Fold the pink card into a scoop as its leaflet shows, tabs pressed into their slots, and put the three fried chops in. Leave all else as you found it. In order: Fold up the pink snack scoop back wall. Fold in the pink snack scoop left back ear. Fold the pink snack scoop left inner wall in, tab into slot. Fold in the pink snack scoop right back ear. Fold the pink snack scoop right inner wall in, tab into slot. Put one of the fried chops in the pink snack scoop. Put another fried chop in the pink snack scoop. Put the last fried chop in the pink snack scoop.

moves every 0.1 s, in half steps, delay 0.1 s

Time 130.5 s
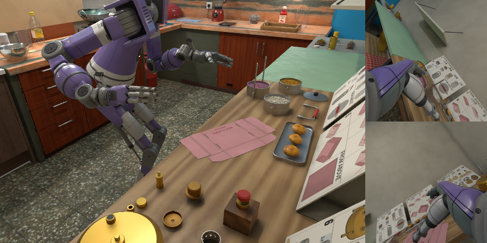C530 R471586451594517531535460415096t515488623i521606624m504606625r487607622e372569510 L547593560547510412413490452096t515512623i521394624m504394625r487393622e457618640

hold
B500499498
B499495494
B497489488
B495483481
B493478475
B492474469
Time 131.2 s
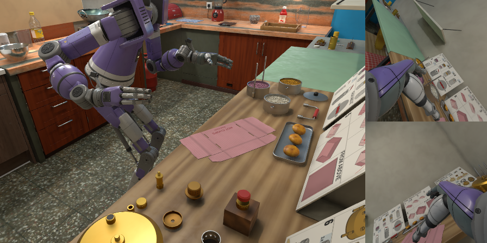C530 R463586445595517527532460414096t515488623i521606624m504606625r487607622e366569507 L544593551544510411411490455096t515512623i521394624m504394625r487393622e457618633

B491470466
B490466461
B489464459
B489464457
B488463457
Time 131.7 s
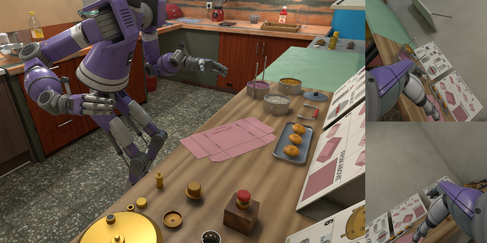C530 R437586426598517514520460410096t515488623i521606624m504606625r487607622e348569501 L531593520531510406406490468096t515512623i521394624m504394625r487393622e456618613

B488463457
B489463457
B489466459
B490469463
B491472467
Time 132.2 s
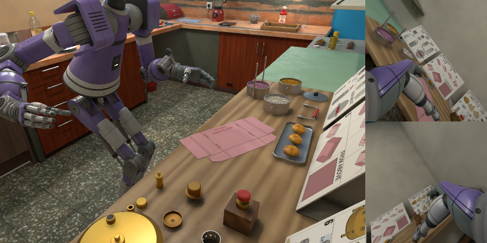C530 R404586410598517499506460408096t515488623i521606624m504606625r487607622e328569498 L512593489517510402402490482096t515512623i521394624m504394625r487393622e451618592

B493476473
B495480478
B496486483
B498492490
hold
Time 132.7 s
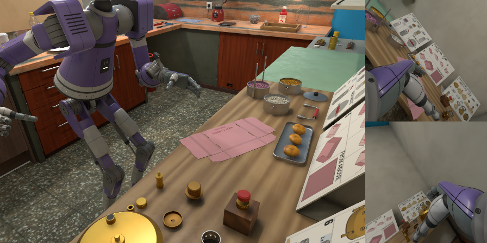C530 R385586404598517490498460408096t515488623i521606624m504606625r487607622e318569497 L499593472508510401401490491096t515512623i521394624m504394625r487393622e448618582

hold
hold
hold
hold
hold
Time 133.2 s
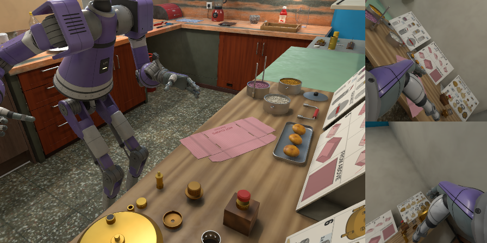C530 R385586404598517490498460408096t515488623i521606624m504606625r487607622e318569497 L499593472508510401401490491096t515512623i521394624m504394625r487393622e448618582

Li499500500m500508500r500503501
Li497500500m500530494r500525500
Li495500500m501553474r501555484
Li495500500m502550454r502558458
Lm502529458r502537446
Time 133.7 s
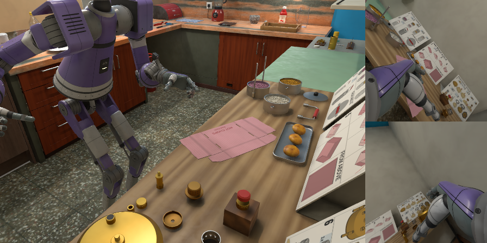C530 R384586404598517490498460408096t515488623i521606624m504606625r487607622e318569497 L499593472508510401401490491076t515512623i516395624m505448599r488448604e448618582

Lr501510465
Lr501501485
Lm500500498r501500496
Lm500500499
hold
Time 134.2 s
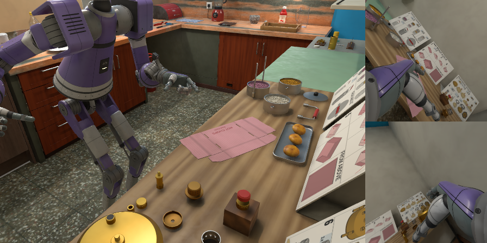C530 R384586404598517490498460408096t515488623i521606624m504606625r487607622e318569497 L499593472508510401401490491072t515512623i515395624m506456575r490460567e448618582

Ri499500500m500495500r500499500
Ri497500500m500471496r500482501
Ri495500500m501447477r501452490
Rm502448460r502438461
Ri497500500m502470456r502457450
Rr502484462
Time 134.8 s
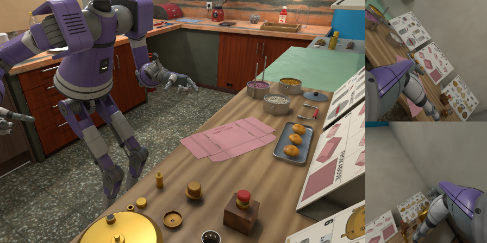C530 R384586404598517490498460408073t515488623i516604624m505548594r489546597e318569497 L499593472508510401401490491072t515512623i515395624m506457575r490460566e448618582

Rm500499489r501498481
Rm500499497r500500492
hold
hold
hold
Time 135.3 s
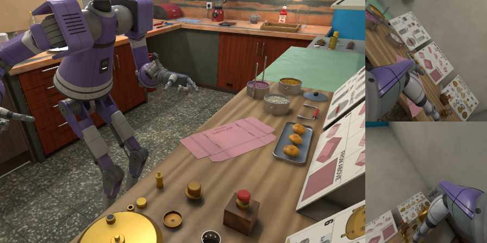C530 R384586404598517490498460408072t515488623i515605624m506543575r490540567e318569497 L499593472508510401401490491072t515512623i515395624m506457575r490460566e448618582

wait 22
R542512486502502491500 L500498492505506495500t500495502i500510502
R582524472505502483500 L503496483510512488500t500490501i500516500
R607528465506504478500 L504494477512514486500t500489501i500516496
R602526468506504480500 L504494477512514486500t500489500i500512490
R603518474505500483500 L502492479512516486500t500490495i501511484
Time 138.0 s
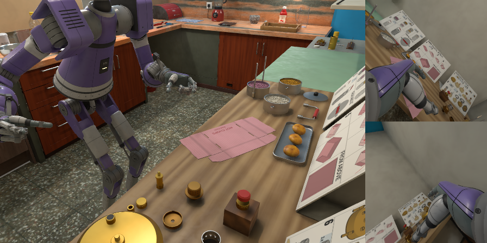C530 R404591398599504488491464407072t515488623i515605624m506543575r490540567e326586489 L499592468500517401400499500049t515500624i515415620m506457575r490460566e458617581

R606510480506498487500 L503494481512516486500t500489488i501507489
R611502485506496489500 L505494483513516485500t500488483i500503493
R612498491506494491500 L505494483513514485500t500495491i500502498
R609494494505492493500 L505494485513512485500t500495493
R607490498503490495500 L505494485512512486500t500495499i501505498m500500499r500500499
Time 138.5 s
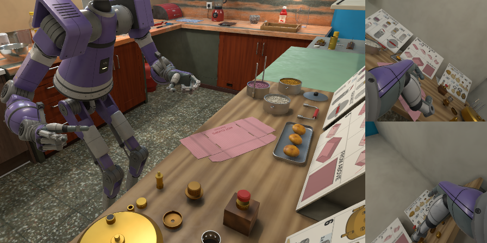C530 R432591394600494493491470405072t515488623i515605624m506543575r490540567e340601478 L499591464491529405402512513031t516485609i516423608m506457575r490460566e472613580

R607484504502488498500 L508494488513514485500t500500498i500500499m500500499
R604478511500486500500 L508494490513514485500t500500499i500499501m500499500e559468501
R605472517500484502500 L510494490513512485500m500500501e557466501
R603470517500484502500 L510494490513512485500i500499500r500500501e549468499
R600468522496484503500 L511494492513512483500e545470500
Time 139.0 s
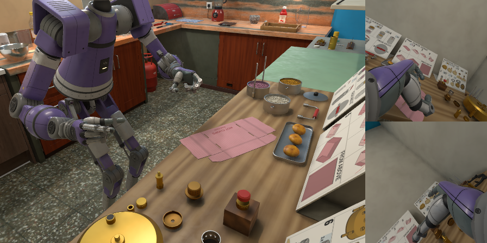C530 R460585398600493506503471404072t515488623i515605624m506543575r490540567e354606463 L501590461485542410406522526029t516483607i516423608m506456575r490460566e485605580

R601466528495484505500 L513492493513512483500
R596462535493482507500 L513492495513512485500
R591456540489480508500 L514490497513512485500
R590456544488480510500 L516492499513510483500
R588454546488480510500 L516490499513510483500
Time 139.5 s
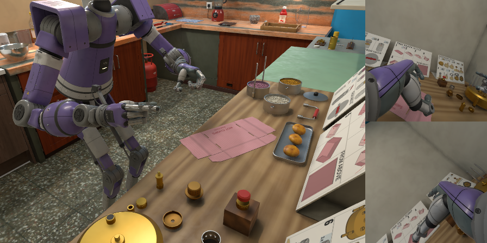C530 R485575408597499522521464409072t515488623i515605624m506543575r490540567e368604447 L505588460484554418413532538029t516483607i516423607m506456575r490460566e496597580

R583454549484478511500 L518490501513510483500
R578454556478478514500e540440413 L518488501515510483500
R573454561475476517500e542426411 L521488502515510483500
R567456563475476517500e545418418 L521488504515510483500
R558460560473478517500e543414427 L522484506513510485500
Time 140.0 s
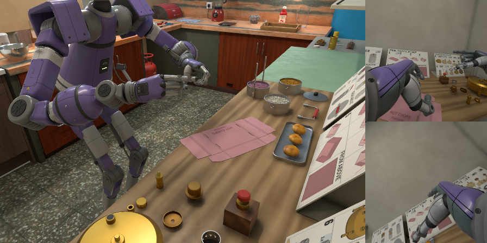C530 R505564423590517540543452423072t515488623i515605624m506543575r490540566e380590427 L510586461486567427423539550029t516483607i516423607m506456575r490460566e505586580

R549464556471480518500 L522482508513510485500
R538470550471482518500 L524482510513510483500
R529476545471484518500 L524482510513510483500
R522480543469484518500 L527480511513508483500
R520480539469484518500 L527476513515508483500
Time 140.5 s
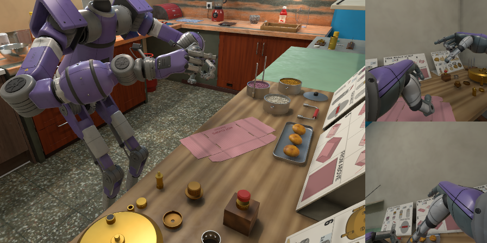C530 R515557437579541545561442445072t515488623i515605624m506543575r490540567e390568414 L516582463491577437433543561029t516483607i516423607m506456575r490460566e511575582

R515482534469486518500 L530472517515508483500
R512486528467488519500 L530472519515508483500
R506490523467490519500 L530470521513508483500e515448513
R502490520467490519500 L531466523513510483500
R499492516467490519500 L529462525513510483500
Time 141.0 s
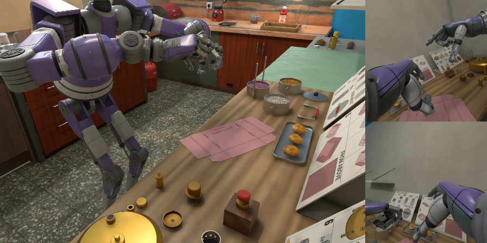C530 R517555444567565537575441470072t515488623i515605624m506543575r490540566e396548409 L524575469499585447445544572029t516483607i516423607m506456575r490460566e516562585

R496494511467490519500 L530458527515508483500
R493494505467492520500e508434500 L530454529515508483500
R488494500467494520500 L530454531513508483500
R485494497467494520500 L529452533511508484500
R482496493467494520500 L527448536509508484500
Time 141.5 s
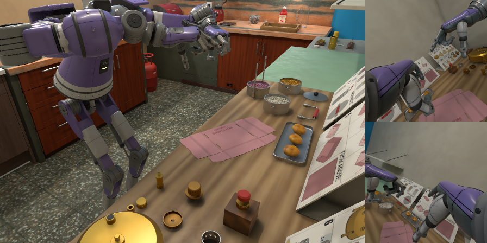C530 R514554444552584519586449492072t515488623i515605624m506543575r490540566e398533410 L533563477509590458458542580029t516483607i516423607m506456575r490460566e517551590

R482496489467496520500 L525448534510508486500
R482496491469496518500 L522454532510506486500
R489498494480496512500 L514470520
L506488509
hold
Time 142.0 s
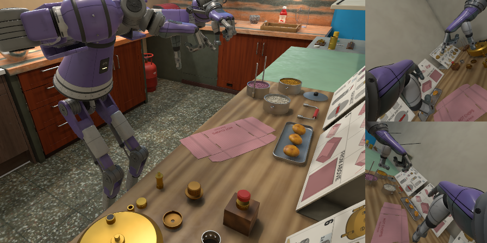C530 R510554441541591502591459504072t515488623i515605624m506543575r490540567e399527411 L537554484515591462465541584029t516483607i516423607m506456575r490460566e516546593

R500500500
hold
R500508500e504516497 L500508500e502512498
R502522500e509546494 L500522498e505534493
R502538500500502502500e511570492 L502536498502502502500e506556489
R502546500e513582491 L502544500e506568487
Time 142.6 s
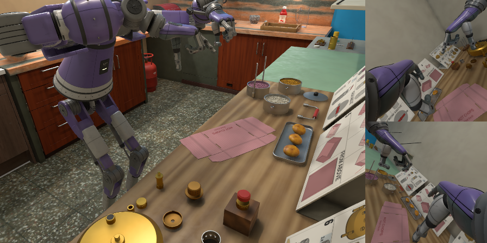C530 R510557441540592502591460504072t515488623i515605624m506543575r490540567e400535410 L537557484515591463465540584029t516483607i516423607m506456575r490460566e517552592

R500552500500500500500e511586492 L500552500500500500500e504574489
R500556500e509586494 L498558500e504574491
R500548500e509578494 L500550500e504566491
R500546500e509572496 L500546500e504564491
R500544500e507568497 L500544500e504560491
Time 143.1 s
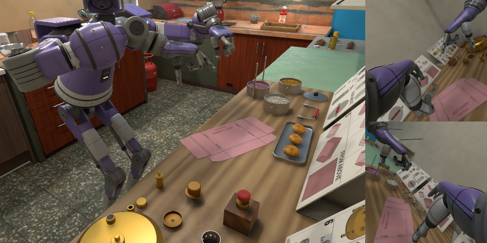C530 R510571441540592502592460503072t515488623i515605624m506543575r490540567e403557408 L537571484515592463465540585029t516483607i516423607m506456575r490460566e518571589

R500544500e507566497 L500544500e504558491
R500546500e508566499 L500546500e503558493
R500542500e508560499 L500542500e503554493
R500540500e508558499 L500540498e503550493
R500538500e508556499 L500538500e503548493
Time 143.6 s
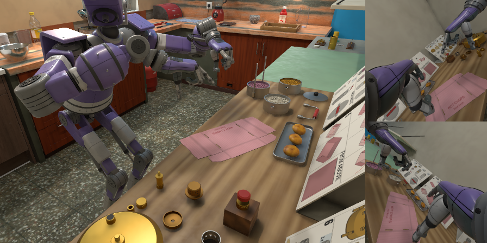C530 R510582441540592502592460504072t515488623i515605624m506543575r490540567e405573407 L537582484515592463465540585029t516483607i516423607m506456575r490460566e519585588

R500540500e508556499 L500540500e503550495
R502538500e510556498 L500538500e505550493
R500542500e510564498 L500542500e504554491
R500542502e512568500 L500542500e504556491
R500534500e514564499 L500534500e506552489
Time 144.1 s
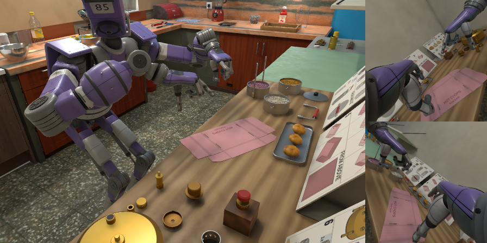C530 R510593441540592502592460504072t515488623i515605624m506543575r490540567e407589407 L537593484515592463465540585029t516483607i516423607m506456575r490460566e520599586

R500524500e516556501 L500522500500500498500e508546486
R498510500498500498500e513540502 Le504530489
Re507518503 L498500500
R500500500500500500500
hold
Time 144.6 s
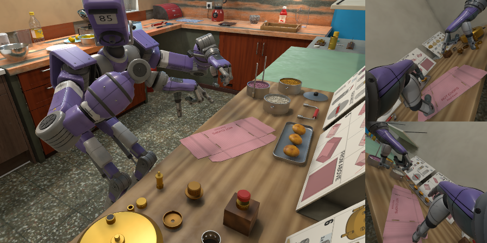C530 R510596441541591501591459504072t515488623i515605624m506543575r490540566e410597407 L537596484516591463465541585029t516483607i516423607m506456575r490460566e521605584

hold
R519532513499500516500 L521526472509498506500
R537562523498500531500 L542548443520496510500
R550578527499500539500 L553560427527496511500
R548578526499502539500 L552558429527496511500
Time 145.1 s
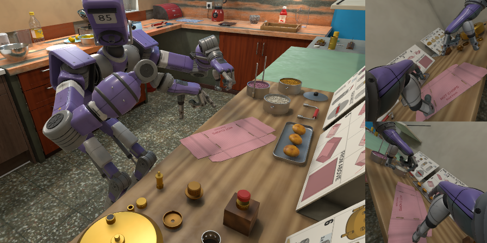C530 R514605444527596501596473504072t515488623i515605624m506543575r490540567e421598410 L542602477512595471462531587029t516483607i516423607m506456575r490460566e523605572

R544576528498502541500 L550556429527494511500
R539576525497500537500 L552558429527494511500
R528572517498500523500 L550558429527494511500
R514566508500500508500 L550558429526494509500
R504552501 L545552435524496508500
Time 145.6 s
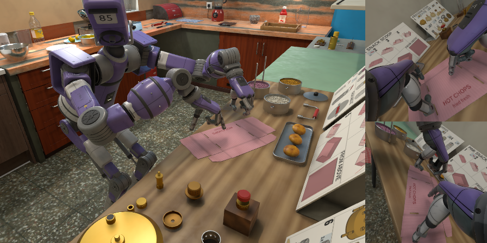C530 R523624450498600500600502504072t515488623i515605624m506543575r490540566e436601418 L555617460501600495456505590029t516483607i516423607m506456575r490460566e523599546

R500534500 L542548441520496508500
R500520502e493504497 L533536457515496505500
L518520476
R498510500i501500500
hold
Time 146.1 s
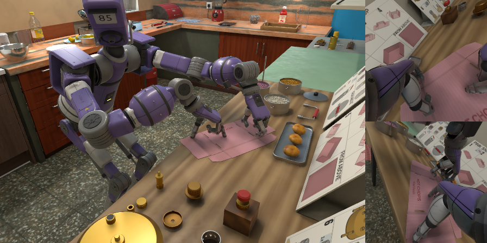C530 R523630450500600500600500504072t515487623i514606624m506543575r490540566e434602417 L563627449495599509454490588029t516483607i516423607m506456575r490460566e517592528

L500502500500500500500
hold
Ri502500500
L502500498
Rt501501500
R500508500
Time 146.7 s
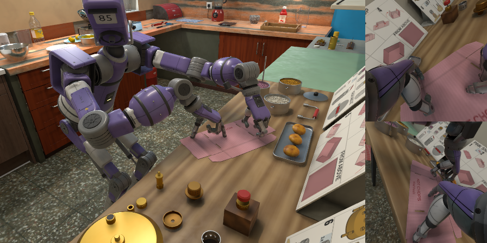C530 R523630450500600500600500504073t514487623i515606623m506543575r490540566e434602417 L563627449495599509454490588029t516483607i516423607m506456575r490460566e517592528

Rt502501501i502499501
hold
Ri502498501
Rt501502501
Ri502498500
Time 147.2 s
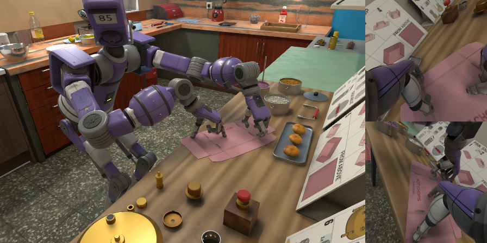C530 R523630450500600500600500504072t515487623i515605624m506543575r490540567e434602417 L563627449495599509454490588029t516483607i516423607m506456575r490460566e517592528

Ri502497501
R498508500
Ri501495502
Ri501493502
Ri501492502
Ri501491503
Ri501491503
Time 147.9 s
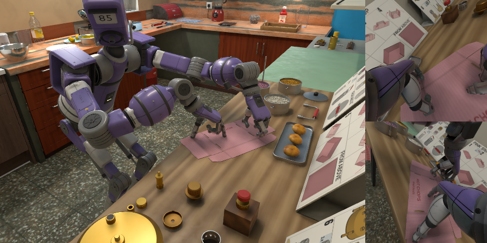C530 R523630450500600500600500504072t515487623i515604624m506543575r490540566e434602417 L563627449495599509454490588029t516483607i516423607m506456575r490460566e517592528

Rt501503501i501490503
Ri501490502
Ri501490502
R495508497501496504500i501490502
R495508493501490504500i501489503
R493508487501482504500i501489503 L500500500
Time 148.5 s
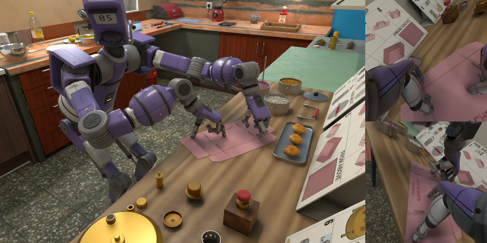C530 R523629450500600500600500505070t516488623i515603624m506543575r490540566e434602417 L563627449495599509454490588029t516483607i516423607m506456575r490460566e517592528

R490508481499474504500t499502501
R487510476499468504500t498501500
R487510472499464504500
R487508472501464504500t498500500
R487508474501466504500t498500500
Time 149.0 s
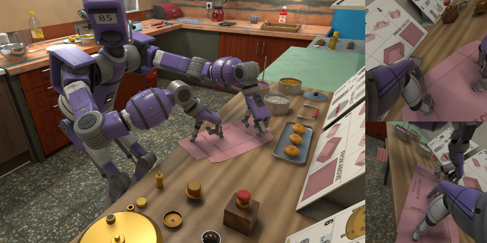C530 R521629445500600499595500531068t516489623i516601625m506543575r490540566e431602415 L563626449495599509454490588029t516483607i516423607m506456575r490460566e517592528

R489508476498470502500
R490508478498474502500
R493508483499482504500t499499500
R494508491499488504500
R497508494t500499500i500493501
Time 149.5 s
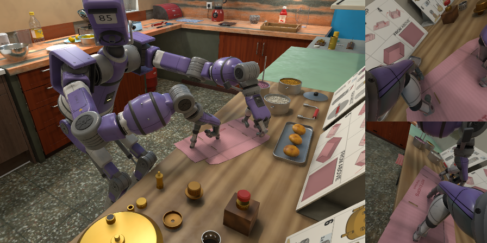C530 R520629440500600500586500551068t514488623i516599626m506543575r490540566e430602415 L563626449495599509454490588029t516483607i516423607m506456575r490460566e517592528

hold
Ri500493501
hold
hold
Ri500492502
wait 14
Ri501493501
hold
hold
hold
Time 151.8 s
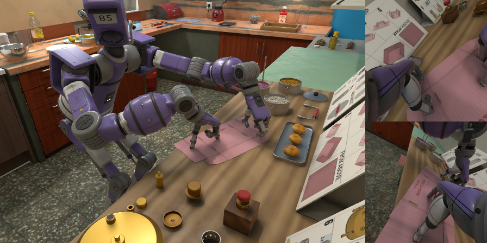C530 R520629440500600500585500552069t514488623i516600625m506543575r490540566e430602415 L563626449495599509454490588029t516483607i516423607m506456575r490460566e517592528

Ri500492502
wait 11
R497510496
R497512496500500502500
R495514497500500500500
R495516497
Rt501500500
R497514496
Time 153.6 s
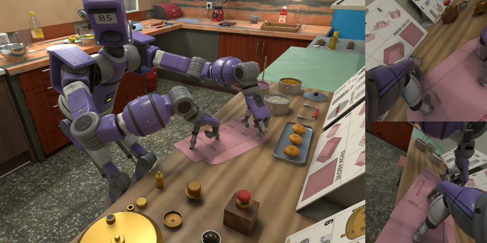C530 R519629440502600500585498552069t514487623i515599625m506543575r490540566e430602415 L563626449495599509454490588029t516483607i516423607m506457575r490460566e517592528

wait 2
Rt502501501
R497516496
R499516494499496504500
R500516492499490504500
R502518489499482504500
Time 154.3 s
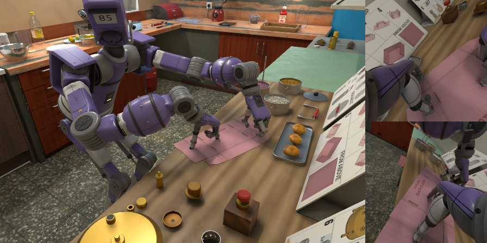C530 R520629440502600501584498554069t516488623i515599625m506543575r490540566e430602415 L563626449495599509454490588029t516483607i516423607m506457575r490460566e517592528

R504516487499474504500
R507516484498468502500t495501500
R509516484498466502500t494502500i502492502
R510516486498466502500t492502501
R508516488496470503500t492503501i502492502
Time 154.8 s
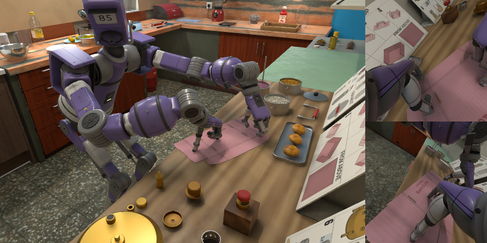C530 R522630438501600501569498573070t519486622i514599625m506543575r490540566e437601419 L563626449495599509454490588029t516483607i516423607m506456575r490460566e517592528

R504516491496476503500t492503501
R502516491498484502500i503492502
R501516494498490502500t494503501i503492502
hold
Rt493504501i503493502
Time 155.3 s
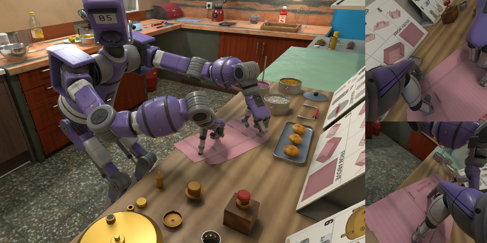C530 R523630436501600501557498582070t516487623i515599625m506543575r490540566e441599421 L563626449495599509454490588029t516483607i516423607m506456575r490460566e517592528

hold
hold
Rt494504501
Ri503494501
R496512501497506505500
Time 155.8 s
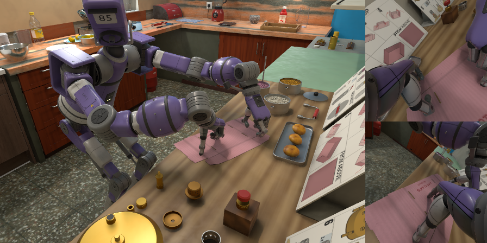C530 R523630436501600501558498582069t515487623i515600625m506543575r490540566e441599421 L563626449495599509454490588029t516483607i516423607m506456575r490460566e517592528

R493508503495520507500t495505501i503495501
R489506506495526507500
R489506508495524505500t500502501i501494502
R489506508496522503500t504498500i501493502
R491508506498520502500t505496499i500493501
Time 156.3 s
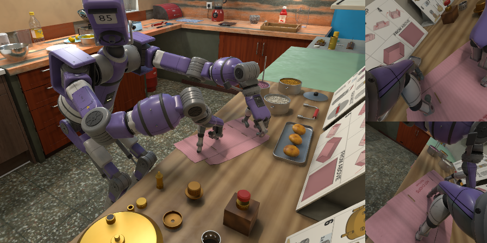C530 R521629438499600499573501569065t511491624i517599626m506543575r490540566e436601418 L563626449495599509454490588029t516483607i516423607m506456575r490460566e517592528

R491506506499520504500i500494501
R491506506499520504500
R493506505498522502500
R493506505498522502500i500494501
R495506505498516502500i499494501
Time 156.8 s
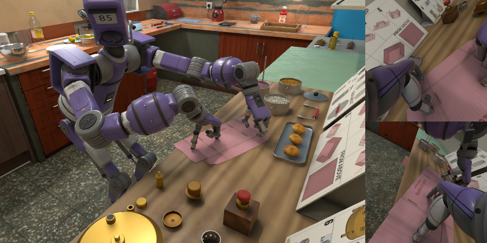C530 R520629440498600499584502554068t515488623i517598626m506543575r490540566e432602416 L563626449495599509454490588029t516483607i516423607m506457575r490460566e517592528

R496506501498508502500i499494501
Ri499494501
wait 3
Ri499493501
R499504496
hold
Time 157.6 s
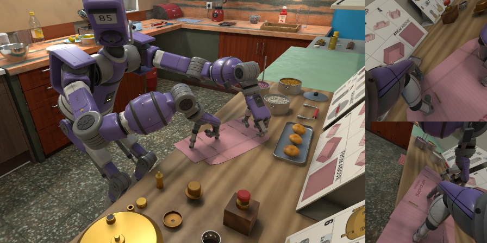C530 R519629440499600499586502551067t515488623i515597626m506543575r490540566e431602416 L563626449495599509454490588029t516483607i516423607m506456575r490460566e517592528

R498504498
hold
hold
Ri500495501
hold
hold
hold
hold
hold
Ri501495501
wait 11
Ri501496501
hold
hold
hold
hold
hold
Ri501496501 L503504483500490500500
L504508467498480498500
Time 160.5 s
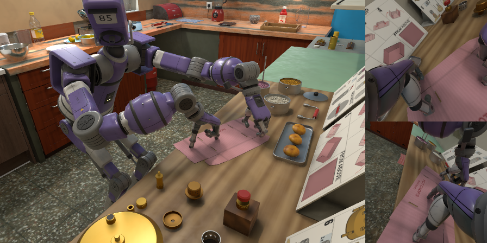C530 R519629440498600499586502551067t515488623i515596626m506543575r490540566e431602416 L563627449495599509454490588029t516483607i516423607m506457575r490460566e517592527

R500504498 L504508458498476498500
Ri501497500 L505510462498478498500
L505518473500486498500
Ri500498500 L504526487
L504526497
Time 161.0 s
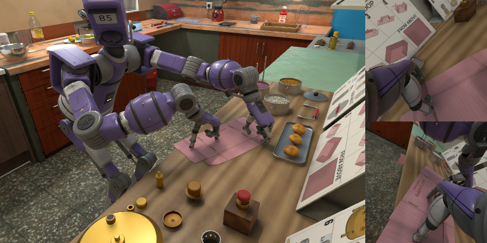C530 R519629440498600499586502551067t515488623i516597626m506543575r490540566e431602416 L564630441494600507440491579029t516483607i516423607m506456575r490460566e511589517

R498502500i500497501 L500520500
L500514500
Ri500496501 L498510502
R500504498 L498506511i500500501
Ri501496501 L499506518500502502500
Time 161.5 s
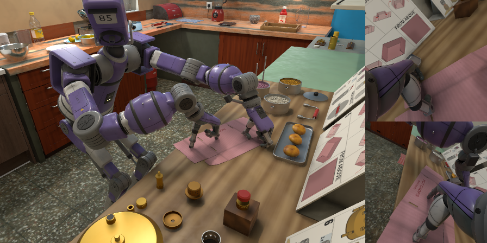C530 R519629440498600499586502551067t515488623i515597626m506543575r490540566e431602416 L564633441495600506440492579029t516483607i516423606m506456575r490460566e512592519

L503506528500506502500
L508506533502508502500i499500502
Ri500498500 L509506537502510502500
R500504498i499498500 L509506539502512502500
Ri499499500 L508508543504512501500
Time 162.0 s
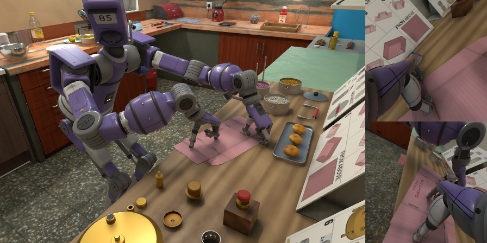C530 R519629440498600499586502551067t515488623i517595626m506543575r490540566e431602416 L565633447495600506445492583029t516483607i516422608m506456575r490460566e517596528

L508508543505512503500
Ri498499500 L506508540503510504500e515506538
L502508534502508502500i500502501
L501508526502506502500
L501508516
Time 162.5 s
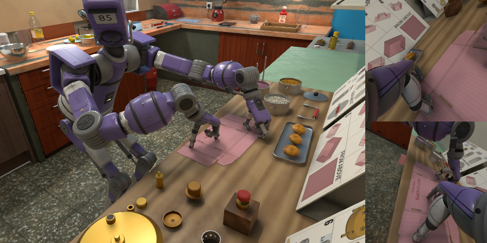C530 R519629440498600499586502551067t515488623i515596626m506543575r490540566e431602416 L566633456496600508453491588029t516483607i516422608m506457575r490460566e520598536

L502500500
L503492483
L489480465i500502500
R500502498 L474472450i500500499
L465478446i500499499
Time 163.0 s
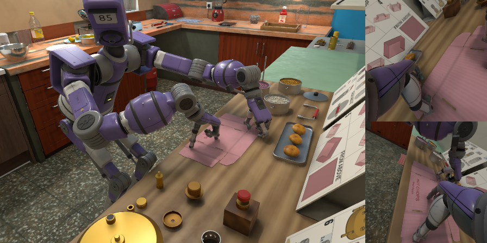C530 R519629440498600499586502551067t515488623i515595626m506543575r490540566e431602416 L565630452495599508454490588028t516483607i516424608m506457575r490460566e518594530

L468484449
R500504498 L480492469
hold
Ri500499500
R500502498 L500502500500502500500
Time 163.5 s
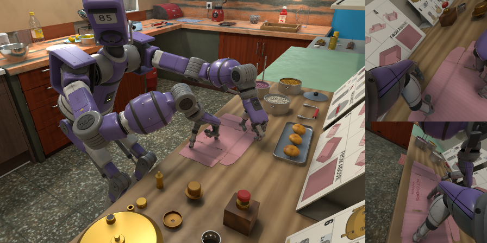C530 R519629440498600499586502551067t515488623i515596626m506543575r490540566e431602416 L559627444495599509454490588029t516483607i516423608m506456575r490460566e515591524

hold
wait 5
Ri500498501
hold
hold
Ri500498500
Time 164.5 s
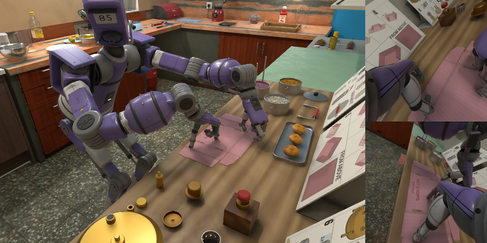C530 R519629440498600499586502551067t515488623i516596626m506543575r490540567e431602416 L559627444495599509454490588029t516483607i516423608m506456575r490460566e515591524

R500504500i500499500
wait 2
R500502498i499500500
R500504498i500501500
R500510498500500498500
R500516498501500496500
R500522498
R500526500i499502499
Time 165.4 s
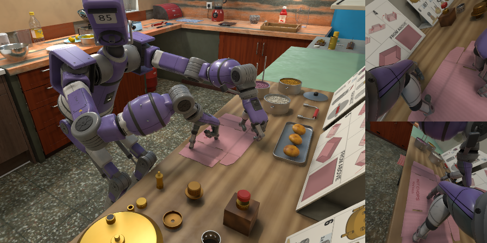C530 R519629440502600501586498551067t515488623i516596626m506543575r490540566e430603415 L559627444495599509454490588029t516483607i516423608m506456575r490460566e515591524

R500530500
R500532498i500503499
Ri500504499 L504502497
hold
Rt501502501
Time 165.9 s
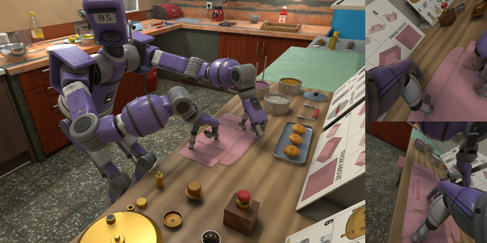C530 R519629440503600501586497552068t515487622i515596626m506543575r490540566e429604415 L559627444495599509454490588029t516483607i516423608m506456575r490460566e515591524

Ri500503500
R502532500
R502536500
R500538500i500503499
R500538498i500505498
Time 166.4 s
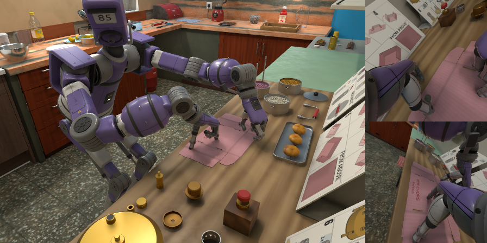C530 R519629440503600501586497552068t515487623i515596626m506543575r490540566e429604415 L559627444495600509454490588029t516483607i516423608m506456575r490460566e515591524

Rt501503500
Ri500506499
Ri500505499
Rt501504501
Rt502505502i501502499
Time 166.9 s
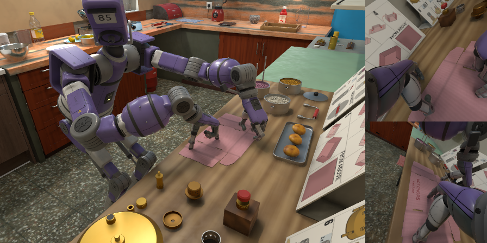C530 R519630440502600500586498552071t515486622i515600625m506543575r490540566e430604415 L559627444495600509454490588029t516483607i516423608m506456575r490460566e515591524

Rt502507502
R500538500t502508502i501500500
hold
Rt501507502i500498501
Rt501505501i501497501
Ri501496501
Ri501496501
Ri501495502
Ri501494502
Ri501493502
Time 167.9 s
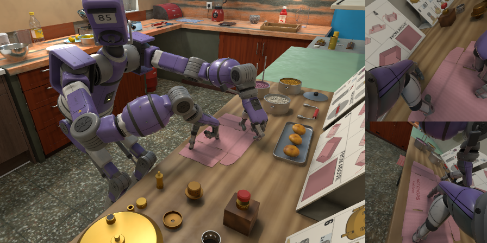C530 R519630440502600500586498551070t515487622i515600625m506543575r490540566e430604415 L559627444495600509454490588029t516483607i516423608m506456575r490460566e515591524

hold
Ri501494501
hold
Ri501495501
Ri501494501
hold
Ri501493502
Ri501492502
hold
Ri501491502
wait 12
L496520489500504500500
L488534482500508500500
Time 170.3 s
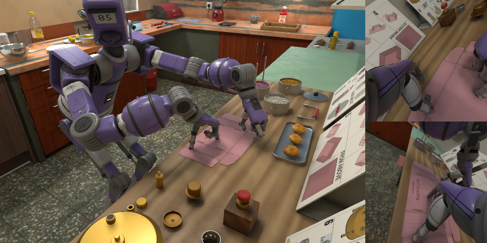C530 R519630440502600500586498551070t515487622i515600625m506543575r490540566e430604415 L559627444495600509455490589029t516483607i516423608m506457575r490460566e515592523

Rt501505501i502492502 L491534483
L499522494
L502518500
L500514502
L498510502
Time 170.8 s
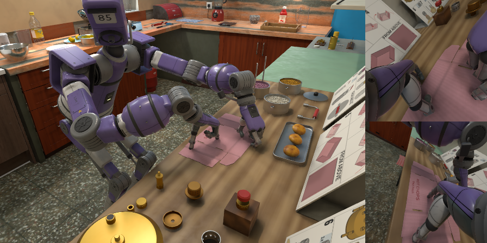C530 R519630440502600500586498551070t515486622i516600625m506543575r490540566e430604415 L557633442496600509458490590029t516483607i516423607m506456575r490460566e514595523

L496508503
L497508505502502502500
L495506505
L494502503
L496498501
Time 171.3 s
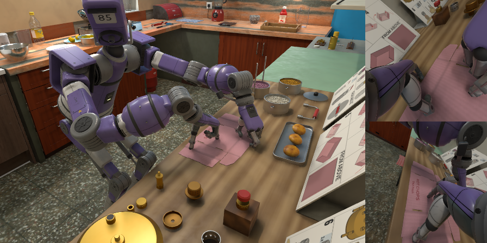C530 R519630440502600500586498551070t515486622i516599625m506543575r490540566e430604415 L556633443496600509458490590030t516483607i516420608m506456575r490460566e515596525

Rt500506501i501492502 L496494501i500505500
L496490501i501506500
L493486503i501508499
L491482504i501509498
Ri501493501 L487480507i502511497
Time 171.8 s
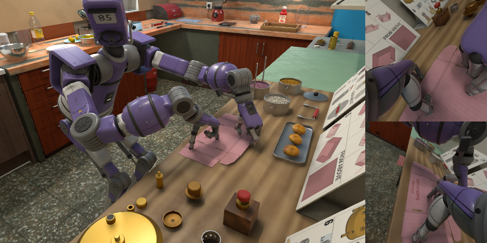C530 R519630440502600500586498551070t515486622i516599626m506543575r490540566e430604415 L555630444496599509457490590032t516483607i515417610m506456575r490460566e516595526

L483478507i502513496
Ri500494501 L480480510i502514496
L476486513i502515496
Rt500506501 L476494515i502514497
Ri500493502 L480496514e510502520
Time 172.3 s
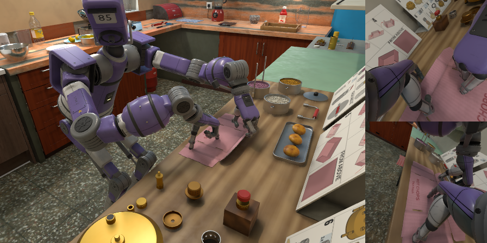C530 R519630440502600500586498551070t515487622i515600625m506543575r490540566e430604415 L550623446496600508458491590027t516483607i517426606m506457575r490460566e518595530

Ri501492502 L495486505i501504499
L507472497i500501500
L511476492i500499501
Rt501505501 Li499494502
Li499493502
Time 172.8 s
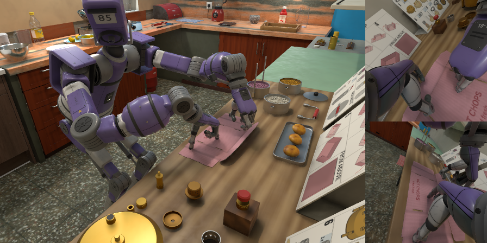C530 R519630440502600500586498551070t515487622i515600625m506543575r490540566e430604415 L549619447495599509458490590025t516483607i517430606m506457575r490460566e518592530

hold
hold
hold
Rt502506501i501493502 L506504499
L507506497i500499500
Ri501494501 L507506497
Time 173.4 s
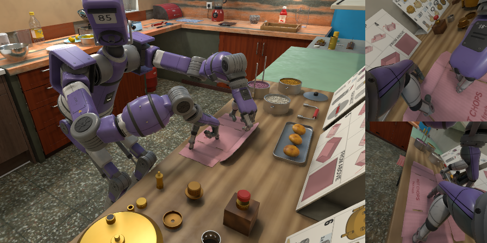C530 R519630440502600500586498551070t515486622i515600626m506543575r490540566e430604415 L550619447495599509458490590028t516483607i516424607m506457575r490460566e518592530

hold
Ri501495501
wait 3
Rt502505501
Ri501494501
hold
hold
Rt503506501i501493502
Ri501492502
Ri501491502
hold
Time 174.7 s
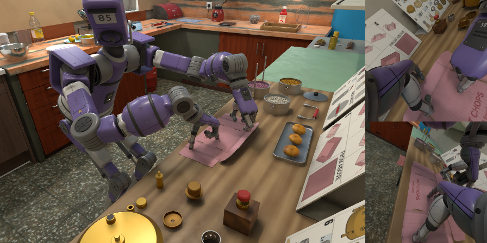C530 R519630440502600500586498552070t516486622i516600625m506543575r490540566e430604415 L550619447495599509458490590029t516483607i516423607m506457575r490460566e518592530

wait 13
L516488511498494498500t500505504i499495505
L528476521496488499500t499509511i498490513
L535492512t499511515i499488516
L531524492t499509512
L521544484t503504507
L515548491t502502502
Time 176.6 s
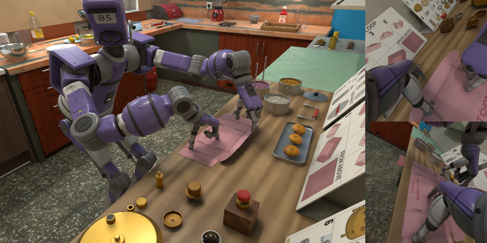C530 R519630440502600500586498552070t516486622i516600625m506543575r490540566e430604415 L556619448495600507454492588049t515496623i515409624m506457575r490460566e518592530

Ri500491502 L506540497i500500501
L498530502
L491512508t498501500
L486496511
L480484514
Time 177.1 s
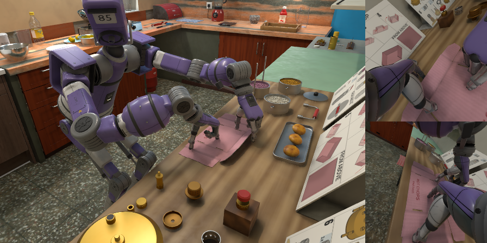C530 R519630440502600500586498552070t516486622i515600625m506543575r490540566e430604415 L555625449496600507454492588050t516497624i515409626m506457575r490460566e519596533

L477482517
L472484522
L466488525e512504532
Ri501491502 L462498528i501502500
L464508525i501503500
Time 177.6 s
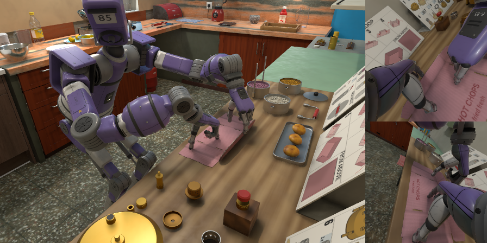C530 R519630440502600500585498552070t516486622i515600625m506543575r490540566e430604415 L547620454496600507453492588051t515498624i514407625m506457575r490460566e521598541

L470516522i501504500
L480516514
L489512508i501505500
L498504500i501505501
L509492494i501505501
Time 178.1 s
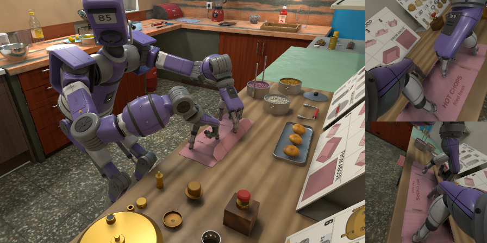C530 R519630440502600500586498552070t516486622i515600625m506543575r490540566e430604415 L541622459496600507453492588051t515498624i515408625m506457575r490460566e522601545

L518478488i501505501
L525462483
L532456486500498500500
L552470515493494495500
L569492544486488490500i500498500
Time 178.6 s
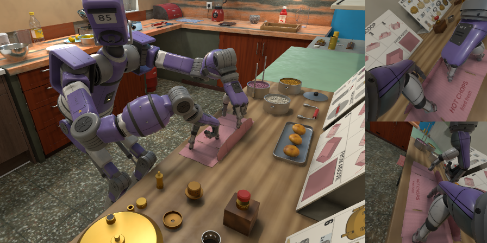C530 R519630440502600500586498552070t516487622i515600625m506543575r490540566e430604415 L546614456496600507453492588048t515498624i516412626m506457575r490460566e522595542

L555506541i499497500
L523504514495496497500
hold
L504504497500500500500
hold
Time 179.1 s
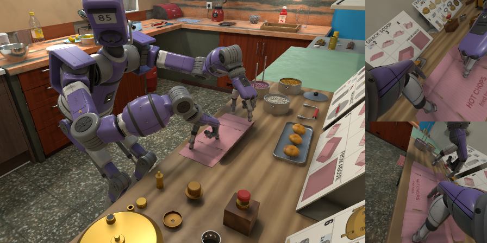C530 R519630440502600500586498552070t516487622i515600625m506543575r490540566e430604415 L554614463500600500448500585050t515498624i515410626m506457575r490460566e524598548

L504504499
L528506521493494497500
L560512546486488492500
L565538553486490492500
L544566540493494495500e496536556
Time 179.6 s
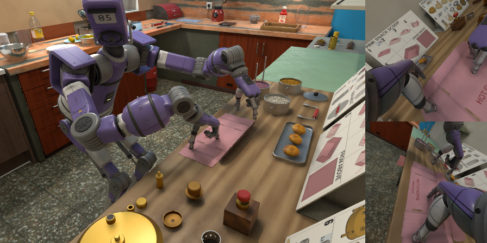C530 R519630440502600500586498552070t516487622i515600625m506543575r490540567e430604415 L563617470504600493444508582050t515498624i515410626m506457575r490460566e524602557

L510568533
L482550534
L459524532
L446508527
L441500511
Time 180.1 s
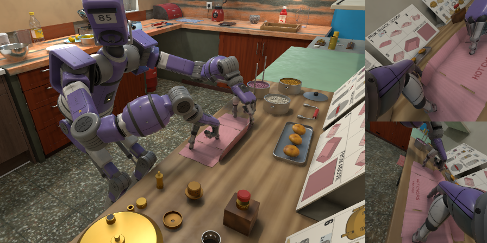C530 R519630440502600500586498552070t516487622i515600625m506543575r490540567e430604415 L557627478506600492443510581050t515498624i515409626m506457575r490460566e522608569

L440500493i501500500
L442500474
L451502456
L467504445
L484504440
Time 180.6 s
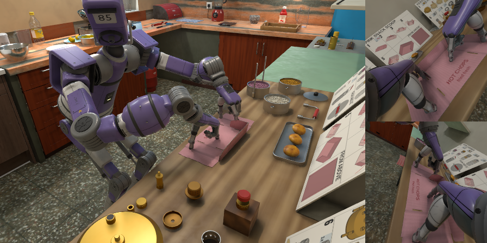C530 R519630440502600500586498552070t516487622i515600625m506543575r490540566e430604415 L543626472505600493443509581050t515498624i515409626m506457575r490460566e522610564

L499504441i500500499e500490449
L511506449
L516506466
L512506479i500499500
L508502490
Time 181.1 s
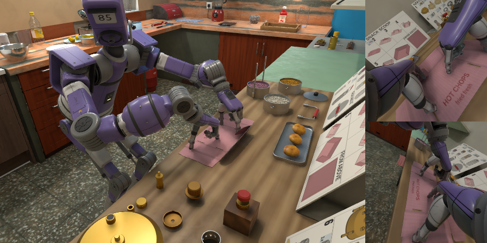C530 R519630440502600500586498552070t516487622i515600625m506543575r490540567e430604415 L544627461505600493443509582050t515498624i515410625m506457575r490460566e521609554

L506500497
L497484519
L490462545
L489440551
L491428538
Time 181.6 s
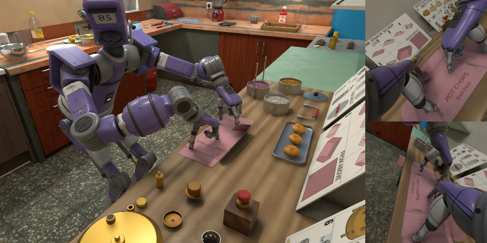C530 R519630440502600500586498552070t516487622i515600625m506543575r490540566e430604415 L543619468506600492443510581050t515498624i515409625m506457575r490460566e523606559

L495450517
L501478506
hold
hold
hold
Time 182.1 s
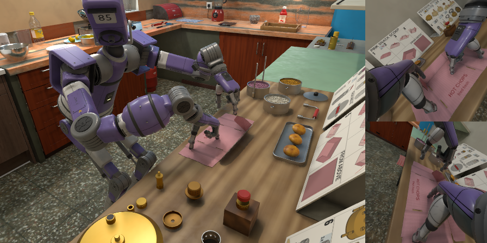C530 R519630440502600500586498552070t516487622i515600625m506543575r490540566e430604415 L542612470505600493443509582050t515498624i515409625m506457575r490460566e524603559

hold
hold
hold
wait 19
L506502501498502500500t500499500i500501500
L523502512493508495500t500496496i499505493
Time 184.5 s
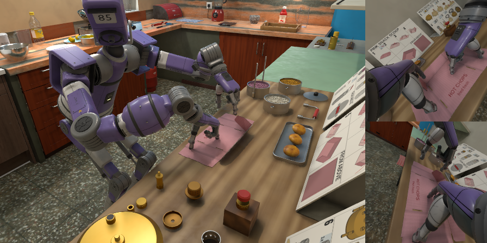C530 R519630440502600500586498552070t516487622i515600625m506543575r490540566e430604415 L542612471505600492443510582050t515497624i515409625m506457575r490460566e524603560

L539502525490514488500t501492496i500507498m500500499r500500499
L549504533487518486500t501481499i501517500m500500497r500500498
L551504535485520485500t500500498i500500497m500500499r499500500
L553504535485520485500t500498499i500502499
L551504533485518485500t500488500i501512497m500500499r500500498
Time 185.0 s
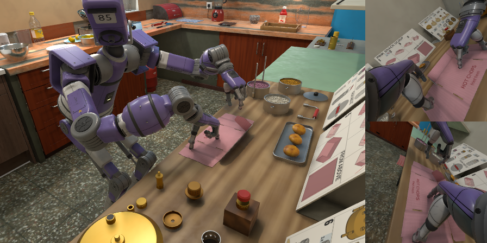C530 R519630440502600500586498552070t516487622i515600625m506543575r490540566e430604415 L553612478516596479459526588035t516488621i515419620m506457573r490460566e522607574

L549508531485518487500t500505498i500496498m500500501r501500500
L544516528485518487500t500500498i500500499m500500501
L532538518t501491496i501507498m500500498r500500498e487514537
L518558509497504496500t497506498i500494499m500500501r500500501
L508546500t497509498i499490499m500500501
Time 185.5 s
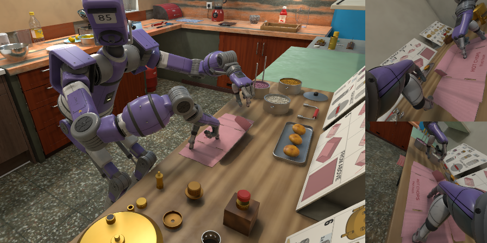C530 R519630440502600500586498552070t516487622i515600625m506543575r490540566e430604415 L562618484522592468472537589023t515480619i516426619m506457572r490460564e519610584

L504520499r500500502
Lt499504499
hold
L504504497
hold
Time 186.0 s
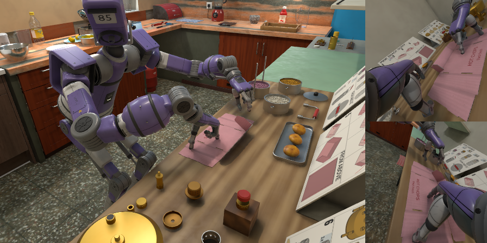C530 R519630440502600500586498552070t516487622i515600625m506543575r490540566e430604415 L562621485522592468472537589041t513491618i515415618m506457574r490460566e518611585

Lt502501499
hold
hold
Lt501500500
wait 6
L504522497
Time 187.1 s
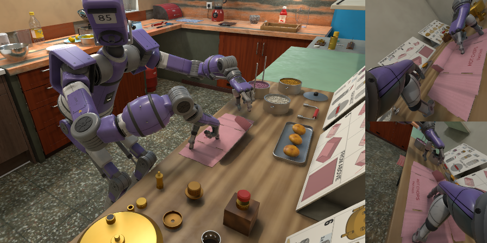C530 R519630440502600500586498552070t516487622i515600625m506543575r490540566e430604415 L562621484522592468472537589041t515492617i515415618m506457574r490460566e518611585

L504538497
L502540498
L501528496
L501518494
L501510494
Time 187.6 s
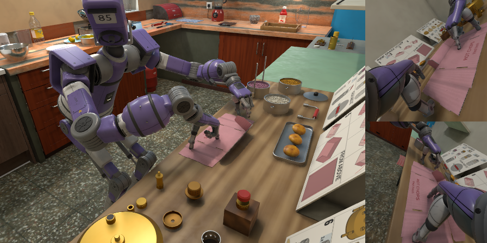C530 R519630440502600500586498552070t516487622i515600625m506543575r490540567e430604415 L562627484522592468472537589041t515492617i515414618m506457574r490460566e517614585

L499508492
Ri502491502 L496508491
L496506491
L499504492t501501501
L500500492t502501501
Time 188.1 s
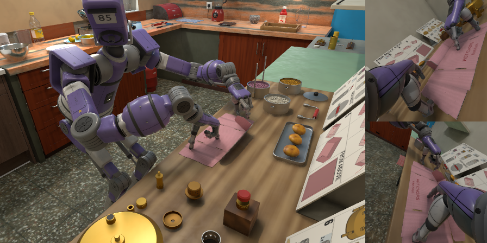C530 R519630440502600500586498552070t516487622i516600625m506543575r490540566e430604415 L561627483522592468472537589041t513492617i515414618m506457574r490460566e517614584

L501494494
L501488494
L499482492t504500500
L496480489
Ri501492502 L493480487t505499499
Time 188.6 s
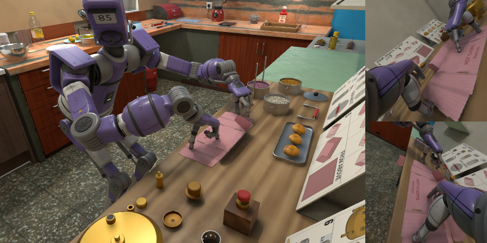C530 R519630440502600500586498551070t516487622i516600625m506543575r490540566e430604415 L561624482522592468473537589043t512494618i515414618m506457574r490460566e518613583

L493480483t506498499
L490480481
L488482478t508497499
L487486476
L493494483t509497499
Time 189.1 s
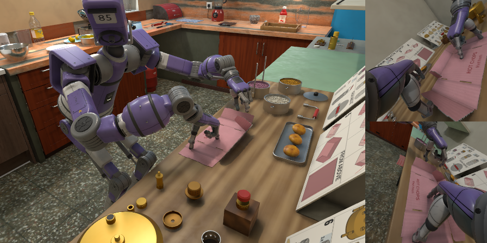C530 R519630440502600500586498551070t516487622i515600626m506543575r490540566e430604415 L558618478522592468473537589042t514492617i515414618m506457574r490460566e520611579

Ri501493501 L503502495
L515500513
L526496528
L531498537498498500500t502501501
L529504535t500501501
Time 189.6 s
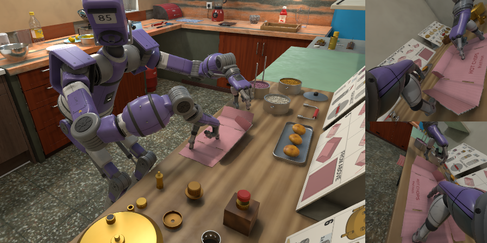C530 R519630440502600500586498552070t516487622i516600625m506543575r490540566e430604415 L561616483522592468472538588040t520490617i515414618m506457574r490460566e519610583

Ri501491502 L521506523t496501501
Lt495501500
hold
hold
hold
Ri500491502
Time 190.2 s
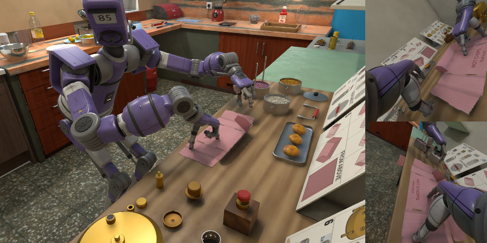C530 R519630440502600500586498552070t516487622i515600625m506543575r490540566e430604415 L564617486522592468472538588041t515492617i515414618m506457574r490460566e519610585

hold
hold
hold
Ri501491502
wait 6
Lt500502501i500498501m500500502
Lt501507505i502492505m499498517r500502509
Lt500513507i504489507m498479540r498493535
Lt500516505i505487505m498455546r497467552
Li504489500m499446531r497441543
Lt500507499m500458510r499447520
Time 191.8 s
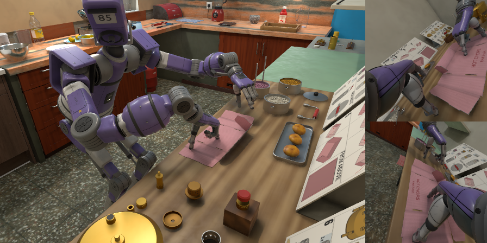C530 R519630440502600500586498552070t516487622i515600625m506543575r490540566e430604415 L564617486522592468472538588088t516509624i520397625m504416625r487429620e519610585

Lm500478500r501467502
Lm500491499r500485498
Lr500492498
Lr500496499
R500518498499502506500 L502504502502498502500t499490501i501503500m500506500r500505500
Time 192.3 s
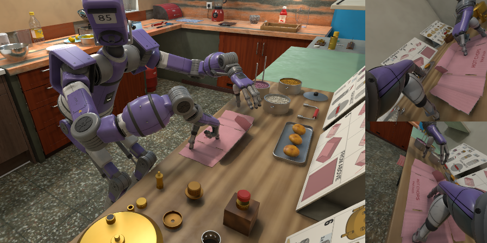C530 R519630440502600500586498552070t516487622i515600625m506543575r490540566e430604415 L564617486522592468472538588096t516512623i520399626m504394625r487394621e519610585

R502478500 L499504504505492505500t499485501i501508500m500512500r500512500
R510456498498510502500 L497504507506486509500t500485501i500507499m500512500r500512500
R518454499499524496500t499499501i500499500 L496500509506484509500t500488500i500505498m500512500r500511500
R524474497502536491500t498497501i500511498 L494500511505484507500t500487500i500507499m500512500r500512500
R528488497504538489500t497496500i499513497 L494502511507484507500t500488500i500512500m500512500r500512500
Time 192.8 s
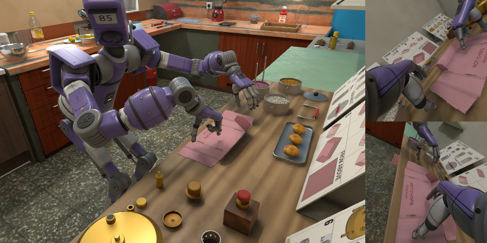C530 R523622440503600500592497538065t517490623i516596626m506543575r490540566e432600416 L563617488519595474460532586065t515491624i521410625m504412625r488411622e519609585

R528490497504538489500 L496504511508484509500t500495500i500513500m500511500r500511500
R528490499502538489500 L496502509506486509500t500497500i500505500m500505500r500505500
R528490499502538489500 L494502509505486507500t500502500m500501500r500504500
R528492499502536489500 L496502509507484507500t501490499i500505500m500502500
R528492499504538489500e511500506 L496502511508484509500t500499500i500502500e504488497
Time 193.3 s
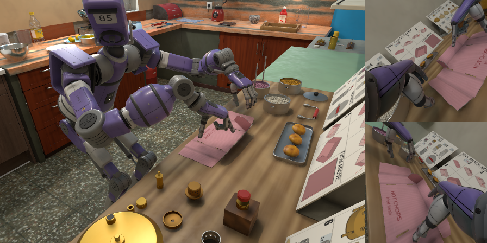C530 R530619439512599501599488505071t515488623i515604624m506543575r490540566e434601417 L561618491516597482447524581048t515484624i521421625m504421625r488422622e520608584

R528492499504538489500 L494502511506484509500t500492499i500505500m500504500
R528490499502538487500 L494502511505486507500t499503500i500499500m500501500
R528492499502538489500 L496502509507486507500t500503500i500499500
R526496499502536489500 L496502509508484509500i500499500
R524502497502534489500 L496504509506484509500
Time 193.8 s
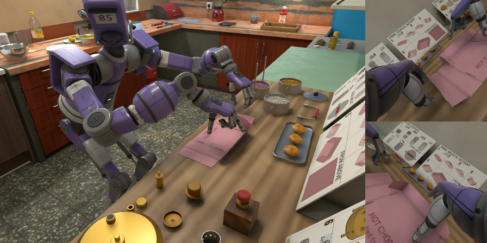C530 R538617439522598498593479471071t515488623i515604624m506543575r490540566e439602420 L560618494510599490434514574045t515483624i521423625m504424625r488423622e521606583

R518516499500526492500 L496502511505486507500
R510534500 L496502511507486507500
R504542499 L494502509508484509500
R500540500500500500500 L494502509506484509500
R500526500 L496502509505488507500
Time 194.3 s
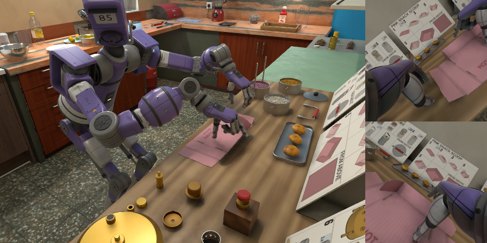C530 R541625438525597496588476460071t515488623i515604624m506543575r490540566e440607423 L558619497504600496424506565045t515483624i521423625m504424625r488423622e522605581

R500514502
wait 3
Rt501500500
L498498500
hold
hold
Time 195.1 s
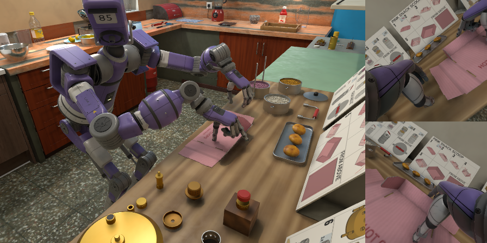C530 R541626439525597496589476460071t515488623i515604624m506543575r490540566e440607423 L557619498503600498422503563045t515483624i521423625m504424625r488423622e522605580

L500500500
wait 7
Rt501501500
hold
hold
hold
Rt502501500
R500508500
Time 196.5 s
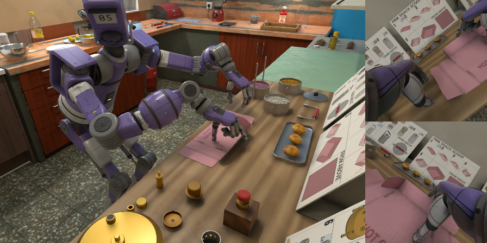C530 R541626439525597496589476460072t515487622i515604624m506543575r490540566e440607423 L557619498503600498422503563045t515483624i521423625m504424625r488423622e522605580

R500514500t502502500
R500520500t502504501
R502524500
R503526504500488500500t503504501
R506526509500474498500
R507526513499468496500
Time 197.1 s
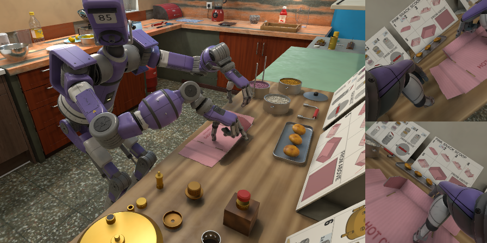C530 R541626440523597499592478468071t515488622i515604624m506543575r490540566e439607422 L557619498503600498422504563045t515483624i521423625m504424625r488423622e522605580

R507528513499466496500
R505528515499466496500i501501500
R505528515499466494500
R503528516499466494500
R503528514499466494500
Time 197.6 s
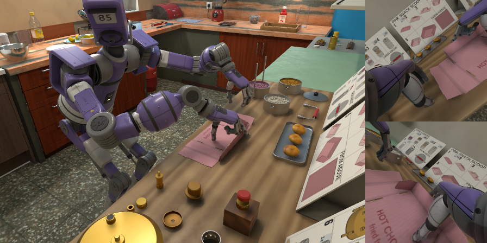C530 R542626444522597506598478497072t516488622i515606623m506543575r490540566e438606421 L557619498503600498422504563045t515483624i521423625m504424625r488423622e522605580

R503528507499478494500
hold
hold
R502528500t500504501i501499501
hold
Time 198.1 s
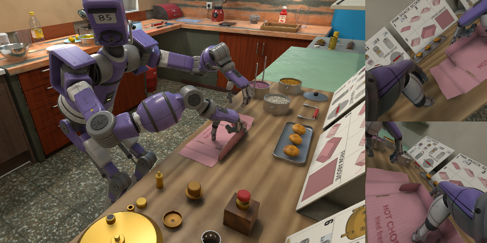C530 R542626445521597507597478506072t517488622i515606623m506543575r490540566e439605421 L557619498503600498422504563045t515483624i521423625m504424625r488423622e522605580

Rt499504501
R502528500
Rt499505501
Ri500501500
Rt499505501
hold
Rt498504501
Ri499500500
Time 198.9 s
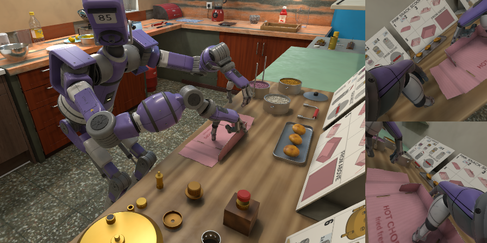C530 R542626446521597507597478506072t516487622i516606624m506543575r490540566e439605421 L557618498503600498422504563045t515483624i521423625m504424625r488423622e522605580

Rt498505501
hold
hold
hold
Ri501499501
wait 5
Rt498505500
hold
hold
Rt497506501
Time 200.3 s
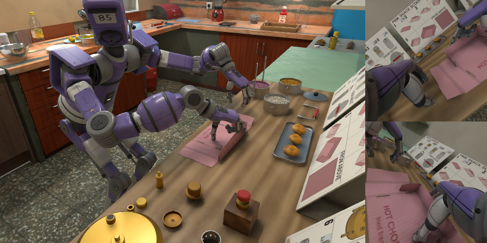C530 R541626446521598507598479506072t516488622i515606624m506543575r490540566e439605421 L557618498503600498422504563045t515483624i521423625m504424625r488423622e522605580

hold
Rt497506502i500499500
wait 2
R501528496501498494500i501499500
Rt498505501i501498501
Rt497505501i500497501
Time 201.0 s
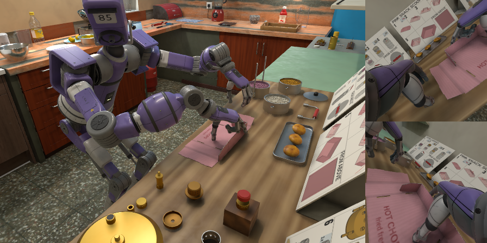C530 R542626446521597508597479506071t515487622i516604624m506543575r490540566e439605421 L557618498503600498422504563045t515483624i521423625m504424625r488423622e522605580

Ri500496501 L502508498
Ri500495501 L502524498
Ri500495501 L502542498
Ri500495502 L501550496503502504500
Ri500495502 L499546492505502505500
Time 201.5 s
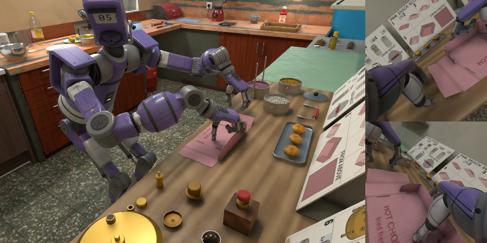C530 R542626446521597508597478506069t515488622i515601625m506543575r490540566e439605421 L557625498502600498422503563045t515483624i521423625m504424625r488423622e521608581

Ri500494502 L496528489
L495512487
L496502489
L496498491
L497488493
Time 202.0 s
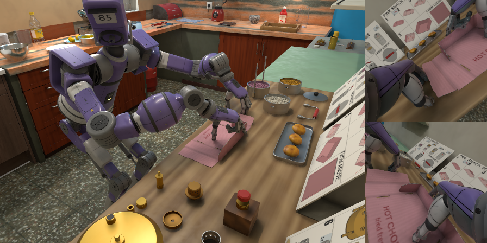C530 R542626446522597508597478506070t515487622i515601625m506543575r490540566e439605421 L555628496501600500423501563045t515483624i521423625m504424625r488423622e521609579

L496480491
L493474487
L490474481500500502500
Ri501494501 L487476476498500502500
L485480472497500505500
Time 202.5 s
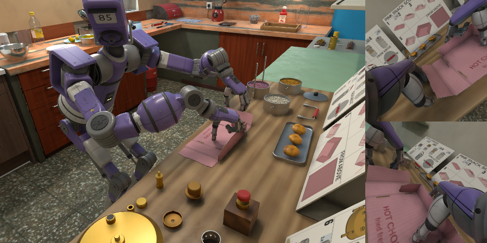C530 R542626446522597508597478506070t516487622i515600625m506543575r490540566e439605421 L553622492500600499423500563045t515483624i521423625m504424625r488423622e522607575

Rt496506500 L482486471495500505500
L485490472495500505500i501500500e503496485
Ri501494502 L491496483
R502528498t494506501
Ri500492502
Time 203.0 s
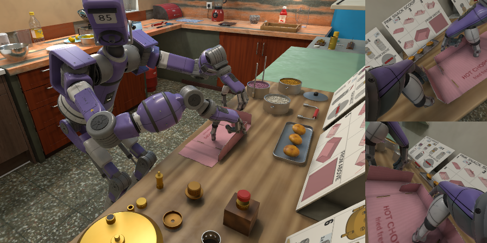C530 R542626446521597508597478506070t516487622i516601625m506543575r490540566e439605421 L550619487497600496422500563045t515483624i521423625m504424625r488423622e523606571

hold
Li500499500
hold
L503504495
Ri501493502
hold
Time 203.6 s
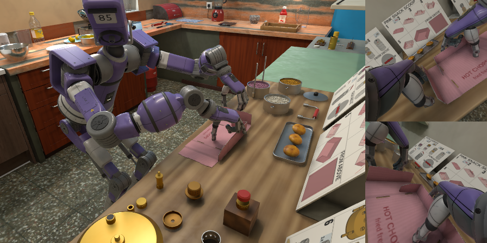C530 R542626446522597508597478506070t515487622i515600625m506543575r490540567e439605421 L550620487497600496422500563045t515483624i521423625m504424625r488423622e523606571

hold
Ri502491502 Li501499500
Ri502492502
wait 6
Li500499500
hold
hold
Li500498501
hold
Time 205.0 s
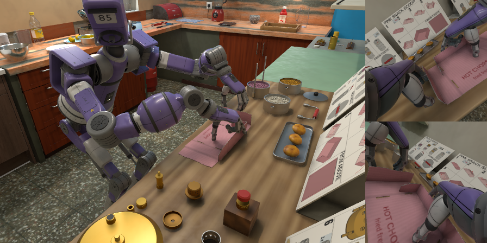C530 R542626446522597508597478506070t515487622i516600625m506543575r490540566e439605421 L550620487497600496422500563045t515483624i521423625m504424625r488423622e523606571

Ri501493501
L504510501496500503500i500499500
Ri501494501 L507526505489500508500
L507540507488500510500
Ri501494502 L504546501491498508500
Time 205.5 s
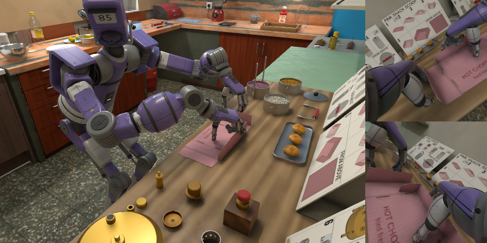C530 R542626446521597508597478506069t515487622i516598625m506543575r490540566e439605421 L550624488493599490422501563046t515483624i521422626m504424625r488423622e521609574

L499538494496496503500
Ri501493502 L494520491498498498500i500500499
L492508489494498491500
L492502491490494481500i500501499
L493498493487492476500i501501500
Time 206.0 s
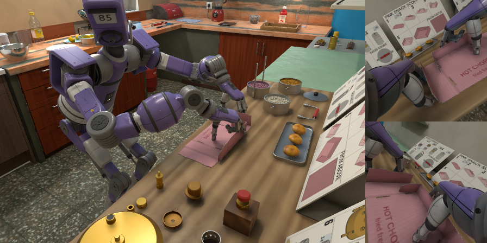C530 R542626446521597508597478506070t515487622i516599625m506543575r490540567e439605421 L549628486499599484420508560046t515483624i520423625m504424625r488423622e519613577

L493494493490494478500
L493494493490494480500
L492496491492494481500
L492496491492494477500
L490492488488496472500
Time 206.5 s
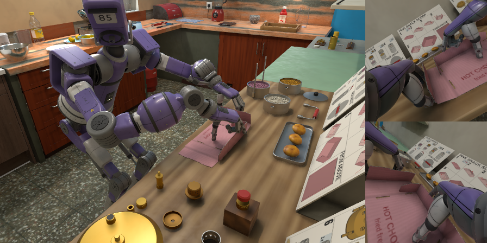C530 R542626446521597508597478506070t515487622i515600625m506543575r490540566e439605421 L548627485519595477420529553045t515483624i520423625m504423625r488423622e517617579

L489488486486504468500i502500501e491512516
Ri501491502 L489486484488514468500
L490484481491524473500
L490484478492534481500
L492486477496538489500
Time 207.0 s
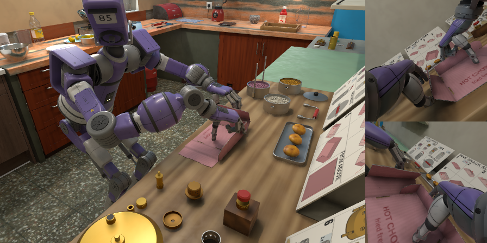C530 R542626446521597508597478506069t515487622i515598626m506543575r490540566e439605421 L546621481537585463438553558045t515483624i521423626m504423625r488423622e515618585

L494490477500540498500
L493492475504540501500
L493492475507540505500
Ri502494501 L494494477507538505500i500501499
L494498477506536501500i500501499e514464497
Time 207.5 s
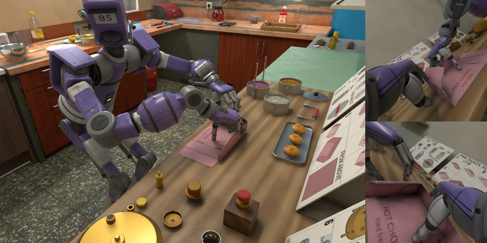C530 R542626446521597508597478506069t515487622i515598626m506543575r490540566e439605421 L543619475523586455462550578045t515483624i522423626m504423625r488423622e518610588

L492504477508534499500
L492506479507530497500
L490508480511528494500
Rt495506500i501494501 L493510483515524493500
L493510485519520494500
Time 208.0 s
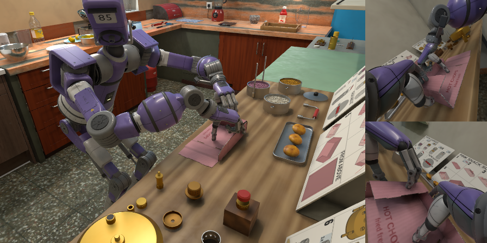C530 R542626446521597508598479506068t515487622i516597625m506543575r490540566e439605421 L540619470515590458486544589045t515483624i522423625m504423625r488423622e521604584

L494510489519514494500
Ri501494502 L492510491521512494500i499500500
Rt497506501 L495510493521514492500
L497508494517512495500
L500506498
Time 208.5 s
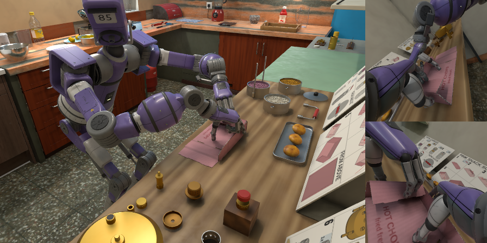C530 R542626446521597508597478506069t515487622i516599626m506543575r490540566e439605421 L538621469516595472500529596046t515484624i521423625m504423625r488423622e524600577

R500530498t497506501 Lt501499500
Ri501493501 L502504498500500500500
L502502498
hold
L502502498502504500500t501500500i500503500r500504500
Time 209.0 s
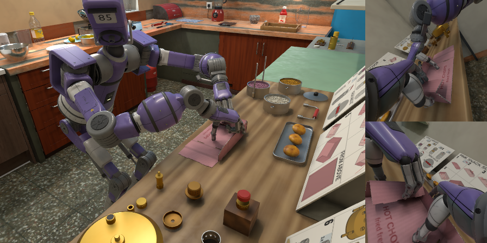C530 R542626446521597508598479506068t515487622i516597626m506543575r490540567e439605421 L538622469516595473501527596046t515484624i521423625m504422625r488423622e524600577

L503504495507516495500i500504500r500505500
L503504493513526491500i500504500r500505500
L503504493514532489500i500504500r500505500
L505504495514532489500t500497500i501500500r500502500
L505506495514534487500t500492500i500502500m500502500
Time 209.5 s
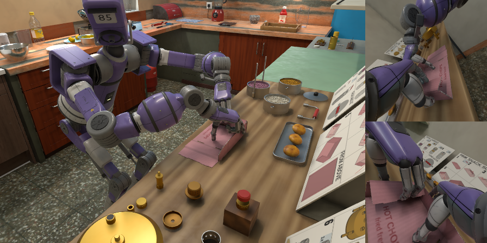C530 R542626446521598508598479506068t515487622i516597625m506543575r490540566e439605421 L539622469518596478524517596043t515483624i521428625m504423625r488430622e525598571

L505506495514532487500i500502500r500501500
L506506497512532486500t500494499i500504500m500503500
L506506497509532484500t500494499i500505500m500503500r500503500e504484479
L508508499507528482500m500503499r500503500
L508508499505526485500t499495499i500505499m500503499r500503500
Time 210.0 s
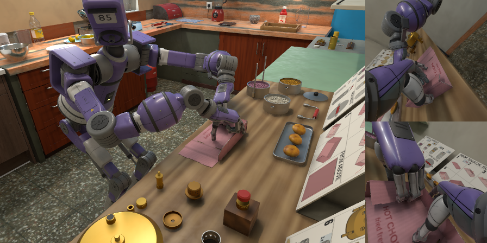C530 R542626446521598508598479506068t515487622i516597625m506543575r490540566e439605421 L540623468526595481551504586032t516476624i521431625m504427625r488432622e526595566

L506510501502520491500t499494499i500505499m500503500r500502500
L506510501501514496500t499493499i500505499m500503500
L507510503502510500500t499492499i500506499r500501500
L505510503t500492499i500507499m500503500r500502500
L505510503500502500500t500491498i500507498m500503499r500503500
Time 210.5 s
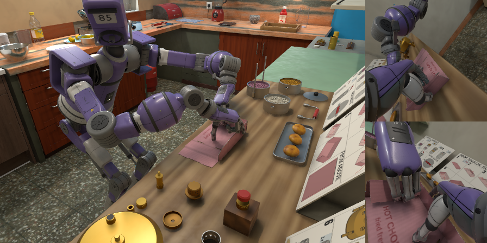C530 R542626446521597508598479506068t515487622i516597625m506543575r490540566e439605421 L541625469527594479562500579022t515471623i521436625m504432625r488435622e526596564

Ri500494502 L504510501t501491498i500507498m500504499r500503500
L507508503t501490497i500507498m500504499r500503500
L505508503t502491498i500507499
L505508503t502491498i499508498m500503500
L505506503t502491498i499509497r500501500
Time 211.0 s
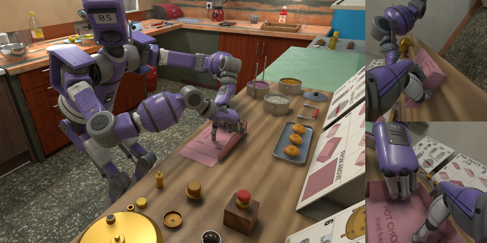C530 R542626446521597508597478506070t515487622i515600625m506543575r490540566e439605421 L542626470527594478562500579011t515464622i521439624m504437623r488439622e526596566

Ri501492502 L507506503t502490498i499511497m500503500r500502500
L507506503t502490497i500512496m500503499r500503500
Ri501493502 Lt503489496i500514495m500504499
Ri502493502 Lt503488496i500516494m500504499r500503500
Lt503488496i499517494m500504499
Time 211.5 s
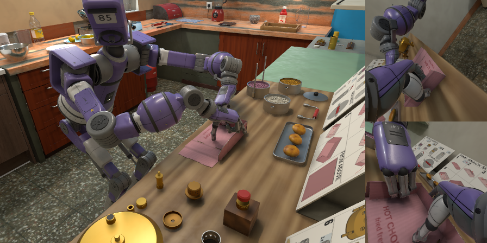C530 R542626446521597508597478506071t515487622i515602625m506543575r490540566e439605421 L542626471527594479562500579005t515460621i521440624m504441623r488442622e525597566

Ri502493502 Lt503487495m500504499
Ri501494501 Lt504485495i498517494m500505499r500505498
Lt504484494i499518493
Ri501495501 Lt504483493i499518492m500506498
Lt505481492i500519492m500506497
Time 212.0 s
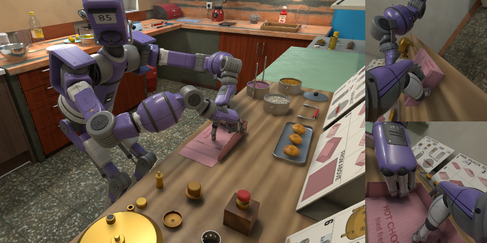C530 R542626446521597508598479506069t515487622i516599625m506543575r490540566e439605421 L542626471527594479562500579001t514459622i520443625m504443624r487444621e525597566

hold
Lt505479491i499520491m501506497r501504498
Ri501495501 Lt504477490i495521490m501507497
hold
Lt505476488i498522489m500508497
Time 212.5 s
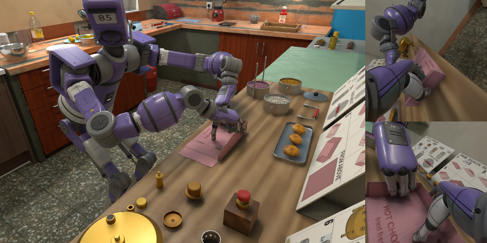C530 R542626446521598508598479506069t515488622i516599625m506543575r490540566e439605421 L542626471527594479562500579000t515459622i519444625m504444623r488444621e525596566

Ri501495502
Ri501494502
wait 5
Ri501493501
Ri501494501
hold
hold
Ri500495502 Lt505476489i499523489m501509496
Ri500494502
hold
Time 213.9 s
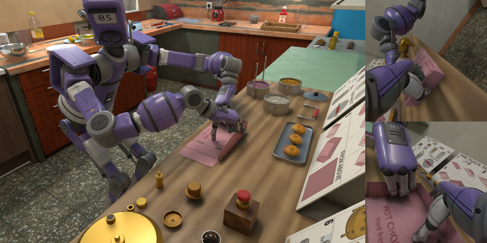C530 R542626446521597508597478506070t515487622i515601625m506543575r490540567e439605421 L542626471527594478562500579000t516459622i522444625m505444624r488445621e525596566

Ri501491502
R502514498i501492502 Lt504481492i497518492m500507496r500503499
R502482498i501494501 L500504500t503486495i497515493m500505497r500502499
R502448500 L500502500t503489496i500513494
R501420504t500499501 Lt504490497i503511495m500504498r500501500
R500432508500494500500t502496501i500507499 Lt503491497i501510496m500503498
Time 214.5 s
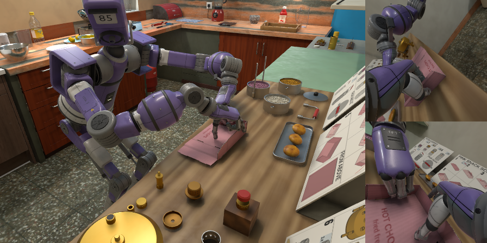C530 R542620446523597508597477506062t513492623i516594626m506543575r490540566e440602421 L542626471527594479562500579001t516461623i520445625m505445623r487445621e526596566

R501466518500484508500t502496500i499510498 Lt502492498i499511496m500502499
R503490524499474515500i500509498 Lt501492498i499510496
R504504530499468516500 Lt501493498
R502508530499468516500i500502499
R502510530499468516500
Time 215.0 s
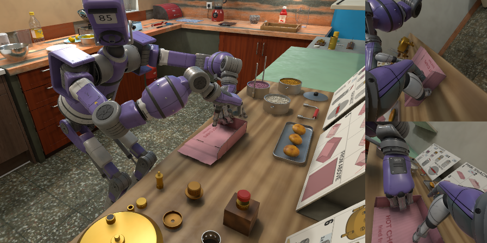C530 R542613451511599511596486525071t515488623i516604624m506543575r490540566e447596425 L542626471527594479562500579002t516462623i521445625m504445623r487445621e526596566

R501508526499474515500 Li500509497
hold
R501502504 Lt501493498
R500502500500500500500 Li499509496
hold
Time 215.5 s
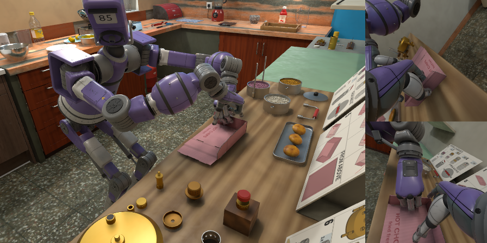C530 R542615455502599511592494539070t515488623i515601625m506543575r490540567e451594428 L542626471527594479562500579002t516462623i522445625m504445623r487445621e526596566

hold
hold
R500506500498502502500
R498512500497504505500
R498518500
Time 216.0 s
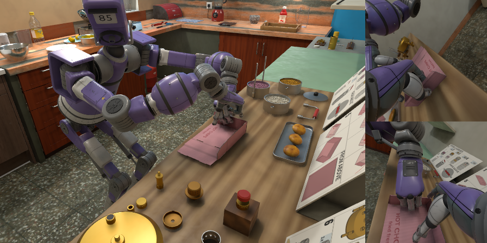C530 R541616456501599510592495538070t515488623i515601625m506543575r490540566e451594428 L542626471527594479562500579002t516462624i521445625m504445623r487445621e525596566

R498522500
R498522498
R498522498i500505498e493506495
R497530496
R497536494i499503499
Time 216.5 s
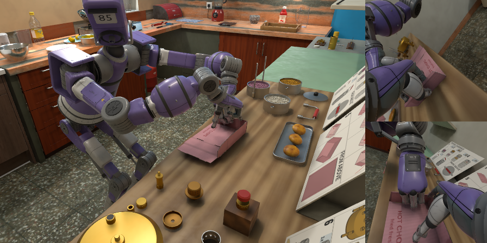C530 R541619456502599510593494538072t515488623i516605624m506543575r490540566e449596427 L542626471527594479562500579002t516463624i521446625m505445623r487446621e525596566

R497538493
R496538491 Li499507497m500498501
R496534491i496492503
Ri496489504
Ri495487505 Lt501490497m500500501
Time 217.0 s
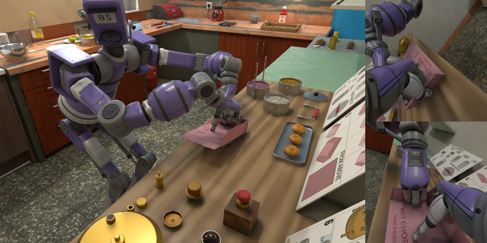C530 R540621455505599511592491538076t515489623i519615620m506543575r490540566e447599426 L542626471527594479561500579004t516464624i520446624m505445623r487446621e525596566

Ri495485505
Ri494483506
Ri494481506
Ri494479506
Rt500499500i494478507
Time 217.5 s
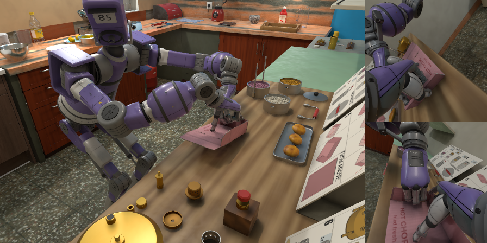C530 R540621456506599512592490539076t515488623i517614620m506543575r490540567e447599426 L542626471527594479561500579004t515464624i520446624m505445624r487446621e525596566

R500536492i494477507
R498542490i495476506
R498544488t500501500i495475506
Ri496475506
Lt501491497i500509497m500501499
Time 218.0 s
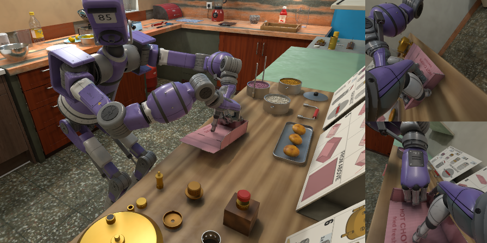C530 R540621456508599512591488539073t515488623i515607623m506543575r490540566e447600426 L542626471527594479562500579003t515463624i520445625m505445624r487446621e525596566

Ri497478504
Ri498479504
R497548493i499481504
hold
Ri500484503
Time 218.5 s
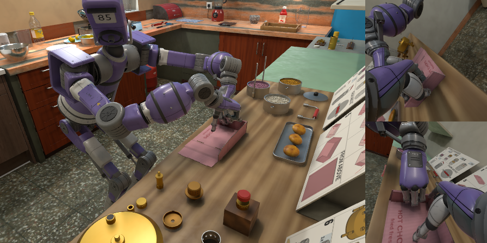C530 R540620455509599513592487538070t515488623i513602624m506543575r490540566e446600425 L542626471527594479562500579003t514462623i520444625m504444624r487445621e525596566

R499536496i500485503
R504516499i500486503
R505502503i500488502
R505490503i501491501 Lt503493498i500511496m500503499r500502499
R500482502i501497500
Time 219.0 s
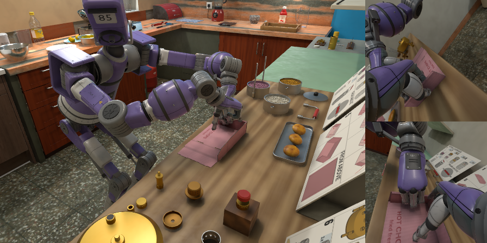C530 R541619455504599511592492538065t515488623i513593627m506543575r490540566e449597427 L542626471527594479562500579003t514462623i521445625m504444624r487445621e525596566

R500468502i501512497 Lt502494499i500509497m500502500
R500476502i501516496 Lt502493498m500501500r501501500
Ri501515496 Lt502494499i499506498
Lt502494498m500500499
hold
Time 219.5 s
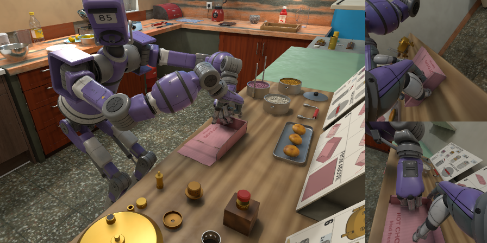C530 R541614456500600509593496537069t515488623i515600625m506543575r490540566e451593428 L542626471527594479562500579003t515463624i521445625m504445625r488445621e525596566

Lt502492498i499508497
Lt502494498i499507497m500501500
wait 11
Lt501497499i500503499
Lt500499500i500501500r500501500
Lt500501500i500499500m500499500r500499500
Lt500502500i500499500m500498500r500498500
Lt500502500i500498500m500497500r500497500
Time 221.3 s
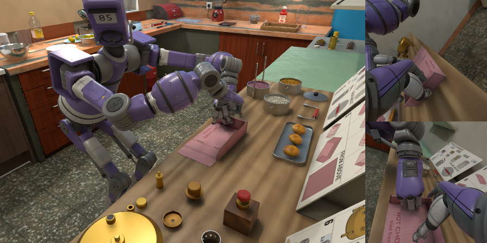C530 R541615456500600509593496537070t515488623i515603625m506543575r490540566e451593428 L542626471527594479562500579006t515465624i521444625m504444624r488444621e525596566

Lt500503500i500497500m500497500r500497500
Lt500508500i500491500m500492501r500490500
Lt500513500i500485500m500490500r500485500
Lt500517500i500482500m500487500r500481500
Lt500518500i500486500m500485500r500487501
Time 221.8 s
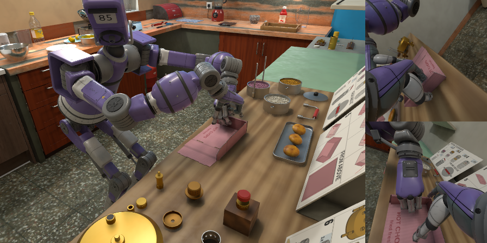C530 R541615456500600509593496537070t515488623i515603625m506543575r490540566e451593428 L542626471527594479562500579033t515478624i521429625m504432624r488428621e525596566

Lt500517500i500482500m500482501r500486501
Lt500517500i500482500m500479501r500486501
Lt500518500i500480500m500483501r500483500
Lt501514500i500483499m500483500r500481499
Lm500486500
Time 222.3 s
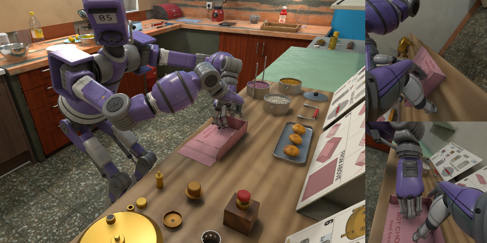C530 R541615456500600509593496537070t515488623i515603625m506543575r490540566e451593428 L542626471527594479562500579090t515506624i521399625m504403626r488403623e525596566

Lt500506499i500495499m500491499r500492499
Lt500504499r500496500
Lt500503499
hold
hold
R489498474498516500500 L500500502505492507500
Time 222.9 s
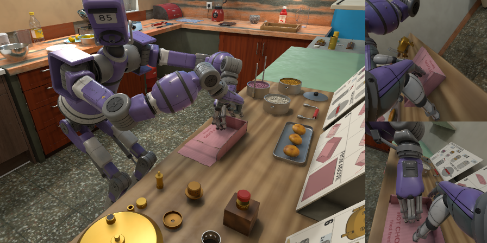C530 R541615456500600509593496537070t515488623i515603624m506543575r490540566e451593428 L542626471527594479562500579096t515512623i521395625m504394625r488393622e525596566

R475496446496530499500 L501498504511484514500
R468496431495536497500e451498456 L501498504514478518500
R469498433495536497500 L501500504515478515500
R471498432495538497500 L503500506515478515500
R471498432495538497500 L501498506513480516500
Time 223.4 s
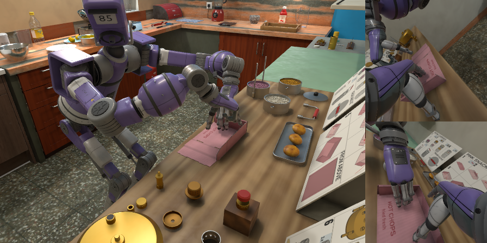C530 R534614439505600504600495508070t515488623i515604624m506543575r490540566e440593419 L542626473516598494547498588096t515512623i521395625m504394625r488393622e526594563

R470500430495538497500 L501500504513482516500
R470500430495538497500 L501502504511484514500
R470498430496538499500 L501508504508488509500
R474498436496534499500 L500512502
R485498462498522498500 L500510500500500500500
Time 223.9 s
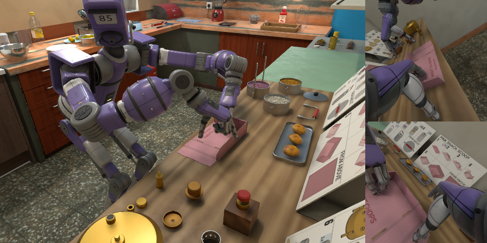C530 R527613421508600499596492474070t515488623i515604624m506543575r490540566e431594413 L542627474507600503537495593096t515512623i521395625m504394625r488393622e526594561

R493500485
hold
hold
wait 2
L500498502
hold
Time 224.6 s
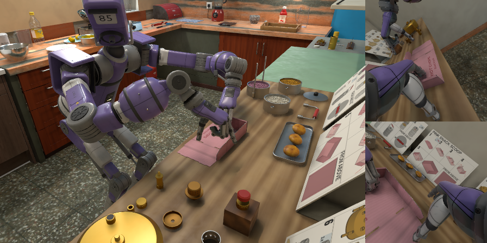C530 R526613419508600498595492471070t515488623i515604624m506543575r490540566e430594413 L542628474507600503537495593096t515512623i521395625m504394625r488393622e526594561

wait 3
L500502500
L500508500
L500512502
L500516502
L500518502m500499501
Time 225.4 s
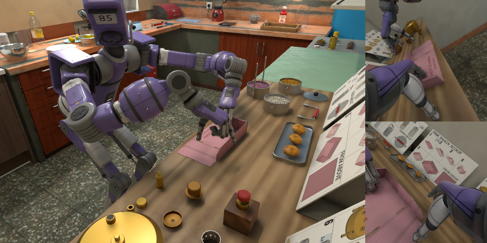C530 R526613419508600498595492471070t515488623i515604624m506543575r490540566e430594413 L542628474507600502537496593096t515512623i521395625m504394625r488393622e526595562

L500518502
R502502500
hold
Lm499500502
L500518500
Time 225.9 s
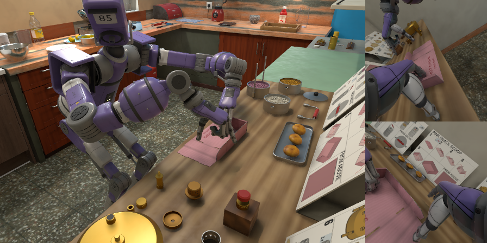C530 R526613419508600498595492471070t515488623i515604624m506543575r490540566e430594413 L542628474506600500537498593096t515512623i521396625m504394625r488393622e526595563

L500522500
L502526500m499499501
L502528502
L502528502
hold
L500530500m499498502
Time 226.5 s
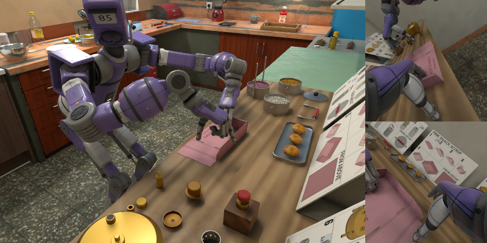C530 R526613420508600498595492471070t515488623i515604624m506543575r490540566e430594413 L542629474506600498537500593096t515512623i521396625m504394625r488393622e526596563

hold
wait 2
L502532500m498498502
R502506498t500509502i500496501
R501514496498500500500t500511502i500491501 Lm498497502
R501524496t500509501i500488500e491504498
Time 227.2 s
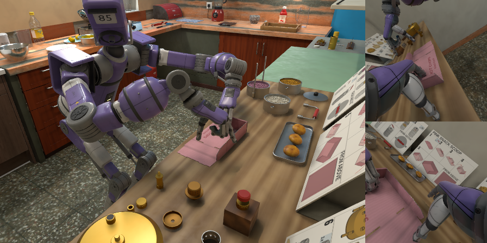C530 R526614420508600498595491471064t515493624i515600626m506543575r490540566e430594413 L542629474506600497537501593096t515512623i521396625m505394625r488393622e526596563

R499528494t500505500i500494499 Lm498497501
R499528492t500504500
R499528492t500504500 Lm497497501
R499526494t500505500i500496500m500500499r500500499
R499526492t500501500i500501500m500501500 Lm497496501
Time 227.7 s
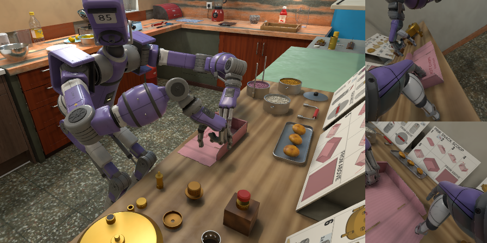C530 R525620419508600497595491471050t515502624i515591625m506543575r490540566e427597412 L542629474506600497537501593096t515512623i521396625m505394625r488393622e526596563

R493526495i500501500
R477526506
R462524524
R456512537m500499500
R464502546 Lm497496501
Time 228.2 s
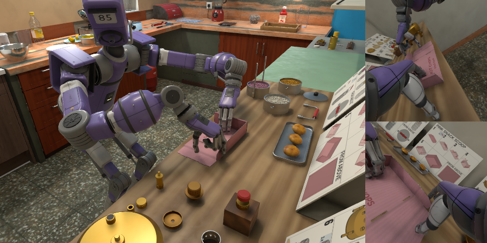C530 R519626422508600497595491471050t515503624i515591625m506544575r490540566e420600411 L542629474506600497537501593096t515512623i521396625m504394625r488393622e526596563

R478498555
R496500562e515498503
R516500562
R533500555i500499500
R549502542 L502532500m497495501
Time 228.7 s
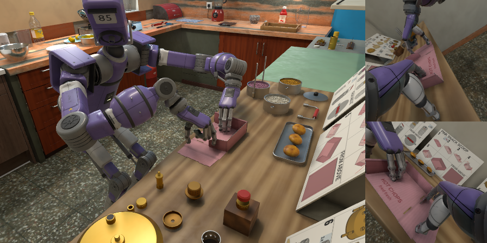C530 R516625437508600497595491471050t515503624i515591625m506543574r490540566e426601413 L542629474506600497537501593096t515512623i521396625m504394625r488393622e526596563

R556506526
R553508512 Lm496495501
R543506500
R528504495
R515502495
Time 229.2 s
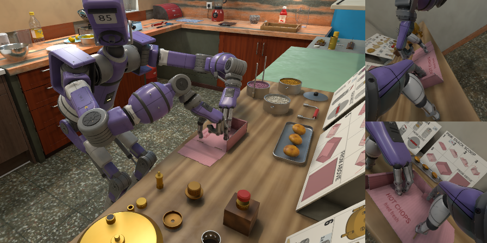C530 R528625442508600497595492471049t515503624i515590625m506543574r490540566e436601418 L542629474506600497538501593096t515512623i521396625m504394625r488393622e526596564

R507502497
R497496496
R473480495
R454458494
R455438496e474466479 Lm497495502
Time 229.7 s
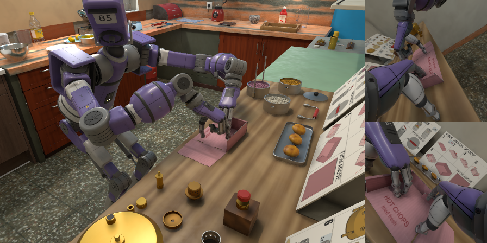C530 R525622442508600497595491471049t515503624i515590625m506543574r490540566e433599416 L542629474506600497538501593096t515512623i521396625m504394625r488393622e526596564

R471436497
R487458498
L502534498
Lm497495500
hold
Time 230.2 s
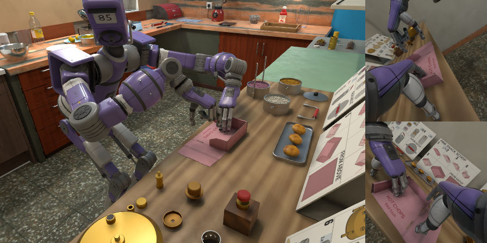C530 R519612442508600497595491471049t515503624i515590625m506543574r490540566e431594414 L542629474506600497538501593096t515512623i521396625m504394626r488393622e526596564

hold
hold
R505504495
R507504495
hold
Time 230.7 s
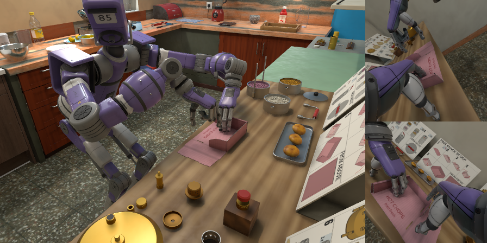C530 R520612441508600497595491471049t515503624i515590625m506543574r490540566e432594414 L542629474506600497538501593096t515512623i521396625m504394626r488393622e526596564

hold
Lm496495500
R503504495t500501500i500499498
R496504478497494494500t500504496i500495493
R487504456493486487500t500505494
R483502440490482481500t500509498i500494501m500500499
R482502438490480480500t500498500i500501500m500501500
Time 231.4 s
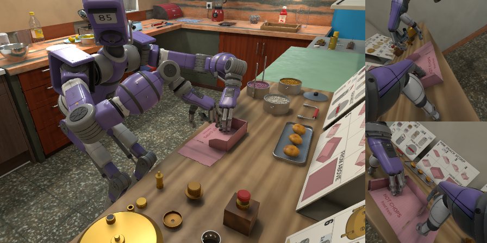C530 R518612436515599494596484477041t515508620i515585619m506543574r490540566e423596411 L542629474506600497538501593096t515512623i521396625m504394625r488393622e526596564

R483504442490480481500t500499497i500501498
R483506440490480481500t501510497i501491497m500500499r500500499 Lm497494501
R483508442490482481500t500500498i500501498m500499500r500500501
R484514446490482481500t500497499r500500501e431502491
R491534461493488487500t499494498m500500501
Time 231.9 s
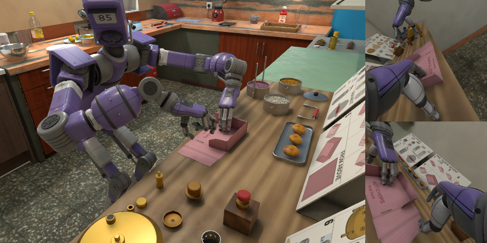C530 R514612421533594489594467496035t515512619i516582618m506543574r490540566e405599407 L542629474506600497538501593096t515512623i521396625m504394625r488393622e526596564

R497556476
R500552490500498500500
R501524496
hold
hold
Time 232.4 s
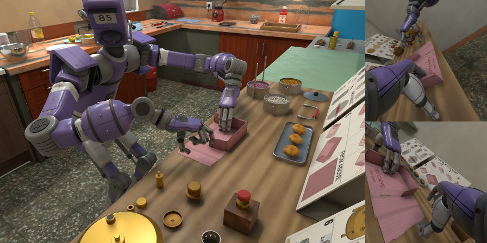C530 R512621417537592489593463501041t515508617i515585618m506543575r490540566e401601407 L542629474506600497538501593096t515512623i521396625m504394625r488393622e526596564

hold
hold
hold
Lm497494501
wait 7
R505522495
R505538495
R506540497
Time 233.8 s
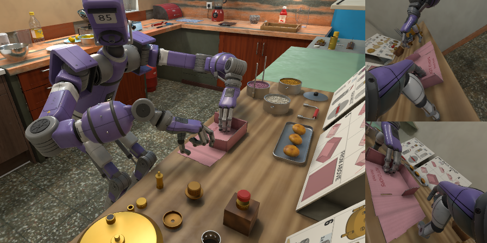C530 R513624417537592489593463501041t515508617i515585618m506543575r490540566e401603408 L542629474506600497538501593096t515512623i521396625m504394625r488393622e526596564

R504530499
R506518501 Lm497493500
R507510503
R507508505t501500500
R507506505
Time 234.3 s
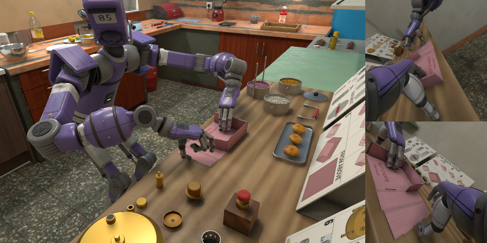C530 R514627418537592489593463501041t514509617i515585618m506543575r490540566e401605408 L542629474506600497537501593096t515512623i521396625m504393625r488393622e526596564

R507506503
R509504502
R507498503t503499501
R507494503
R507486503t505500500
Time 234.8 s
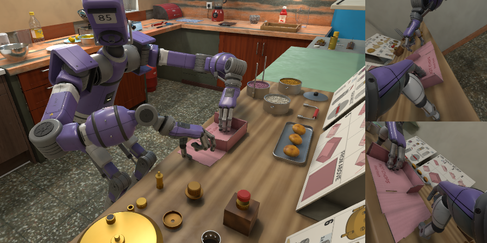C530 R514627419537592488593463501043t512507618i515585618m506543575r490540566e402605408 L542629474506600497537501593096t515512623i521396625m504394625r488393622e526596564

R507482505
R509478506t506502499
R512480510t507502499 Lm497493501
R515480513
R516480517t508503499
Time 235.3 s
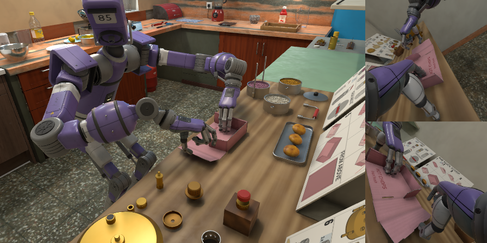C530 R515621420537592488593463502043t512506617i515585618m506543575r490540566e405603408 L542629474506600497537501593096t515512623i521396625m504394625r488393622e526596564

R518482519t509503500
R520488519
R514498512t510502500
R506504501 Lm497493500
R492506481 L502534498
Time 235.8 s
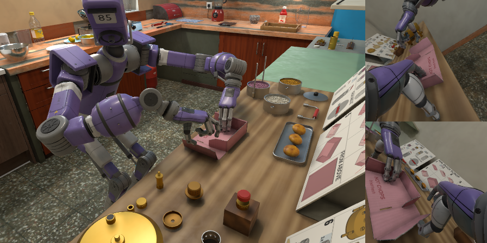C530 R517617423537592488593463502039t517511617i515585618m506543575r490540566e408602408 L542629474506600497537501593096t515512623i521396625m504393626r488393622e526596564

R481502467
R474500458t502498500
R474502460t495499500e460486493
R485504474t494499500 Lm497495500
R496504489t495499500
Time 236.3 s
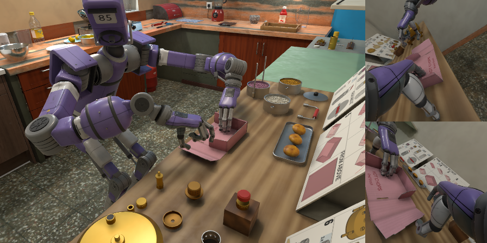C530 R512617415537592489593463501041t518509617i515585618m506543575r490540566e400600407 L542629474506600497537501593096t515512623i521396625m504392625r488393622e526596564

Lm497495500
hold
Lm497496501
hold
hold
Lm497496501
Lm497497501
hold
hold
Lm498497501
hold
Lm498497502
Lm498498502
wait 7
Lm498498502
hold
Ri500501501
Rt500496503i500505504m500500508r500499503
Rt501490506i502512507m499509529r500497519 Lm498498501
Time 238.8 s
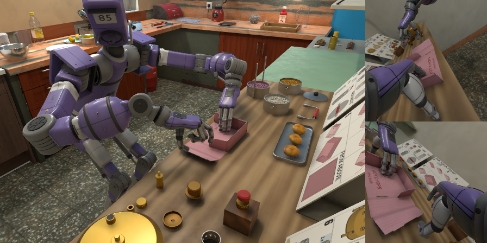C530 R512617415537592489593463501043t515507618i515588620m506543577r490540567e400600407 L542629474506600496537501593096t515512623i521396625m504393625r488393622e526596564

Rt500485506i505514506m498537546r498519546
Rt499485503i505511502m498560539r498553551
Rt500490500i502505500m499552519r498566532
Rt500495499i502503499m500526502
Rm500509499r500520498
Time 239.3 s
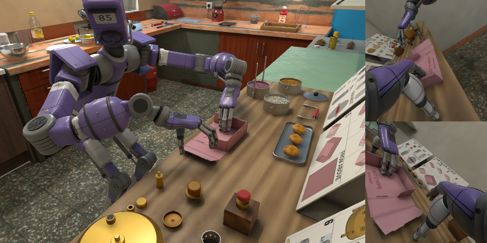C530 R512617415537592489593463501096t516489623i520604625m504603625r488600623e400600407 L542629474506600497537501593096t515512623i521396625m504393625r488393622e526596564

Rr500507498 Lm498499501
Rr500503499
hold
Lm498499502
hold
L500534500
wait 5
Lm498499503
Rt500506501i500495501m500498500r500498500
R500504498503506504500t500513501i500489501m500492500r500492500
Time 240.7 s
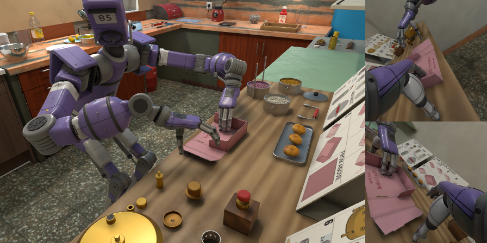C530 R512617415537592489593463501096t515488623i521605624m504606625r487607621e400600407 L542629474506600496537501593096t515512623i521396625m504394625r488393622e526596564

R493504497505514507500t500517501i500485501m500487500r500488500 Lm499499502
R490504500506518509500t499514500i500488500m500488500r500488500
R490504500506518511500t499514500i500488500m500488500r500488500
R490504500508518511500t500512500i500488500m500488500r500488500
R489504498508518511500t500506500i500490500m500488500r500488500 Lm499499501
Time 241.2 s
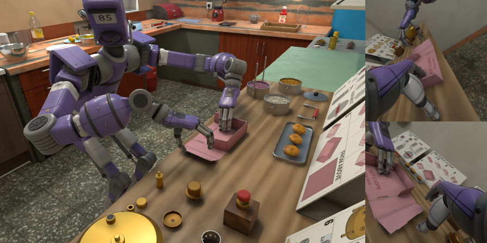C530 R509617415529595489594469488062t515510624i521585625m504589625r488589622e402599407 L542629474506600496537501593096t515512623i521396625m504394626r488393622e526596564

R490504500508518511500t500504500i500495500m500494500r500494500
R490504500506518511500i500498500m500495500r500495500
R490506500506518511500t500506500i500496500m500498500r500496500
R489506498506518511500t500499500i500499500m500499500r500499500
R489504498508518511500t501505500i500497500m500498500r500499500
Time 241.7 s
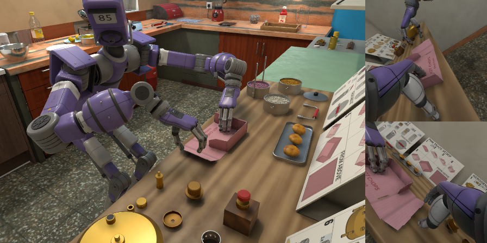C530 R505618416519598491593479470044t515518624i521576625m504578625r488578622e404598407 L542629474506600496537501593096t515512623i521396625m504393625r488393622e526596564

R487504498508518511500t500499500i500501500
R490504500506518511500r500499500
R490504500506518511500i500502500
R490506500506518511500
R489506498508518511500
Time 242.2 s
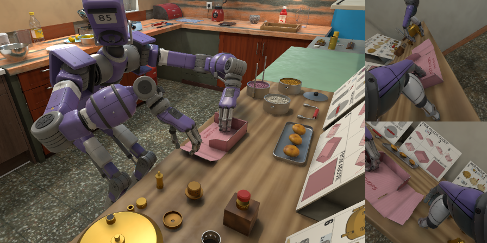C530 R501618416508599495588490454044t515517624i521576625m504577625r488578622e407597407 L542629474506600496537501593096t515512623i521396625m504393625r488393622e526596564

R493520497506514509500
R498538498503508506500
R502552500503504506500e498510502
R504550499505502507500
R509534502503500506500
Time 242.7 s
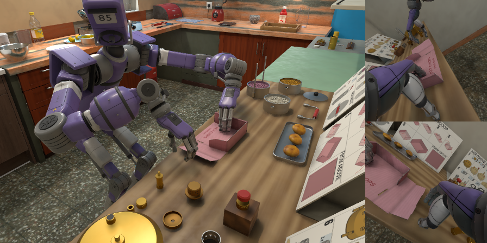C530 R499626417502600499584498446045t515517624i521577625m504577625r488578622e408599408 L542629474506600496537501593096t515512623i521396625m504393625r488393622e526596564

R512520508
R512506508
R507500507
R507492507
R507484507
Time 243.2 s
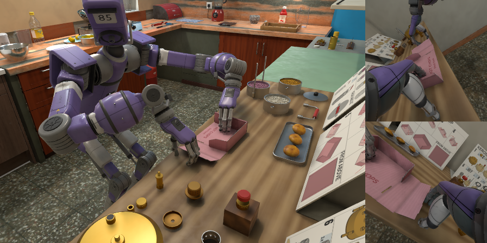C530 R500629419500600499584500446045t515517624i521577625m504577625r488578622e411600408 L542629474506600496537501593096t515512623i521396625m504394625r488393622e526596564

R510478508
R512476512
R517476515502500500500
R522478520504500499500
R523484524506500497500
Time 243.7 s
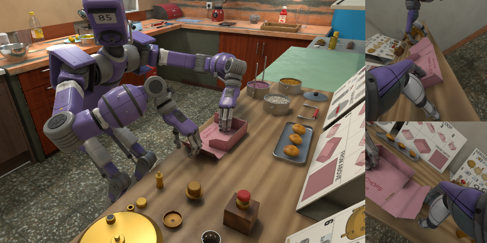C530 R503622422500600500584500446045t515517624i521577625m504577625r488578622e416598409 L542629474506600496537501593096t515512623i521396625m504393625r488393622e526596564

R523488526507500497500
R517496517506500497500
hold
hold
hold
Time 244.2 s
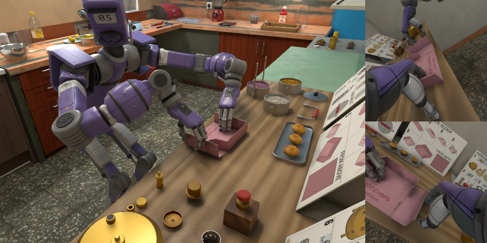C530 R507620427503600504584500446045t515517624i521577625m504577625r488578622e420598410 L542629474506600496537501593096t515512623i521396625m504394625r488393622e526596564

hold
hold
Lm498499502
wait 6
Lm499499502
hold
hold
hold
R499520492509500494500
R494536489515500491500
R497544493513502493500
R504542501506502497500
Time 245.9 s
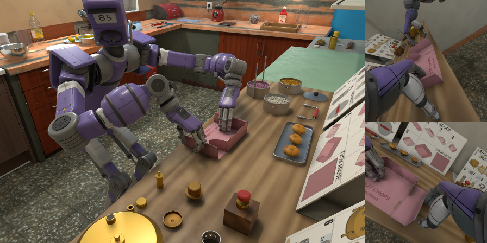C530 R505624426507599510584500446045t515517624i521577625m504577625r488578622e414602409 L542629474506600496537501593096t515512623i521396625m504394625r488393622e526596564

R509530506499502496500
R507514507495502495500
R506504509488504488500
R506500509482506481500e492504500
R506496511482508481500
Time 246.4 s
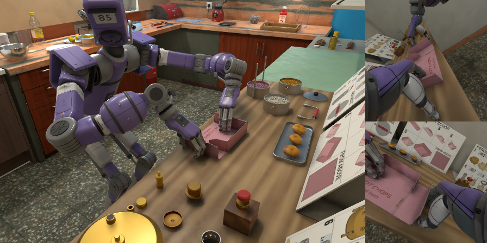C530 R507628428514599505582491443045t515517624i520577625m504577625r488578622e413605410 L542629474506600496537501593096t515512623i521396625m504394625r488393622e526596564

R506496509485506485500
R506498509485506487500i502500499
R506498509483506487500
R508494511479504484500i502500500
R510492512474500479500
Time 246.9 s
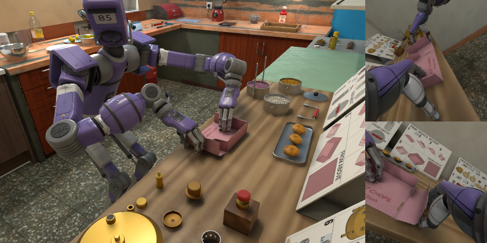C530 R508626429528595488575471441045t515517624i521577624m504577625r488578622e413607411 L542629474506600496537501593096t515512623i521396625m504394625r488393622e526596564

R513490514474490479500i502500501
R513486516476480480500
R517486515481470485500
R519486515486464490500e470482490 Lm499498502
R521486512493460497500
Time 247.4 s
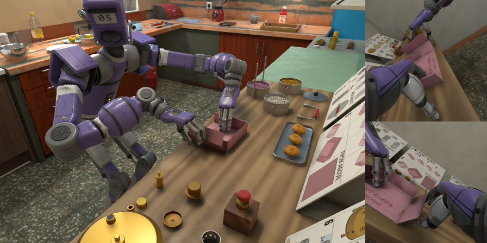C530 R511622433547585476575447460045t515517624i522577625m504577625r488578622e408608410 L542629474506600496537501593096t515512623i521396625m504394625r488393622e526596564

R520488510500460502500
R521490512503462506500
R521494512503462507500i499500500
R521498512500462508500
R521504514497464507500
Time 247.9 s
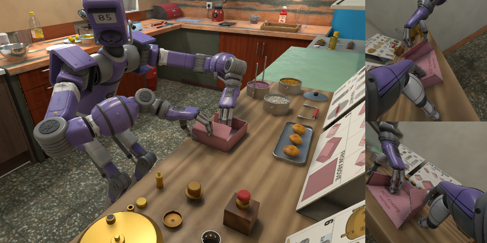C530 R516619437550586492586449488045t515517624i521576625m504577625r488578622e405601408 L542629474506600496537501593096t515512623i521396625m504393625r488393622e525596564

R519506515495468507500
R517508513493472507500
R514510512490476512500
R514510510488480514500 Lm499499501
R512510510489484516500e528470499
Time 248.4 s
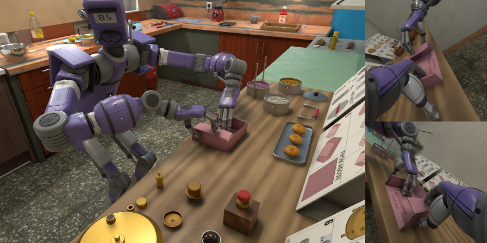C530 R519620441544590498589456514045t515517624i521577625m504577625r488578622e410595407 L542629474506600496537501593096t515512623i521396625m504393625r488393622e525596564

R508512509489486518500
R505512507487486519500
R505510505487486517500 Lm499499502
Rt502500500
R502506500499498504500t503501501
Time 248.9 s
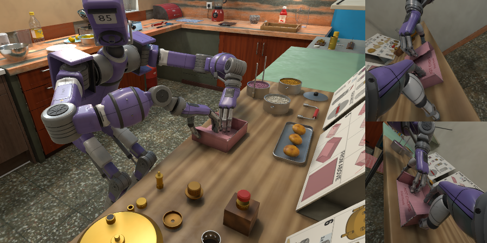C530 R520622444532595493591472530046t513516624i521577625m504577625r488578622e416590407 L542629474506600496537501593096t515512623i521396625m504393625r488393622e526596564

hold
hold
Rt503501500
R504504497500500500500t502501500i500499500r500499500
R506504499496490503500t501501500i500495500m500500501r500495500
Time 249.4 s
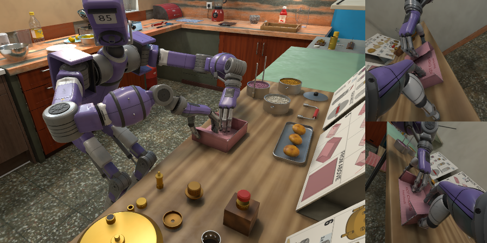C530 R520622444531595493591473531046t514516625i521576625m504577625r488577622e416590407 L542629474506600496537501593096t515512623i521396625m504393625r488393622e526596564

R506506499491478508500 Lm499500503
R508506499486470511500i500495500m500501500r500495500
R509506496484468511500t500504499i500499500m500498499r500496500
R509504496485468509500t500509499i500497500m500497499
R507504495485468509500i500497499m500496499r500497500
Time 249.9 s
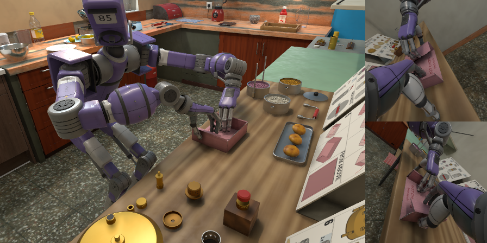C530 R521622443526596488582485555041t515518624i521571625m504576625r488570622e421587409 L542629474506600496537501593096t515512623i521396625m504393626r488393622e526596564

R505504495483468507500i500496499
R505506495481468506500t500506499i500495499m500497500r500498500
R505508493482470501500t500507499i500495499r500498500 Lm499499501
R505510493482472501500t500508498i500495499m500497500e515490505
R502512491488476500500t500509498i500494499r500498500
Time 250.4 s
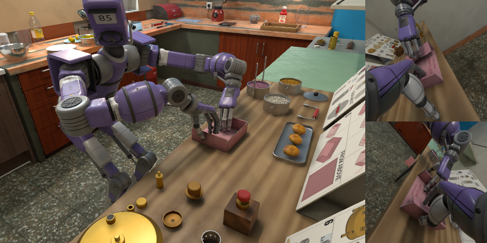C530 R521623442527594480564498577031t516524624i521568624m504572625r488567622e425586410 L542629474506600496537501593096t515512623i521396625m504393625r488393622e526596564

R503510493494482501500t499509498i500494499m500497499
R500512492500488500500t499509498i500494499
R501512494500492500500t499509499i499494499m500497500r500498500
R501512494t499510498i499494499m500497500
R501512494t500510498i500494499m500497500r500498500
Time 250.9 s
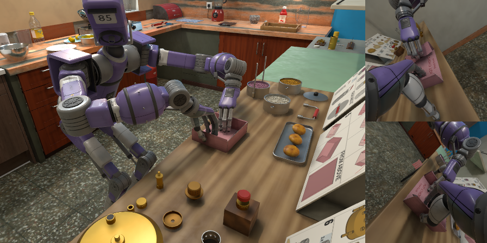C530 R520625441529594480555500583020t515530623i521562624m504567624r488565622e425587410 L542629474506600496537501593096t515512623i521396625m504393625r488393622e526596564

R501512494t500511497i500493498m500496499r500497500
R501510494t501511497i500493498 Lm500500502
R501510494t501511498i500492498m500497500r500498500
R501510494t501511497i500491497m500497500
R499510492t501512497i499489497m500497500r500498500
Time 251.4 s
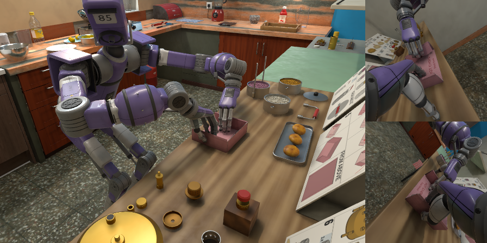C530 R520626440529594480555500583011t515535622i521560624m504563624r488561622e424587410 L542629474506600496537501593096t515512623i521396625m504393625r488393622e526596564

R499510492t502513496i499488496m500496499r500497500
Rt502513496i499486495
Rt502513496i499484494m500497499r500498500
Rt503514495i499483494m500496499r500498500
Rt503516494i499483493
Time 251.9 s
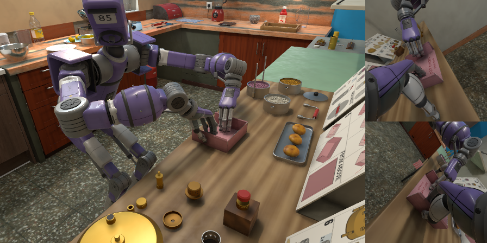C530 R519626439529594481555500583005t514538622i520559624m504558623r488558622e423587410 L542629474506600496537501593096t515512623i521396625m504393625r488393622e526596564

Rt504517494i500482493m500496499r500498500
Rt504518493i500481492m500496498
Rt504519493i499481492m500495498r500498500
Rt504520492i497481491m501495498
Rt504521491i497480491m501494498r500498500
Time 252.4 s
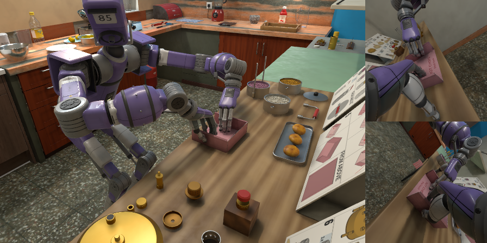C530 R519626439529594480555500583001t514540622i519556624m504556623r488556622e423587410 L542629474506600496537501593096t515512623i521396625m504393625r488393622e526596564

R504506497t505522491i501479491r501494498
Rt505523489i500479490m500494497 Lm499501502
Rt504525489m500493497
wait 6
Ri499479489m500493496r500494497
hold
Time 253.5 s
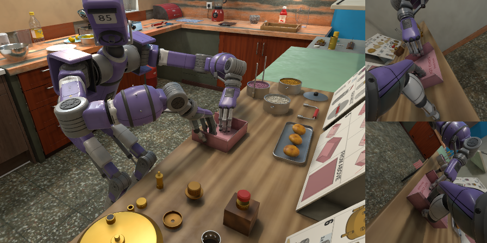C530 R519626439529594480555500583000t515540622i521555625m504555623r488554622e423587410 L542629474506600496537501593096t515512623i521396625m504393625r488393622e526596564

hold
hold
Lm499501503
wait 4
R502506498500500500500 L502498502512500498500
R502504498t503518493i497485493m501495497r501495498 L502462500m499500502
Rt503513496i497487495m500496498r501496498 L500432492506500499500
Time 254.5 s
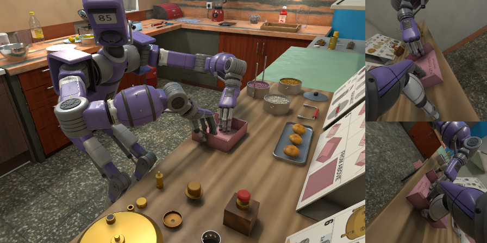C530 R519626439530594480555500584000t515540622i523555625m504555623r487554621e423587410 L542628475506600498537500593096t515512623i521396625m503393627r488393622e526595563

Rt502510497i498489496 L495424483500498500500m501500498e504456477
Rt502509497i499490496m500497499r501497499 L491452461500490500500
Rt502508497i500488495m500498499r500498499 L485480434500484502500
R500506498500500500500i500489495m500499499 L480498416500480502500
Rt502507498i500490496 L479502412498480502500
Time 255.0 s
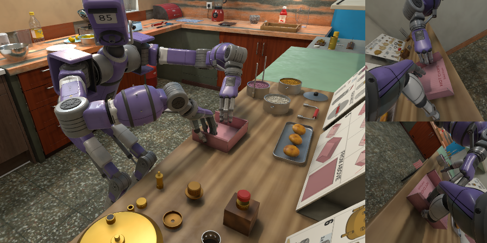C530 R519626439530594480555500583002t515538623i521555625m504555623r488553621e423587410 L540615464505600499530499595096t515512623i521396625m504394626r488393622e526588552

R500504500t501507498i499491496r500499500 L479502410496480501500
L480502416496480501500
Ri499492497 L488502447498488500500
R500504498t501507498
Ri499491497
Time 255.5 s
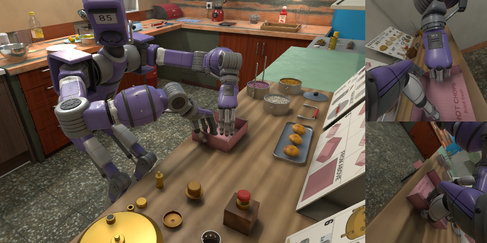C530 R519626439530593480555500584002t515537623i521555625m504555622r487553621e423587410 L536615446504600499516501599096t515512623i521396625m504394626r488393622e522587539

L500500500
hold
Rt501508498
hold
hold
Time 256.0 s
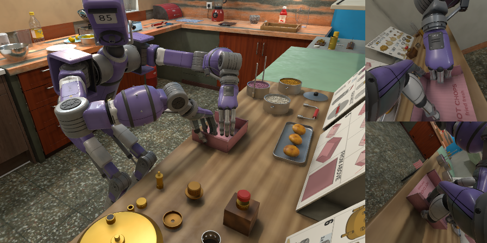C530 R520626439530593480555500584002t515537623i521554625m504555622r487553621e423587410 L536615446504600498516501599096t515512623i521396625m504394626r488393622e522587539

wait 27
Rt500508498i499491496m501499500r501498499
hold
hold
L500504498498500500500
L499508494494500501500e503500506
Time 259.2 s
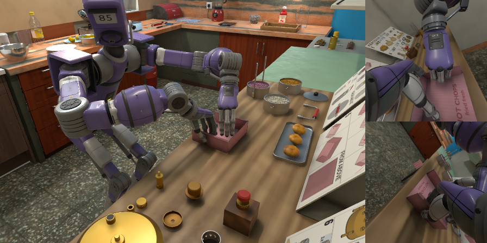C530 R520626439530593480555500584002t515537624i521554625m505554623r488553621e423587410 L536615446504600498516501599096t515512623i521396625m504394626r488393622e522587539

L499514496e503504506
L502520500
L502522502
L502524502
Rt501509497m499501501 L503530504
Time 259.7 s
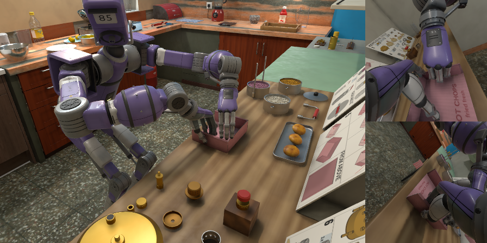C530 R519626439530593480555500584002t515537624i521554625m505554623r488552621e423587410 L535618445504600494516505599096t515512623i521393624m504394626r488393622e523589541

Rt501508497i500492497r499501500 L505534505504498499500i500502501
L505538507
L507542507i499506502
Li498509503
L505538503i498511504r500506501
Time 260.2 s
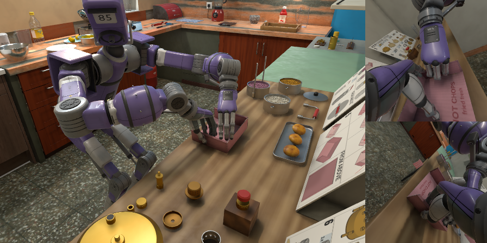C530 R519626439530593480555500583004t515535624i521553624m504555623r487553621e423587410 L536620446504599490516510598096t515512623i523386621m504394626r488388620e523592544

Li497512505r500507502
Li497513505r500509502
Li497516506r500509503
Li497518506r500510503
Li497518506r500510503
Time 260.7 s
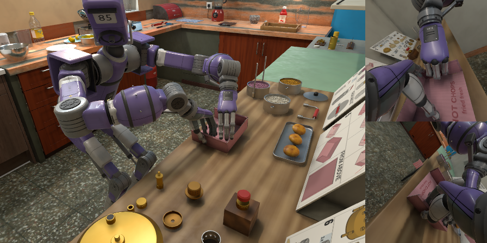C530 R519626439530593480555500583004t515536624i521553625m504555623r487553621e423587410 L536620446504599488516511598096t515512623i522388622m504394626r487390620e523592544

Li498518506r501509503
L505542503i498519506
L505548505
L505550507i498518505
Rt503509498 Li499519505
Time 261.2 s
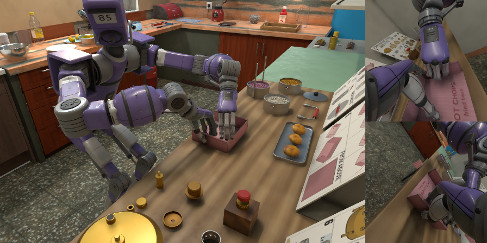C530 R519626439530593480555500583003t514536623i522554625m504555623r487553621e423587410 L536621446503599487516512598096t515512623i521392623m504394626r486394622e524593545

L505548505r502506502
Li499520505
Ri499490496 L505548505r503504501
Li499519505
L505546505i499519505r503503500
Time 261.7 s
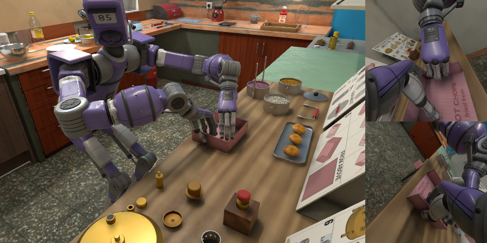C530 R519626439530593480555500584003t514537624i522554625m504555624r487553621e423587410 L536620446503599486516513598096t515512623i521393624m504394626r487396623e524593545

L502532502i499520505r503502500
L500512498
L499498496r501501500
L499488496r499498500
L500482498r498496499
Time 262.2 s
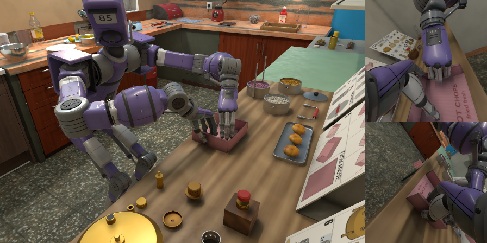C530 R520626439530593480555500584003t515537624i522554625m504555624r487554621e423587410 L535618445503600492515507599096t515512623i520402626m504394626r489397622e523590541

L500476500i501510502
L498480498i501488497
L500490500i501483496
Rm500499500r501498499 Li501486496
Li500493498
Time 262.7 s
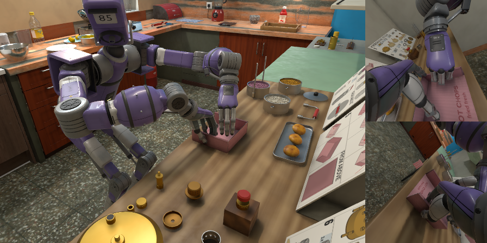C530 R520626439530593480555500583003t515537624i522554625m504555624r487554621e423587410 L535615445504600495515504599096t515512623i521397625m504394626r488393622e523587539

hold
hold
L502496500t500498501r500501500
Rt501504499i499495498r500499500 L515480503498490498500t500489501i500506501m500506499r500506500
Rt500499500i500501500r500501500 L530464507494478499500t500484501i500512501m500512499r500511500
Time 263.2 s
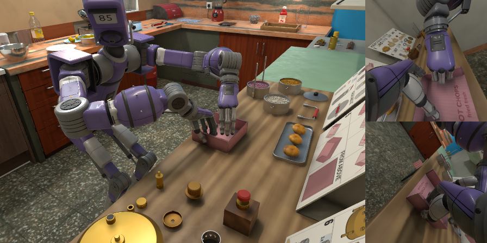C530 R519626439530593480555500583003t515537624i522554625m504555624r488554621e423587410 L537613445505600495513504599096t515510624i521396625m504395625r488396622e523586540

R502500500m500501500 L545462510492468500500t500487501i500512501m500512500r500512500e508476523
Rt500498500i500502500m500502500r500502500 L553470510492464500500i500510500m500511500r500511500
Rt500498500i500502500m500503500r500503500 L555478510491462498500i500505500m500506500r500505500
R502498498t500497500i500503500m500504500r500504500 L553482510491462498500i500499500m500501500r500503500
R502496498t500491500i500511500m500510501r500510500 L553486512491462498500t500495500i500508500m500505500
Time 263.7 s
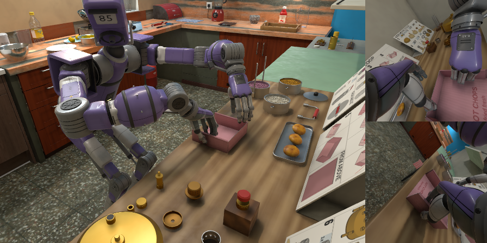C530 R520626439530593480555500583009t515534624i522558625m504558624r488557621e424587410 L550605448508599490482511598072t515496625i521410625m504410625r488409622e524582545

R502492500t500486500i500516500m500515501r500516501 L555490512491462498500t500501499i500502500m500501500
R500470502500506498500t500483500i500519500m500518501r500520501 L555498510496464501500t500495500i500502500m500502500
R498444498500512498500t500482500i499518500m500518500r500514501 L555504510503464506500t500501499i500497500m500499500
R484426491502518498500t500488500m500512500r500512500 L555510510506462509500t500501500
R468424482506524497500e459464487 L552516508506464509500
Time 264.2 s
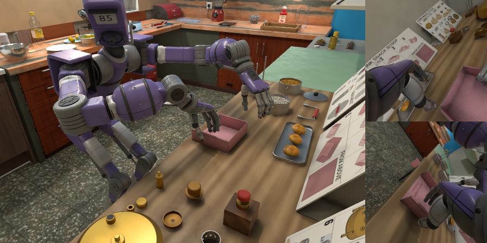C530 R519616438529593478561499579057t515511624i521583625m504583625r488580622e422583409 L564605451508599492450511586067t515494624i521412626m504412625r488410622e524580543

R441436468513526491500e423476480 L554520508506464509500
R421448458516526487500r500502500e392492478 L554524508508464509500
R407458451520528486500e375500483 L554526508508462509500
R407458451520528486500 L550524507508464509500
R409458452518526486500 L531512504503478506500
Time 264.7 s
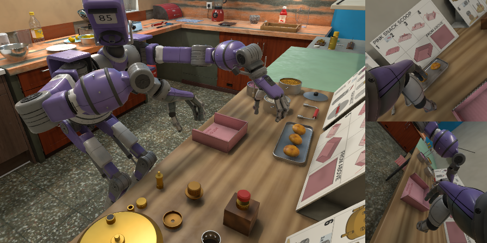C530 R499602427534592484578482560060t515509624i521584625m504584625r488585622e396580405 L578611453500600499424501565069t515495625i521411626m504412625r488410622e519577532

R409462452518526486500 L513506502
R409466452518528486500
R409470450518528486500
R407484449520528486500
R402498447520528486500 L500500500
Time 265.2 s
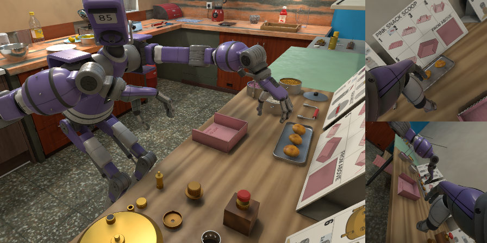C530 R475593414543590489586463535060t515509624i521584625m504584625r488585622e364580412 L579612454500600499422500562069t515495625i521411626m504412625r488410622e518577530

R403508449520528486500
R403512449520530486500e398504572
R405514449520530486500
R402514447519528484500
R402514447519528484500
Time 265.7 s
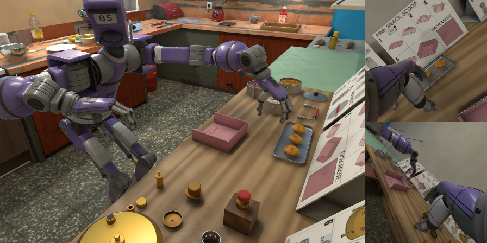C530 R451596401552585492585448505061t515509624i521584625m504584625r488585622e339581431 L579612454500600499422500563069t515495625i521411626m504412625r488410622e519577530

R407512451518528486500
R443508470511518492500
R480504490
hold
hold
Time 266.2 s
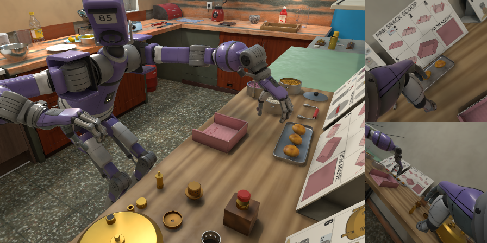C530 R438597395557582491581442489061t515509624i521584625m504584625r488585622e331584440 L579612454500600499422500563069t515495625i521411626m504412625r488410622e519577530

R500500500
hold
R500498500
R498496502
hold
R498500500
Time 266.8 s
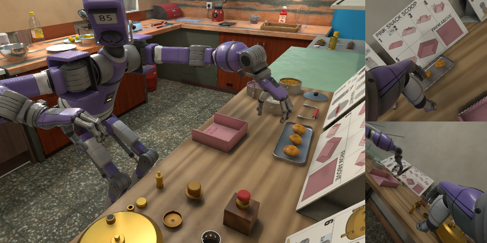C530 R438597395557582491581442489061t515509624i521584625m504584625r488585622e331584440 L579612454500600499422500563069t515495625i521411626m504412625r488410622e519577530

hold
hold
B502501499
B511503491
B526505479
L504504497502500500500 B540508468
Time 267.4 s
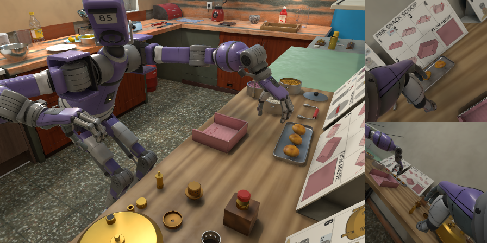C530 R438597394557582490581442488061t515509624i521584625m504584625r488585622e333584441 L580611450500600499423501564069t515495625i521411626m504412625r488410622e523577525

B547509462
B544508465
B532506474
B514503489
hold
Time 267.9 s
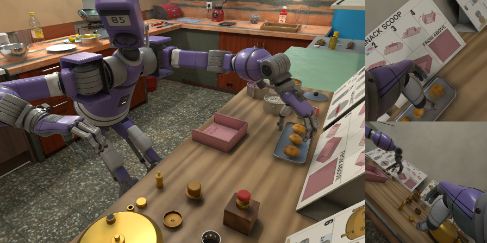C530 R442597382555582484579443479061t515509624i521584625m504584625r488585622e341584441 L589612422500600500431500572069t515495625i521411626m504412625r488410622e538577505

R495496505500500500500
hold
hold
hold
hold
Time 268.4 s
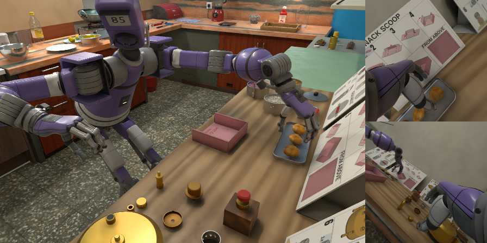C530 R441597382555582484579443479061t515509624i521584625m504584625r488585622e340583441 L588612423500600500430500572069t515495625i521411626m504412625r488410622e538577506

L499524496t500498500i500502500m500503500r500503500
L501548494500502500500t500495500i500504500m500505500r500505500
L501562494i500504500m500505500r500505500
L500556498t500496500i500504500m500505500r500505500
L500546500t500496500i500504500m500505500r500505500
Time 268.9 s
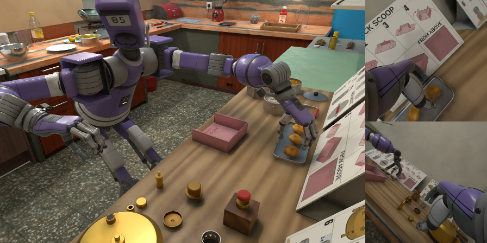C530 R441597382555582484579443479061t515509624i521584625m504584625r488585622e340583441 L588621422500600500431500572060t515491625i521415626m504416625r488415622e538583506

L500532502t500496500i500504500m500505500r500505500
L500522500t500496500i500505500m500505500r500505500
L500514500t500496500i500505500m500505500r500505500
Lt500496500i500505500m500505500r500505500
Lt500496500i500505500m500505500r500505500
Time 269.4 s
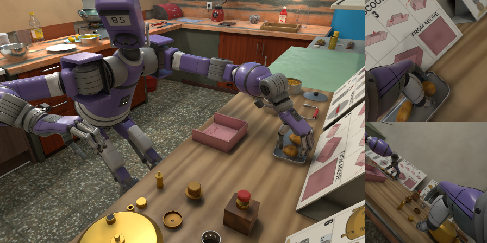C530 R441597382555582484579443479061t515509624i521584625m504584625r488585622e340583441 L588628422500600500431500572047t515485625i521422626m504424625r488423622e538586507

Lt500496500i500505500m500505500r500505500
Lt500501500i500506500m500499500r500505500
Li500506500m500499500r500505500
Lt500495499i500502499m500502499r500504500
Lt500491499
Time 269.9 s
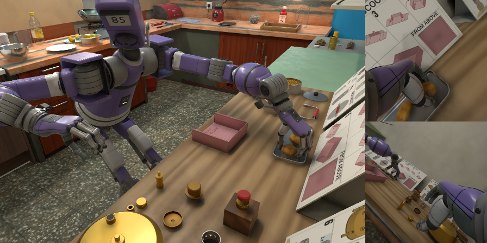C530 R441597382555582484579443479061t515509624i521584625m504584625r488585622e340583441 L588628422500600500431500572044t515486625i521429626m504426625r488431622e538586507

hold
Lt500494500i500503500
Lm500503500
hold
hold
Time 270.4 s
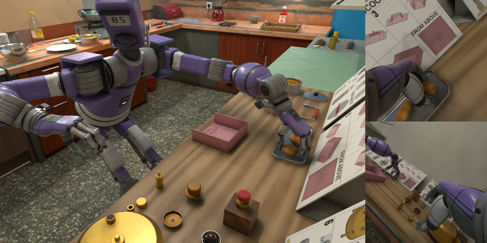C530 R441597382555582484579443479061t515509624i521584625m504584625r488585622e340583441 L588628422500600500431500572041t515483625i521427626m504427625r488433622e538586507

hold
hold
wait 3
L498488500
L498472500
L496446503
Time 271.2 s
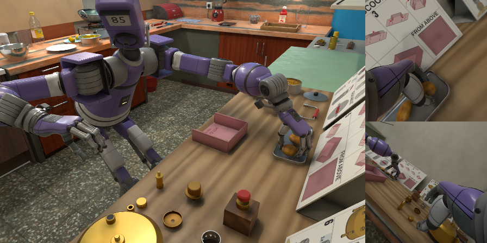C530 R441597382555582484579443479061t515509624i521584625m504584625r488585622e340583441 L588626422500600500431500572041t515483625i521427626m504427626r488433622e538585507

L491428506498500498500
L476434513493500493500e527476548
L461454522488500488500
L453468529483500487500
L442468538479500484500
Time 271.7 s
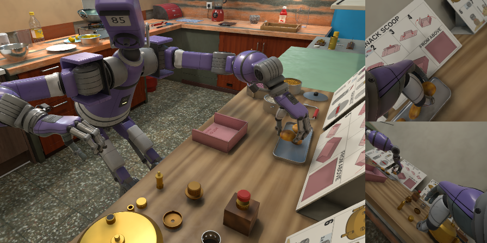C530 R441597382555582484579443479061t515509624i521584625m504584625r488585622e341584441 L583612425507600494431509572041t515483625i521427626m504427626r488433622e545581520

L425468545476500482500
L416476549481500487500
L414484549
L410492550498500502500e507496539
L410498550499500504500e504494532
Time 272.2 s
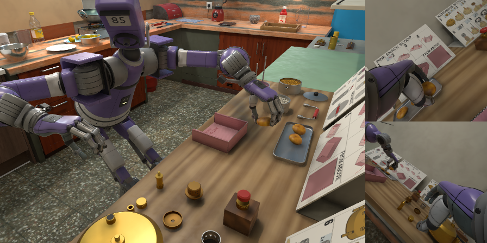C530 R441597382555582484579443479061t515509624i521584625m504584625r488585622e340584441 L563605436518596479433527569041t515483625i521428626m504427626r488433622e550583538

L410504552e504498530
L412508551501500506500e502498520
L415516547512500512500
L418520542524500518500
L422526539530502521500
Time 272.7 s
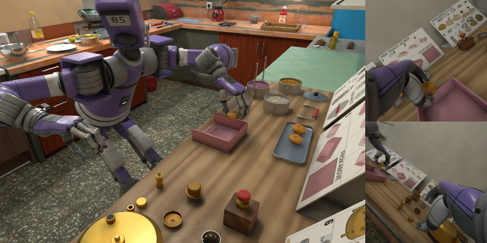C530 R441597382555582484579443479061t515509624i521584625m504584625r488585622e340583441 L540607449512598483431521570041t515483625i521428626m504427626r488433622e550582541

L426530539530500521500
L450522526521500514500
L478510510
L494502501505502503500t501495499
hold
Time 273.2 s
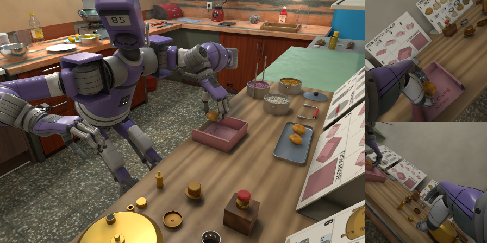C530 R441597382555582484579443479061t515509624i521584625m504584625r488585622e340583441 L527612456500600499430501572041t515483625i521428626m504427626r488433622e550582537

hold
L498522502e501506506
L497544505e502518510
L497556505e499526506
L498556500
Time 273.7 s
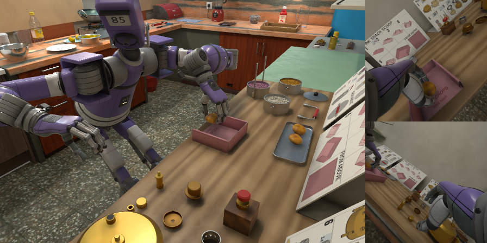C530 R441597382555582484579443479061t515509624i521584625m504584625r488585622e340583441 L527618457500600500431500572041t516483624i521428626m504427626r488433622e550585538

L500544500
L500534500
L500522500
L500514500
hold
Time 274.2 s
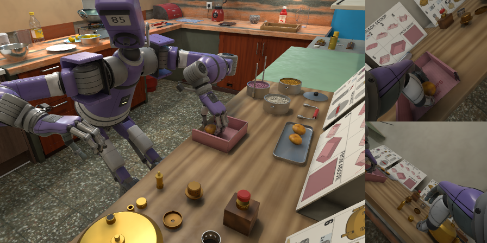C530 R441597382555582484579443479061t515509624i521584625m504584625r488585622e340583441 L527628457500600500431500572041t516483624i521428626m504427626r488433622e550590539

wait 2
L500498500t500498500i500501500m500501500
Lt499500500i500501500m500501500
L500496500t500501500i500499500m500499500r500499500
Lt500502500i500498500m500498500r500498500
L500496500t500502500i500497500m500497500r500497500
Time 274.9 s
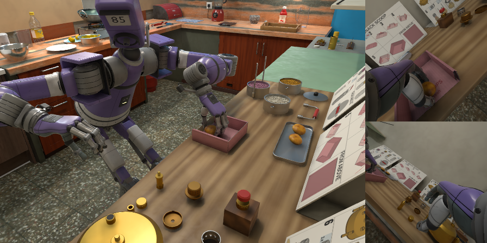C530 R441597382555582484579443479061t515509624i521584625m504584625r488585622e340583441 L527628457500600500431500572043t516484624i521427626m504426626r488432622e550590539

L500494500t500503500i500497500m500497500r500496500
L500476500t500507500i500490500m500491500r500487500
L502454500t500511500i500487500m500487500r500482500
L506430499498498498500t500508500r500485500
L515420495495498497500m500494499e502454500
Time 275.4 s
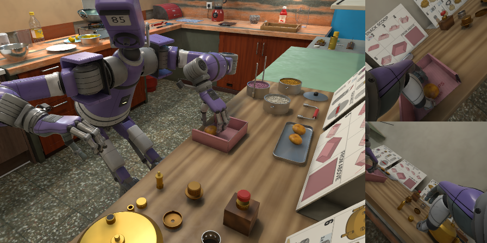C530 R441597382555582484579443479061t515509624i521584625m504584625r488585622e340583441 L527621457500600500431500572065t516494624i521414626m504414626r488416622e550586538

L541426490486496490500
L567440487476496482500
L583456484472494479500t499499500
L592466480472494479500
L596478478481494485500e501504528
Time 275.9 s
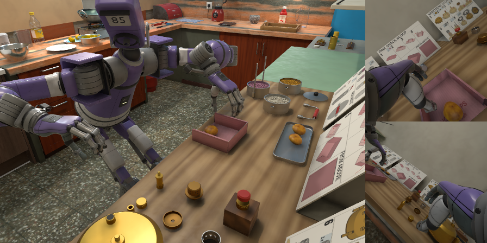C530 R441597382555582484579443479061t515509624i521584625m504584625r488585622e340584441 L542605453513598483429521567070t515495624i521411626m504411625r488411622e551582545

L601486477493492493500
L603492474500492498500
L607498472500492498500
L605506474500492498500
L603512474504492501500e497498474
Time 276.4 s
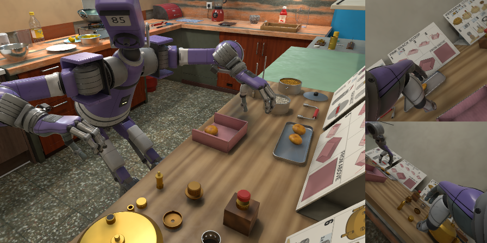C530 R441597382555582484579443479061t515509624i521584625m504584625r488585622e340584441 L569602447519596480426527561069t515495624i521411626m504411625r488411622e551582544

L599522473512492512500e495488450
L598530471520494519500
L587536473521494523500
L573532476520494521500
L555526481515496515500
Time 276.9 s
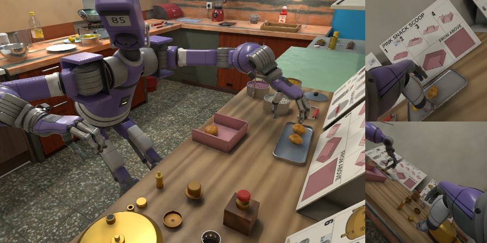C530 R441597382555582484579443479061t515509624i521584625m504584625r488585622e341584441 L593609441505600494420508559069t515495624i521411626m504411625r488411622e547580526

L531516490508498509500
hold
hold
hold
L496526501t500496500i500502499m500504500r500503500
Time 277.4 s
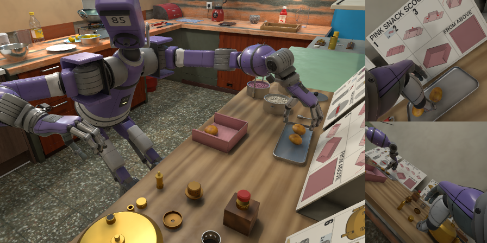C530 R441597382555582484579443479061t515509624i521584625m504584625r488585622e340584441 L599611440500600500419500558069t515495624i521411626m504411625r488411622e545579520

L494550503t500495500m500505500r500505500
L496562503i500504500m500505500
L498556500t500496500i500506500m500505500r500505500
L500546500t500496500m500505500r500505500
L500534500t500496500i500505500m500505500r500505500
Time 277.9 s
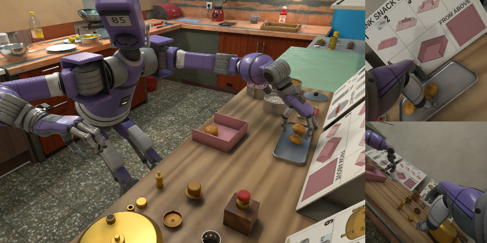C530 R441597382555582484579443479061t515509624i521584625m504584625r488585622e341584441 L598624440500600500419500558057t515489624i521417625m504418625r488418622e546586522

L500522500t500496500i500505500m500505500r500505500
L502512498t500496500i500505500m500505500r500505500e500498498
L502506498t500496500i500505500m500505500r500505500
L504500497t500496500i500505500m500505500r500505500
Lt500496500i500505500m500505500r500505500
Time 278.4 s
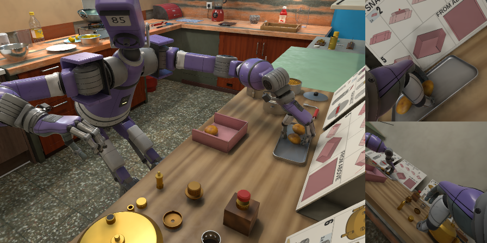C530 R441597382555582484579443479061t515509624i521584625m504584625r488585622e341584441 L598628440500600500419500558043t515483624i521425625m504426625r488425622e546587522

L504500497t500499500i500505500m500505500r500505500
Li500501500m500499500r500504500
Lt500494499i500501500m500499500
hold
Lt501493499i500503499m500502499r500501500
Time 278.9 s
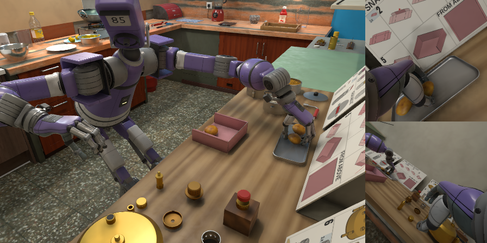C530 R441597382555582484579443479061t515509624i521584625m504584625r488585622e341584441 L599628439500600500419500558040t515482624i521427626m504427625r488432622e546587521

Li500504499m500503499r500502500
Lt501495500
Lt500495500
hold
L500498500
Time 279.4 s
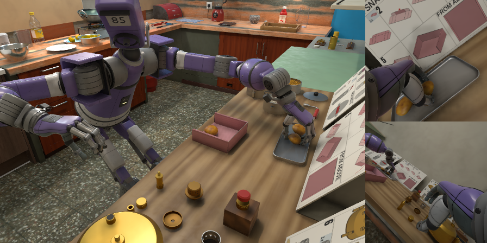C530 R441597382555582484579443479061t515509624i521584625m504584625r488585622e340584441 L599628439500600500419500558039t515481625i521427625m504428625r488434622e546587521

L500486500
L498470500
L492444501
L483424505500502498500
L456422516495504493500
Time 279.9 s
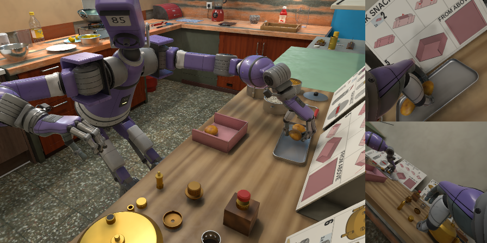C530 R441597382555582484579443479061t515509624i521584625m504584625r488585622e341584441 L598620439500600499419500558039t515481625i521427625m504428625r488434622e546582522

L430434528488506488500
L413444535485508485500e523492587
L409452534487508486500e514492575
L404460532487508486500e509492568
L404472532488508488500
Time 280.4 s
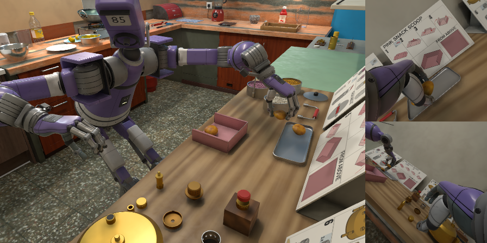C530 R441597382555582484579443479061t515509624i521584625m504584625r488585622e340584441 L579604446512599489423517562039t515481625i521427625m504428625r488434622e551580542

L406492532498508498500
L408512530510508510500
L410530527517508515500
L410542527517508517500e499500496
L410548529517508517500e499500494
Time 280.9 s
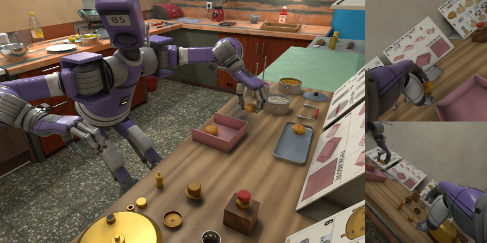C530 R441597382555582484579443479061t515509624i521584625m504584625r488585622e340583441 L555605454509599491428513568039t515481625i521427625m504428625r488434622e551580546

L412546529517508515500
L443530519512506510500
hold
hold
hold
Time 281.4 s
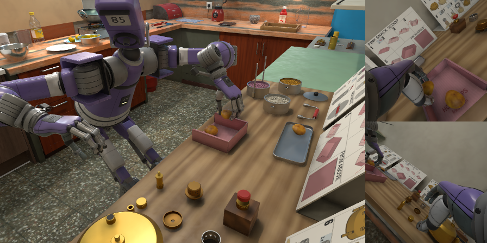C530 R441597382555582484579443479061t515509624i521584625m504584625r488585622e340583441 L540613459500600500430500572039t515481625i521427625m504428625r488434622e551581546

hold
L498522500
L496544501
L496556503
L498554502
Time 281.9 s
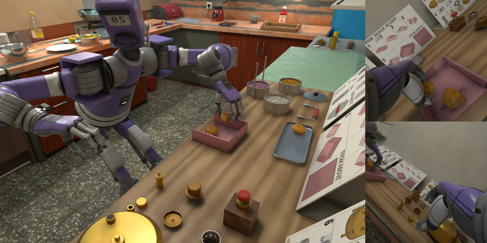C530 R441597382555582484579443479061t515509624i521584625m504584625r488585622e340583441 L539618459500600500430500572039t515481625i521427625m504428625r488434622e551585546

L500546500
L500534500
L500522500
L500512500
L500506500
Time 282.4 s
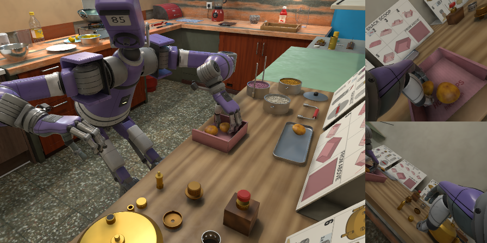C530 R441597382555582484579443479061t515509624i521584625m504584625r488585622e340583441 L539628459500600500430500572039t515481625i521427625m504428625r488434622e551590547

L500502500
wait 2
L500498500t500497500i500502500m500501500
L500496500t500501500i500501500m500501500
Li500499500m500499500r500499500
L500496500t500502500i500498500m500498500r500498500
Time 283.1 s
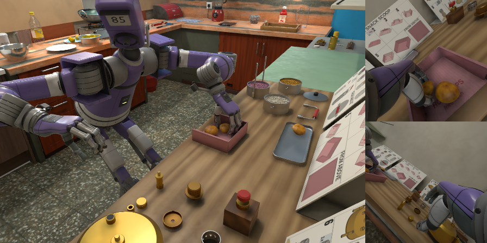C530 R441597382555582484579443479061t515509624i521584625m504584625r488585622e340583441 L539628459500600500430500572041t515483625i521427625m504428625r488434622e551590547

Lt500502500i500497500m500497500r500497500
L500494500t500503500i500497500m500497500r500496500
L500478500t500507500i500492500m500491500r500487500
L500458500t500511500i500487500m500487500r500482500e501472494
L504436499i500490500m500489500r500485500e501460494
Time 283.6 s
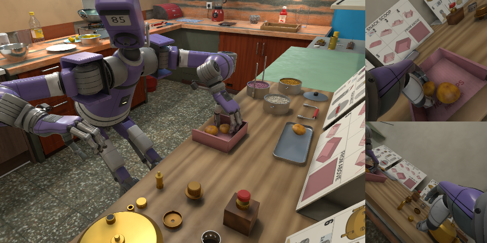C530 R441597382555582484579443479061t515509624i521584625m504584625r488585622e340583441 L539624459500600500430500572053t515488625i521420625m504420625r488424622e551587547

L512420500498500498500r500491500
L535424500490498492500
L559442501481496483500m500499500
L577454500475494478500
L585462498475494476500
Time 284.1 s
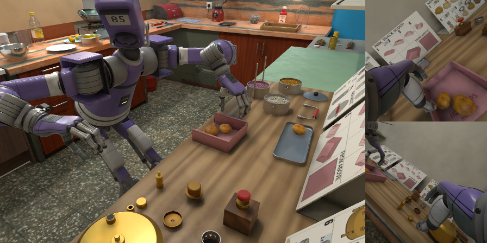C530 R441597382555582484579443479061t515509624i521584625m504584625r488585622e340583441 L549607459508599491430512570069t515496625i521412625m504412625r488411622e551581552

L591474497483492483500
L595486494493492493500e500500512
L600492493500492498500e500494502
L602498493502492498500e500496492
L602502493500492498500e501500484
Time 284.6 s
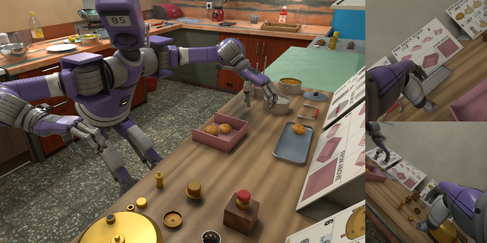C530 R441597382555582484579443479061t515509624i521584625m504584625r488585622e340583441 L574602457519597483427525563069t515496625i521412625m504411625r488411622e551581554

L599514493502492502500e501504482
L598522491510492510500
L594530490516494519500
L588536489519494523500
L580538491519494523500
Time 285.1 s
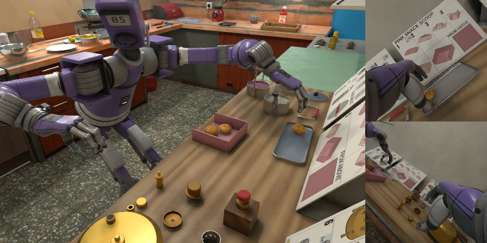C530 R441597382555582484579443479061t515509624i521584625m504584625r488585622e340583441 L599607456510599492421513560069t515496625i521412625m504411625r488411622e551581542

L556530493514496518500
L524514496
hold
hold
L500504500t500501500m500501500
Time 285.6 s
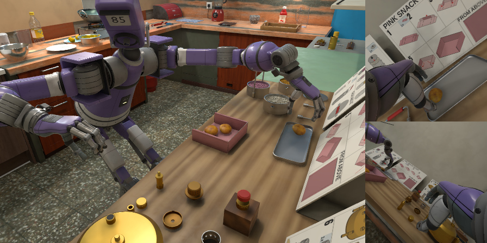C530 R441597382555582484579443479061t515509624i521584625m504584625r488585622e340583441 L608612456500600500419500559069t515496625i521412625m504411625r488411622e549579532

L498524502t500497500i500505500m500505500r500504500
L495546505
L497560505i500505500m500505500r500504500
L498558502t500497500i500505500m500505500r500505500
L500546500t500497500i500505500m500505500
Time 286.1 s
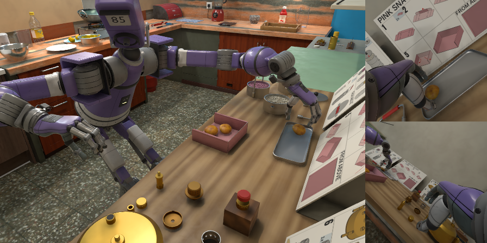C530 R441597382555582484579443479061t515509624i521584625m504584625r488585622e340583441 L607621456500600500419500559061t515493625i521417625m504417625r488415622e549585535

L500534500t500497500i500505500m500505500r500505500
L500520498t500497500i500505500m500505500r500505500e500502502
L500514498t500496500i500505500m500505500r500505500
L502506498t500496500i500505500m500505500r500506500
L504504499t500496500i500505500m500505500r500506500
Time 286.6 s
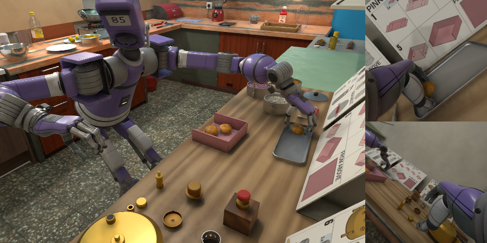C530 R441597382555582484579443479061t515509624i521584625m504584625r488585622e340583441 L607628456500600500419500559048t515488625i521425625m504425625r488423622e549587535

L504500497t500495500i500505500m500505500r500506500
Lt500495500i500505500m500505500r500506500
L502500498t500499500i500506500m500505500r500506500
Lt500496499i500502499m500501499r500505499
Lt500493499i500502499m500500499
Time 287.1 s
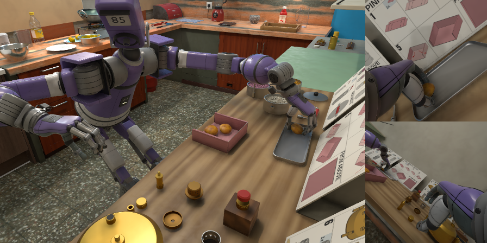C530 R441597382555582484579443479061t515509624i521584625m504584625r488585622e340583441 L608628455500600500419500559040t515486625i521431626m504431626r488433622e549587534

hold
Li499503500m500502500r500502500
Lt501495500m500503500
Li500504499
hold
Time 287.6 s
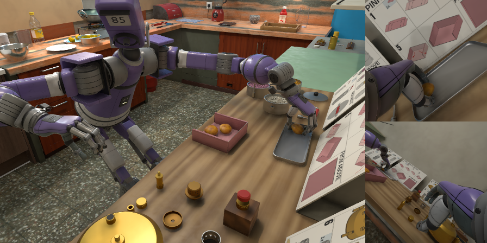C530 R441597382555582484579443479061t515509624i521584625m504584625r488585622e340583441 L608628455500600500419500559038t515483624i521430626m504430626r488436621e549587534

L500498502
L500488500
L498470500
L494446499
L485428499497500496500
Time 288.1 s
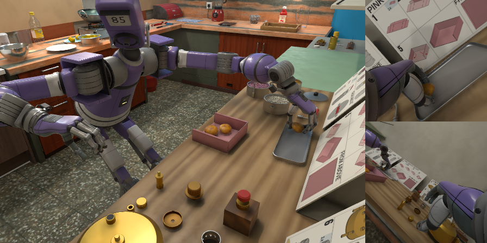C530 R441597382555582484579443479061t515509624i521584625m504584625r488585622e340583441 L608624456500600500419500559037t515483625i521431625m504430626r488437621e549585534

L460430493490502488500
L431446491484504479500
L413460492479506474500
L406468489479506475500e503506560
L404476488483506483500t499495499m500503499e501502538
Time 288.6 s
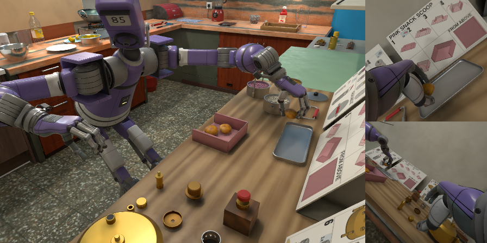C530 R441597382555582484579443479061t515509624i521584625m504584625r488585622e340584441 L593609453516598487423521560037t515483625i521431625m504430626r488437621e551584548

L401482484488508490500e501500514
L397490483493508497500
L397496483496508503500
L397500483499508504500
L397502483499508504500e499496474
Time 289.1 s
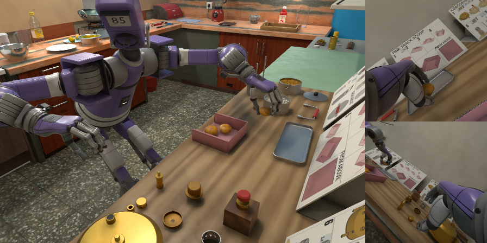C530 R441597382555582484579443479061t515509624i521584625m504584625r488585622e341584441 L568605449521595478428531562037t515483624i521432625m504430626r488437621e551584548

L401506482503506506500e497492462
L403512482508506509500e495490450
L409518481517506515500
L413522480526506519500
L415524480531506523500
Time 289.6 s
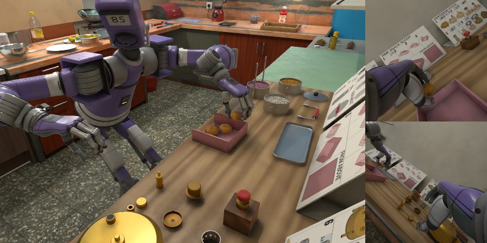C530 R441597382555582484579443479061t515509624i521584625m504584625r488585622e340583441 L542608444512598484429520568037t515483624i521432625m504430626r488436621e549582535

L421526482528506521500
L449516489519504513500
L479506496
hold
hold
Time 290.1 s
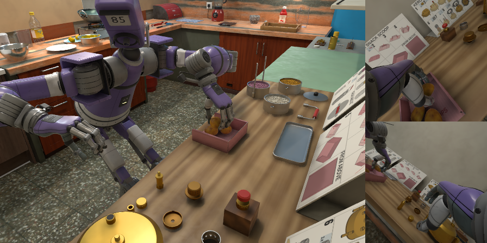C530 R441597382555582484579443479061t515509624i521584625m504584625r488585622e340583441 L528613442500600500430500572037t515483624i521432625m504430626r488436621e547582525

hold
hold
L498522502
L497542505
L497554505e501524506
L498554502e501524508
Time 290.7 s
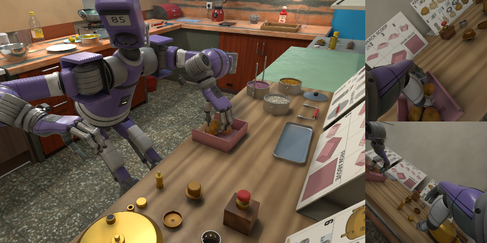C530 R441597382555582484579443479061t515509624i521584625m504584625r488585622e340583441 L528618443500600500430500572037t515483624i521432625m504430626r488436621e547585526

L500546500e501522506
L500536500e501518506
L500522500
L500512500
L500506500
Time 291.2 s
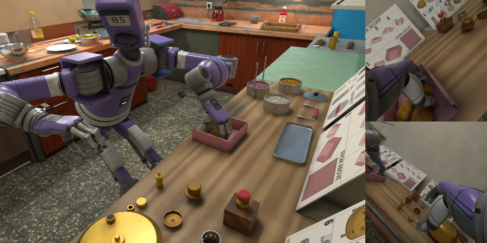C530 R441597382555582484579443479061t515509624i521584625m504584625r488585622e340583441 L528628443500600500430500572037t515483624i521432625m504430626r488436621e547589527

L500502500
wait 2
L500498500t500498500i500501500m500502499
L500496500t501500500i500501500m500501500
Lt500501500i500499500m500499500r500499500
L500496500t500501500i500498500m500498500r500498500
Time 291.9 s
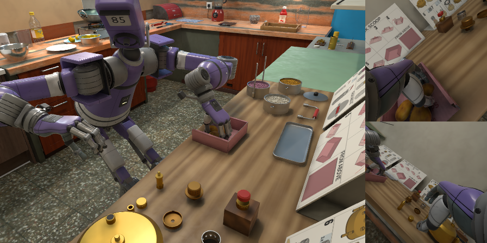C530 R441597382555582484579443479061t515509624i521584625m504584625r488585622e340583441 L528628443500600500430500572038t515484624i521431625m503430626r488437621e547589527

Lt500502500i500497500m500497500r500497500
L500496500t500503500i500496500m500496500r500496500
Lt500507500i500489500m500489500r500487500
L500494500t500512500i500485500m500485499r500480500
L500478500t500511500i500486500m501487499r500484501
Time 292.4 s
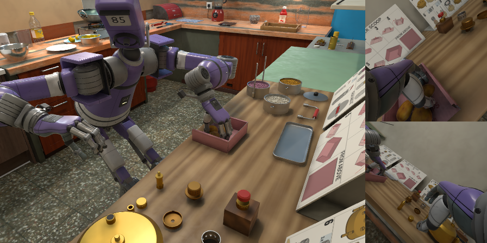C530 R441597382555582484579443479061t515509624i521584625m504584625r488585622e340583441 L528627443500600500430500572053t515489624i522422625m503421626r488426622e547589527

L500458500t500506500r500488500
L501438504t500501500
L506422511t500498500
L516426532498498498500e510460531
L529436554495498495500
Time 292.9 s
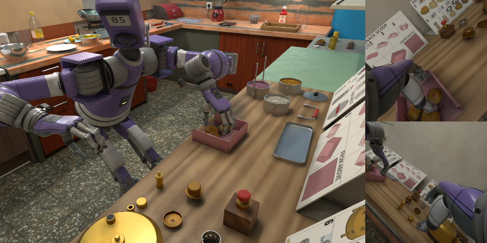C530 R441597382555582484579443479061t515509624i521584625m504584625r488585622e340584441 L529613444500600500430500572070t515496624i522411625m504411625r488410622e548581528

L535444569493500493500
L539446576493500493500
L539450576495500493500
L539448578495500493500
L539448576495500495500e497480592
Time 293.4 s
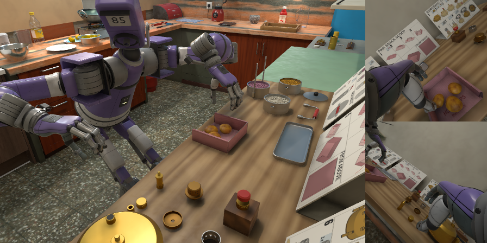C530 R441597382555582484579443479061t515509624i521584625m504584625r488585622e341584441 L538599462506600493430509571070t515496624i522411625m504411625r488410622e551577549

L536452573493500495500e492486587
L523468546e494494554
L510492519500500498500e497500517
L502498500e500498498
Le500498498
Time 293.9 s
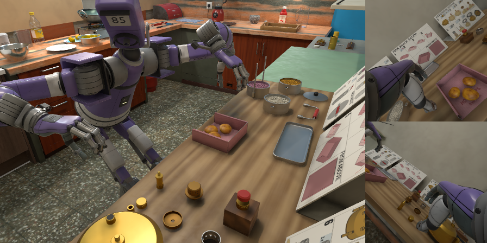C530 R441597382555582484579443479061t515509624i521584625m504584625r488585622e340584441 L544591474510599490431514571070t515496624i522411625m504411625r488410622e550575562

hold
hold
hold
hold
hold
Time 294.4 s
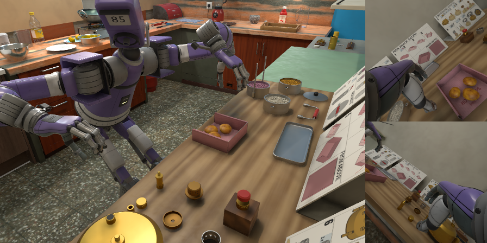C530 R441597382555582484579443479061t515509624i521584625m504584625r488585622e340583441 L544591474510599490431514571070t515496624i522411625m504411625r488410622e550575561

hold
hold
hold
hold
hold
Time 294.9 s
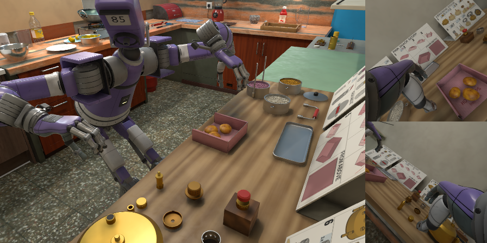C530 R441597382555582484579443479061t515509624i521584625m504584625r488585622e340583441 L544591474510599490431514571070t515496624i522411625m504411625r488410622e550575561

done
